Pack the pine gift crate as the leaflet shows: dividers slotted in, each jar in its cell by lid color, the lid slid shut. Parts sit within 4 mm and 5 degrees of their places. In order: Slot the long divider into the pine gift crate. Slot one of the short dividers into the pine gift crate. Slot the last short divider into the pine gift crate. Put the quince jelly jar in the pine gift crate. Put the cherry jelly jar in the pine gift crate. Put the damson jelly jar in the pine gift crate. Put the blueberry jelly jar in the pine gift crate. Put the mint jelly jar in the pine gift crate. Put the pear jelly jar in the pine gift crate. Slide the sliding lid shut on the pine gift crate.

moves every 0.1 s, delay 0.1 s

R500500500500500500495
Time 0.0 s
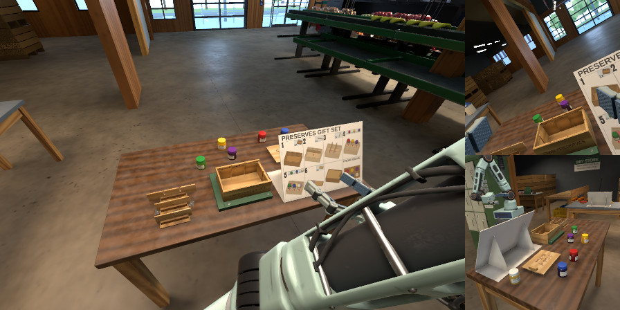C541 R561590329453507588586527544138e553508265

R492503503499497499500
R481508508497493496486
R466514514494489494500
R453519518492485492485
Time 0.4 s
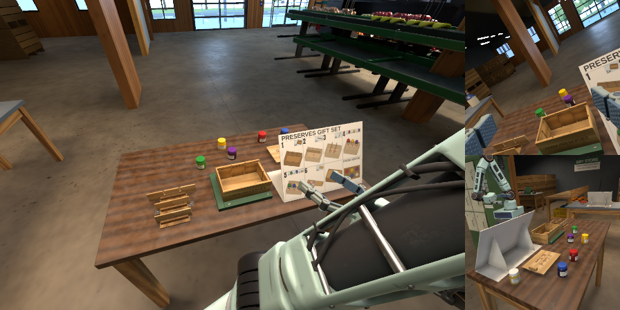C541 R553594333445513583583525551123e550507268

R446521520491482490500
R444523521490480488485
R444523521491481487500
R444523521492481487484
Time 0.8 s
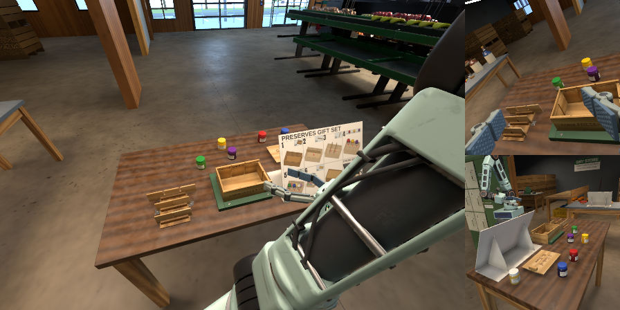C541 R529603342429534561569520570103e542504275

R444522521493481487500
R444522521494481487485
R445523521496481486500e492501516
R444523521497481486485e496503519
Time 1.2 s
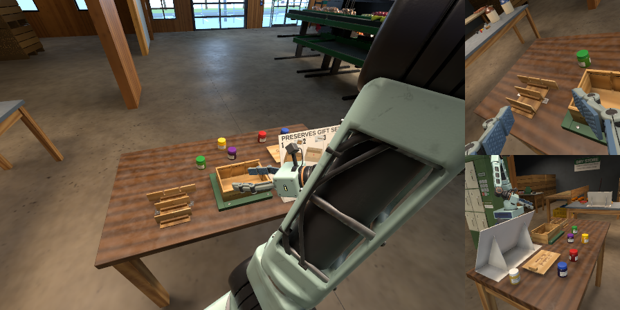C541 R505613351423553535549515586082e536503283

R444522522497481486500e498505525
R443522522498481485484e497507531
R444522522500482485500
R445522522501482486485
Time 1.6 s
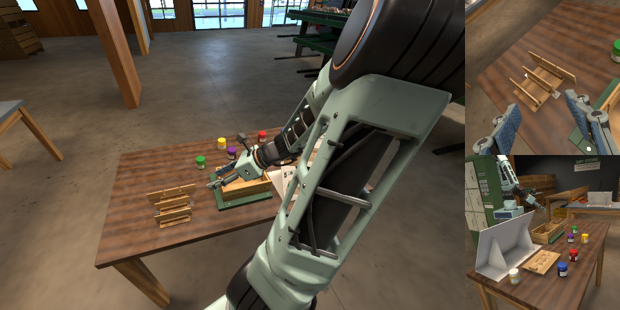C541 R481623360429570511525510596060e536507296

R443522522501481486500
R443522523502481485485
R444522522504481485500
R444523523505481486487
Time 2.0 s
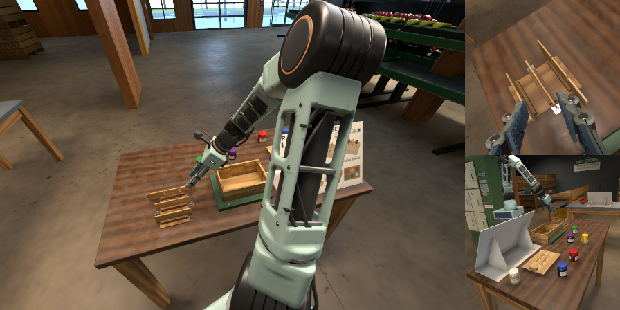C541 R457633369445583494497505600040e524514316

R447525522505483487500
R452528520505484488496
R464529514505488491500
R480528509504494495500
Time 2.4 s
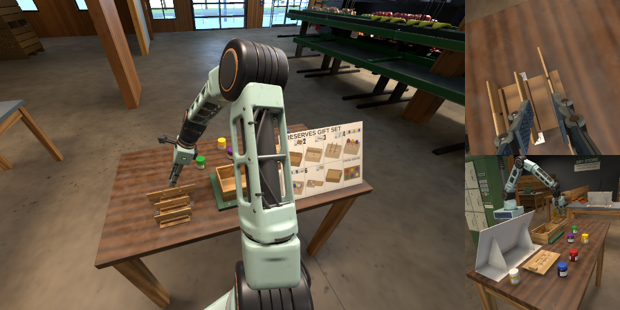C541 R437645377463592488473502596030e504526330

R493520505502498498500
hold
hold
hold
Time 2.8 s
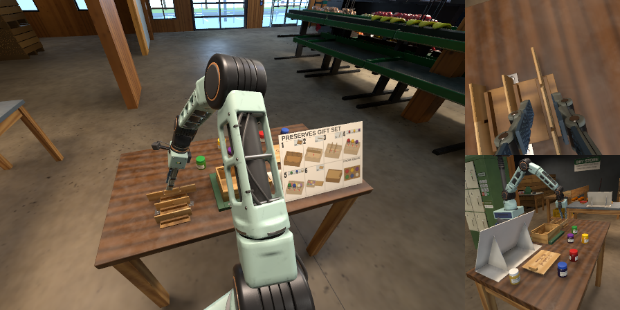C541 R435650378464593489471501596030e501529333

R501501500
R504506503
R507511505501500500500
R505517504
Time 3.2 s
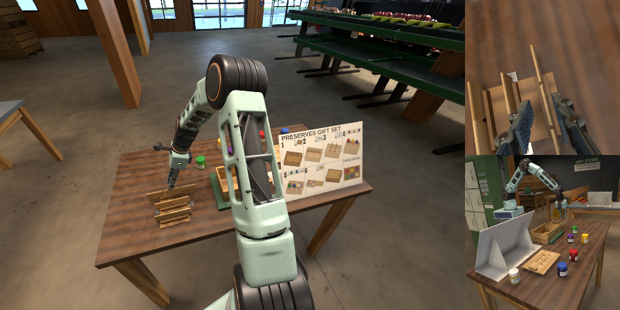C541 R437652380464593489471500596030e502530334

R500520500
R497520499
R497517499
R499510500
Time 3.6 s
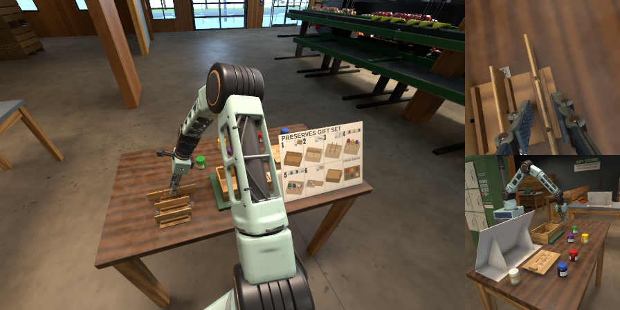C541 R436660379464593489471500596030e500534337

R500503500
hold
R500500499500500500470
hold
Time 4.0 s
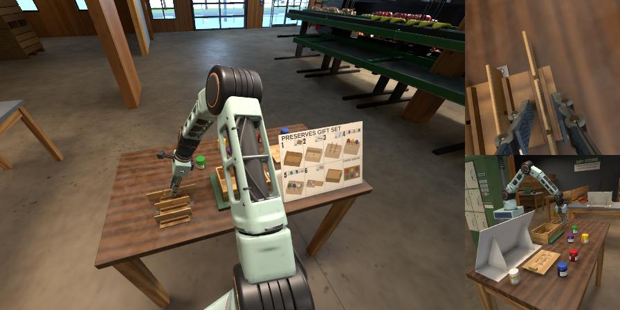C541 R436661379464593490471500596030e500535338

hold
hold
hold
hold
hold
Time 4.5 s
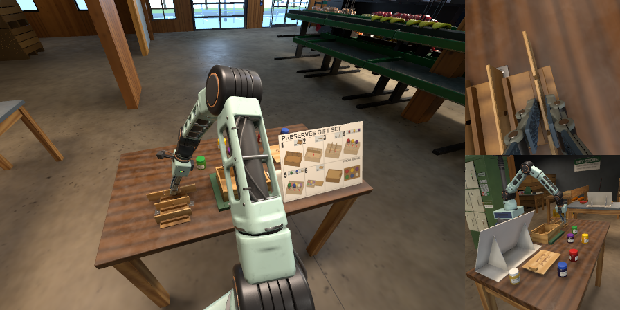C541 R436661379464593490471500596004e500535337

hold
hold
hold
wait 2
R500491500
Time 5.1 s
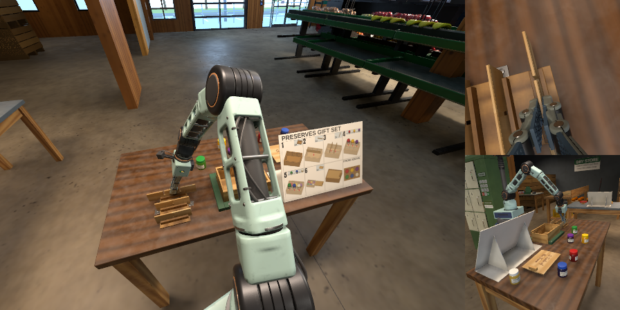C541 R436661379464593490471500596004e500535337

R500480500e506490493
R500470500e507485489
R500465501e505482486
R499462500e503482484
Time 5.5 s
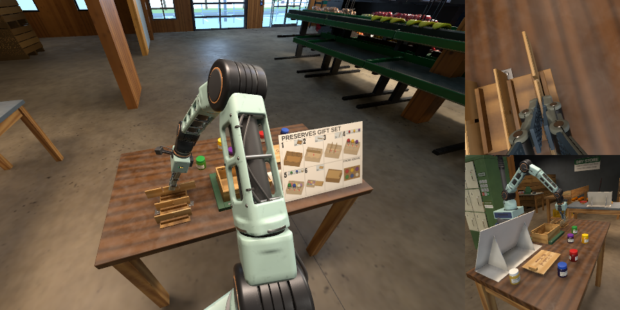C541 R436652379464593490471499596004e502529333

R500464500e503484484
R500471500
R500480500
R500490500
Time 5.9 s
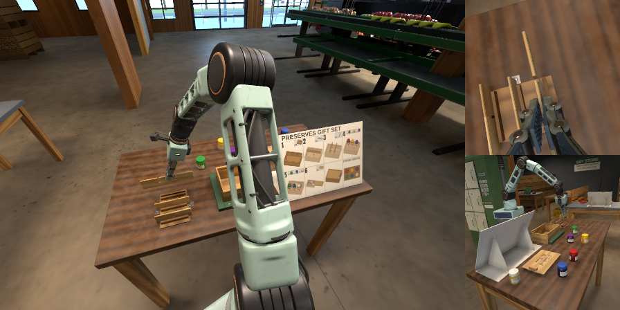C541 R436638379464593490472499596004e503523327

hold
hold
R500501500500500501500
hold
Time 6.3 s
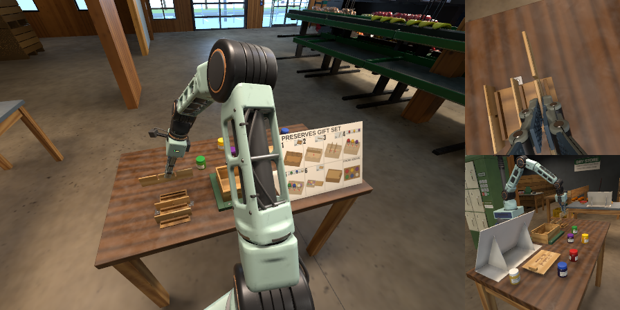C541 R436636379464593490471500596004e504523327

hold
hold
B499498500
B498494500
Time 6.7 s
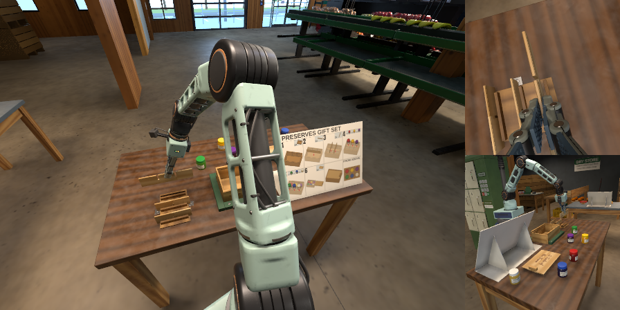C541 R436636379464593490471499596004e504523327

B497489500
B496485500
B495481500
B494478500
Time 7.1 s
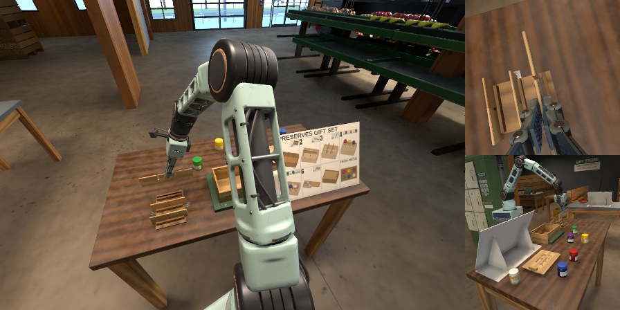C541 R436636379464593490471499596004e504523327

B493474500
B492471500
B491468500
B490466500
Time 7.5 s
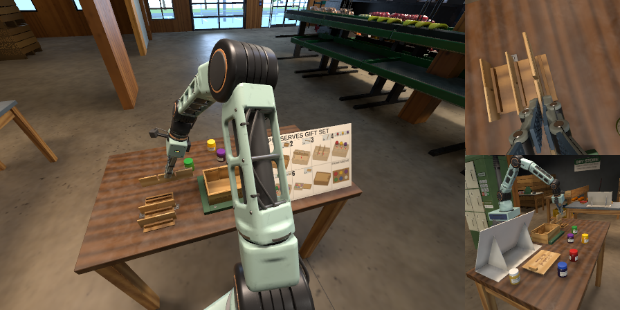C541 R436636379464593490471499596004e504523327

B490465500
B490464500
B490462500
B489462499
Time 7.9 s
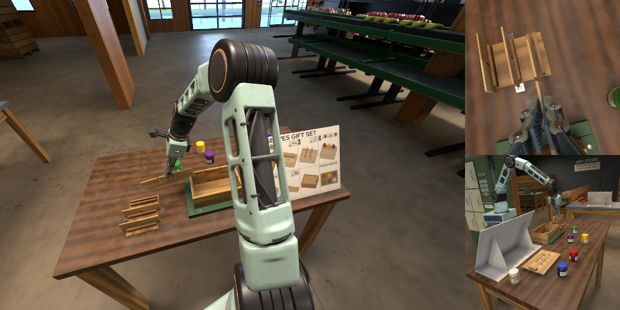C541 R436636379464593490471499596004e504523327

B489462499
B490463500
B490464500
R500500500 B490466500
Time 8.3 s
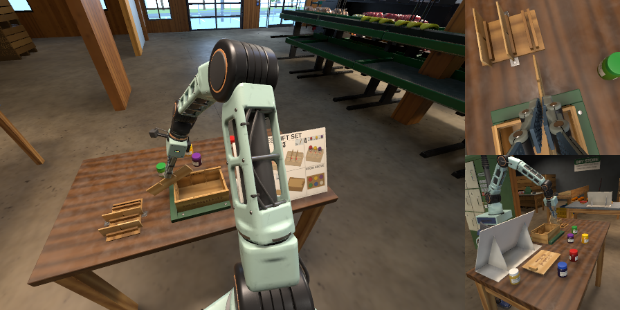C541 R436636379464593490471499596004e504523327

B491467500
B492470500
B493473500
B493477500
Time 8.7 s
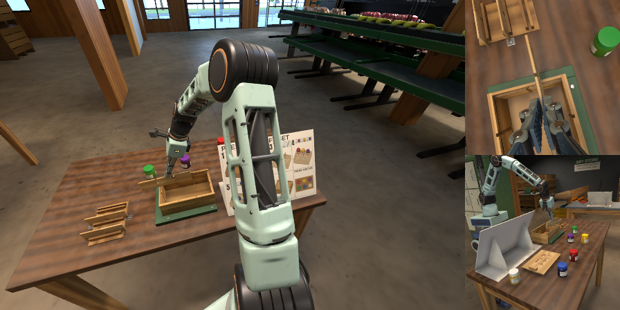C541 R436636379463592490471499596004e504523327

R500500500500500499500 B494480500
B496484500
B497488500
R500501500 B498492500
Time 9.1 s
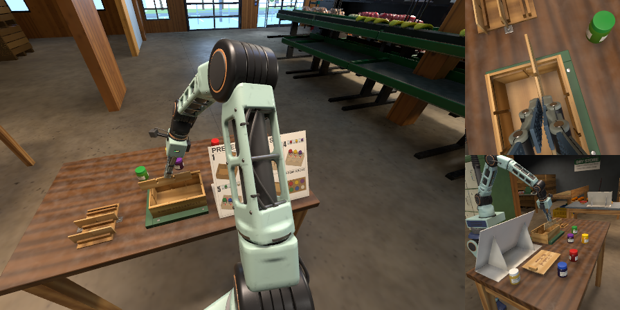C541 R436636379464593490471500596004e504523327

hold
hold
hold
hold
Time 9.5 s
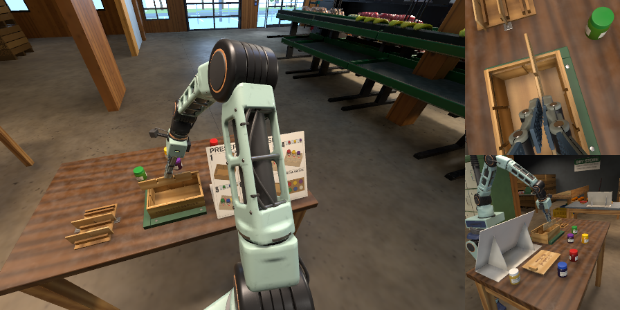C541 R436636379464593490471500596004e504523327

hold
R505503494
R509506488
R510506486
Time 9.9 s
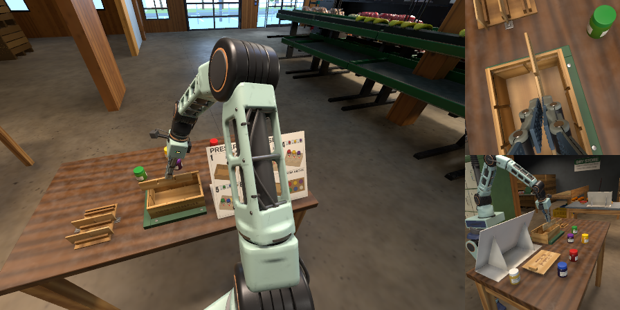C541 R438637377464593490472499596004e505522326

R508505488499499499500
R505503493
hold
hold
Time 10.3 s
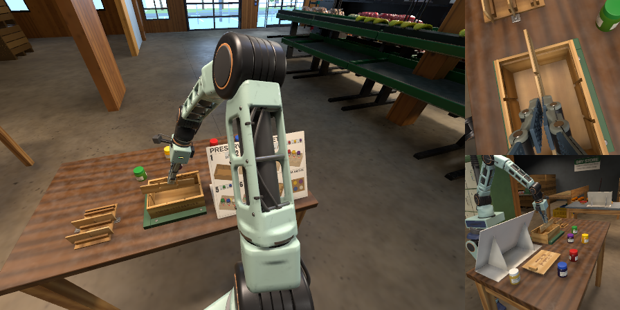C541 R440639374464593489471500596004e506520325

hold
R508501502499500499500
R514501504498500498500
R511500504
hold
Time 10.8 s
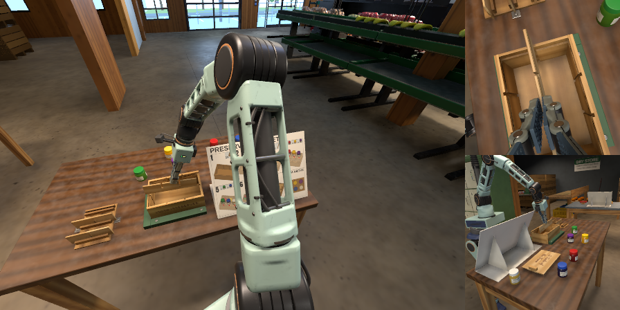C541 R444639375466593487471503596004e507521325

hold
hold
R501501501
R501502501
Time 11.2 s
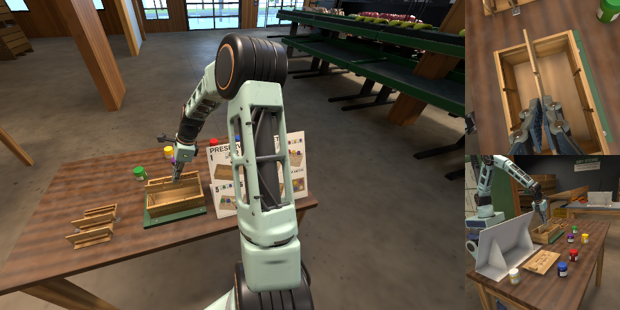C541 R444639375466593487471503596004e507521325

R501504501
R500505500
R500505500
R499505500
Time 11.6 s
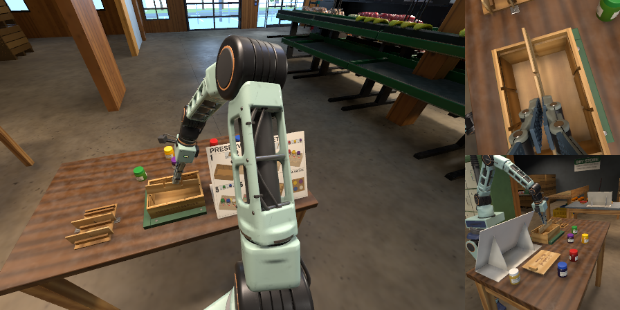C541 R444641375466593487471503596004e507522326

R499505499
R499506499
R500506500
R500505500
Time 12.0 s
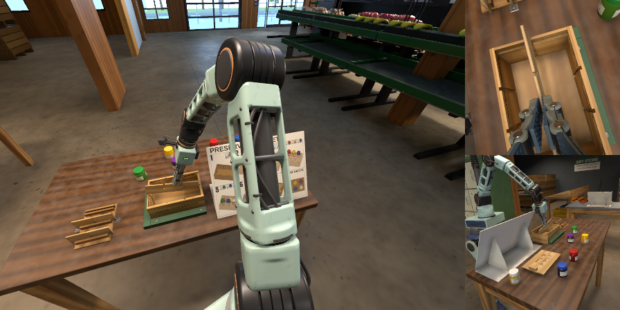C541 R444643375466593487471503596004e506523327

R500505500501501499500
R500505500
R499503500
hold
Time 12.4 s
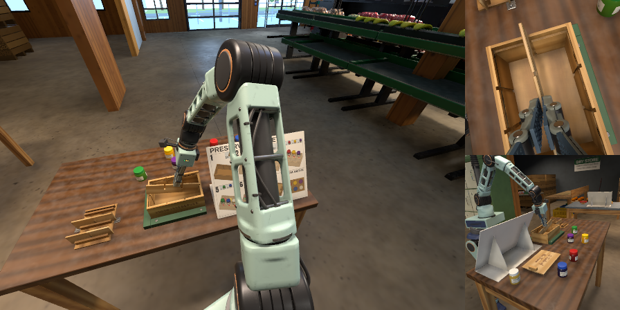C541 R444645375466593488472502596004e506523328

hold
hold
R500508499
R500516499500499500500
R500520500
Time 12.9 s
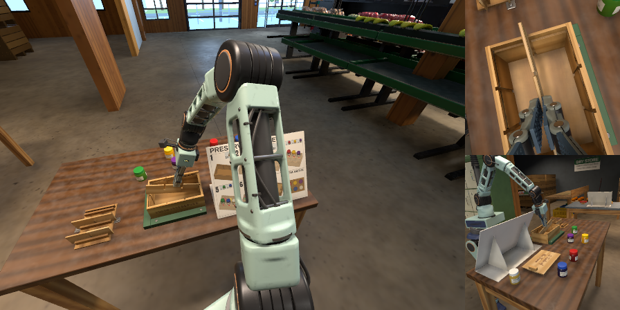C541 R444647375466593488471502596004e506525329

R499521500
R499521499
R500529498
R500534497
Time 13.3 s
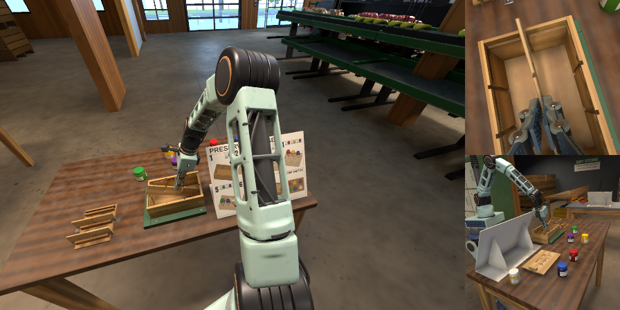C541 R444652376465593488471501596004e505528333

R500531498499500499500
R500524498
R499502502500500499500
hold
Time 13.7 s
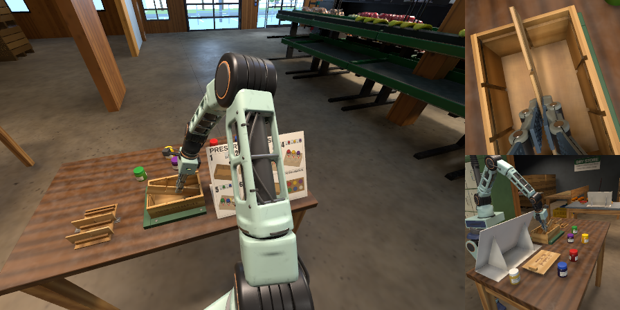C541 R444655376465593488471502596004e505529334

R499502501
hold
hold
R499493499502501495500
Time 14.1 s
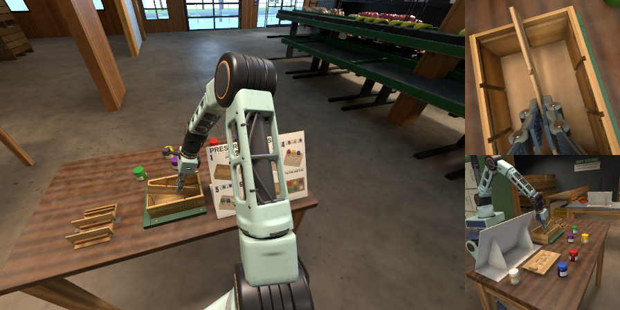C541 R444655376465593488471502596004e505529333

R499484498505501490500
R498478498506500486500
R499478499505500484500
R500480500505500483500
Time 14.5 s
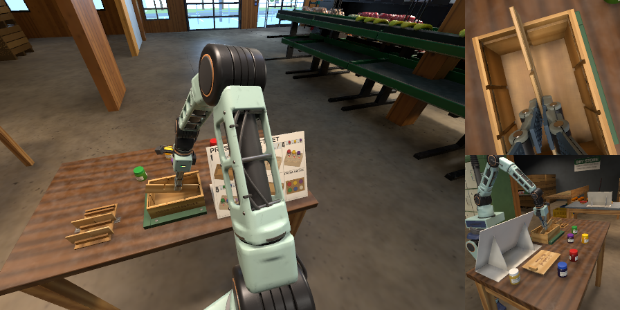C541 R444648375479598494471500596004e494522323

R500483500505500484500
R501486500504500486500
R502491501503500489500
R502496501502500494500
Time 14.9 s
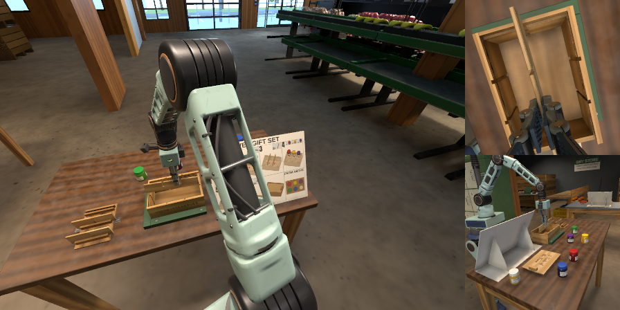C541 R444641375501600500472500596004e485520317

hold
R501500500
hold
hold
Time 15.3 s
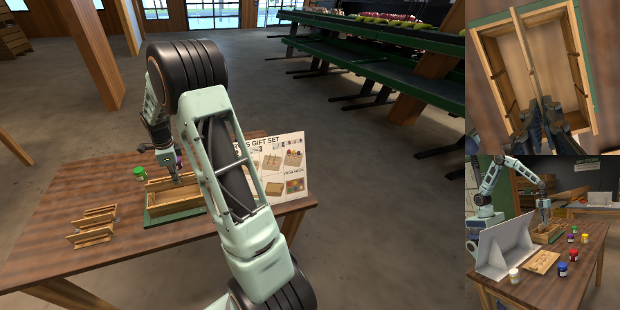C541 R444641375504600502472500596004e484520316

R501501501
R502503501
R502504501
R501505500
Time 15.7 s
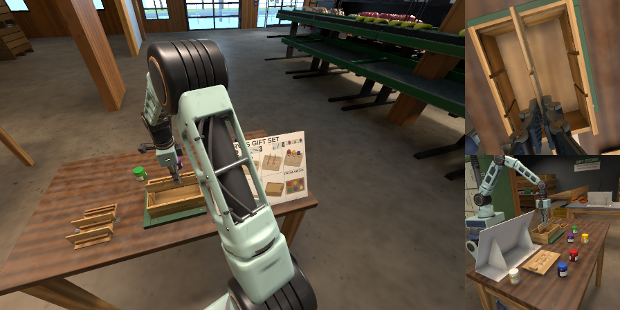C541 R445642375504600502472500596004e484521317

R500505500
R499506500
R499505500
R499505500
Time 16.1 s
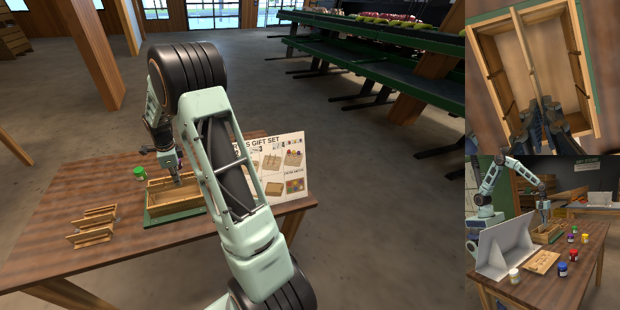C541 R445644376504600502471500596004e484522317

R500505500
R500505500
R500505500
R500505500
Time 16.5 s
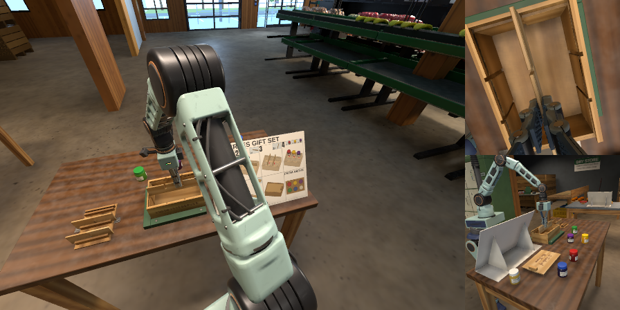C541 R445646376504600502472500596004e483522318

hold
hold
hold
R500507500
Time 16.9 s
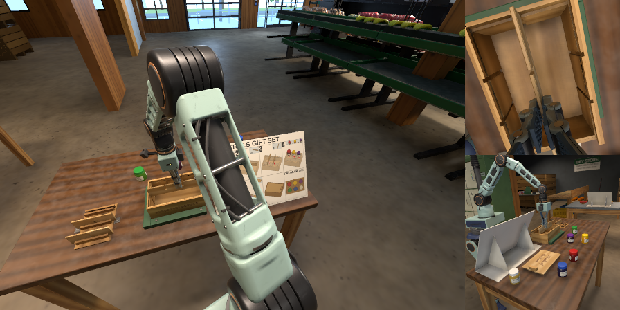C541 R445647376504600502471500596004e483523318

R500515500
R500519500
R500519500
R501519500
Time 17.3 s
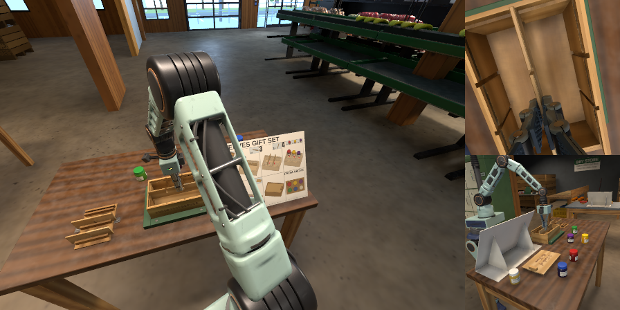C541 R445654376504600501471500596004e481526321

R500519500
R500518500
R500515500
R500509500
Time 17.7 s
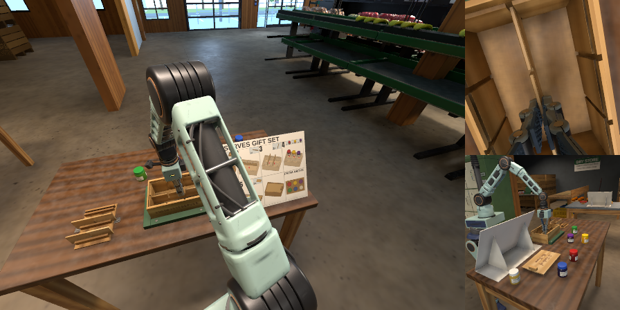C541 R445662376504600501471500596004e478530324

R500503500500500500510
hold
hold
hold
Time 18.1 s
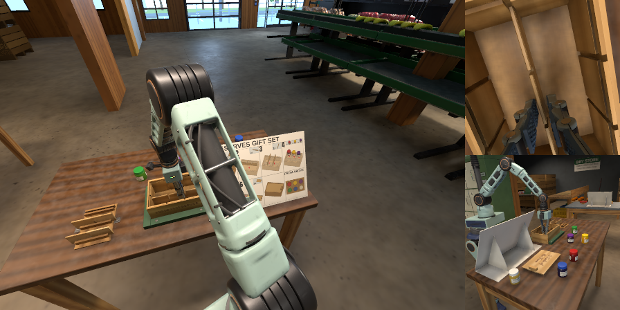C541 R445663376504600501471500596016e478530324

hold
hold
R500488500500500500503e507493497
R500475500500500500507
R500463500
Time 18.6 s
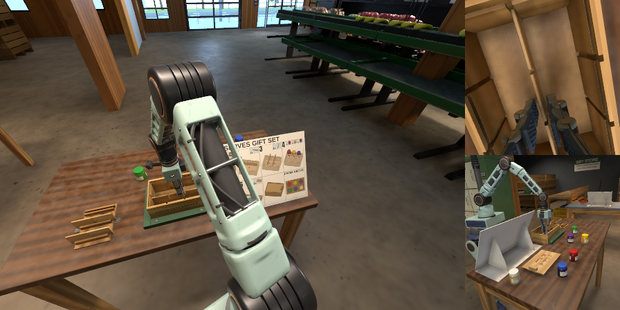C541 R445657376504600502471500596023e480528323

R496458498500500501500
R483460493498500505500
R470468488497500509500
R457483484496500512500
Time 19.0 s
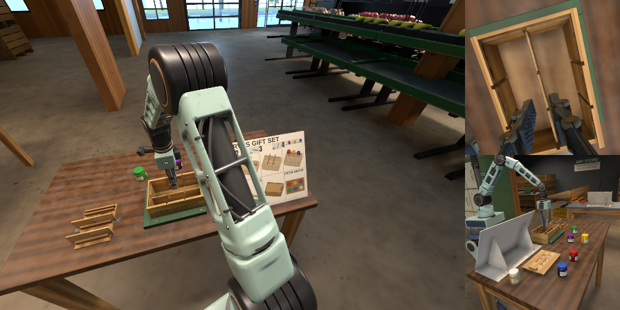C541 R438641373497600500472499596023e485520317

R448496479495500514500
R444503478495500516500
R443503478495500517500e501508512
R445503478495500516500e501510514
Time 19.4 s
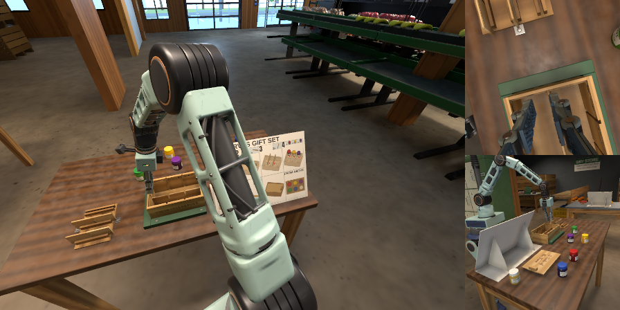C541 R415640364475597493472500596023e484522319

R444503478495500516503
R445503479495500517500
R445503479495500517505
R445503478495501517500
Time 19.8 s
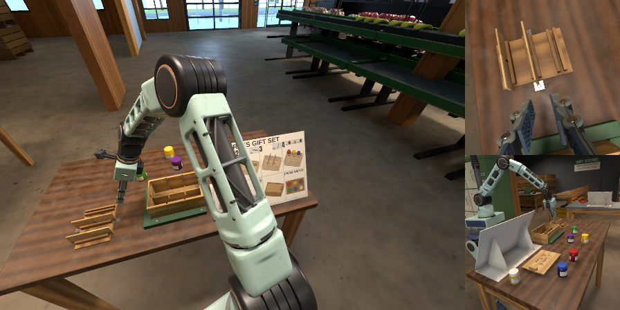C541 R390642354454587486471500596028e482529325

R445504479495501517500
R448508480496500516500
R455514483497500514500
R471518489497501509500e499534524
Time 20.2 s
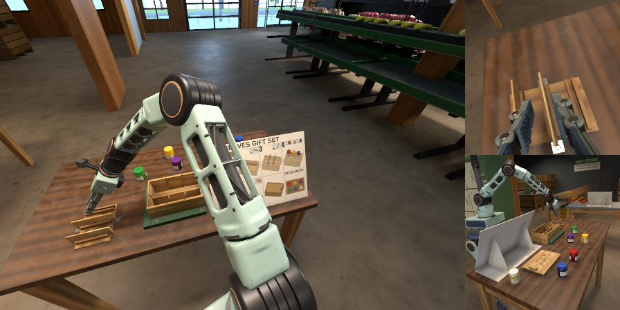C541 R369645345436574480471500596028e479541334

R485520495498501505500e501528519
R495513499500500503500e501516510
hold
hold
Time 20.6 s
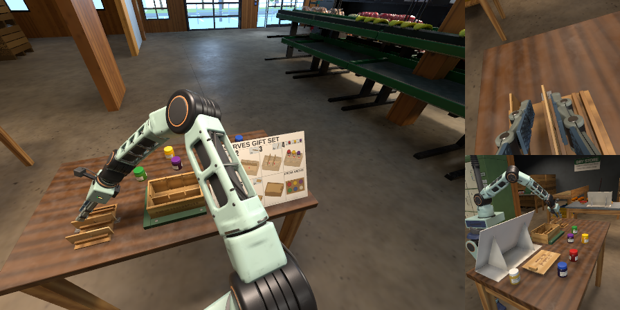C541 R364650343433571480471500596028e479548339

hold
R498507500
R496514500
R494517500
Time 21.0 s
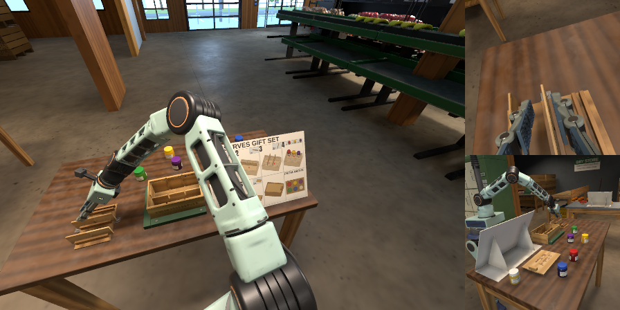C541 R364653344432571480471500596028e478550340

R494517500
R495516499
R496513499
R498507500
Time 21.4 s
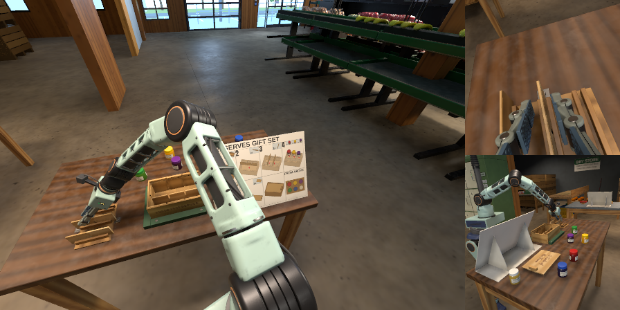C541 R361660343432571479471500596028e475556341

R499503500
hold
R500500500500500500472
hold
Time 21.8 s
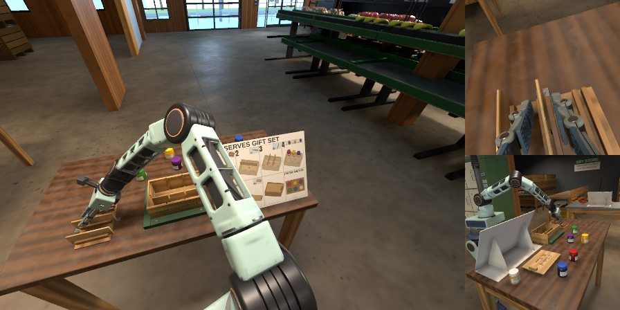C541 R361661343432571480471500596025e475557341

hold
hold
hold
hold
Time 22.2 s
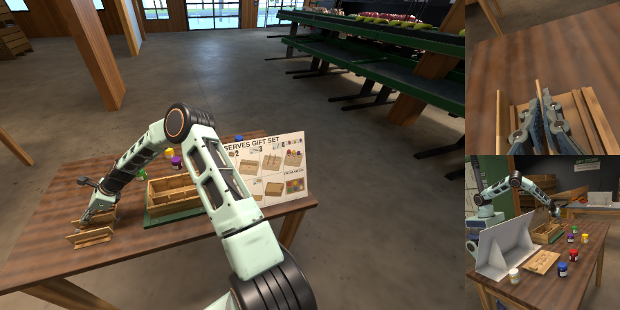C541 R361661343432571480471500596004e475557341

hold
hold
R500488500
R500474500
R501462500
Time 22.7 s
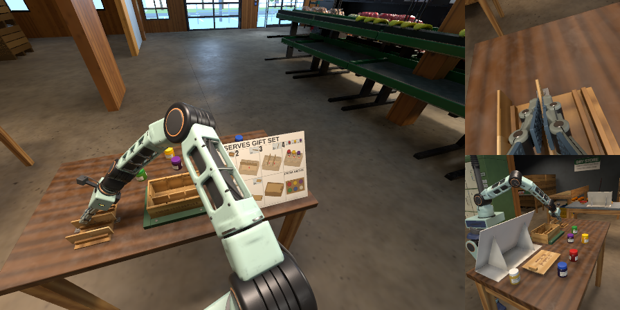C541 R361657343432571480471500596004e476553340

R503456501499502500500
R513456506499509500500
R525462512500516500500
R536477517500523500500
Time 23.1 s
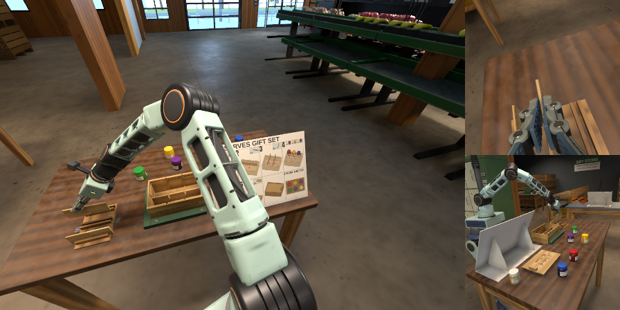C541 R365639345431571486481500598004e484536333

R543490521500528500500
R547497523500530500500
R550499524500531499500
R549500523499531499500e518481486
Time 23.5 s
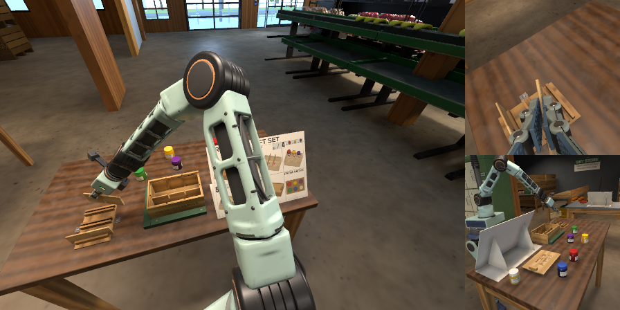C541 R384634354430570516522500597004e499526330

R547500522499531499500e510481482
R547499523500531499500
R549498523500531499500
R549498523500531499500
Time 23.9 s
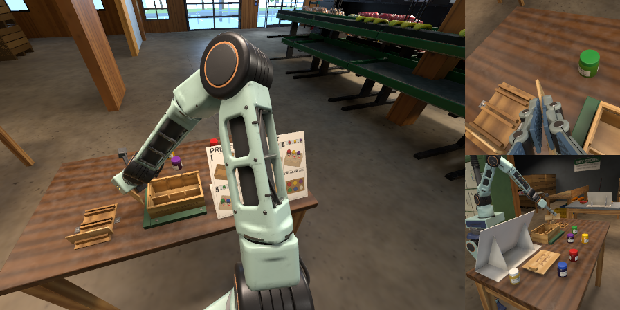C541 R405633364444570544563501578004e503519323

R548499522500532499500
R545501521500531499500
R541505519500527499500
R528512513500519499500
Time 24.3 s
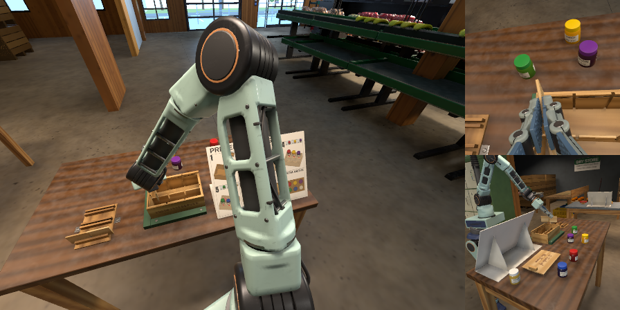C541 R425633373470570564591501542004e501516318

R514518507500510499500
R504513503500504500500
R501505501500502500500
hold
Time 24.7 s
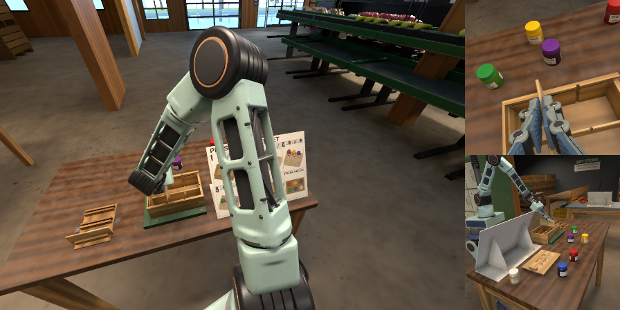C541 R431638376480571568596500529004e499520322

R499500500
hold
hold
R499500500
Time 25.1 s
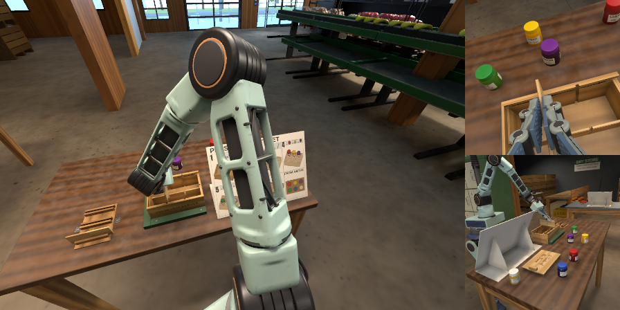C541 R431638376480571568596500528004e499520322

R497501500499499500500
R496503501499499499500
R497504501
R498504501
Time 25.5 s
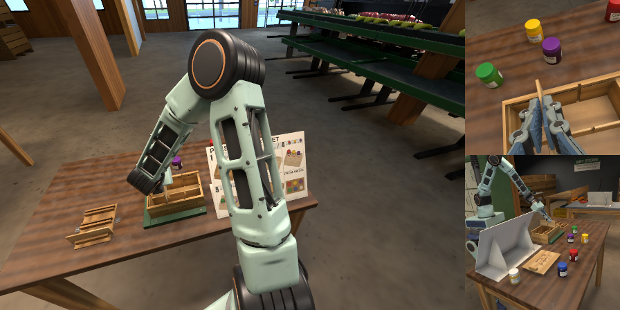C541 R430640376480572567596499529004e498521323

R499504500
R500504500
R500505500
R500505500
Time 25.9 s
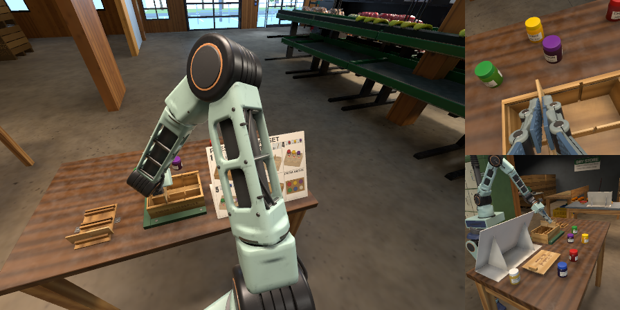C541 R430641377480571567596499529004e497522324

R500505500
R500505500
R500505500
R500504500
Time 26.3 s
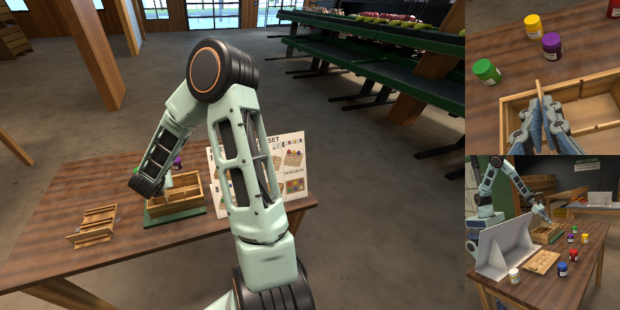C541 R430644377480571567596499529004e496524326

hold
hold
hold
R500507500
R500515500
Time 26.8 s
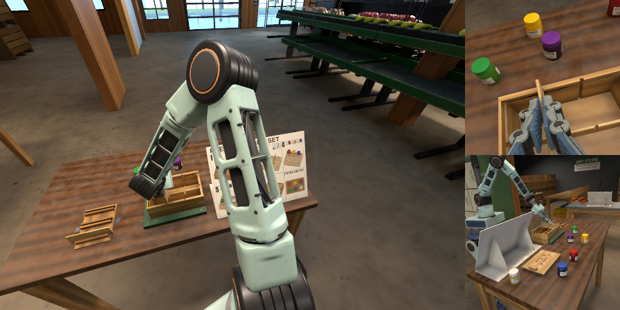C541 R430644377480571567596500529004e496525327

R500519500
R500520500
R501520500
R501519500500501500500
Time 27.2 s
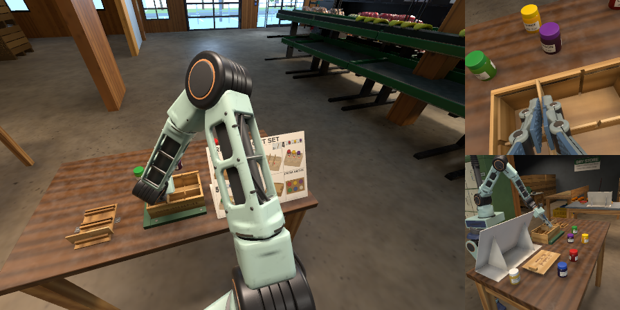C541 R430653377480571567596499529004e493531333

R500518500
R500516500
R501509500
R500502500500500500510
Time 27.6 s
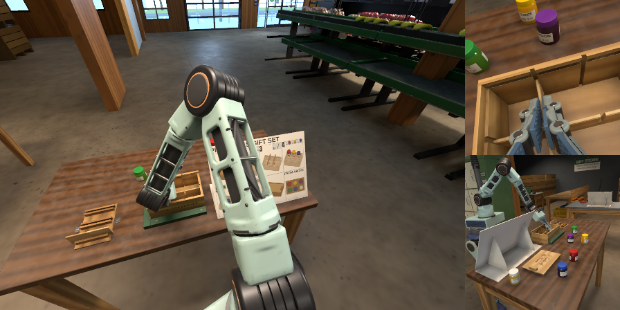C541 R430660377481571567596500528004e491537336

hold
R500501500
hold
hold
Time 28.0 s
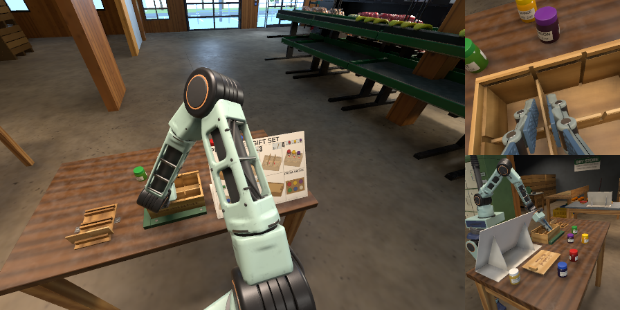C541 R430660377481571567596500528016e491537336

hold
R500487500500500500503
R500474500500500500507
R499462499500499500500
R496457497499497500500
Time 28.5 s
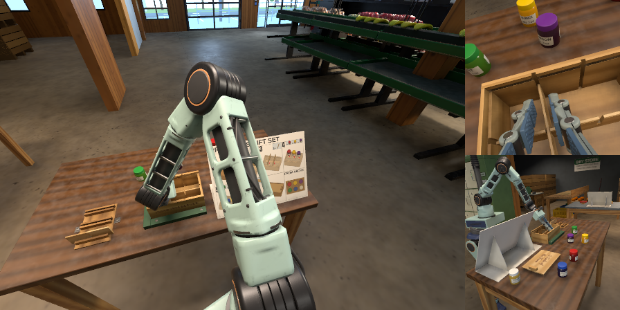C541 R430653377480571567596500528023e494528330

R486461490499490500500
R474469481500482500500e513478478
R465485475500476500500e509490491
R459498471499471500500e505500502
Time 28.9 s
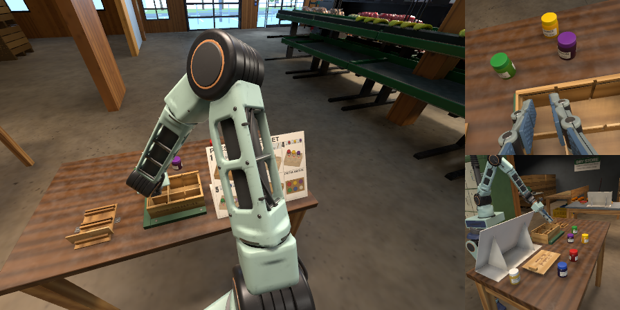C541 R422637371468572562589500546023e499519321

R456504469499469500500e503506509
R457504469499469500500e502510512
R456504468499468500500
R456504468499468500503
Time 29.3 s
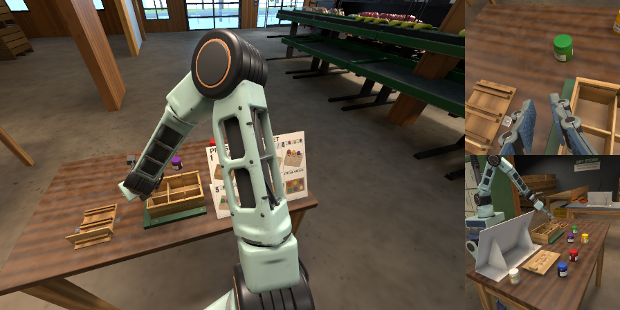C541 R404639357445573541560500580023e499522325

R456505467499468500500
R456504467500468500503
R457504467500469500500
R458505468499469500500
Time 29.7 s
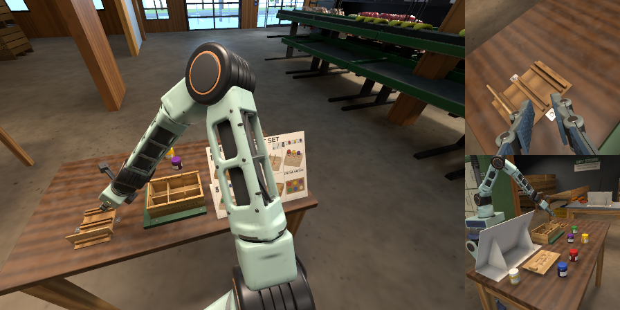C541 R385641343434574512516499599028e492527328

R459509469499470500500
R464514473500474500500
R476519482500483500500
R488520491500491501503
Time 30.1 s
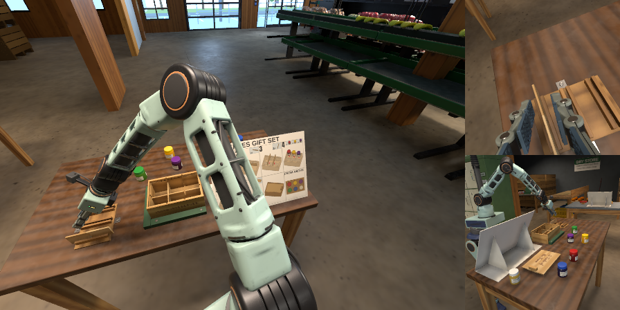C541 R369645330436575484475500597028e479537331

R496513497500497501500
hold
R500500500500500500500
hold
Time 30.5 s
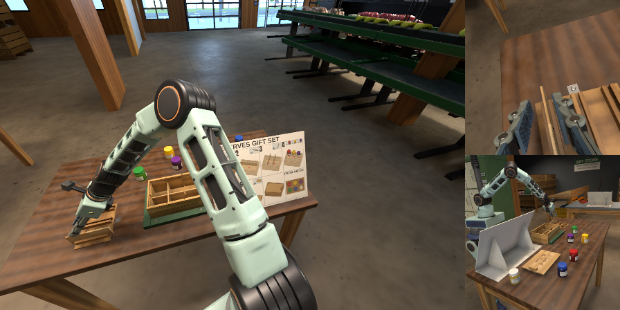C541 R367650329436574480471500596031e477540333

hold
hold
R498510499
R495520498
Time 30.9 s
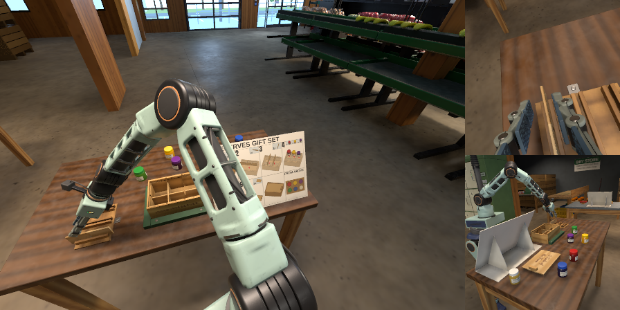C541 R367650329436574480471500596031e477541333

R494525499
R495522500
R497513499
hold
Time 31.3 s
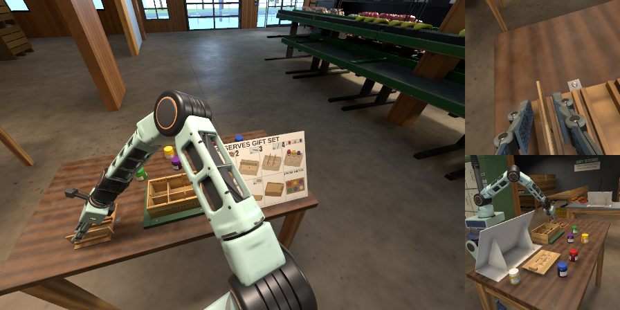C541 R365660329436574480471501596031e474549336

hold
R500499500500500500469
R500500500
hold
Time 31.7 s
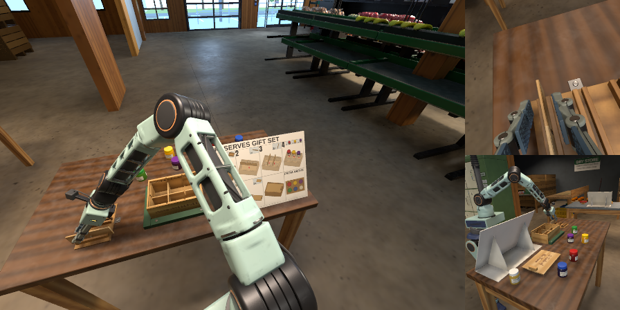C541 R365660329436574480471500596026e473548336

hold
hold
hold
hold
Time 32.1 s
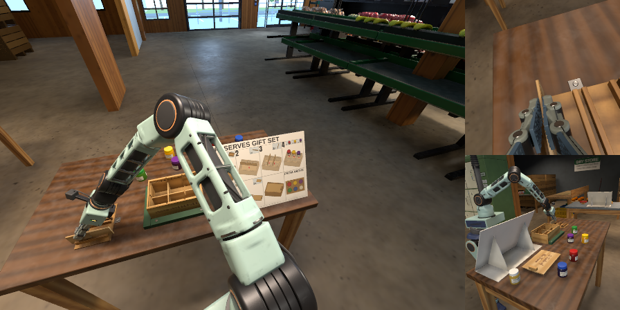C541 R365660329436574480471500596004e474549336

hold
R500486500
R500471500
R502458501500501500500
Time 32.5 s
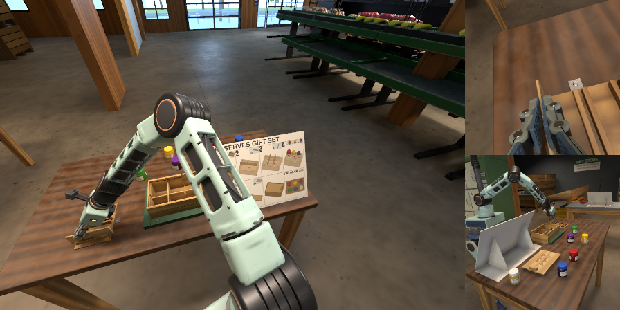C541 R365656329436574480471500596004e475544334

R505454502500503500500e514466482
R517458511500509500500
R531466521500517500500
R544479530500524500500
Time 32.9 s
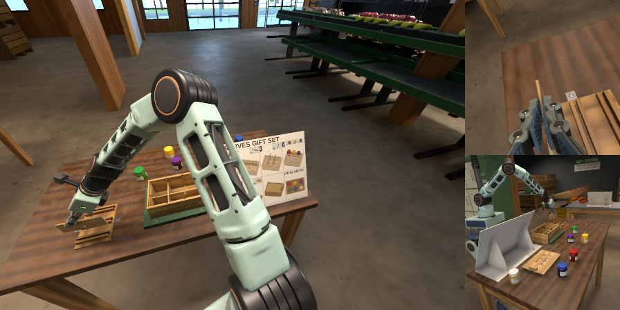C541 R370638332434574488481500598004e485528326

R551492534499528500500
R554499537499530499500
R555500537500530499500
R554499536500530499500
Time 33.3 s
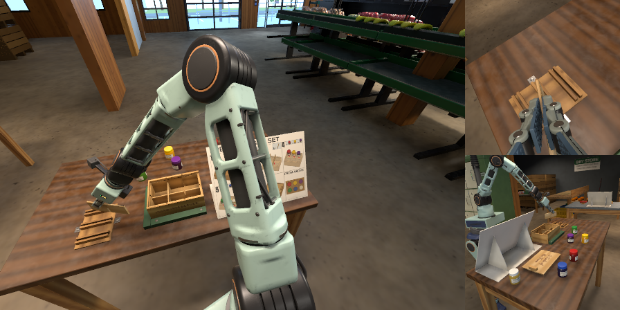C541 R392634347434574515523500597004e500520323

R556499537500531499500e518484483
R555499537500531499500e511485481
R554499536500531499500e506487481
R556499536500531499500e502488482
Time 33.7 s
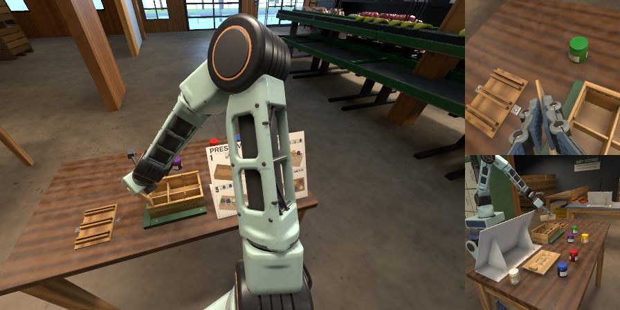C541 R416633362448574542564501577004e508514316

R555499535500530499500
R553500535500530499500
R549504532500528499500
R534512522500519499500
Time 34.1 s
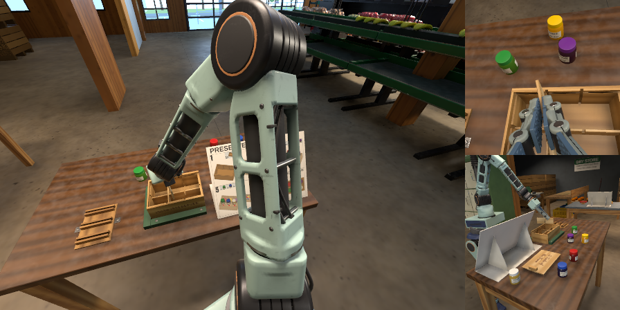C541 R439633377471574560590501543004e508512312

R519518513500511500500
R506513505501505500500
R501505501
hold
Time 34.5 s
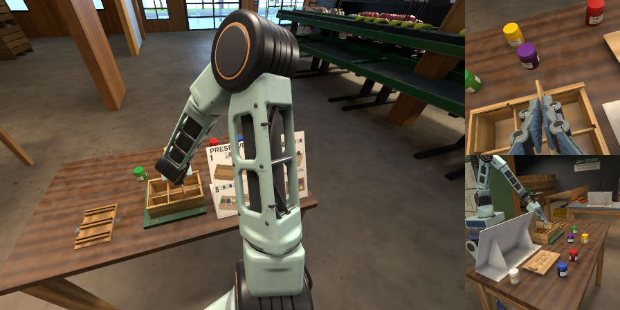C541 R446638382480574564596500529004e507515317

hold
hold
R499502500
R500504501
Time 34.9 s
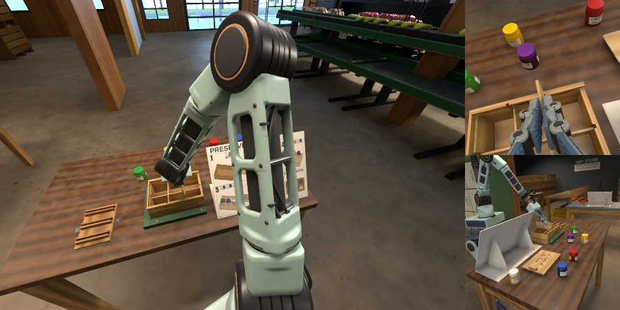C541 R446638382480574564596500529004e507515318

R500505501500500499500
R500505500
R500505500
R500505500
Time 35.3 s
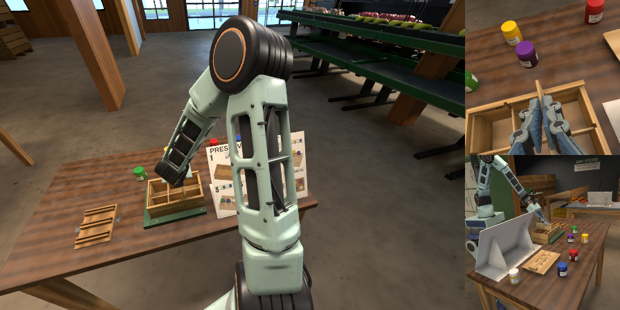C541 R446641382481574564596499529004e507517320

R500505500
R500505500
R500505500
R500504500
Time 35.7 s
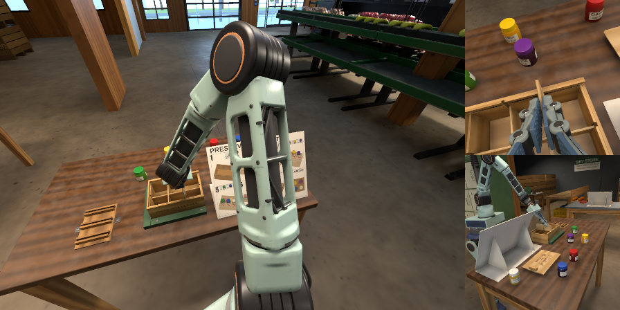C541 R446643382481574564596499529004e506518322

R500504500
R500504500
R500503500
hold
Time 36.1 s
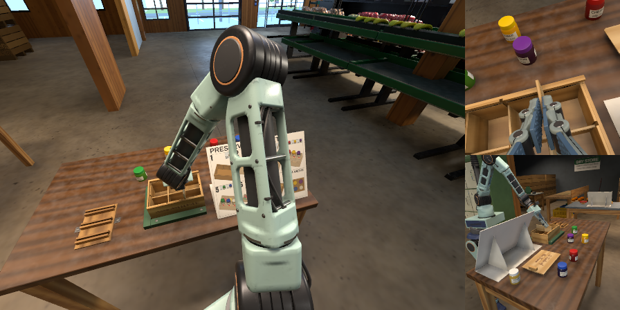C541 R446644382481574564596499529004e506519323

hold
R500507500
R500515500
R499520500500501501500
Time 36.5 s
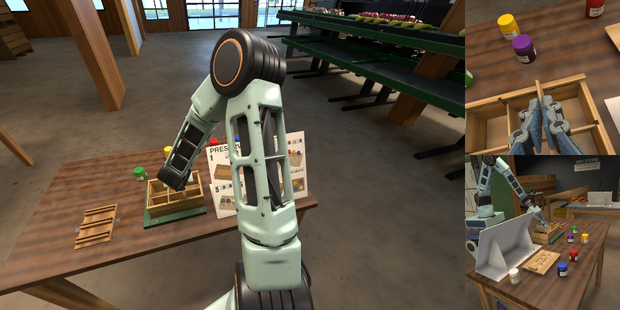C541 R446648382481574564596499529004e506522326

R500520500
R500519500
R500519500501500500500
R500518500
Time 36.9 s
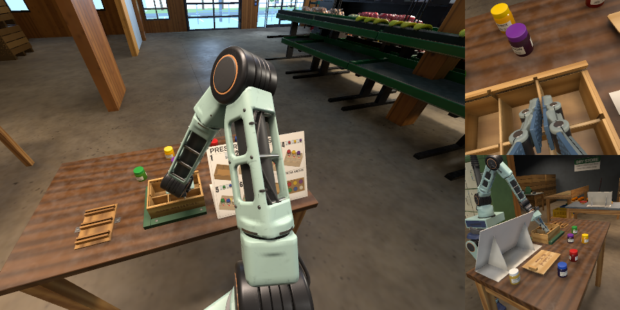C541 R446656382481574565596500528004e504529334

R500516500
R500509500
R500503499500500500510
hold
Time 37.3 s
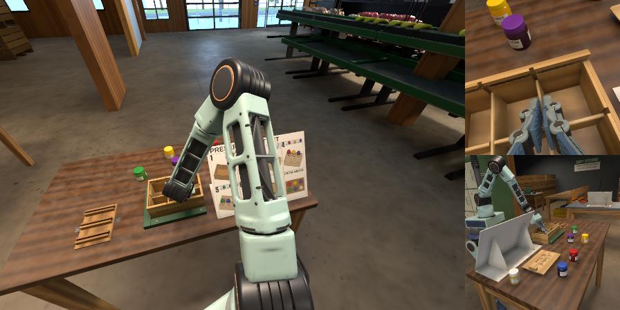C541 R446660382481574565596500528005e504533337

hold
hold
hold
hold
R500488500
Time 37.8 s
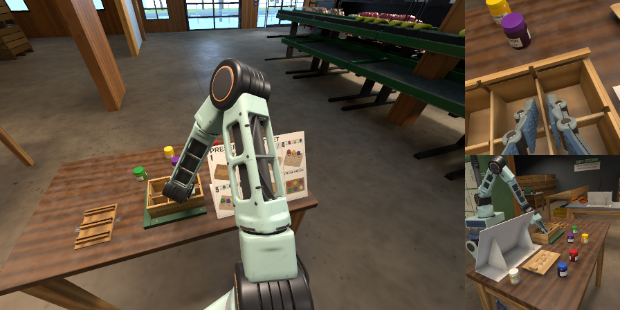C541 R446660382481574565596500528016e504533337

R500476500500500500507
R500464500
R498459503500500500514
R492460514
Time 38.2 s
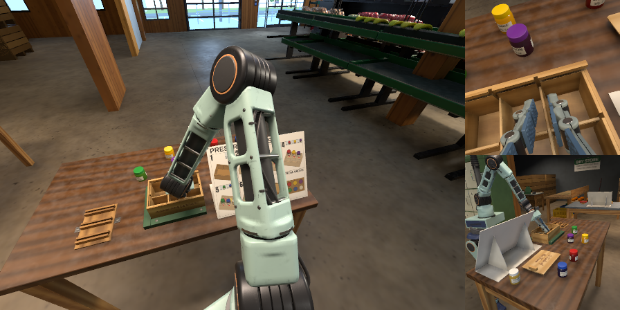C541 R446649382481574565596500528026e506521325

R485468527500500500506
R478483540e494504504
R473495548501500501507
R472503551
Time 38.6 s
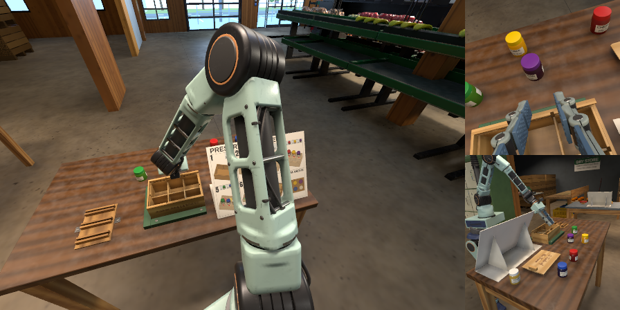C541 R439638395481574565596500528038e503521325

R472504552502500500510
R471504551
R472504550502499501512
R472503551
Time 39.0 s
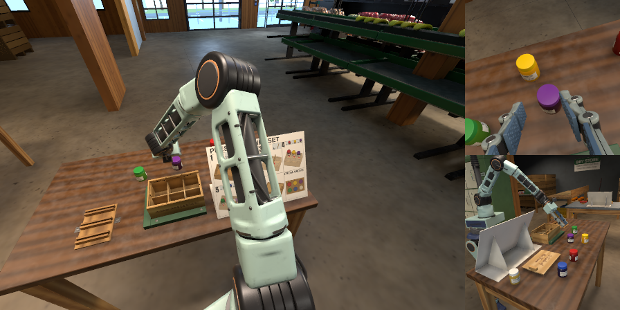C541 R426639418481573566596499528053e495534335

R472505551502500501511
R474510547
R477515541501500501504
R486519528
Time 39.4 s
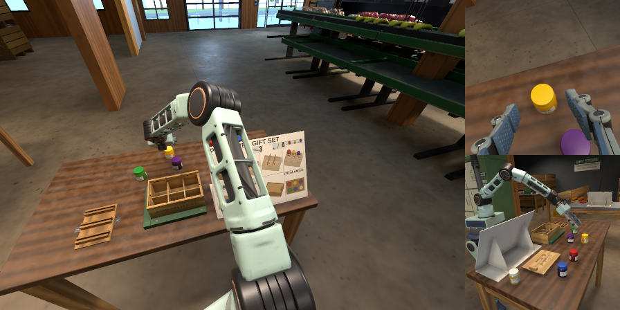C541 R415642438481572567596500528070e488551344

R493520514
R498513505502499500500
hold
R500501500
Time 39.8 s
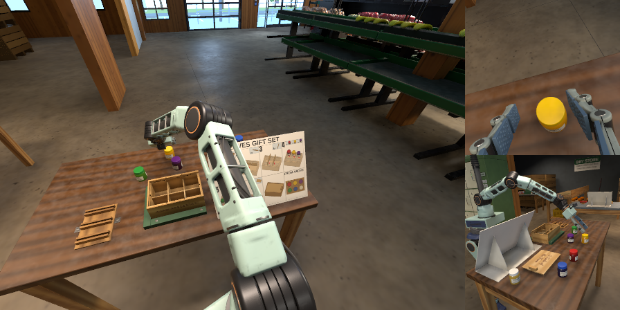C541 R412648444480571567596500529070e485558346

hold
R500502500500500500497
R501508502
R502515505500500500497
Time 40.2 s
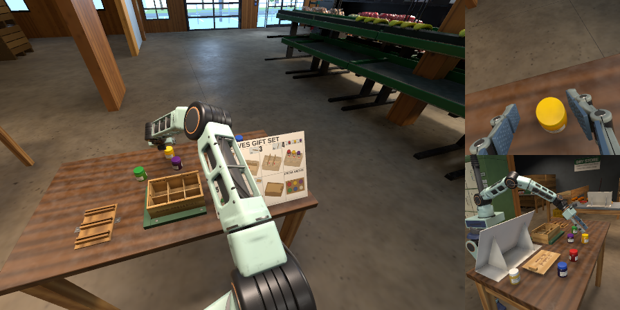C541 R412649444480571568596500529067e485559347

R502518506
R502517505
R501509503
R500503501
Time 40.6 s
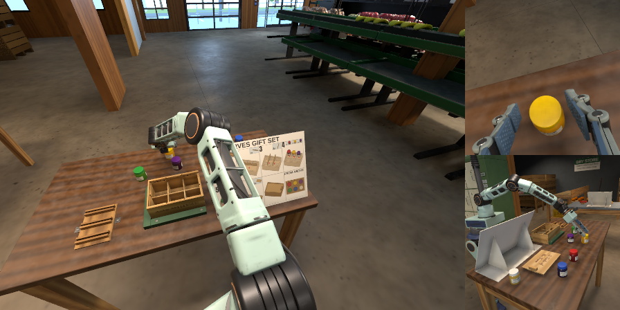C541 R413656446480571567596500529066e484564348

hold
R500500499500500501464
hold
hold
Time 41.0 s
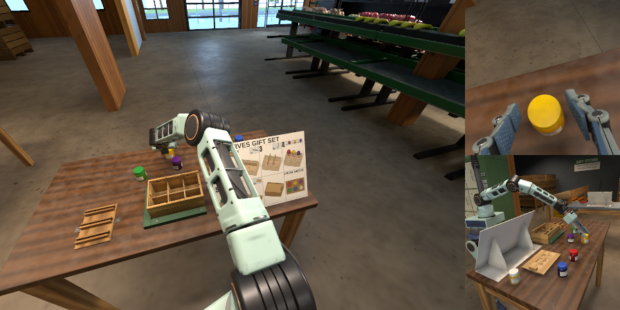C541 R413656446479571568596501529063e484563348

hold
hold
hold
hold
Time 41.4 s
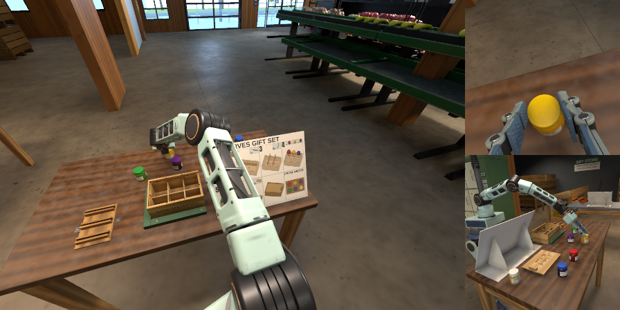C541 R413656446479571568596501529045e484563348

hold
R500487500
R500474500
R500460500
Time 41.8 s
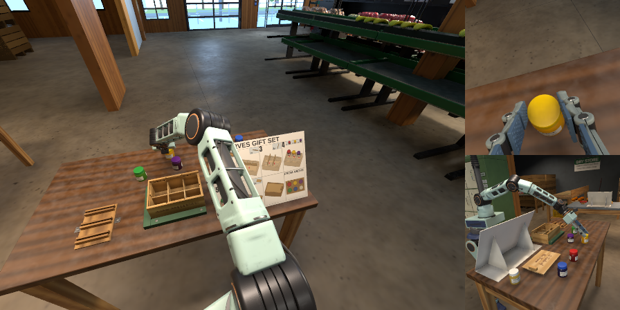C541 R413653446479571568596501529044e485560347

R501454499
R502451494
R505454485
R511465471
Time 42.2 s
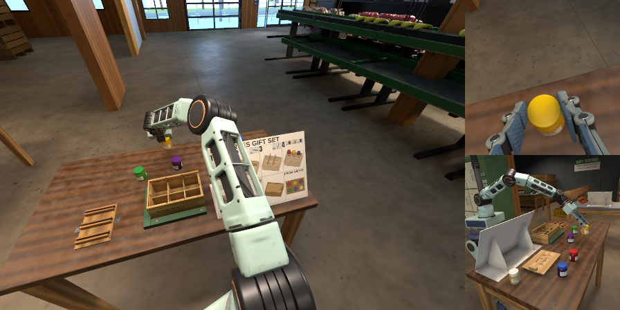C541 R413633445479571568596501529044e490548343

R517477456e518455477
R521490447500500499500e517456473
R522498443e513460470
R522502444e510466470
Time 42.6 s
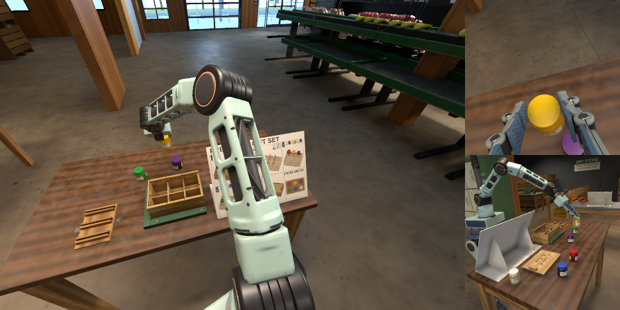C541 R420625425479570568596500530044e497529332

R523503443e510470470
R523503441e510472470
R522504442e509475471
R521505445e508480472
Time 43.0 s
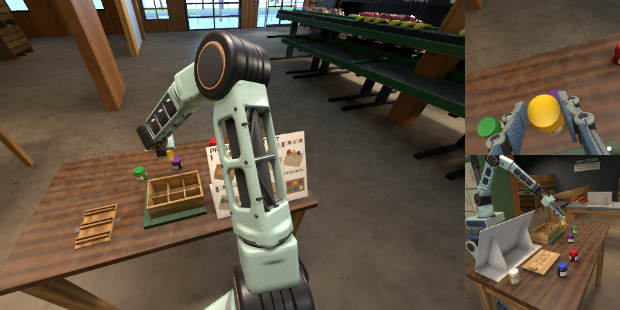C541 R430626401479570568596501530044e502516318

R520508450e506485477
R514514465
R507517482
R502514493
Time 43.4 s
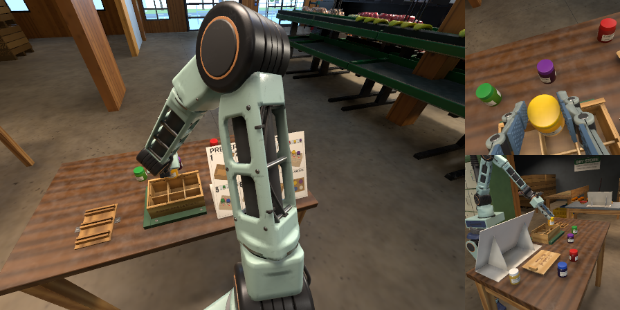C541 R437630383479570568596500529044e503513314

hold
hold
hold
R501509500
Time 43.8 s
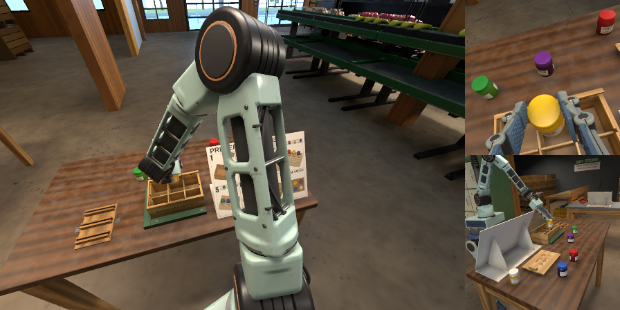C541 R437632381479571567596500529044e503514315

R502518500
R502526500
R500529500
R500529500
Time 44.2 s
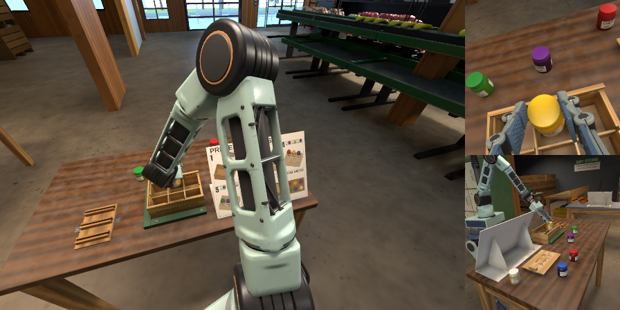C541 R438641381479571567596500529044e501520323

R500528500
R500521499
R500515499
R500511499
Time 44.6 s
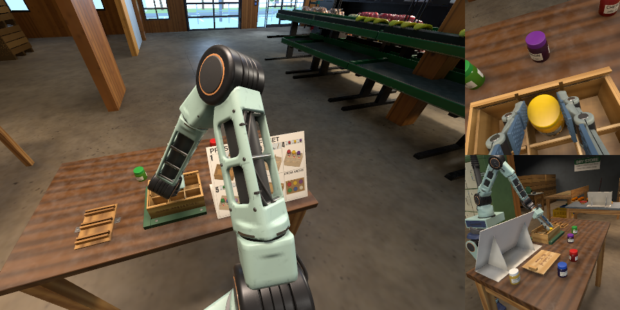C541 R438651381479571567596501529044e499528331

R501510500
R501506500
R500502500500500500510
R500501499500500500505
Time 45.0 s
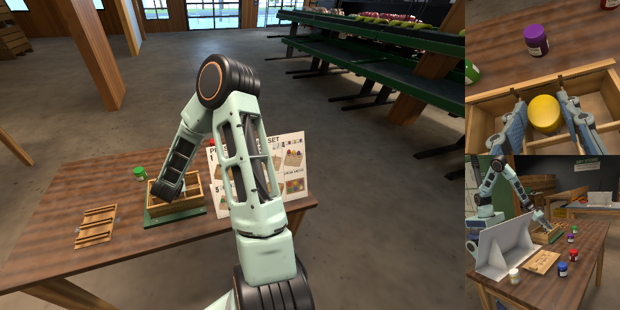C541 R438655382479571568596501529044e498530333

R500501500
hold
hold
hold
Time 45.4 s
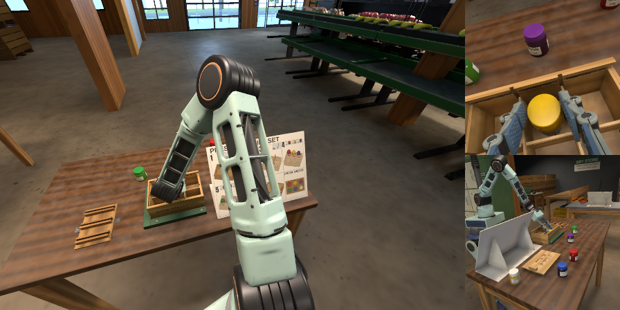C541 R438655382479571567596501529050e498531333

R500489500
R500477500
R500468499
R501464502500501500503
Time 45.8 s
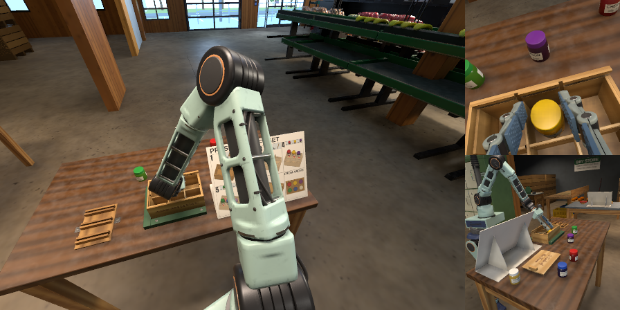C541 R438647381479571568596501529050e500524327

R506467516500504500500
R512475532500509500504
R517488545500513500500
R520499552500515500503
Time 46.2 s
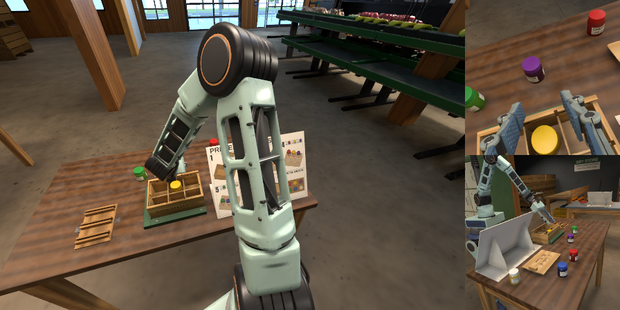C541 R442636394487571570598501518055e502518321

R522505555500516499500
R522505555501516499503e498522525
R521504554501515500500
R522504556501516500503
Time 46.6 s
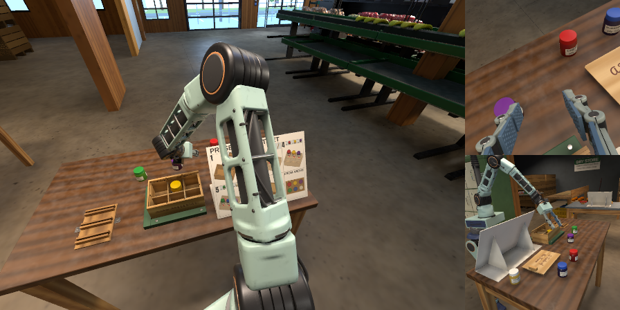C541 R452638417504571571600500494061e501528331

R522504556501516500500
R521505555501515500503
R522505556501516500500
R521506555501516500500
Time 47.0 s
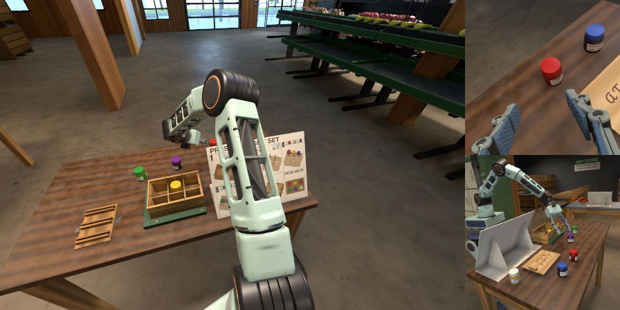C541 R461640442521571568596500470067e498542342

R519509551501514500500
R518514545502512499500
R512519530502508499500
R506521514502504500503
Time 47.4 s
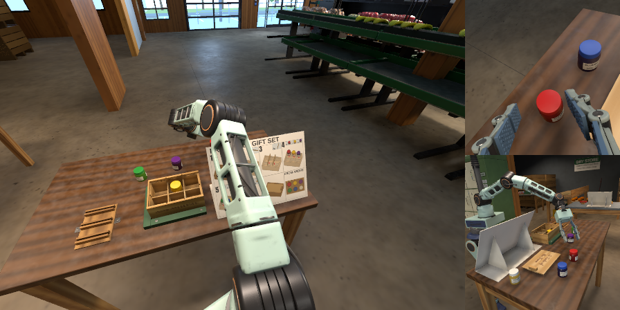C541 R469646460533570563589499454067e493562350

R502512505
R500504501501500500500
hold
hold
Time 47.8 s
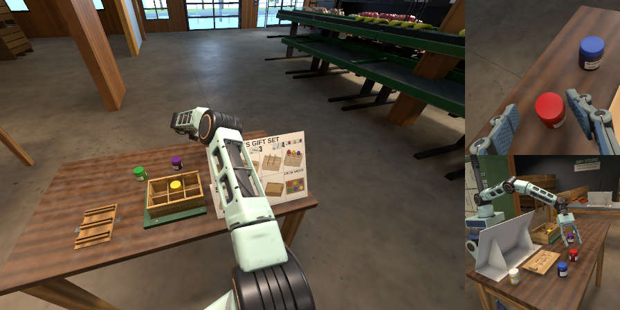C541 R469649461534570563588500452070e492565351

hold
hold
R503508503500500500497
R506516505
R508520505500500500496
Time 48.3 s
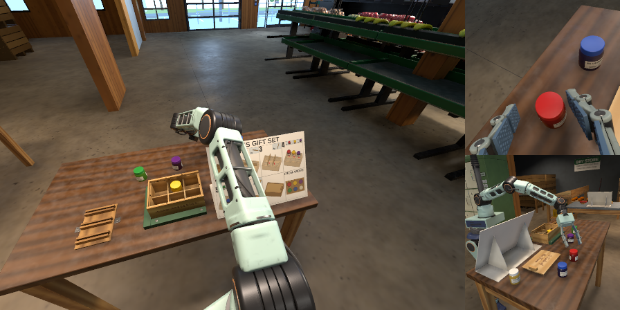C541 R470651462534570563588500452068e492568352

R507516504
R504509502501500499500
R501503501
hold
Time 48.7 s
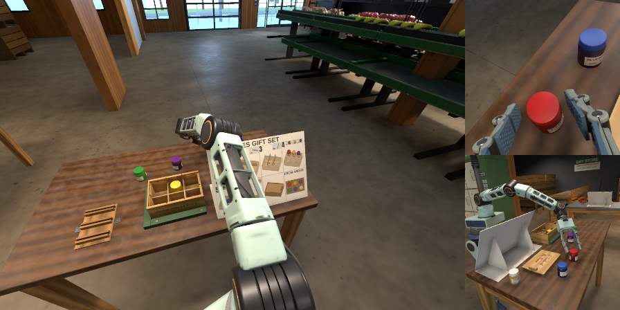C541 R472657463535569563588500452066e492571352

hold
R500500500500500500464
hold
hold
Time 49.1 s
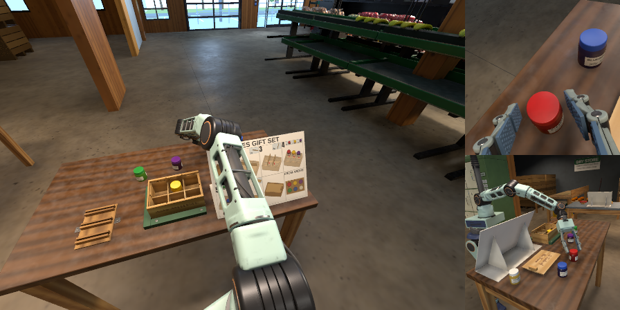C541 R472657464535569564588500452056e492571353

hold
hold
hold
hold
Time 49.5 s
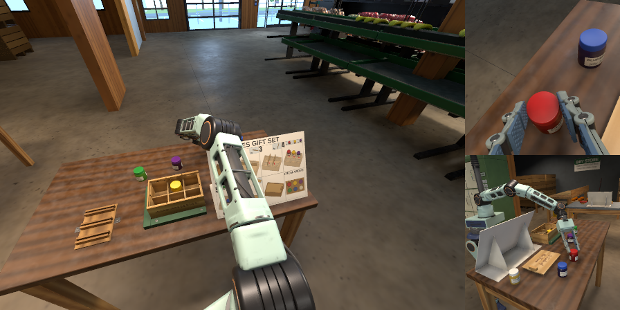C541 R472657464535569564588500452044e492571353

hold
R500487500
R500473500
R500459500
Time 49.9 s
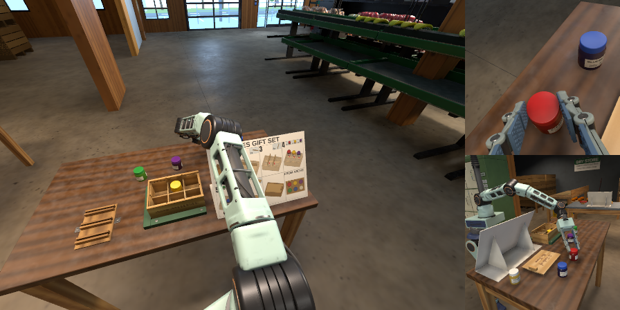C541 R472651463534569564588500453044e493567352

R500454499500499500500
R496450494500496501500
R493453485500493500500
R483464471500485500500
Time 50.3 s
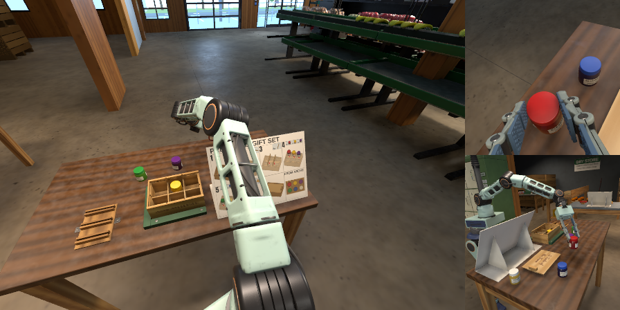C541 R470631460530569566591500458044e497552347

R476479459500478500500
R472490450500474500500e524452471
R470497446499472500500
R469502446499472500500
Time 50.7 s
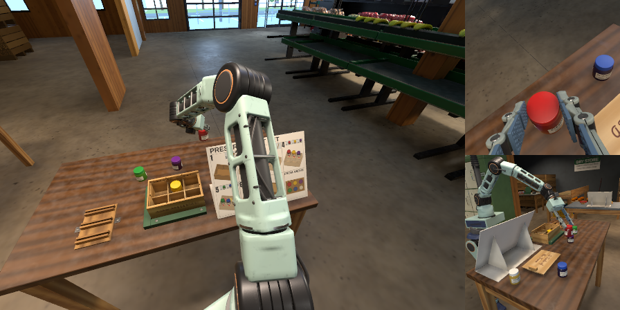C541 R459625440504568573600500494044e507531335

R468502446499472500500
R468503445499471500500
R469502445499471500500e519484483
R469502444499471500500
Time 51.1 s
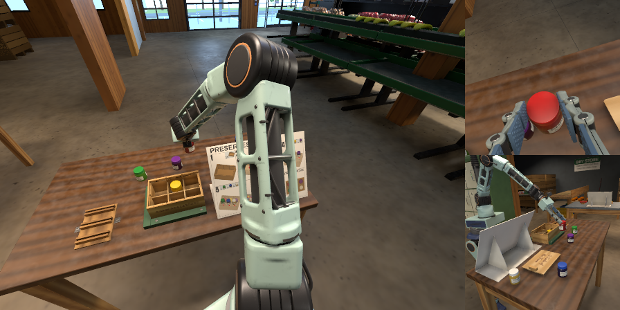C541 R445626416474569568593500536044e513520325

R469502446499471500500
R468502446500471500500
R468502446500471500500
R470503448499472501500
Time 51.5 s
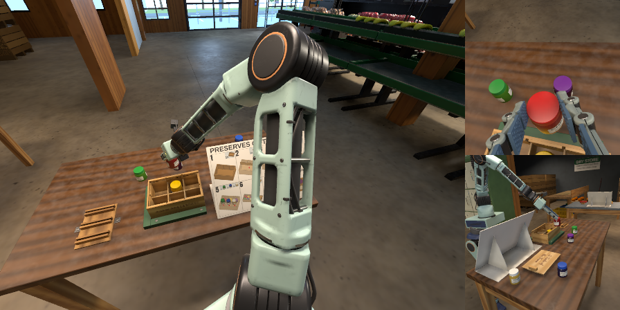C541 R432627392449570551570499571044e523519323

R471506451499474501500
R479511466500482501500
R488515483500490501500
R495511494
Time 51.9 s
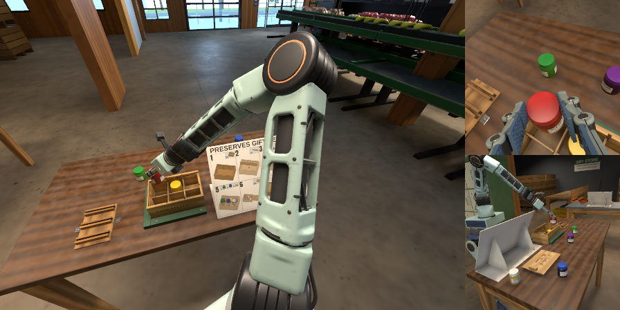C541 R424632377437570535548500588044e528524328

R499504499
hold
R500499500500500500500
R500501500
R500509500
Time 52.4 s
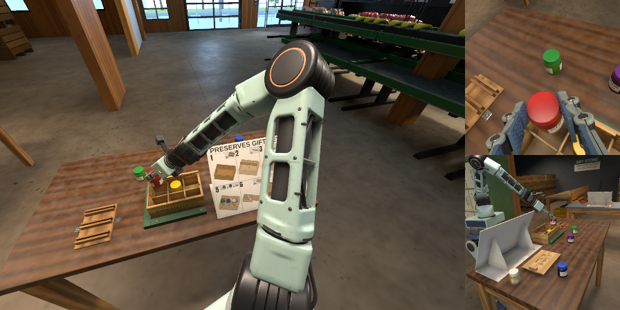C541 R423633376437570534547500588044e529526330

R501518500
R501525500501500501500
R501529500
R500530500
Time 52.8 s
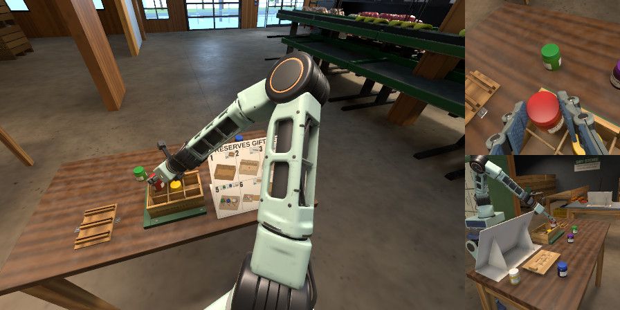C541 R423642376436569534547500588044e532537339

R500527500
R500521499
R501514500
R501512500
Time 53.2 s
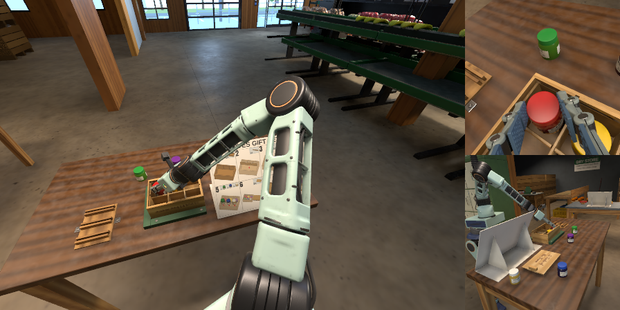C541 R423652376436569534547500588044e533546345

R500510500
R500506500
R500502500500500499510
R501502500499500499505
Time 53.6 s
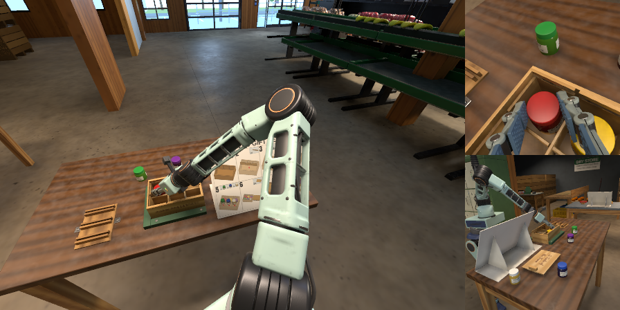C541 R423655377436568534547500588045e533549346

R500501500
R500500500
hold
hold
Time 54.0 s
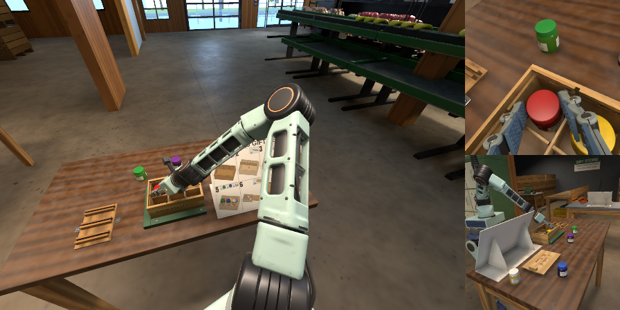C541 R423656376436569534547500588049e533549346

R500489500
R500477500
R500468500
R499465502501501500503
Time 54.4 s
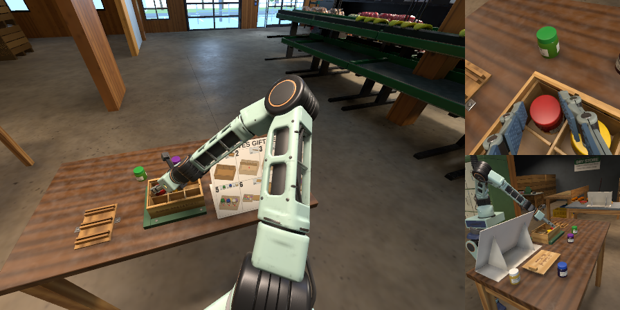C541 R423648376436569534547500588049e532540341

R500468512500508500500
R501475524500516500508
R502488535500523500500
R503499542500528500504
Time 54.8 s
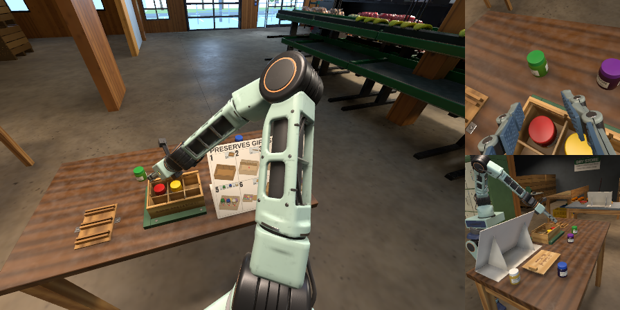C541 R424637386445569547565500576057e524530334

R503505545500530500500
R503506545500531500504
R503506544500531499500
R504507543500530499504
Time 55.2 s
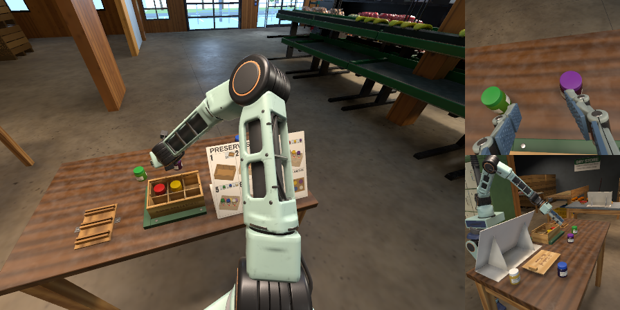C541 R425639405470569566591500541066e509534338

R503511541500529499500
R503517536500526500500
R502521523500517500500
R502521512501509499500
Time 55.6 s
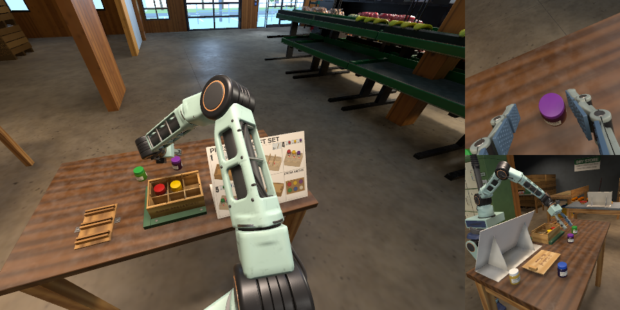C541 R426645420495570571600501506070e496545343

R502513504
hold
R501501500
hold
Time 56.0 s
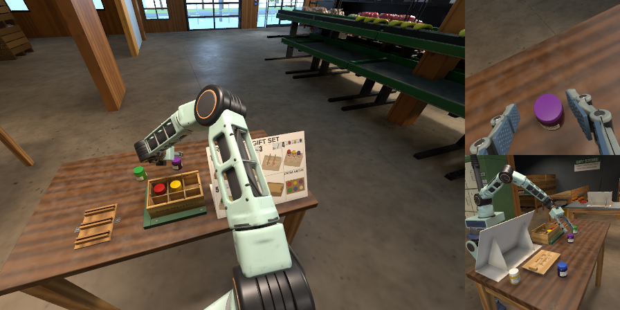C541 R426648421498569572600500503070e493548344

hold
hold
R501508503499500501500
R501517505499500501496
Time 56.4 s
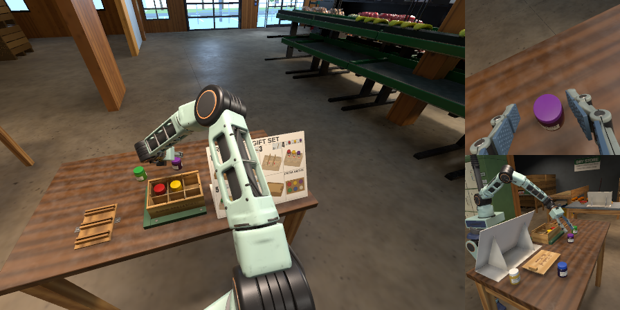C541 R426650422498570572600500503070e493549345

R502520507
R501516505
R501510503
hold
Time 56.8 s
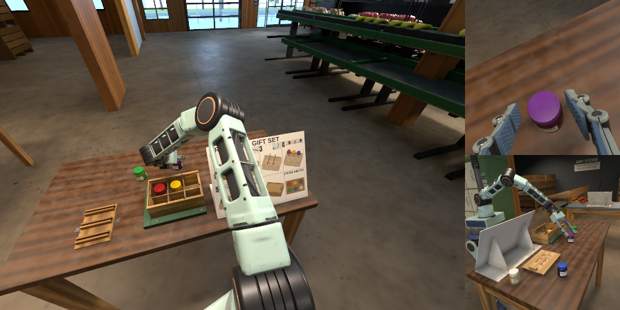C541 R427657424498570572600500503066e492554347

hold
R500500500500500500464
R500500500
hold
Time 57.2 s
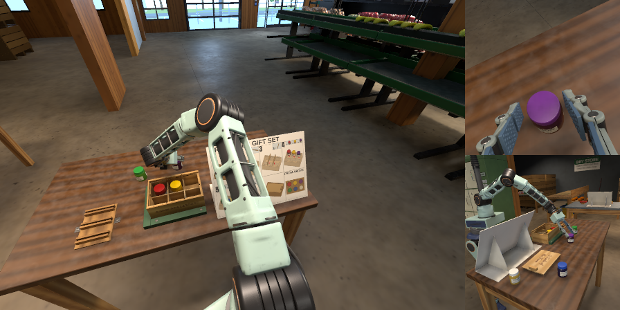C541 R427657424497570572600501503048e492554347

hold
hold
hold
hold
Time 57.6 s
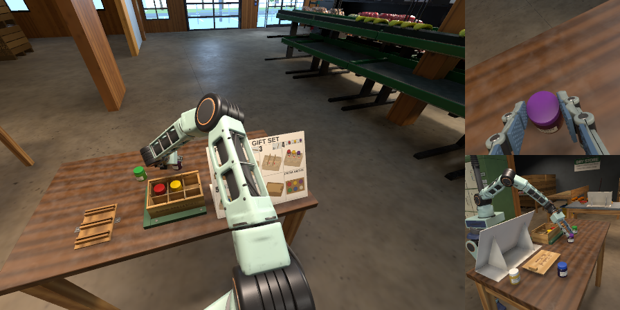C541 R427657424497570572600501503044e492554347

hold
R500487500
R500472500
R501458500
R501453498
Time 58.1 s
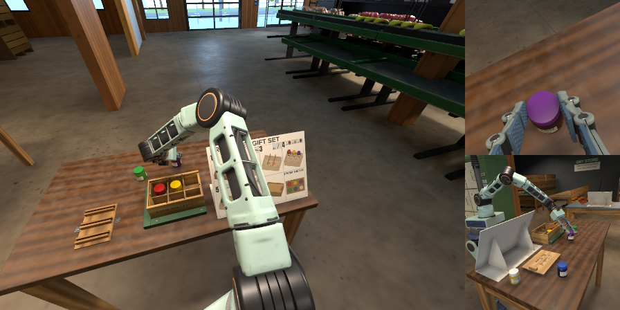C541 R427646424497570572600501503044e495547344

R504452492500503500500
R509454484500506500500
R518466470500512499500e505472481
R527482457500517499500e501477482
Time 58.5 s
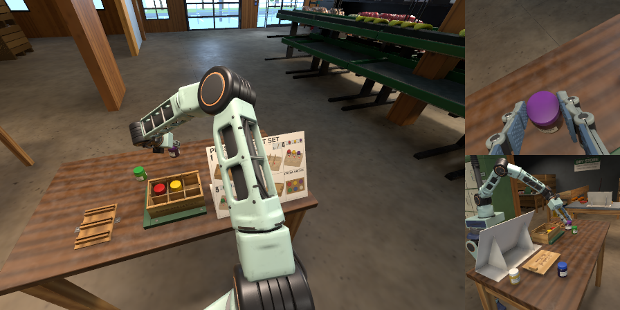C541 R432628417504570571600501494044e498534337

R532494450501520499500e497480482
R534500447500521499500
R532504448500520499500
R530508452500519499500
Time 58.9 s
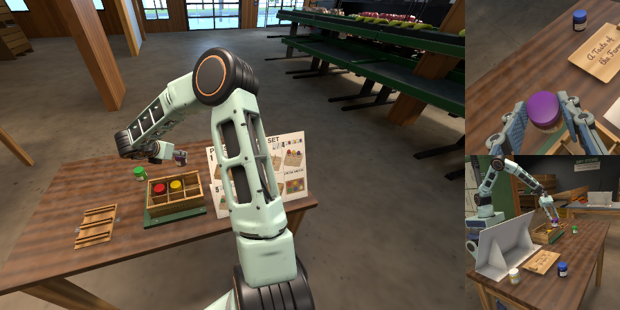C541 R445627395524569568594501466044e497526329

R522514466499514499500
R512518481499509499500
R505513493
R501505498
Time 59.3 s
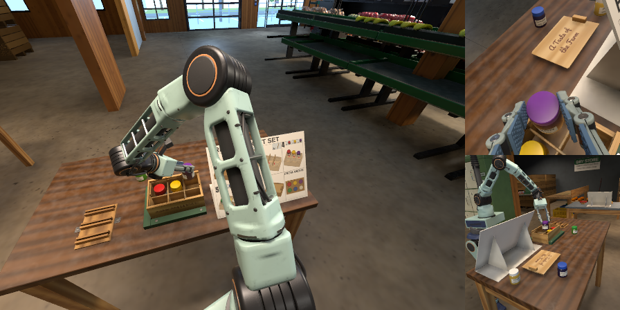C541 R452633385534569564588500453044e494527328

hold
hold
R501509502e501507507
R502518503500500501500
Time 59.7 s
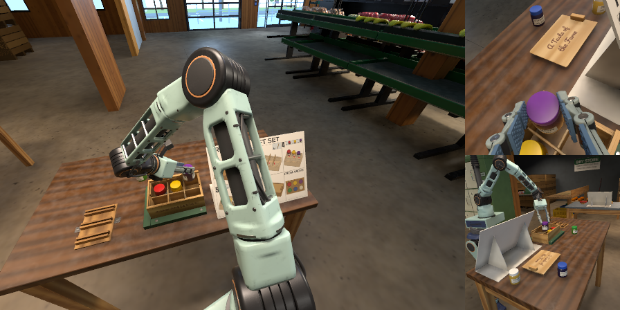C541 R452635385534570563588500453044e494528330

R502525503
R501528500
R500528499
R500527500500500500500
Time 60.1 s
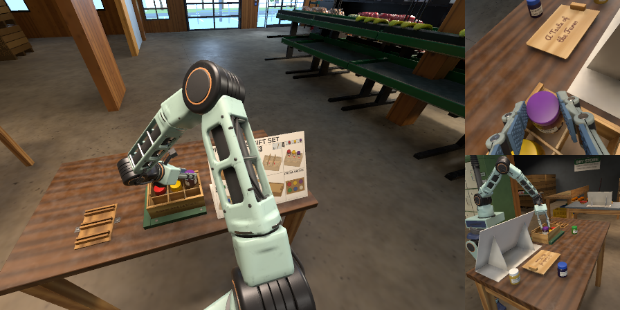C541 R452646386533570563588501453044e490535335

R500521500
R500515500
R499511499
R500513501
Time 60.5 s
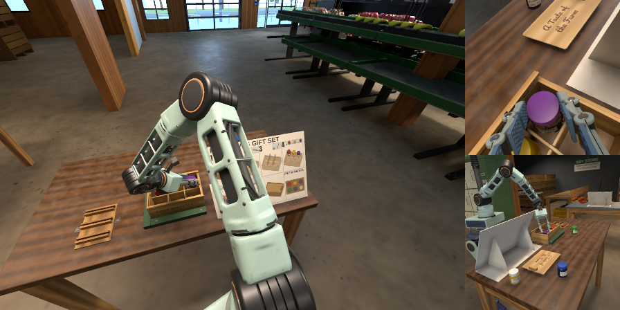C541 R452654386533570563588501453044e488540338

R500506500
R501503500500500500510
R501502501500500500505
hold
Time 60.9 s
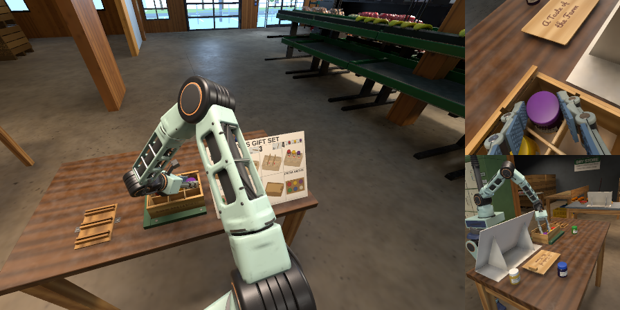C541 R452656386533570564588501453051e487541338

hold
hold
hold
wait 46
R500488501e506494498
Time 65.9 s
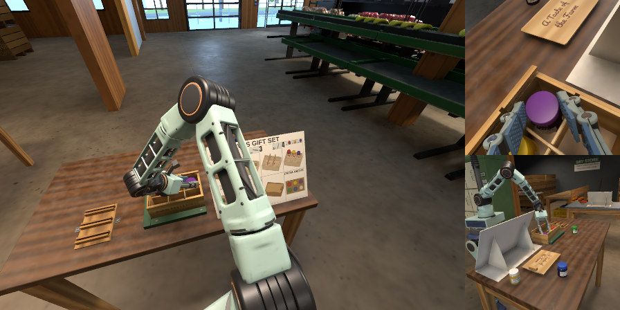C541 R452656386533570564588501453049e487541338

R500476501
R501465500
R500460503
R506467519499499500500
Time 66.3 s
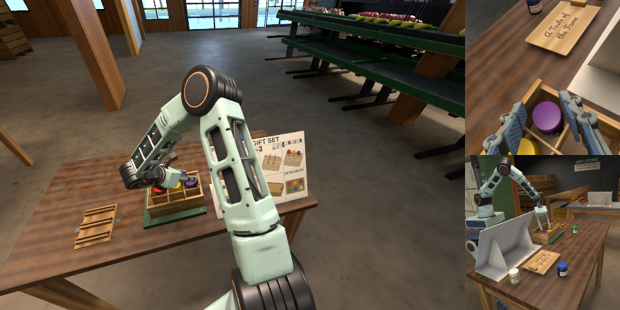C541 R453642387533570564588501453050e492532333

R513478537499498500504
R520490551499498501500e525501508
R522498556499497501505
R524502558499496501500
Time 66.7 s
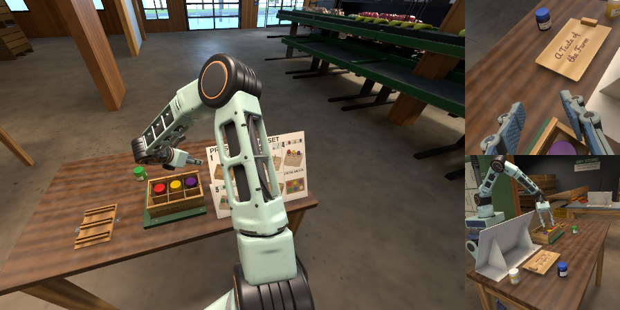C541 R460636406531571563590500456056e501532335

R524503557499495501500
R526503557499495501500
R528504557499495501505
R530503556499495501500
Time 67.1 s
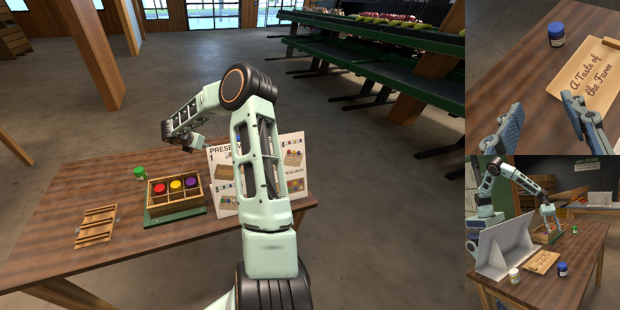C541 R471638431526573563592500462061e510538341

R532503553499495501503e523521514
R534503551499495501500
R537504551499495502503
R540504549499494502500
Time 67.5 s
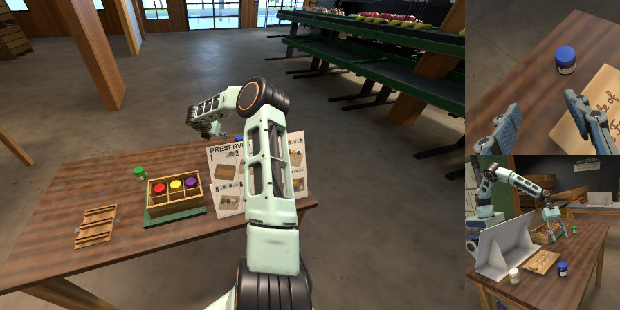C541 R486639453521575562595500468067e519547347

R542505545498494501503
R543508540499494501500
R540513534499495501500
R527519521500496500500
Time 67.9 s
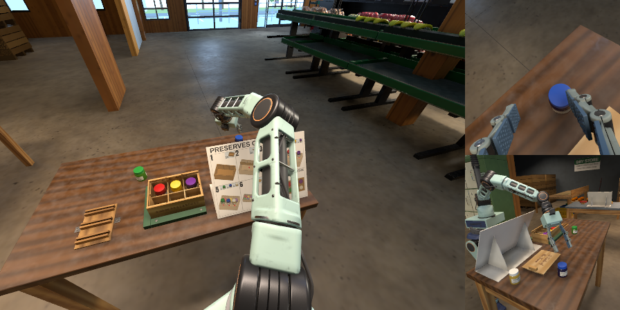C541 R504642470516578561597500475070e528560352

R512522510500498500500
R502515503
hold
R500500500
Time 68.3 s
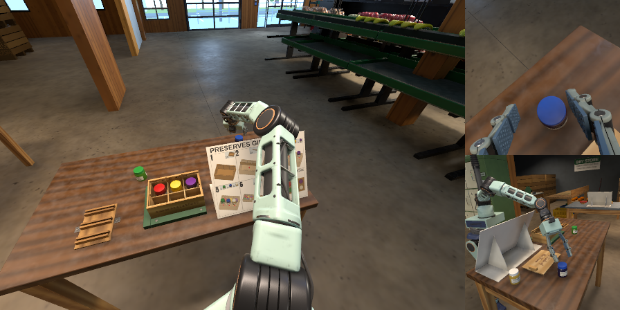C541 R508648473515578561597500477070e529565353

hold
R500502500500500500497
R502508501500500500497
R504515502501500500496
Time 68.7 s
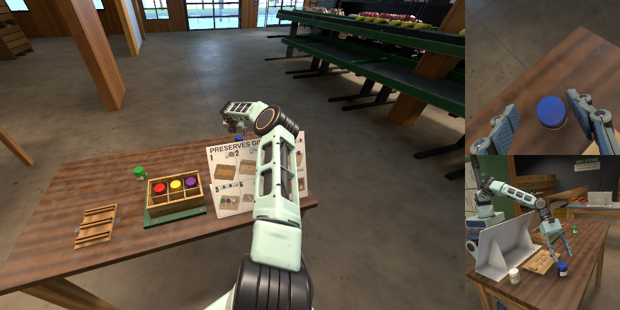C541 R508649473515578561597500477067e529566354

R505517503
R505516502
R503509501
R501504500
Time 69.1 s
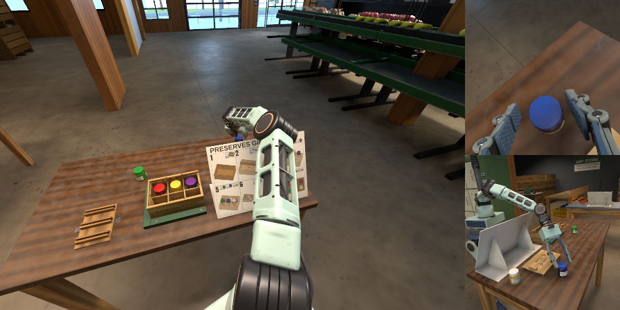C541 R510655474514577562597500477066e529569354

hold
R500500500500500500464
hold
hold
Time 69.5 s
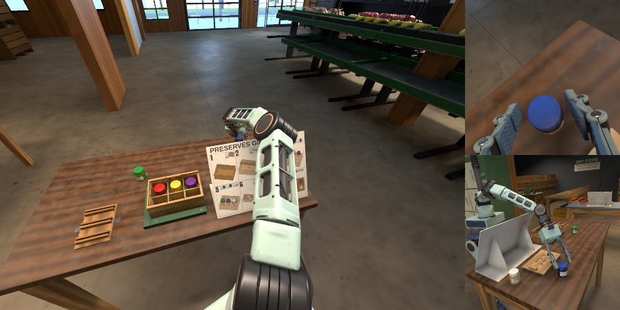C541 R510656474514577562597500477055e529570354

hold
hold
hold
hold
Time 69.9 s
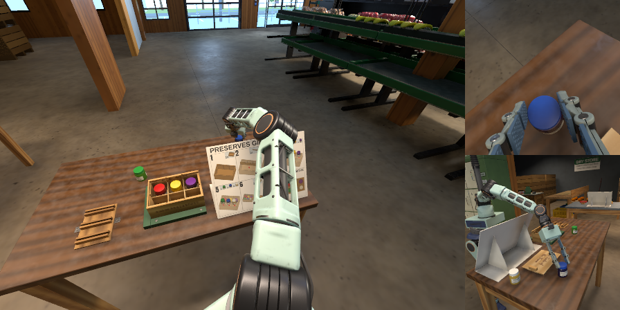C541 R510655474514577562597500477044e529570354

hold
R500490500
R500479499
R500466499
R500460498
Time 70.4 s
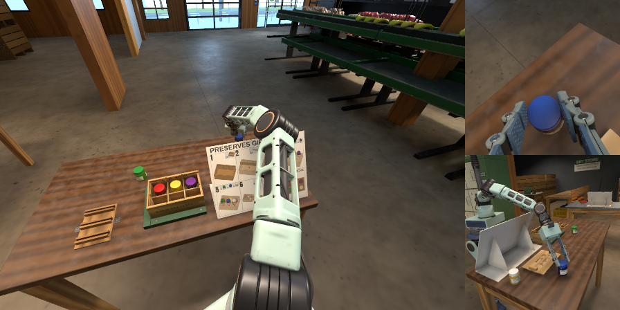C541 R510650474514577562597500477044e530565353

R501458495500502500500
R502460491500503500500
R502461487500505500500
R503465483499506500500
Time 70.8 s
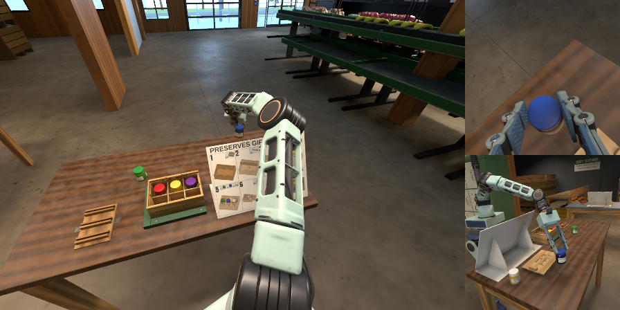C541 R511632471516577561597500474044e531554349

R502471485499505500500
R502480489500504500500
R501490494
hold
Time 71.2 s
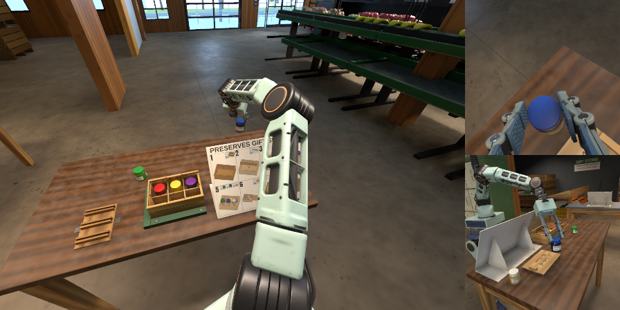C541 R512621465521577560594500467044e531546345

hold
hold
R488500497500498500500
R474501493500495500500
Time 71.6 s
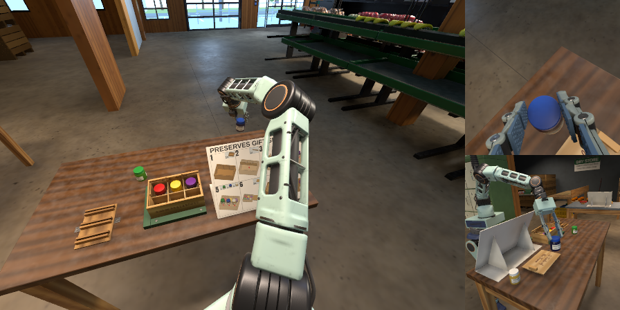C541 R510622465520578560595500468044e531546345

R458501488500492499500e494495499
R449502482500489500500e493492497
R447503474500488500500e492486493
R449503466499488500500
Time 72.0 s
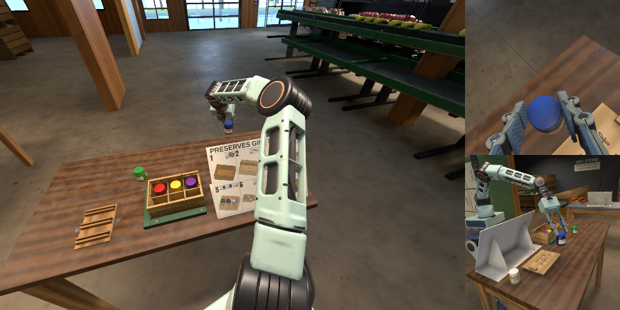C541 R490623457511577563598500482044e527542343

R453502460499489500500
R457502455499490500500
R461502451499490501500
R465502449499491500500e498479483
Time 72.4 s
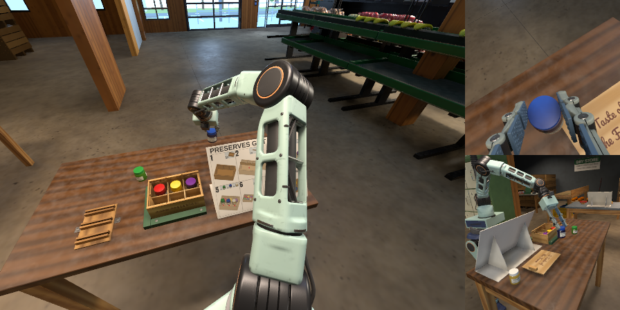C541 R471624438501577563600500498044e525533337

R470502447499491500500
R472502445499492500500
R475502443499493500500
R475502442499493500500
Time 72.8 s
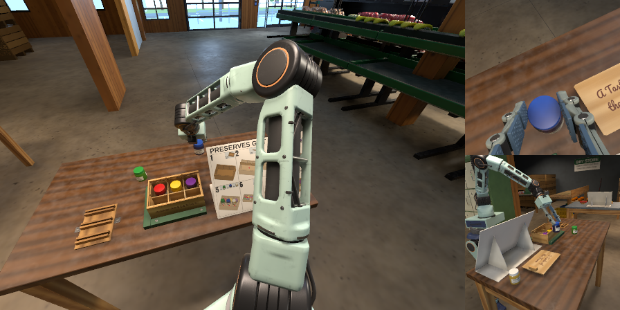C541 R458625414493577563599500511044e522523328

R478501443499493500500e494483479
R481502443499493500500e495484480
R482502441500493500500e493484478
R483502441500494500500
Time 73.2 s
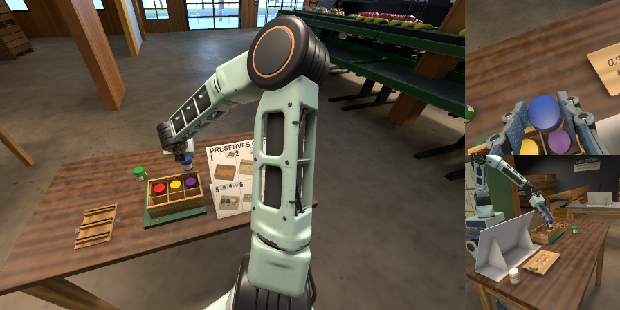C541 R449626389486577562598500521044e519515318

R484504443499495499500
R486506448499495499500
R490512465499496500500
R494516480
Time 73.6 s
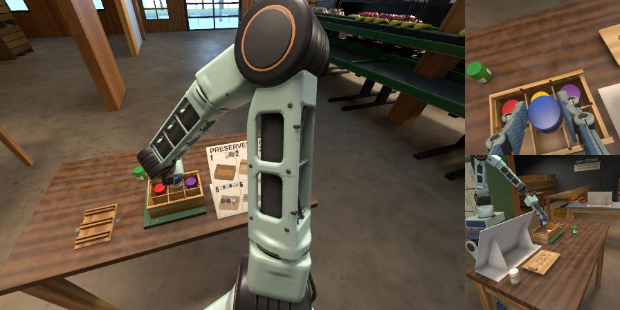C541 R443629368482577561596500529044e515511312

R498513493499499500500
hold
hold
hold
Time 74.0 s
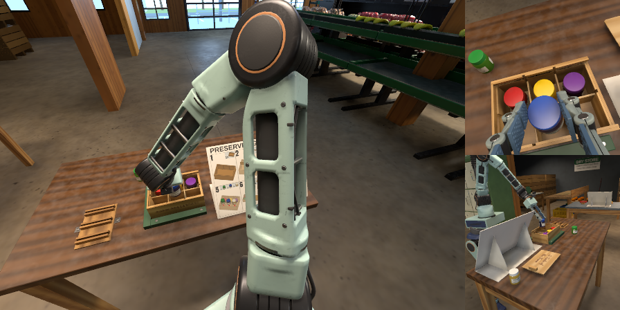C541 R442632366481578560596500529044e514513314

R499509501e499509514
R499519500501501500500e496516525
R499526501
R500528500
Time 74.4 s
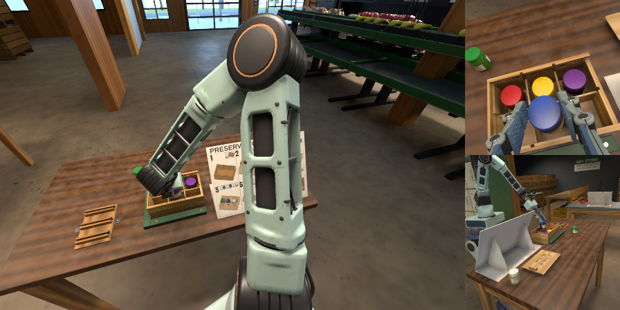C541 R442639366482577561596500529044e512519323

R501528499
R501526499
R500520500
R500514500
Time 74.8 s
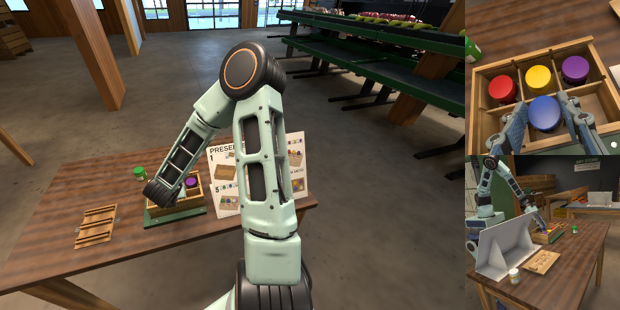C541 R442650366482577561596500529044e509528332

R501511500
R500510499
hold
R500502500500500500510
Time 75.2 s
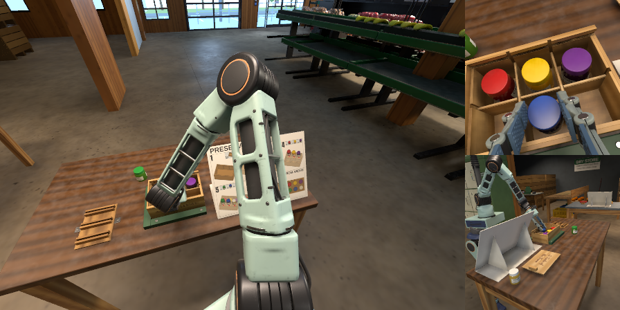C541 R442654366482577561596500529044e507531335

R501501500500500500505
hold
hold
hold
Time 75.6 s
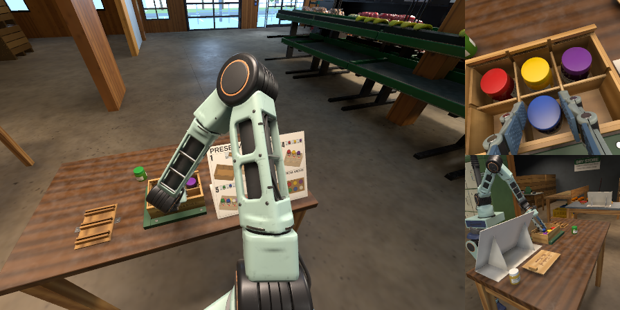C541 R442655366482577561596500529050e507531336

hold
R500489500
R500476500e509481483
R500466499
R500464500
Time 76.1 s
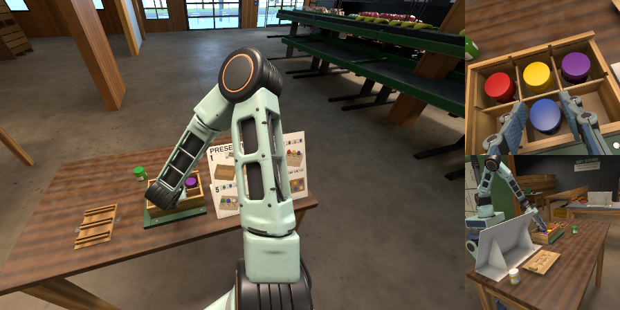C541 R442648366482577561596500529050e510524329

R499467500
R499473500
R499486500
R499496500
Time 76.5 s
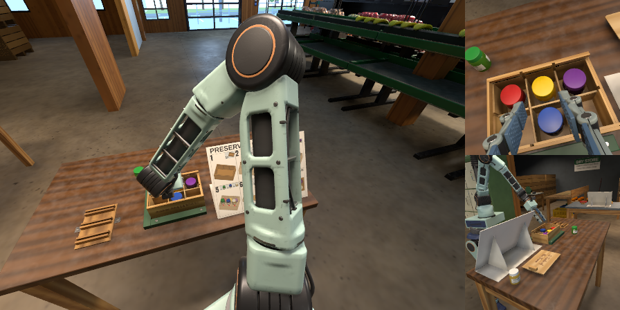C541 R442635366482577561596500529050e513515318

R500500501
hold
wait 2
B501501500
B504505500
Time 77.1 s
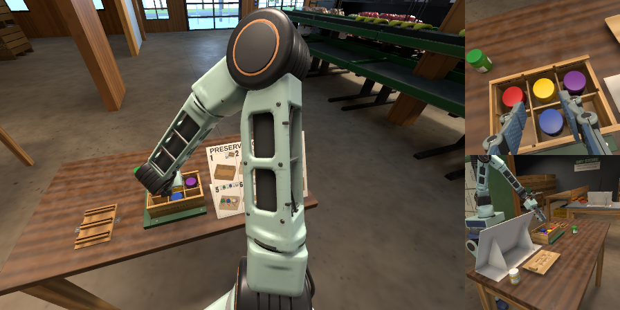C541 R442634366482577561596500529050e513515318

B509510500
B514515500
B519520500
B522524500
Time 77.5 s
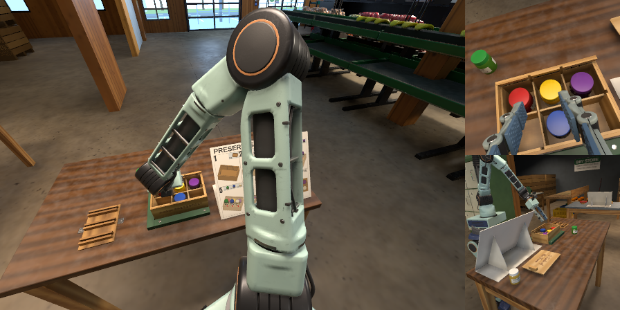C541 R442634366482577561596500529050e511515318

B526528500
B529531500
B531534500
B532535500
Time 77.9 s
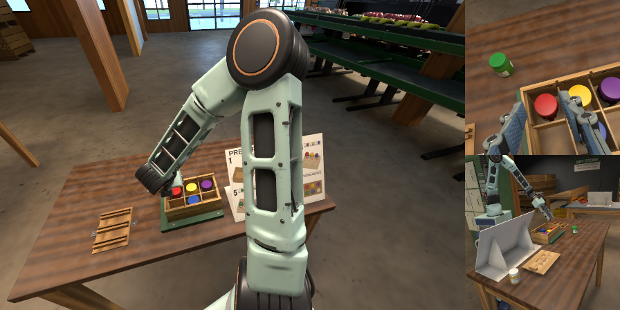C541 R442634366482577561596500529050e510515318

B534537500
B534537500
B533536500
B532535500
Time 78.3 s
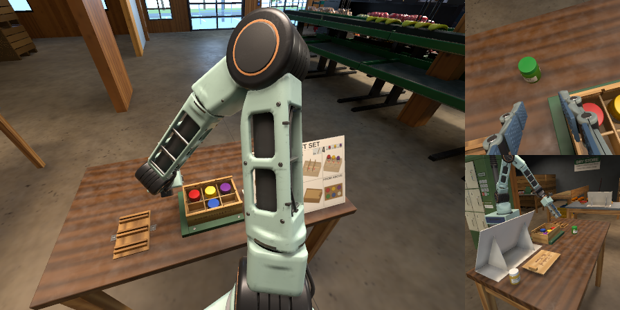C541 R442635366482577561596500529050e511515318

B530533500
B528530500
B524526499
B521523499
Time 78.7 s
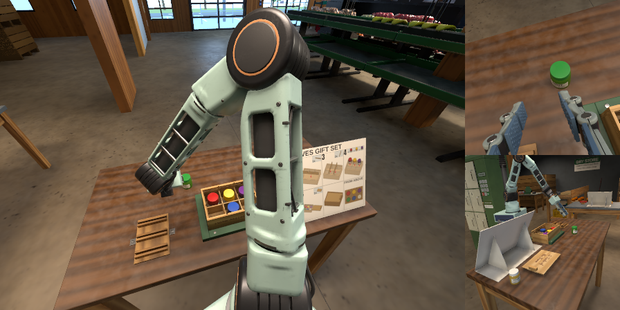C541 R442634366482577561596500529050e511515318

B517519500
B513514501
B508508500
hold
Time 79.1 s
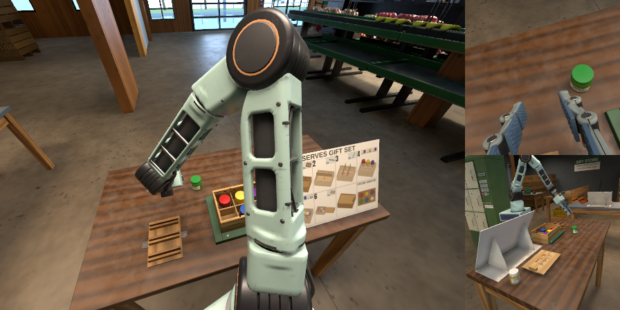C541 R442635366482577561596500529050e513515318

hold
hold
hold
hold
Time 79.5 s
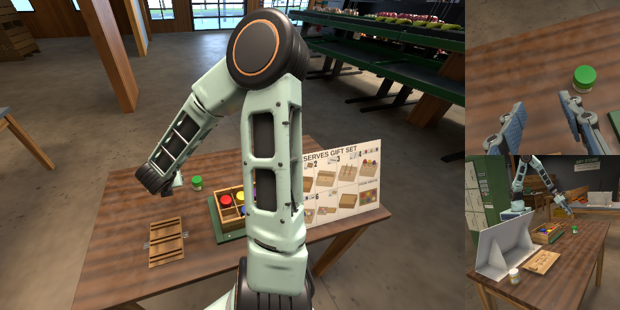C541 R442634366482577561596500529050e513515318

hold
R505502508495504500503
R510504516488508499508
R515505525482513499500
R517506531478516500506e521520526
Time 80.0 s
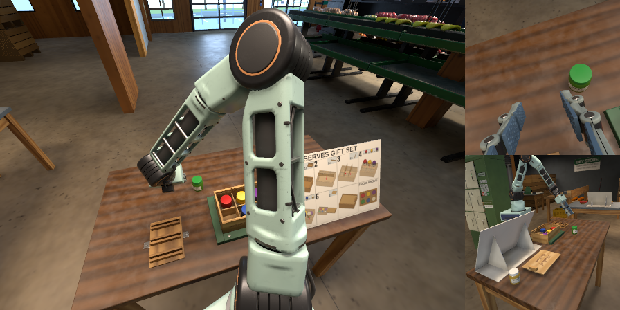C541 R445636371488584553598502520058e515516320

R520507535475518500500e526533538
R521508536473518500506
R520511533474517500500
R518516529477515500500
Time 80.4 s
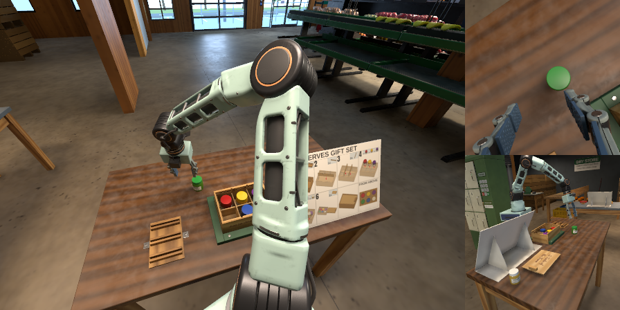C541 R454639386498598520600504492069e524533337

R512521521484511500500
R506522512493506499500
R502513504499502499500
hold
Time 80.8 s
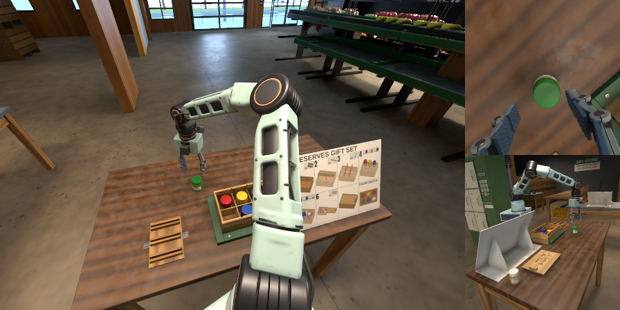C541 R459647394500600499598500478069e523545345

hold
R500500500
R500502500
R502509500
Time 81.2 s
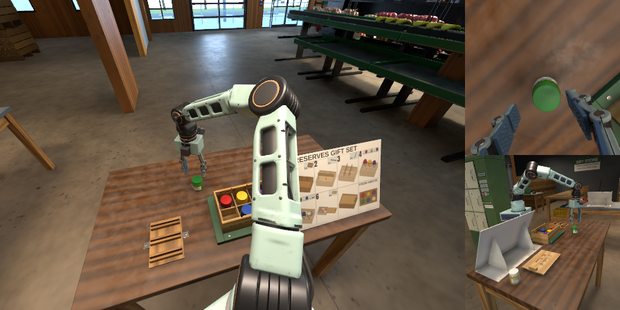C541 R459648394500600500598500478069e524545345

R503518501500500500497
R504522501
R503519501
R502511500
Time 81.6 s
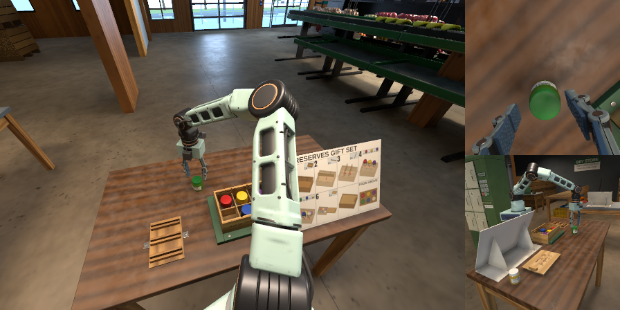C541 R460655394500600500598500478066e524548347

hold
hold
R500500500500500501464
hold
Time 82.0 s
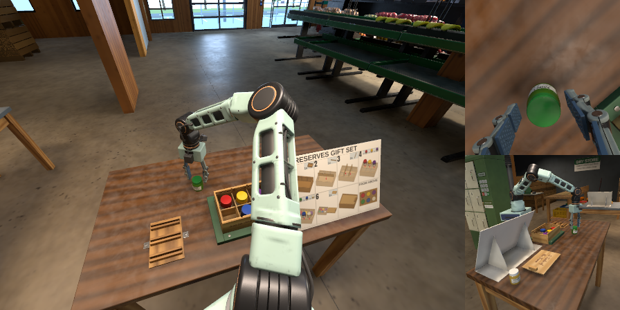C541 R460657394500600500598500478066e524548347

hold
hold
hold
hold
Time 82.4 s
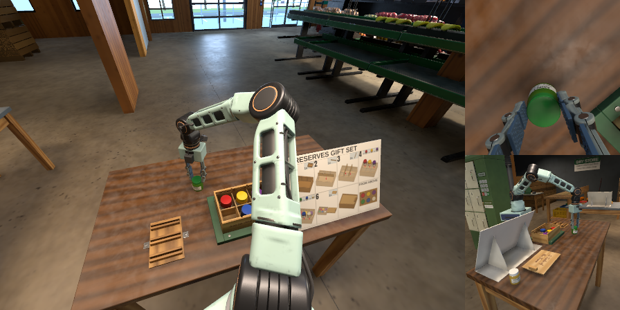C541 R460657394499600500598501478045e524549347

hold
hold
R500486500
R500472500
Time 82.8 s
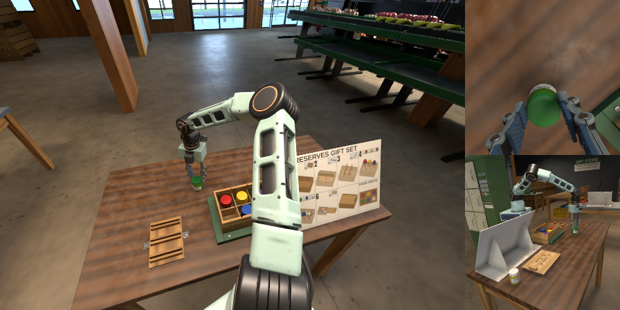C541 R460657394499600500598501478045e524548347

R500458500
R500454498e504481488
R505451494500501499500e508478484
R512454486500503499500
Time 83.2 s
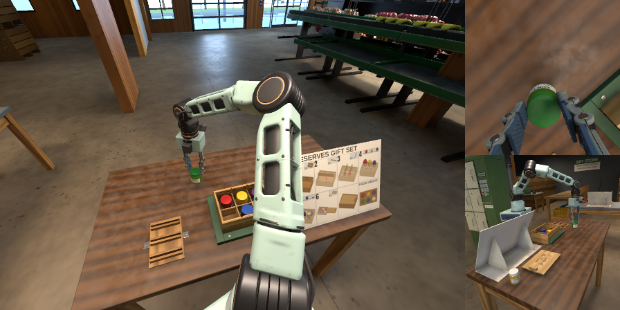C541 R461638394499600500597501478045e527539341

R523466472500505500500
R533480461499506500500
R539492455499507500500
R540498452499508500500
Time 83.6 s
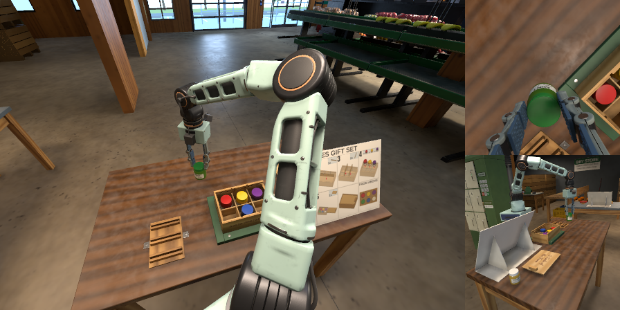C541 R472626381499600501596501470045e537524325

R540501451499508499500e523474454
R540501451498508499500e520477453
R539503453498508500500
R537506457499507500500
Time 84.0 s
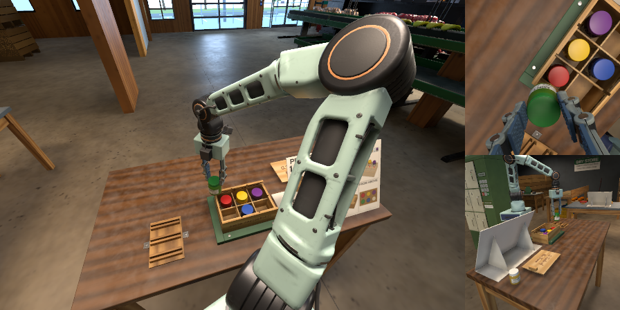C541 R489626359500600501591501459045e546513303

R525512470499505499500
R514516484
R505512494499501500500
R501504498
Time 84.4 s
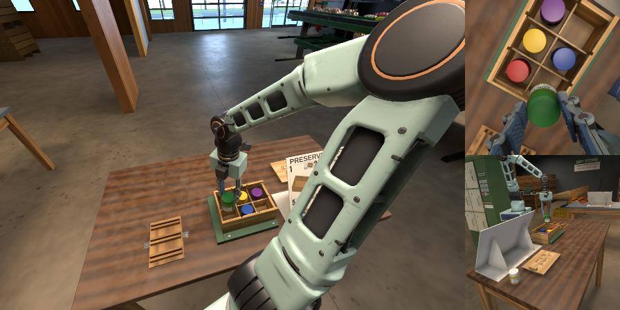C541 R499632348500600500589500454045e547510296

hold
hold
R503508501
R505517502499501500500
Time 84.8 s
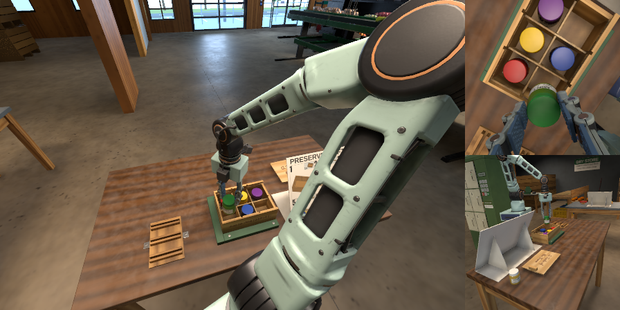C541 R499632348500600500588500453045e547511297

R503525502
R501529501
R500531499501500500500
R500529499
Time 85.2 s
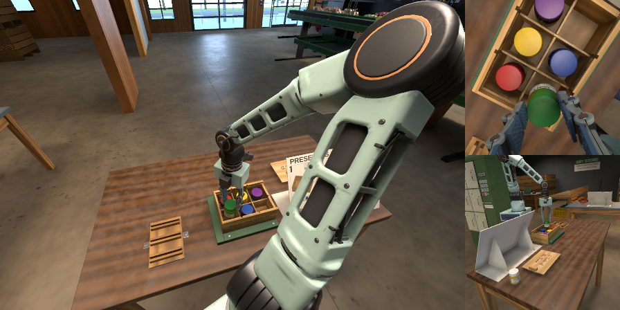C541 R500644349500600499588500453045e547515307

R500522500
R500516500e501509514
R500512500
R500511500
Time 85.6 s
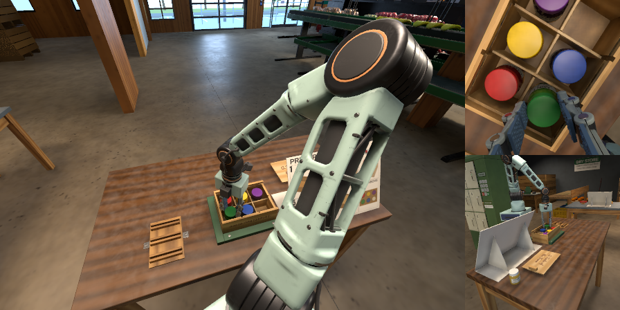C541 R500653349500600500588500453045e547519313

hold
R500502500500500500510
R500502500500500500505
hold
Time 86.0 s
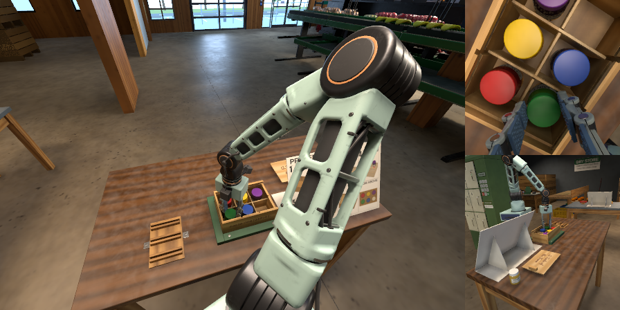C541 R500656349499600500588500453048e547519315

hold
hold
hold
R500489499
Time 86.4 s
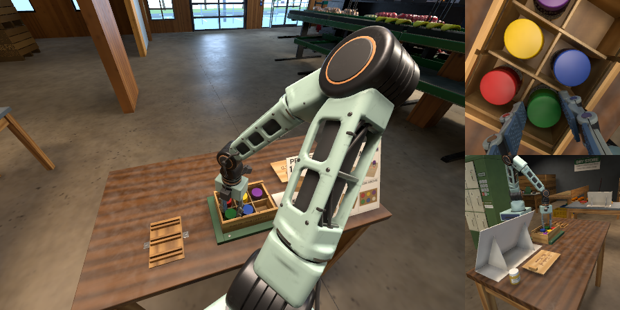C541 R500656349500600500588500453050e546519315

R500477499
R500467500
R502464503
R511466515502503499500
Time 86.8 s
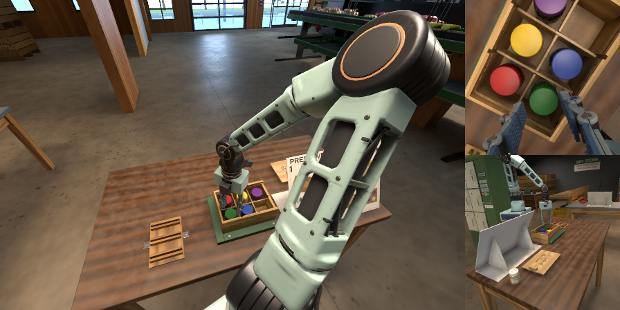C541 R500643349500600500588500453050e547514304

R520475530504506498503
R528487542505508496500
R533498549506509495500e505508514
R535502551507510495500
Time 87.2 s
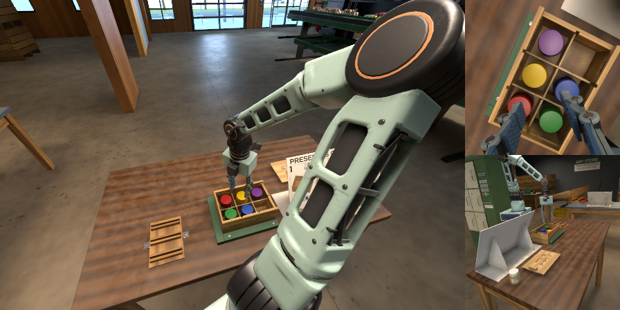C541 R511636365505600507582500443053e548514303

R536502551508511494504
R537502550509513492500
R537503549509513491500
R541503548509514491500e497513522
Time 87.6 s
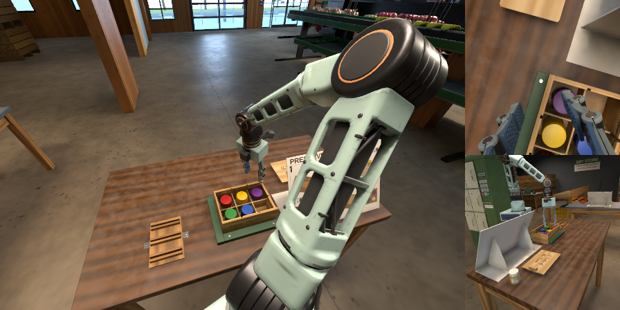C541 R527638387517597516571499429057e547518312

R543502544509515490504e497514521
R548502541509515489500e495513521
R550502536509514489500e495513520
R554502531508514488503e498515519
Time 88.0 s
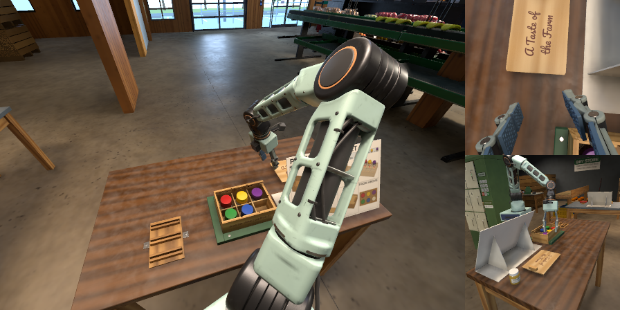C541 R547639404535591522554499416061e547524321

R556503526507514489504
R558502522506512490500
R559502519505511490500
R561501517504510491500
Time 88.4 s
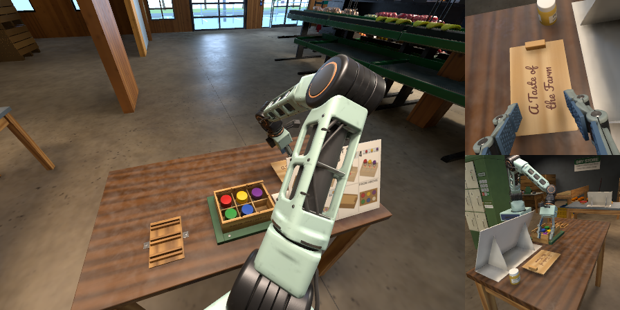C541 R572639414552583520537500407065e548532329

R560502515503509492503
R561501513503508492500e513522512
R561502512503508492500
R562502511502507493500
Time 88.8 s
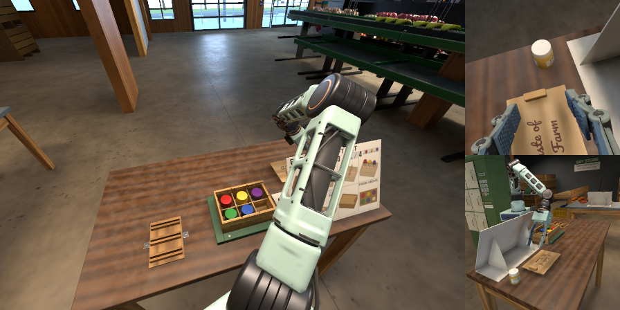C541 R598640420563576515524499403068e553542334

R560502511502506494500
R557506510502506494500
R552512508502506494503
R535518506501503496503
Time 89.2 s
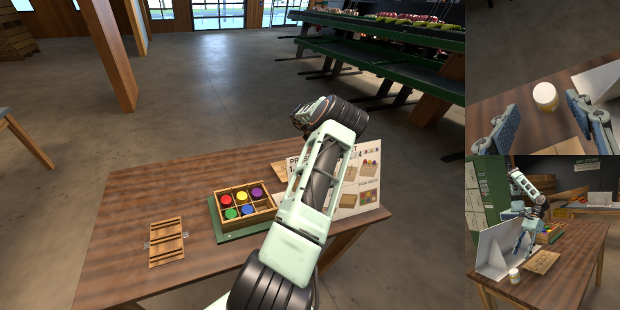C541 R622643424570571510515499401070e558556339

R517519503501501497500
R506512502
hold
R501500500
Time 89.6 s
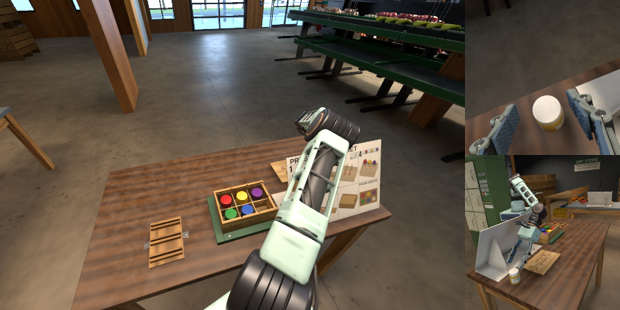C541 R627648425571569510514500401071e559561341

hold
hold
hold
R502508500500500501497
R504516500500500501495
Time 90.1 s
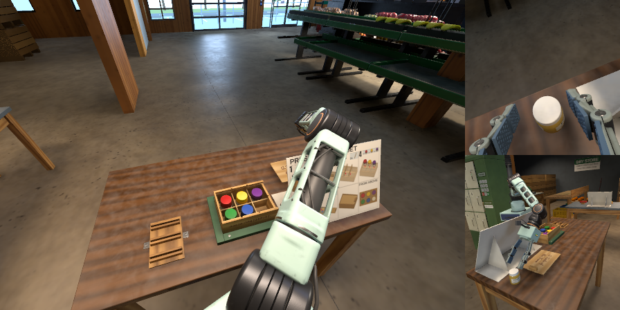C541 R627648425571569510514500401071e559562341

R505520499
R504518499
R502510500
hold
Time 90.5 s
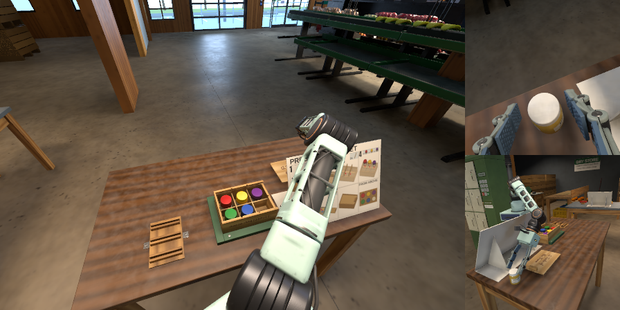C541 R629656425571570510514500401066e560567343

hold
R500500500500500500464
hold
hold
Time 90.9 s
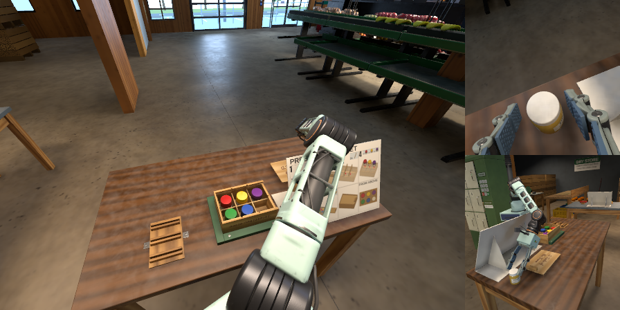C541 R629656425571570510514500401060e560567343

hold
hold
hold
hold
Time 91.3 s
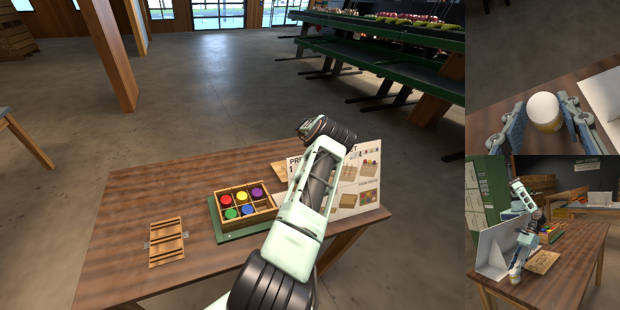C541 R629657425571570510514500401044e560567343

hold
R500487500
R500472500
R500458500
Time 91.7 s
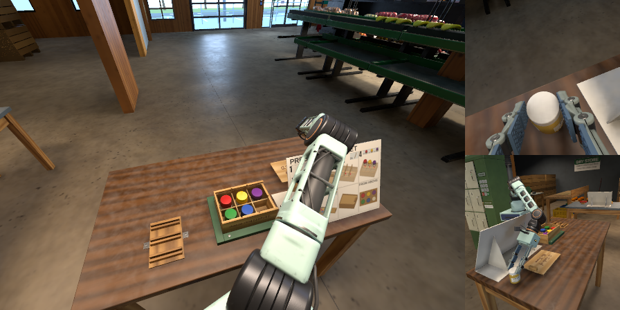C541 R629651425571570510514500401044e560563341

R499452499
R495449498500501500500
R488450497500503500500
R470464491500507500500
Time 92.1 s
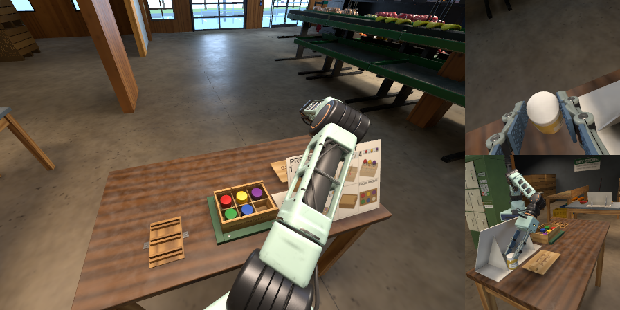C541 R626630424571570509512500401044e558551337

R452484486499510499500
R441495484499511499500e477485503
R438500484499511500500
R439501483499510500500
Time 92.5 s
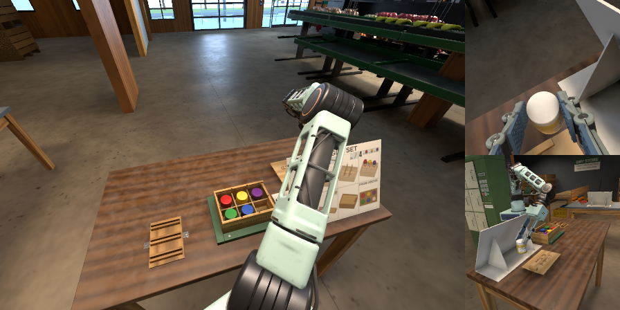C541 R603625418572570499498501400044e548543337

R438502482499510500500
R437501481499510500500
R439501479499509500500
R440501476499509500500
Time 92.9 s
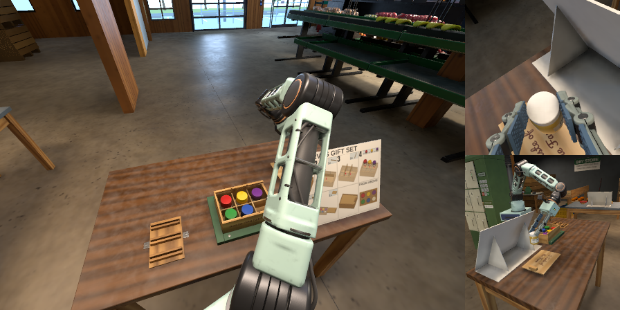C541 R577626409571569489485500401044e537539339

R442502473499509500500
R444502470500509500500e483493499
R445502465500510500500
R450501459499510500500
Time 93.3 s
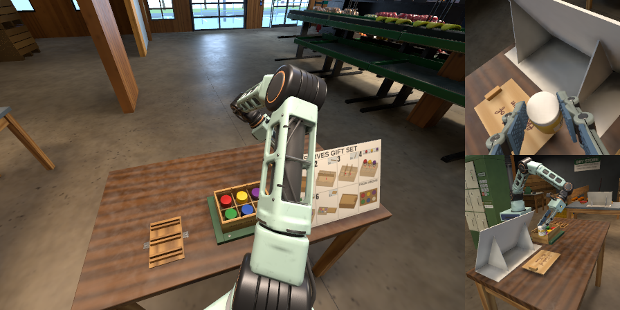C541 R552626397569569480472501404044e529535338

R455501455499509500500
R460501449499509500500
R465501445499509501500e494484486
R472503444499509501500
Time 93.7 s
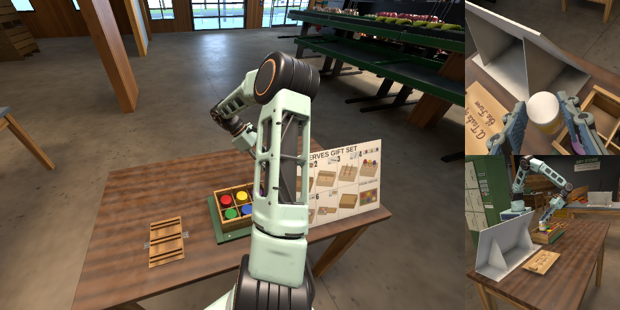C541 R535627376566570472461501408044e524528332

R480506447499508500500
R487512461499506500500
R493517479499504500500
R497513491
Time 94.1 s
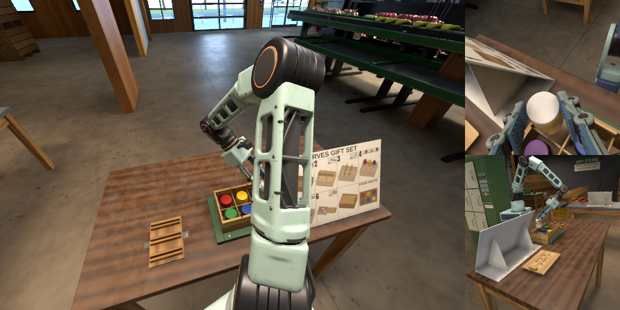C541 R529631359564569467453500411044e522524329

R499505497
hold
hold
hold
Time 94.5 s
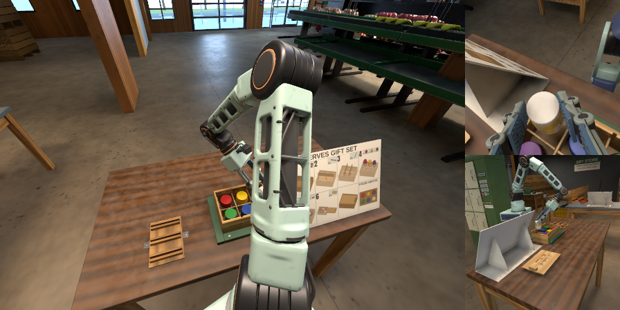C541 R529633358563569466453500412044e522525330

hold
R502508500
R504518500
R503526500e504513513
R501529499e503516515
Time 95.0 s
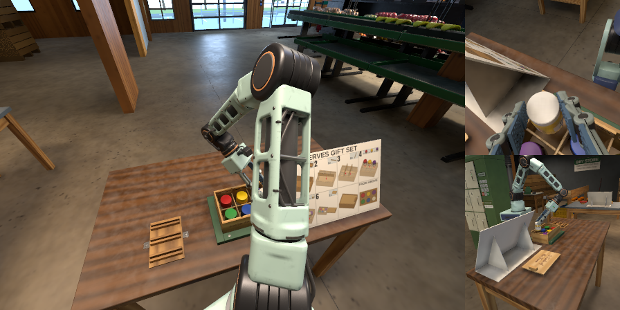C541 R530638358564569466453500412044e523528333

R500530500e501517515
R500528500e499516514
R500522500e500513510
R500515500
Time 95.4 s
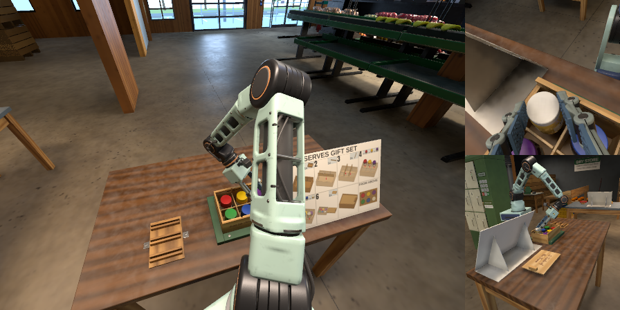C541 R530651358564569466453500412044e523536339

R500512500
R500510500
R500506500
R500504500500500501510
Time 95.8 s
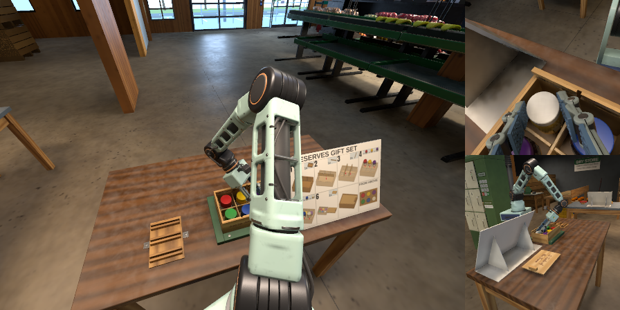C541 R530655358564569466453500412044e522538341

R501502499500500501505
hold
R501500500
hold
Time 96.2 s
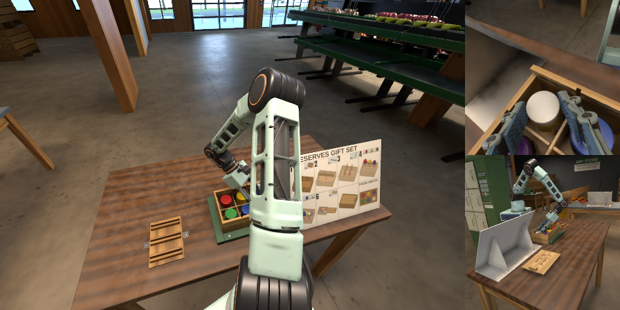C541 R530656358563570466453500412049e522538341

hold
hold
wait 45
R500489500
R500478500
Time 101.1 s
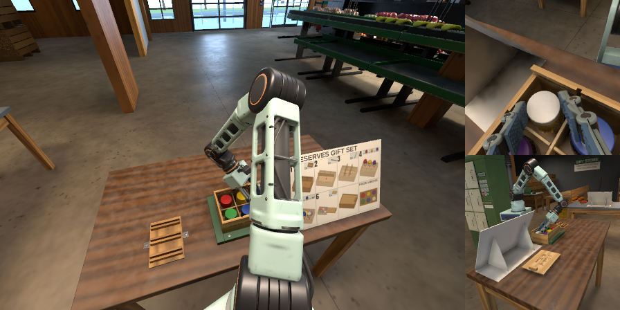C541 R530655358563570466453500412049e522537340

R500469499
R500465501
R500459506498497501500e503479481
R501455512496494502497e504481482
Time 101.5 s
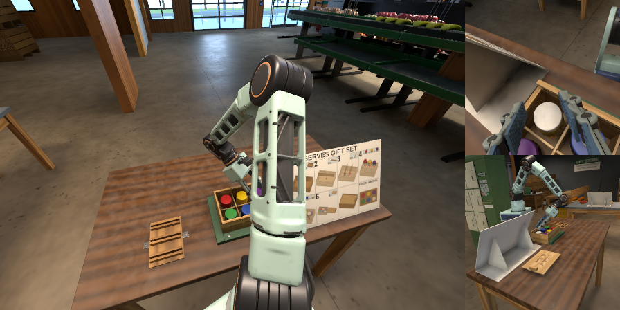C541 R530641359563570467454500411049e523528333

R504453522493489503500e503485486
R507454529489484504500e503491490
R512454531487481504500e504493492
R518454529487480503497e505493492
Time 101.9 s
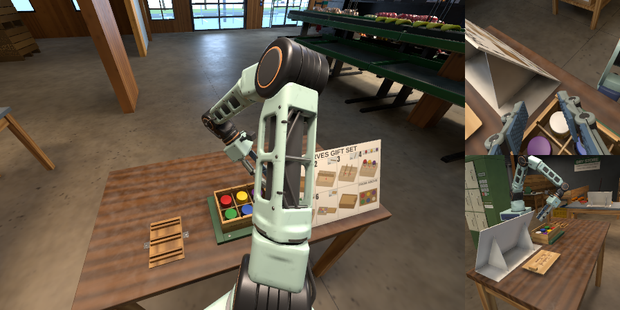C541 R532621369565570470472486405046e525522327

R526457526486479502500e507493491
R534460524485478501500e509494490
R542466522486478500500e511494489
R547475518487479499497e513494489
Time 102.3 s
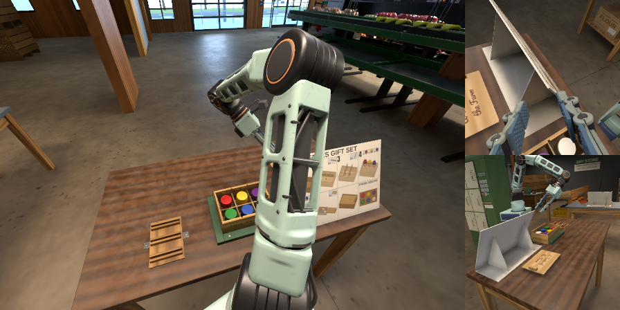C541 R544603379571567477502465406043e529519322

R550487513488482498500
R547499509491486497500
R535509504495491498500
R521513501498495499500
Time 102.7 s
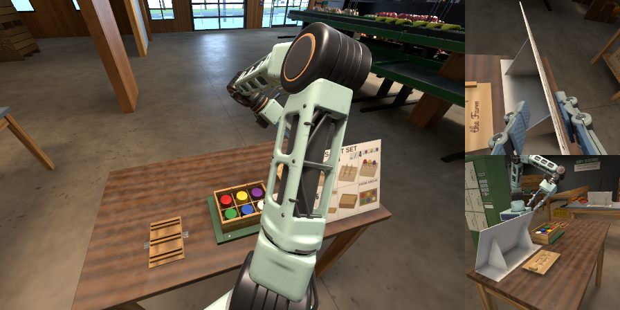C541 R564598384577561484522450416040e534518319

R509510500
hold
R500501500
hold
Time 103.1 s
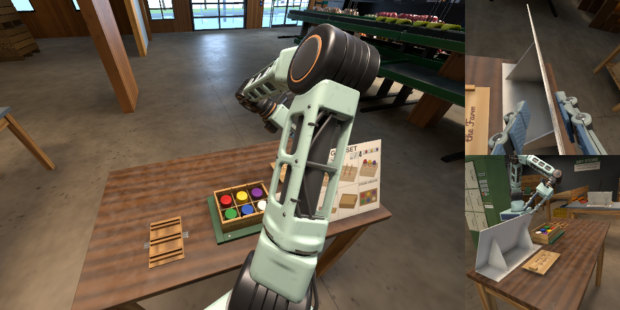C541 R568601384578561486524449417040e535519319

R501501500
R508506498
R516512497
R521516496
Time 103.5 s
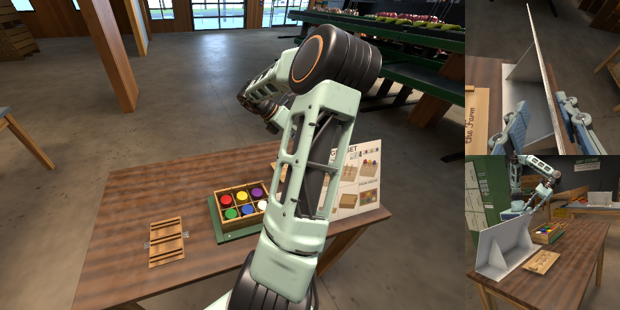C541 R571604384578561486524449417040e536519319

R521517496
R520516496
R517513497
R509508499
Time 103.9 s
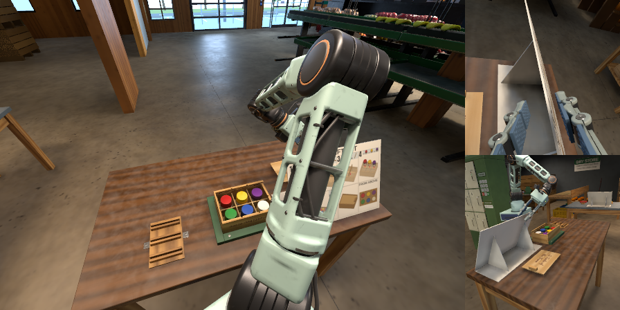C541 R580611382578561486524449417040e540521320

R503503499e505502500
hold
hold
R500499500
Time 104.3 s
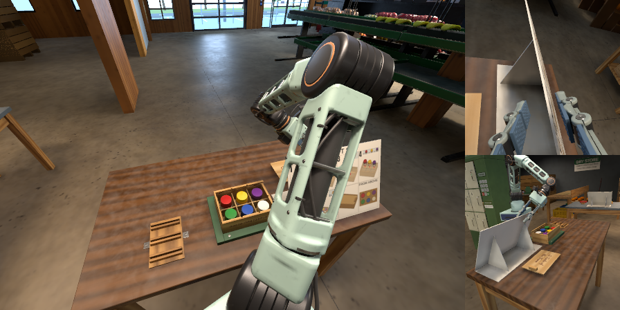C541 R581612382578561486525449417040e541521320

R500499500500500500460
hold
hold
hold
hold
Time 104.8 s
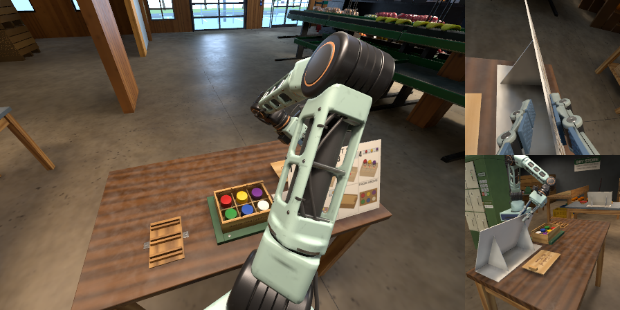C541 R581611382578561486524449417013e541521320

hold
hold
hold
hold
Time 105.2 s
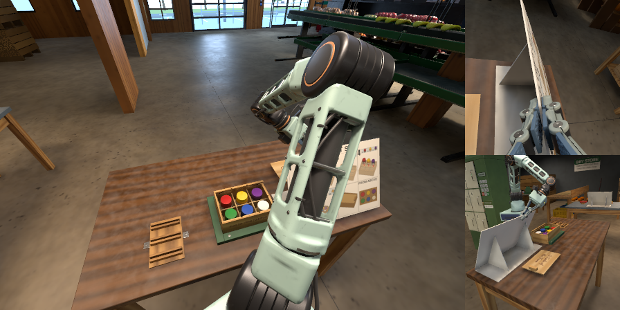C541 R581611382578561485524449418002e541521320

hold
R500502498501498500500
R500502494501495500500
R500501491500493500500
R501500490499493500500
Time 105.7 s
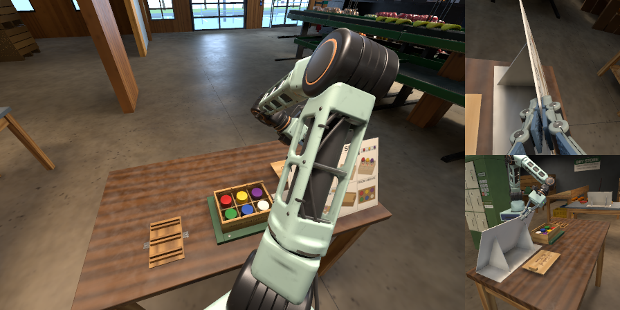C541 R581611380579561490528450418002e540518316

R502500490499493500500
R502500490499494500500
R502500490499494500500
R502500490499493500500
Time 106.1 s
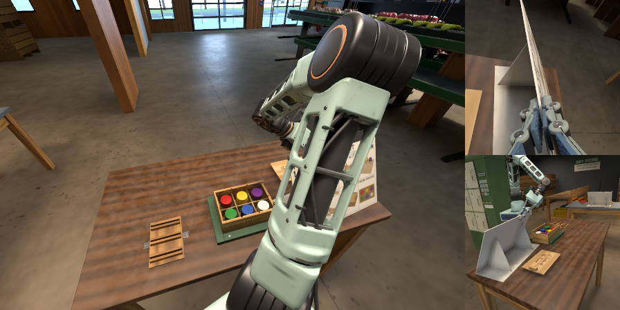C541 R582611376579561498536450421002e539513309

R502500490499493500500
R502500490499493500500
R503500490499494500500
R502500490499494500500
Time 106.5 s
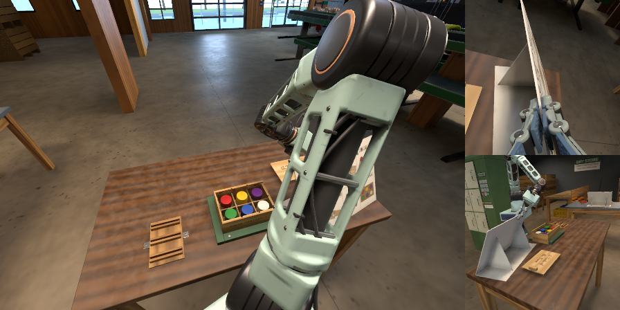C541 R583611371579561506544450425002e537509302

R503500490499493500500
R503500490499493500500
R503500489499493500500
R503500490499493500500
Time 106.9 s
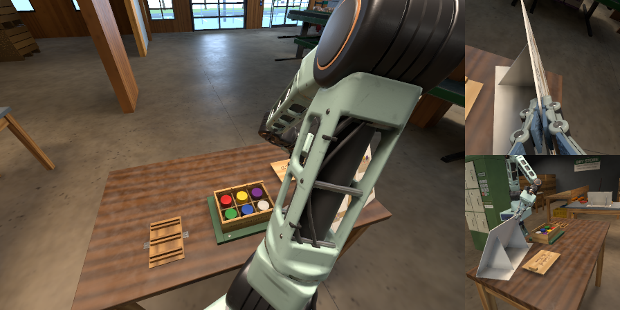C541 R584611367578561513551450430002e533506295

R503500491499494500500
R503500492499495500500
R501500495
R500500498499499500524
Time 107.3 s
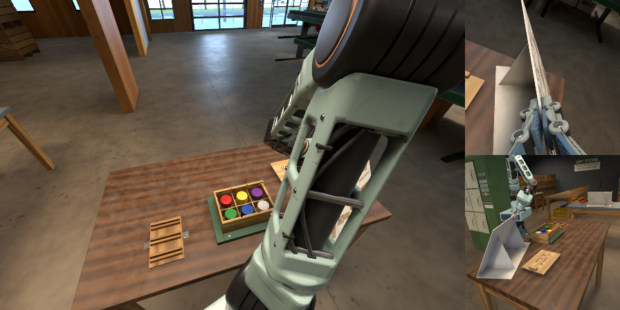C541 R585611363577561520557450435002e530504290

hold
hold
hold
hold
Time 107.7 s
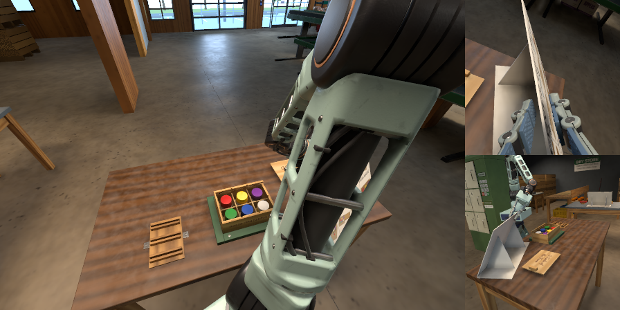C541 R585611363577561520557450435030e530504290

hold
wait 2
R491493498
R480485495
R472477492
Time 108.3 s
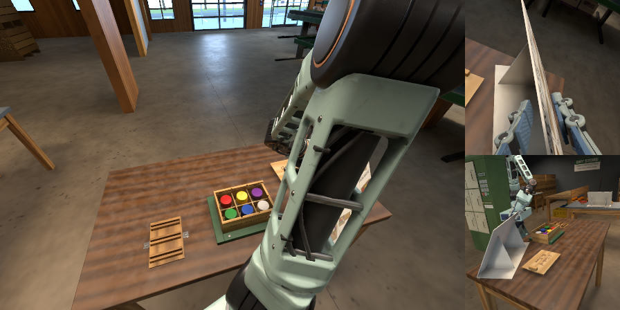C541 R582609362577561520557450435030e526502287

R470475493500499501503
R475478502497493504500
R483484513494486508506
R495497524491480511500
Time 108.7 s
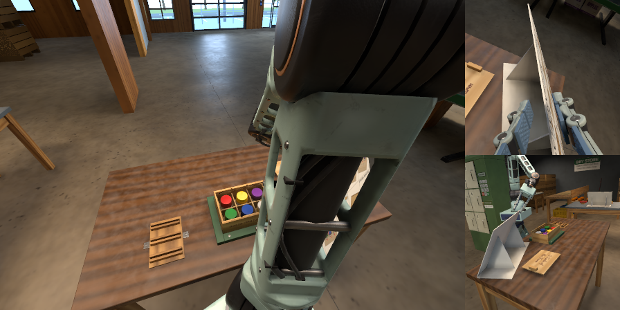C541 R571600362573564524563450441035e516500276

R503509531490475513504
R508516534489473512500
R510516532488473510504
R510517530486473509500e539507524
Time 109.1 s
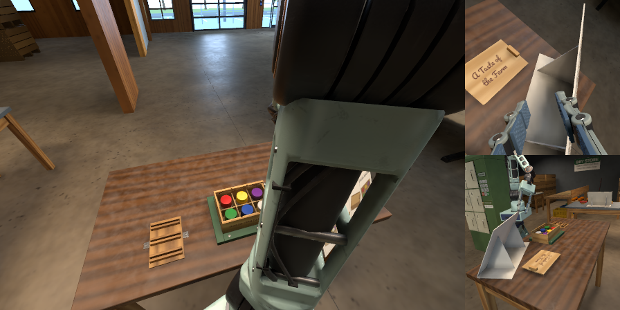C541 R572603374550580533587456476042e522501280

R511518530485473508503
R512520529484473506500
R512521528484473504504
R512521527484473501500
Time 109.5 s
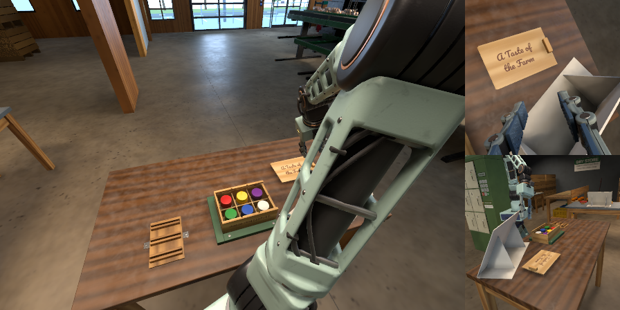C541 R577612387528592528591465521049e544508293

R513522526484473499504
R514522525484473497500
R514522525484473495503
R515523526485473493500
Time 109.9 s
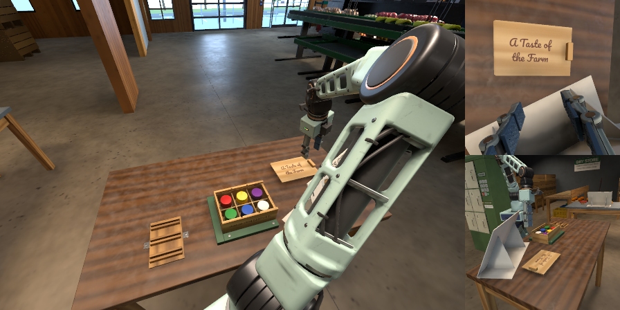C541 R583621398521597513574475563058e559524310

R515523525486474492504
R515522525487474490500
R516522525489474488504
R516523525490473486500
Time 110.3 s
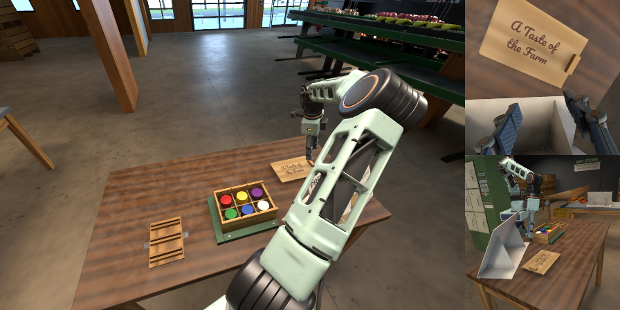C541 R590631409530595502541486590065e561539326

R516522525492473485503
R516521526494473484500
R516521526496474483503
R514525525497475483500
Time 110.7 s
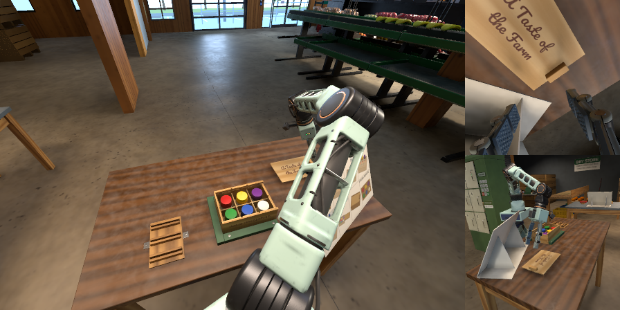C541 R597641420549587506500494600072e558548336

R512527523498478485500
R508527515499485490500
R503524507500492495500
R501514503
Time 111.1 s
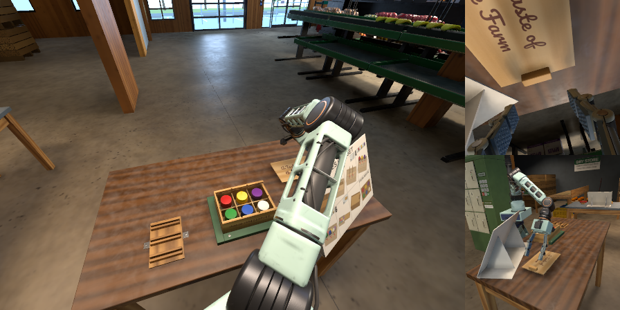C541 R601652428561577517472501596074e556555340

hold
R500499500501499500500
hold
hold
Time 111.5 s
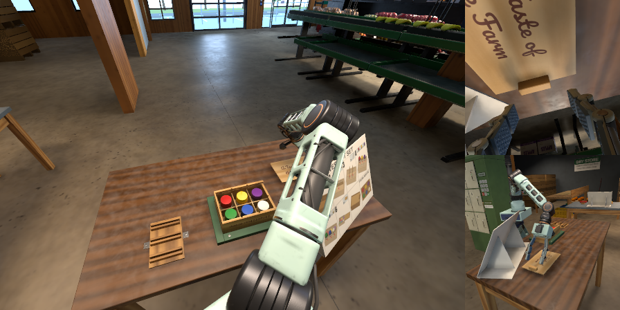C541 R601655429561577519470500595074e556555340

R503509499
R506518498500501500500
R507522497
R505519498
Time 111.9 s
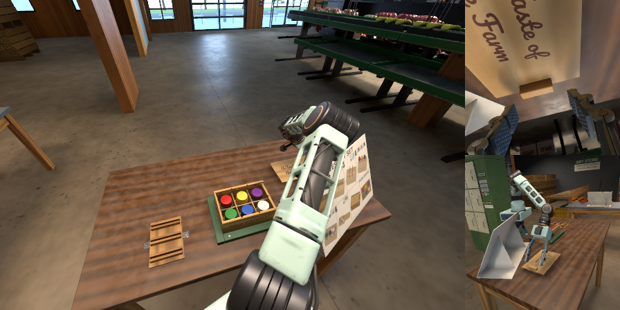C541 R603659428561577518471500596074e556559342

R503511499501500500500
R501504499
hold
hold
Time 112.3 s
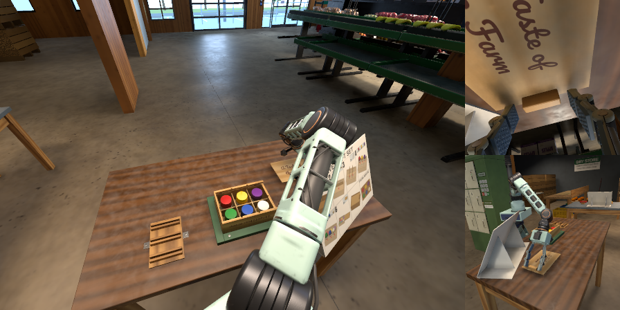C541 R604664427561577519471499596074e557560342

hold
R500500500500500500461
hold
hold
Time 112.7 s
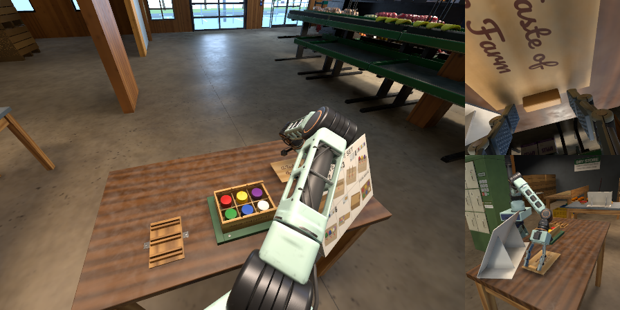C541 R604664427561577519471499596064e557560342

hold
hold
hold
hold
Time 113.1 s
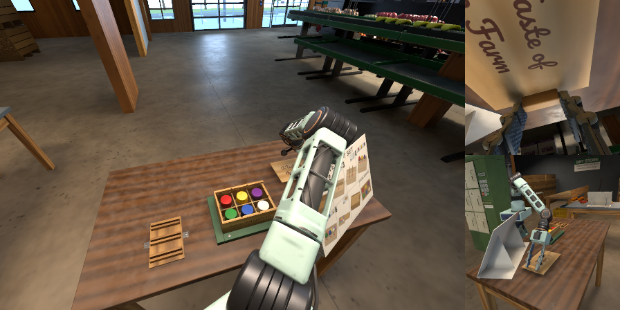C541 R604664427561577519471499596049e557560342

hold
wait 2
R499488500
R499474498
R497462490
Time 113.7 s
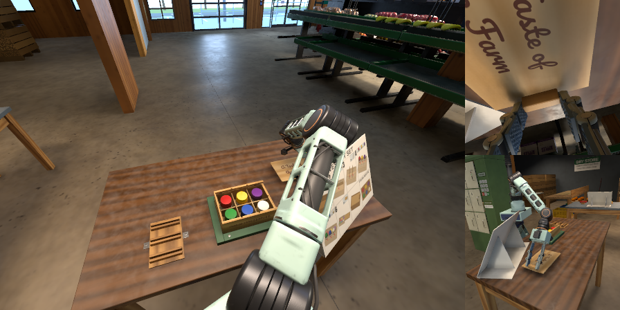C541 R604658427562576519471499596049e557556340

R494459479
R488468464
R484482451
R482493443
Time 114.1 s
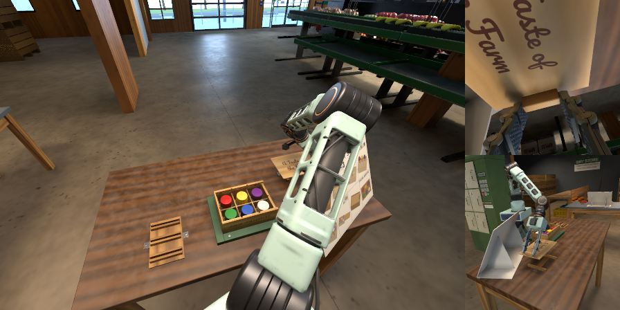C541 R599645413562576520470499596049e555538330

R482498442e493467473
R483501443498501500500e493473475
R484503447e492477478
R487507460
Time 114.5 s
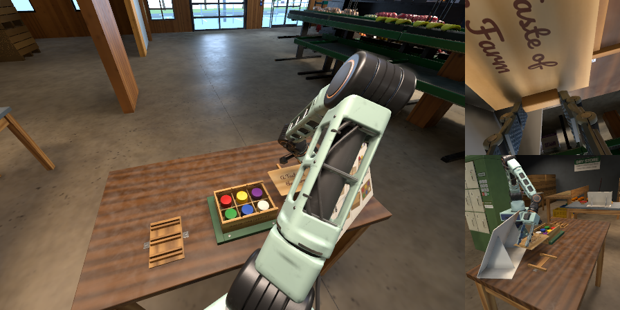C541 R591645389562576520470499596049e551525318

R492510475
R496508488
hold
hold
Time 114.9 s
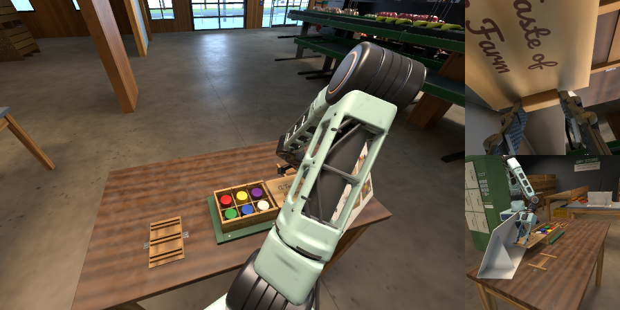C541 R589648382562576519471500596049e551523317

hold
hold
hold
R499500500500499501500
R497500499501499501500
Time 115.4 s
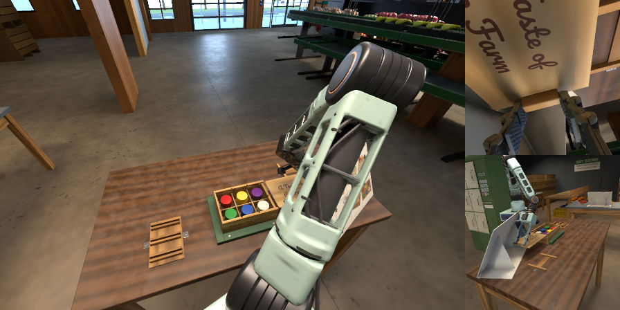C541 R589648382561577519471500596049e551523317

R496500498501499501500
R495500499
R495500499
R494500498
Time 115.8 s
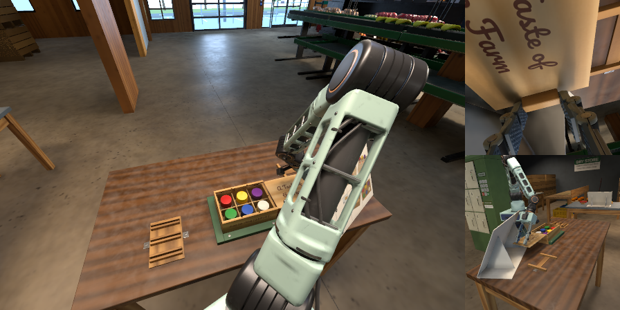C541 R587648381560577520470499595049e550522316

R494501498
R495501498
R494501498
R495500498
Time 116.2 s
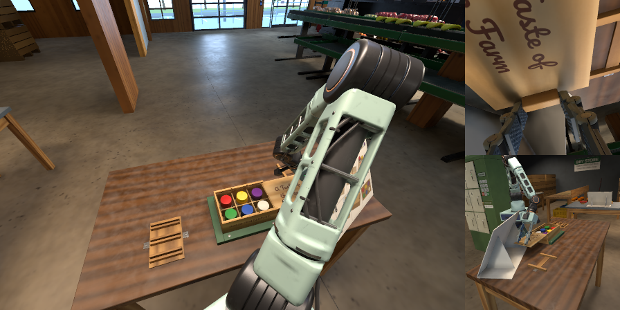C541 R585648381561577520470499596049e549522317

R496500499
R498500499
hold
hold
R489500496
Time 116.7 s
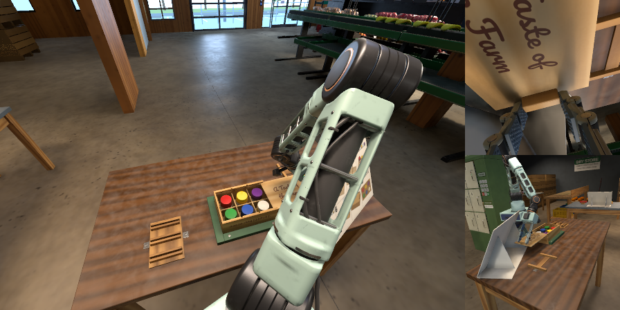C541 R584648380561577520470499595049e549522317

R477500492
R469499490e490496501
R468499490e490497502
R467500489e488497502
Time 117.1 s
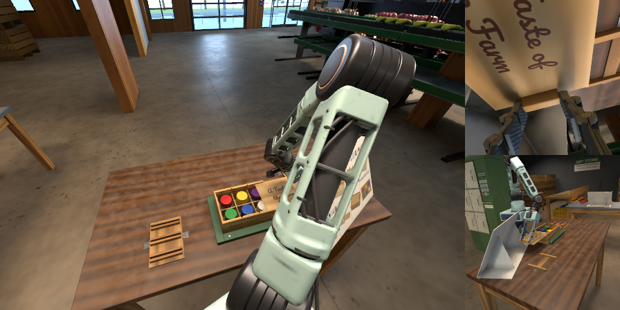C541 R574648377561577520471498596049e544521318

R467500489e487497502
R466500488499499500500e487498503
R466500489
R467500489
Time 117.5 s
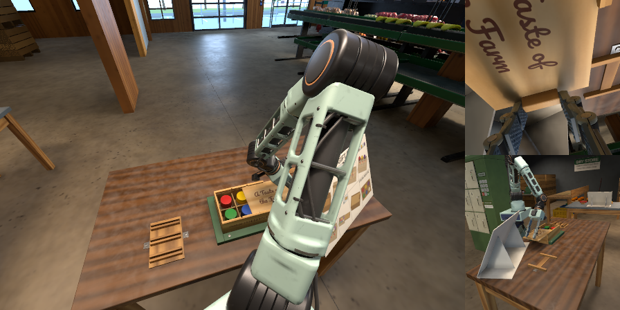C541 R559648373561577520471499596049e539520319

R466500489
R467500489
R469500490
R475500491e492501504
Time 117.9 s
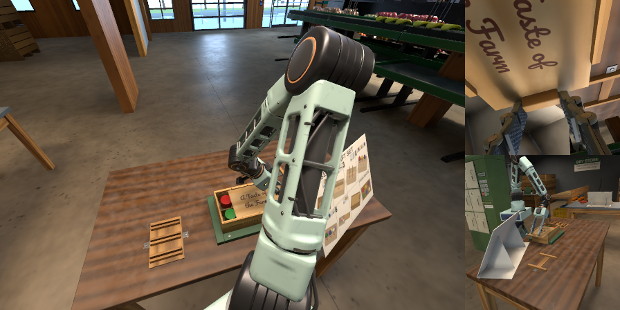C541 R545648368561577519471499596049e532519321

R482500493
R488499496
R491499497
R492499497
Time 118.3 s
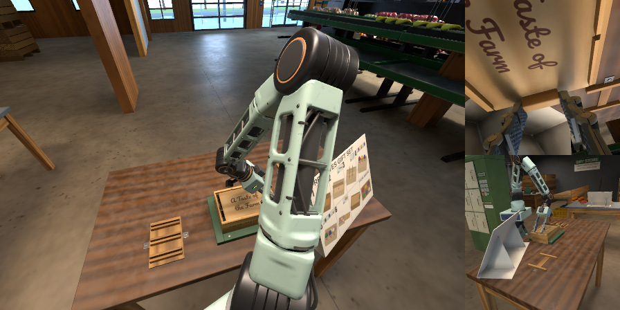C541 R538648366561577519471499596049e530520323

R493499497
R495499498
hold
hold
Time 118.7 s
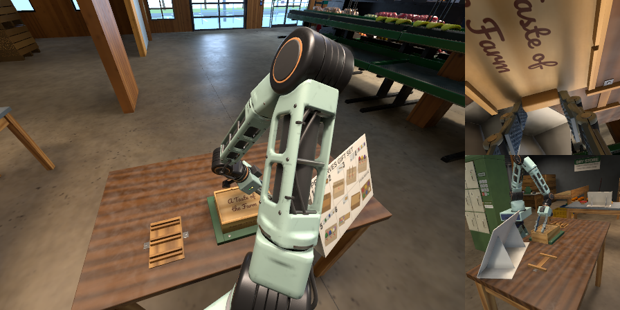C541 R536649365561577519471499596049e529520323

hold
R498499499
R497499499
R497499499
R496499499
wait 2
R495499498
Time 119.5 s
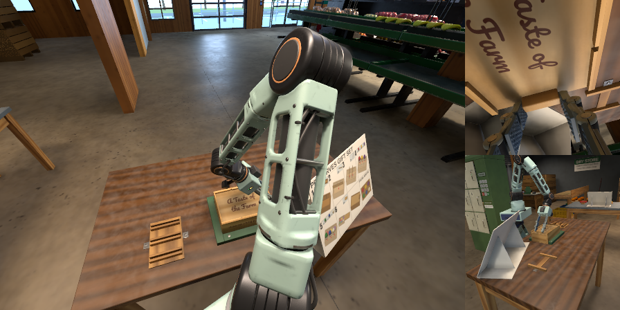C541 R535649365561577519471499596049e529520323

R494499498
R493500498
hold
hold
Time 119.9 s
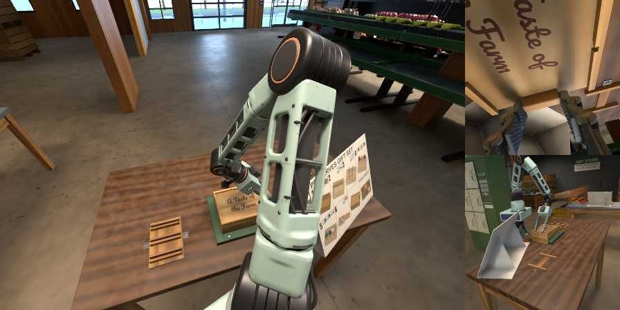C541 R535649365561576520471499596049e528520323

hold
R499499499500500500500
hold
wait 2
R500500500
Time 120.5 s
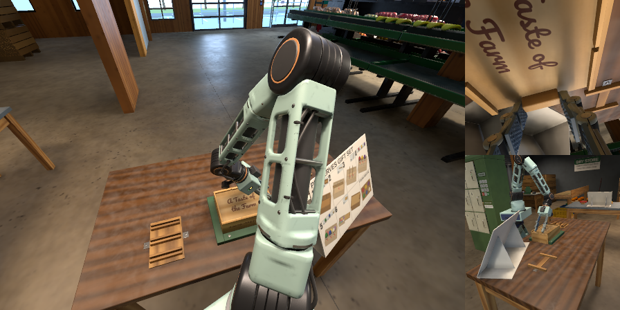C541 R535649366561576520471499596049e528520323

hold
hold
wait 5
R500500500500500500515
hold
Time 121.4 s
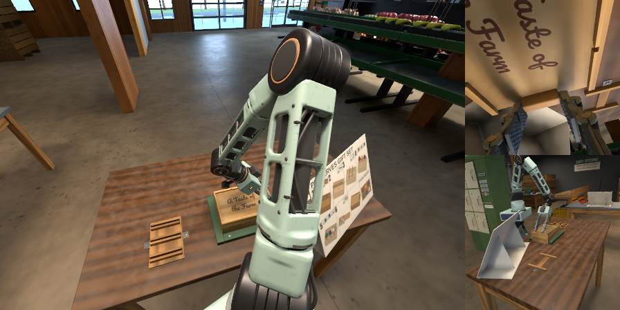C541 R535649366561576520471499596049e529520324

hold
hold
R500499500
R497490499499499501500
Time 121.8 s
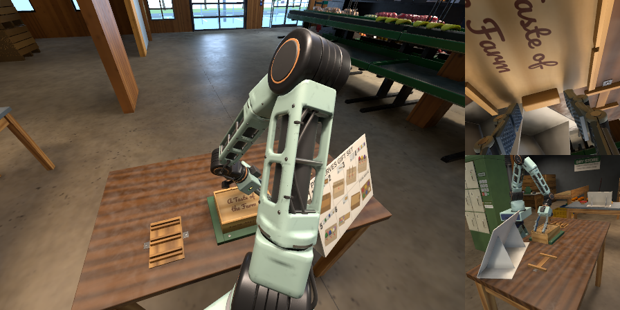C541 R535648366561576520471499596064e528520323

R494479497
R493468496
R492462497
R488458497
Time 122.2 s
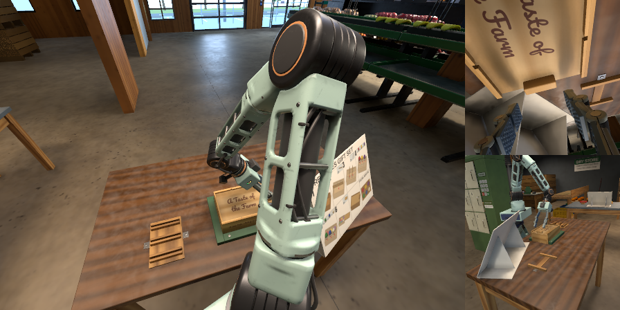C541 R532636364560577520470499595064e526512312

R484460495
R485469495
R489479497
R495489499
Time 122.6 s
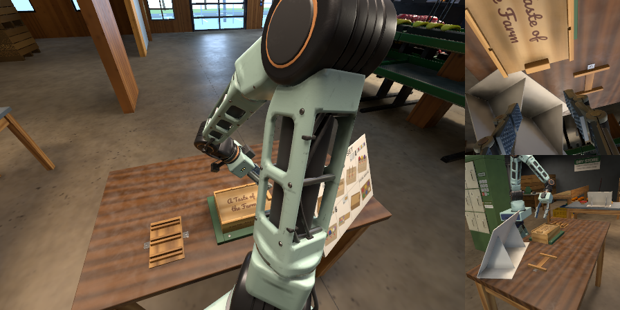C541 R527622363561577520470499595064e521505299

R498496500
hold
hold
hold
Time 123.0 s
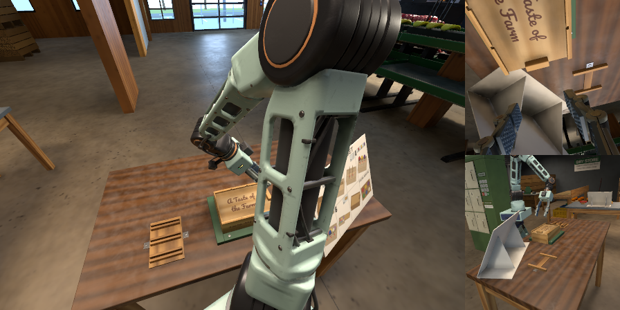C541 R526621363561577520470499595064e521505299

hold
hold
hold
hold
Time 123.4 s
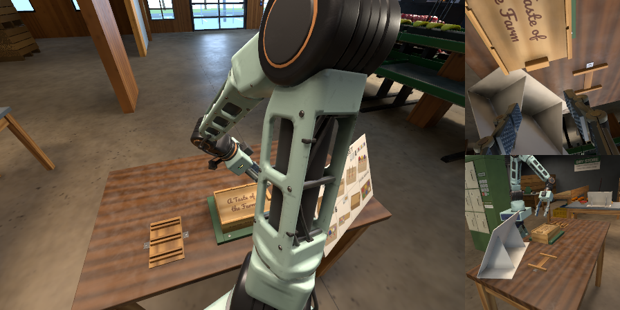C541 R526621363561577520470499595064e521505299

hold
hold
hold
hold
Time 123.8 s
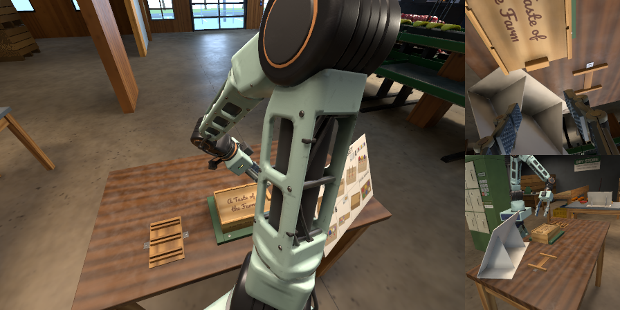C541 R526621363561577520470499595064e521505299

done
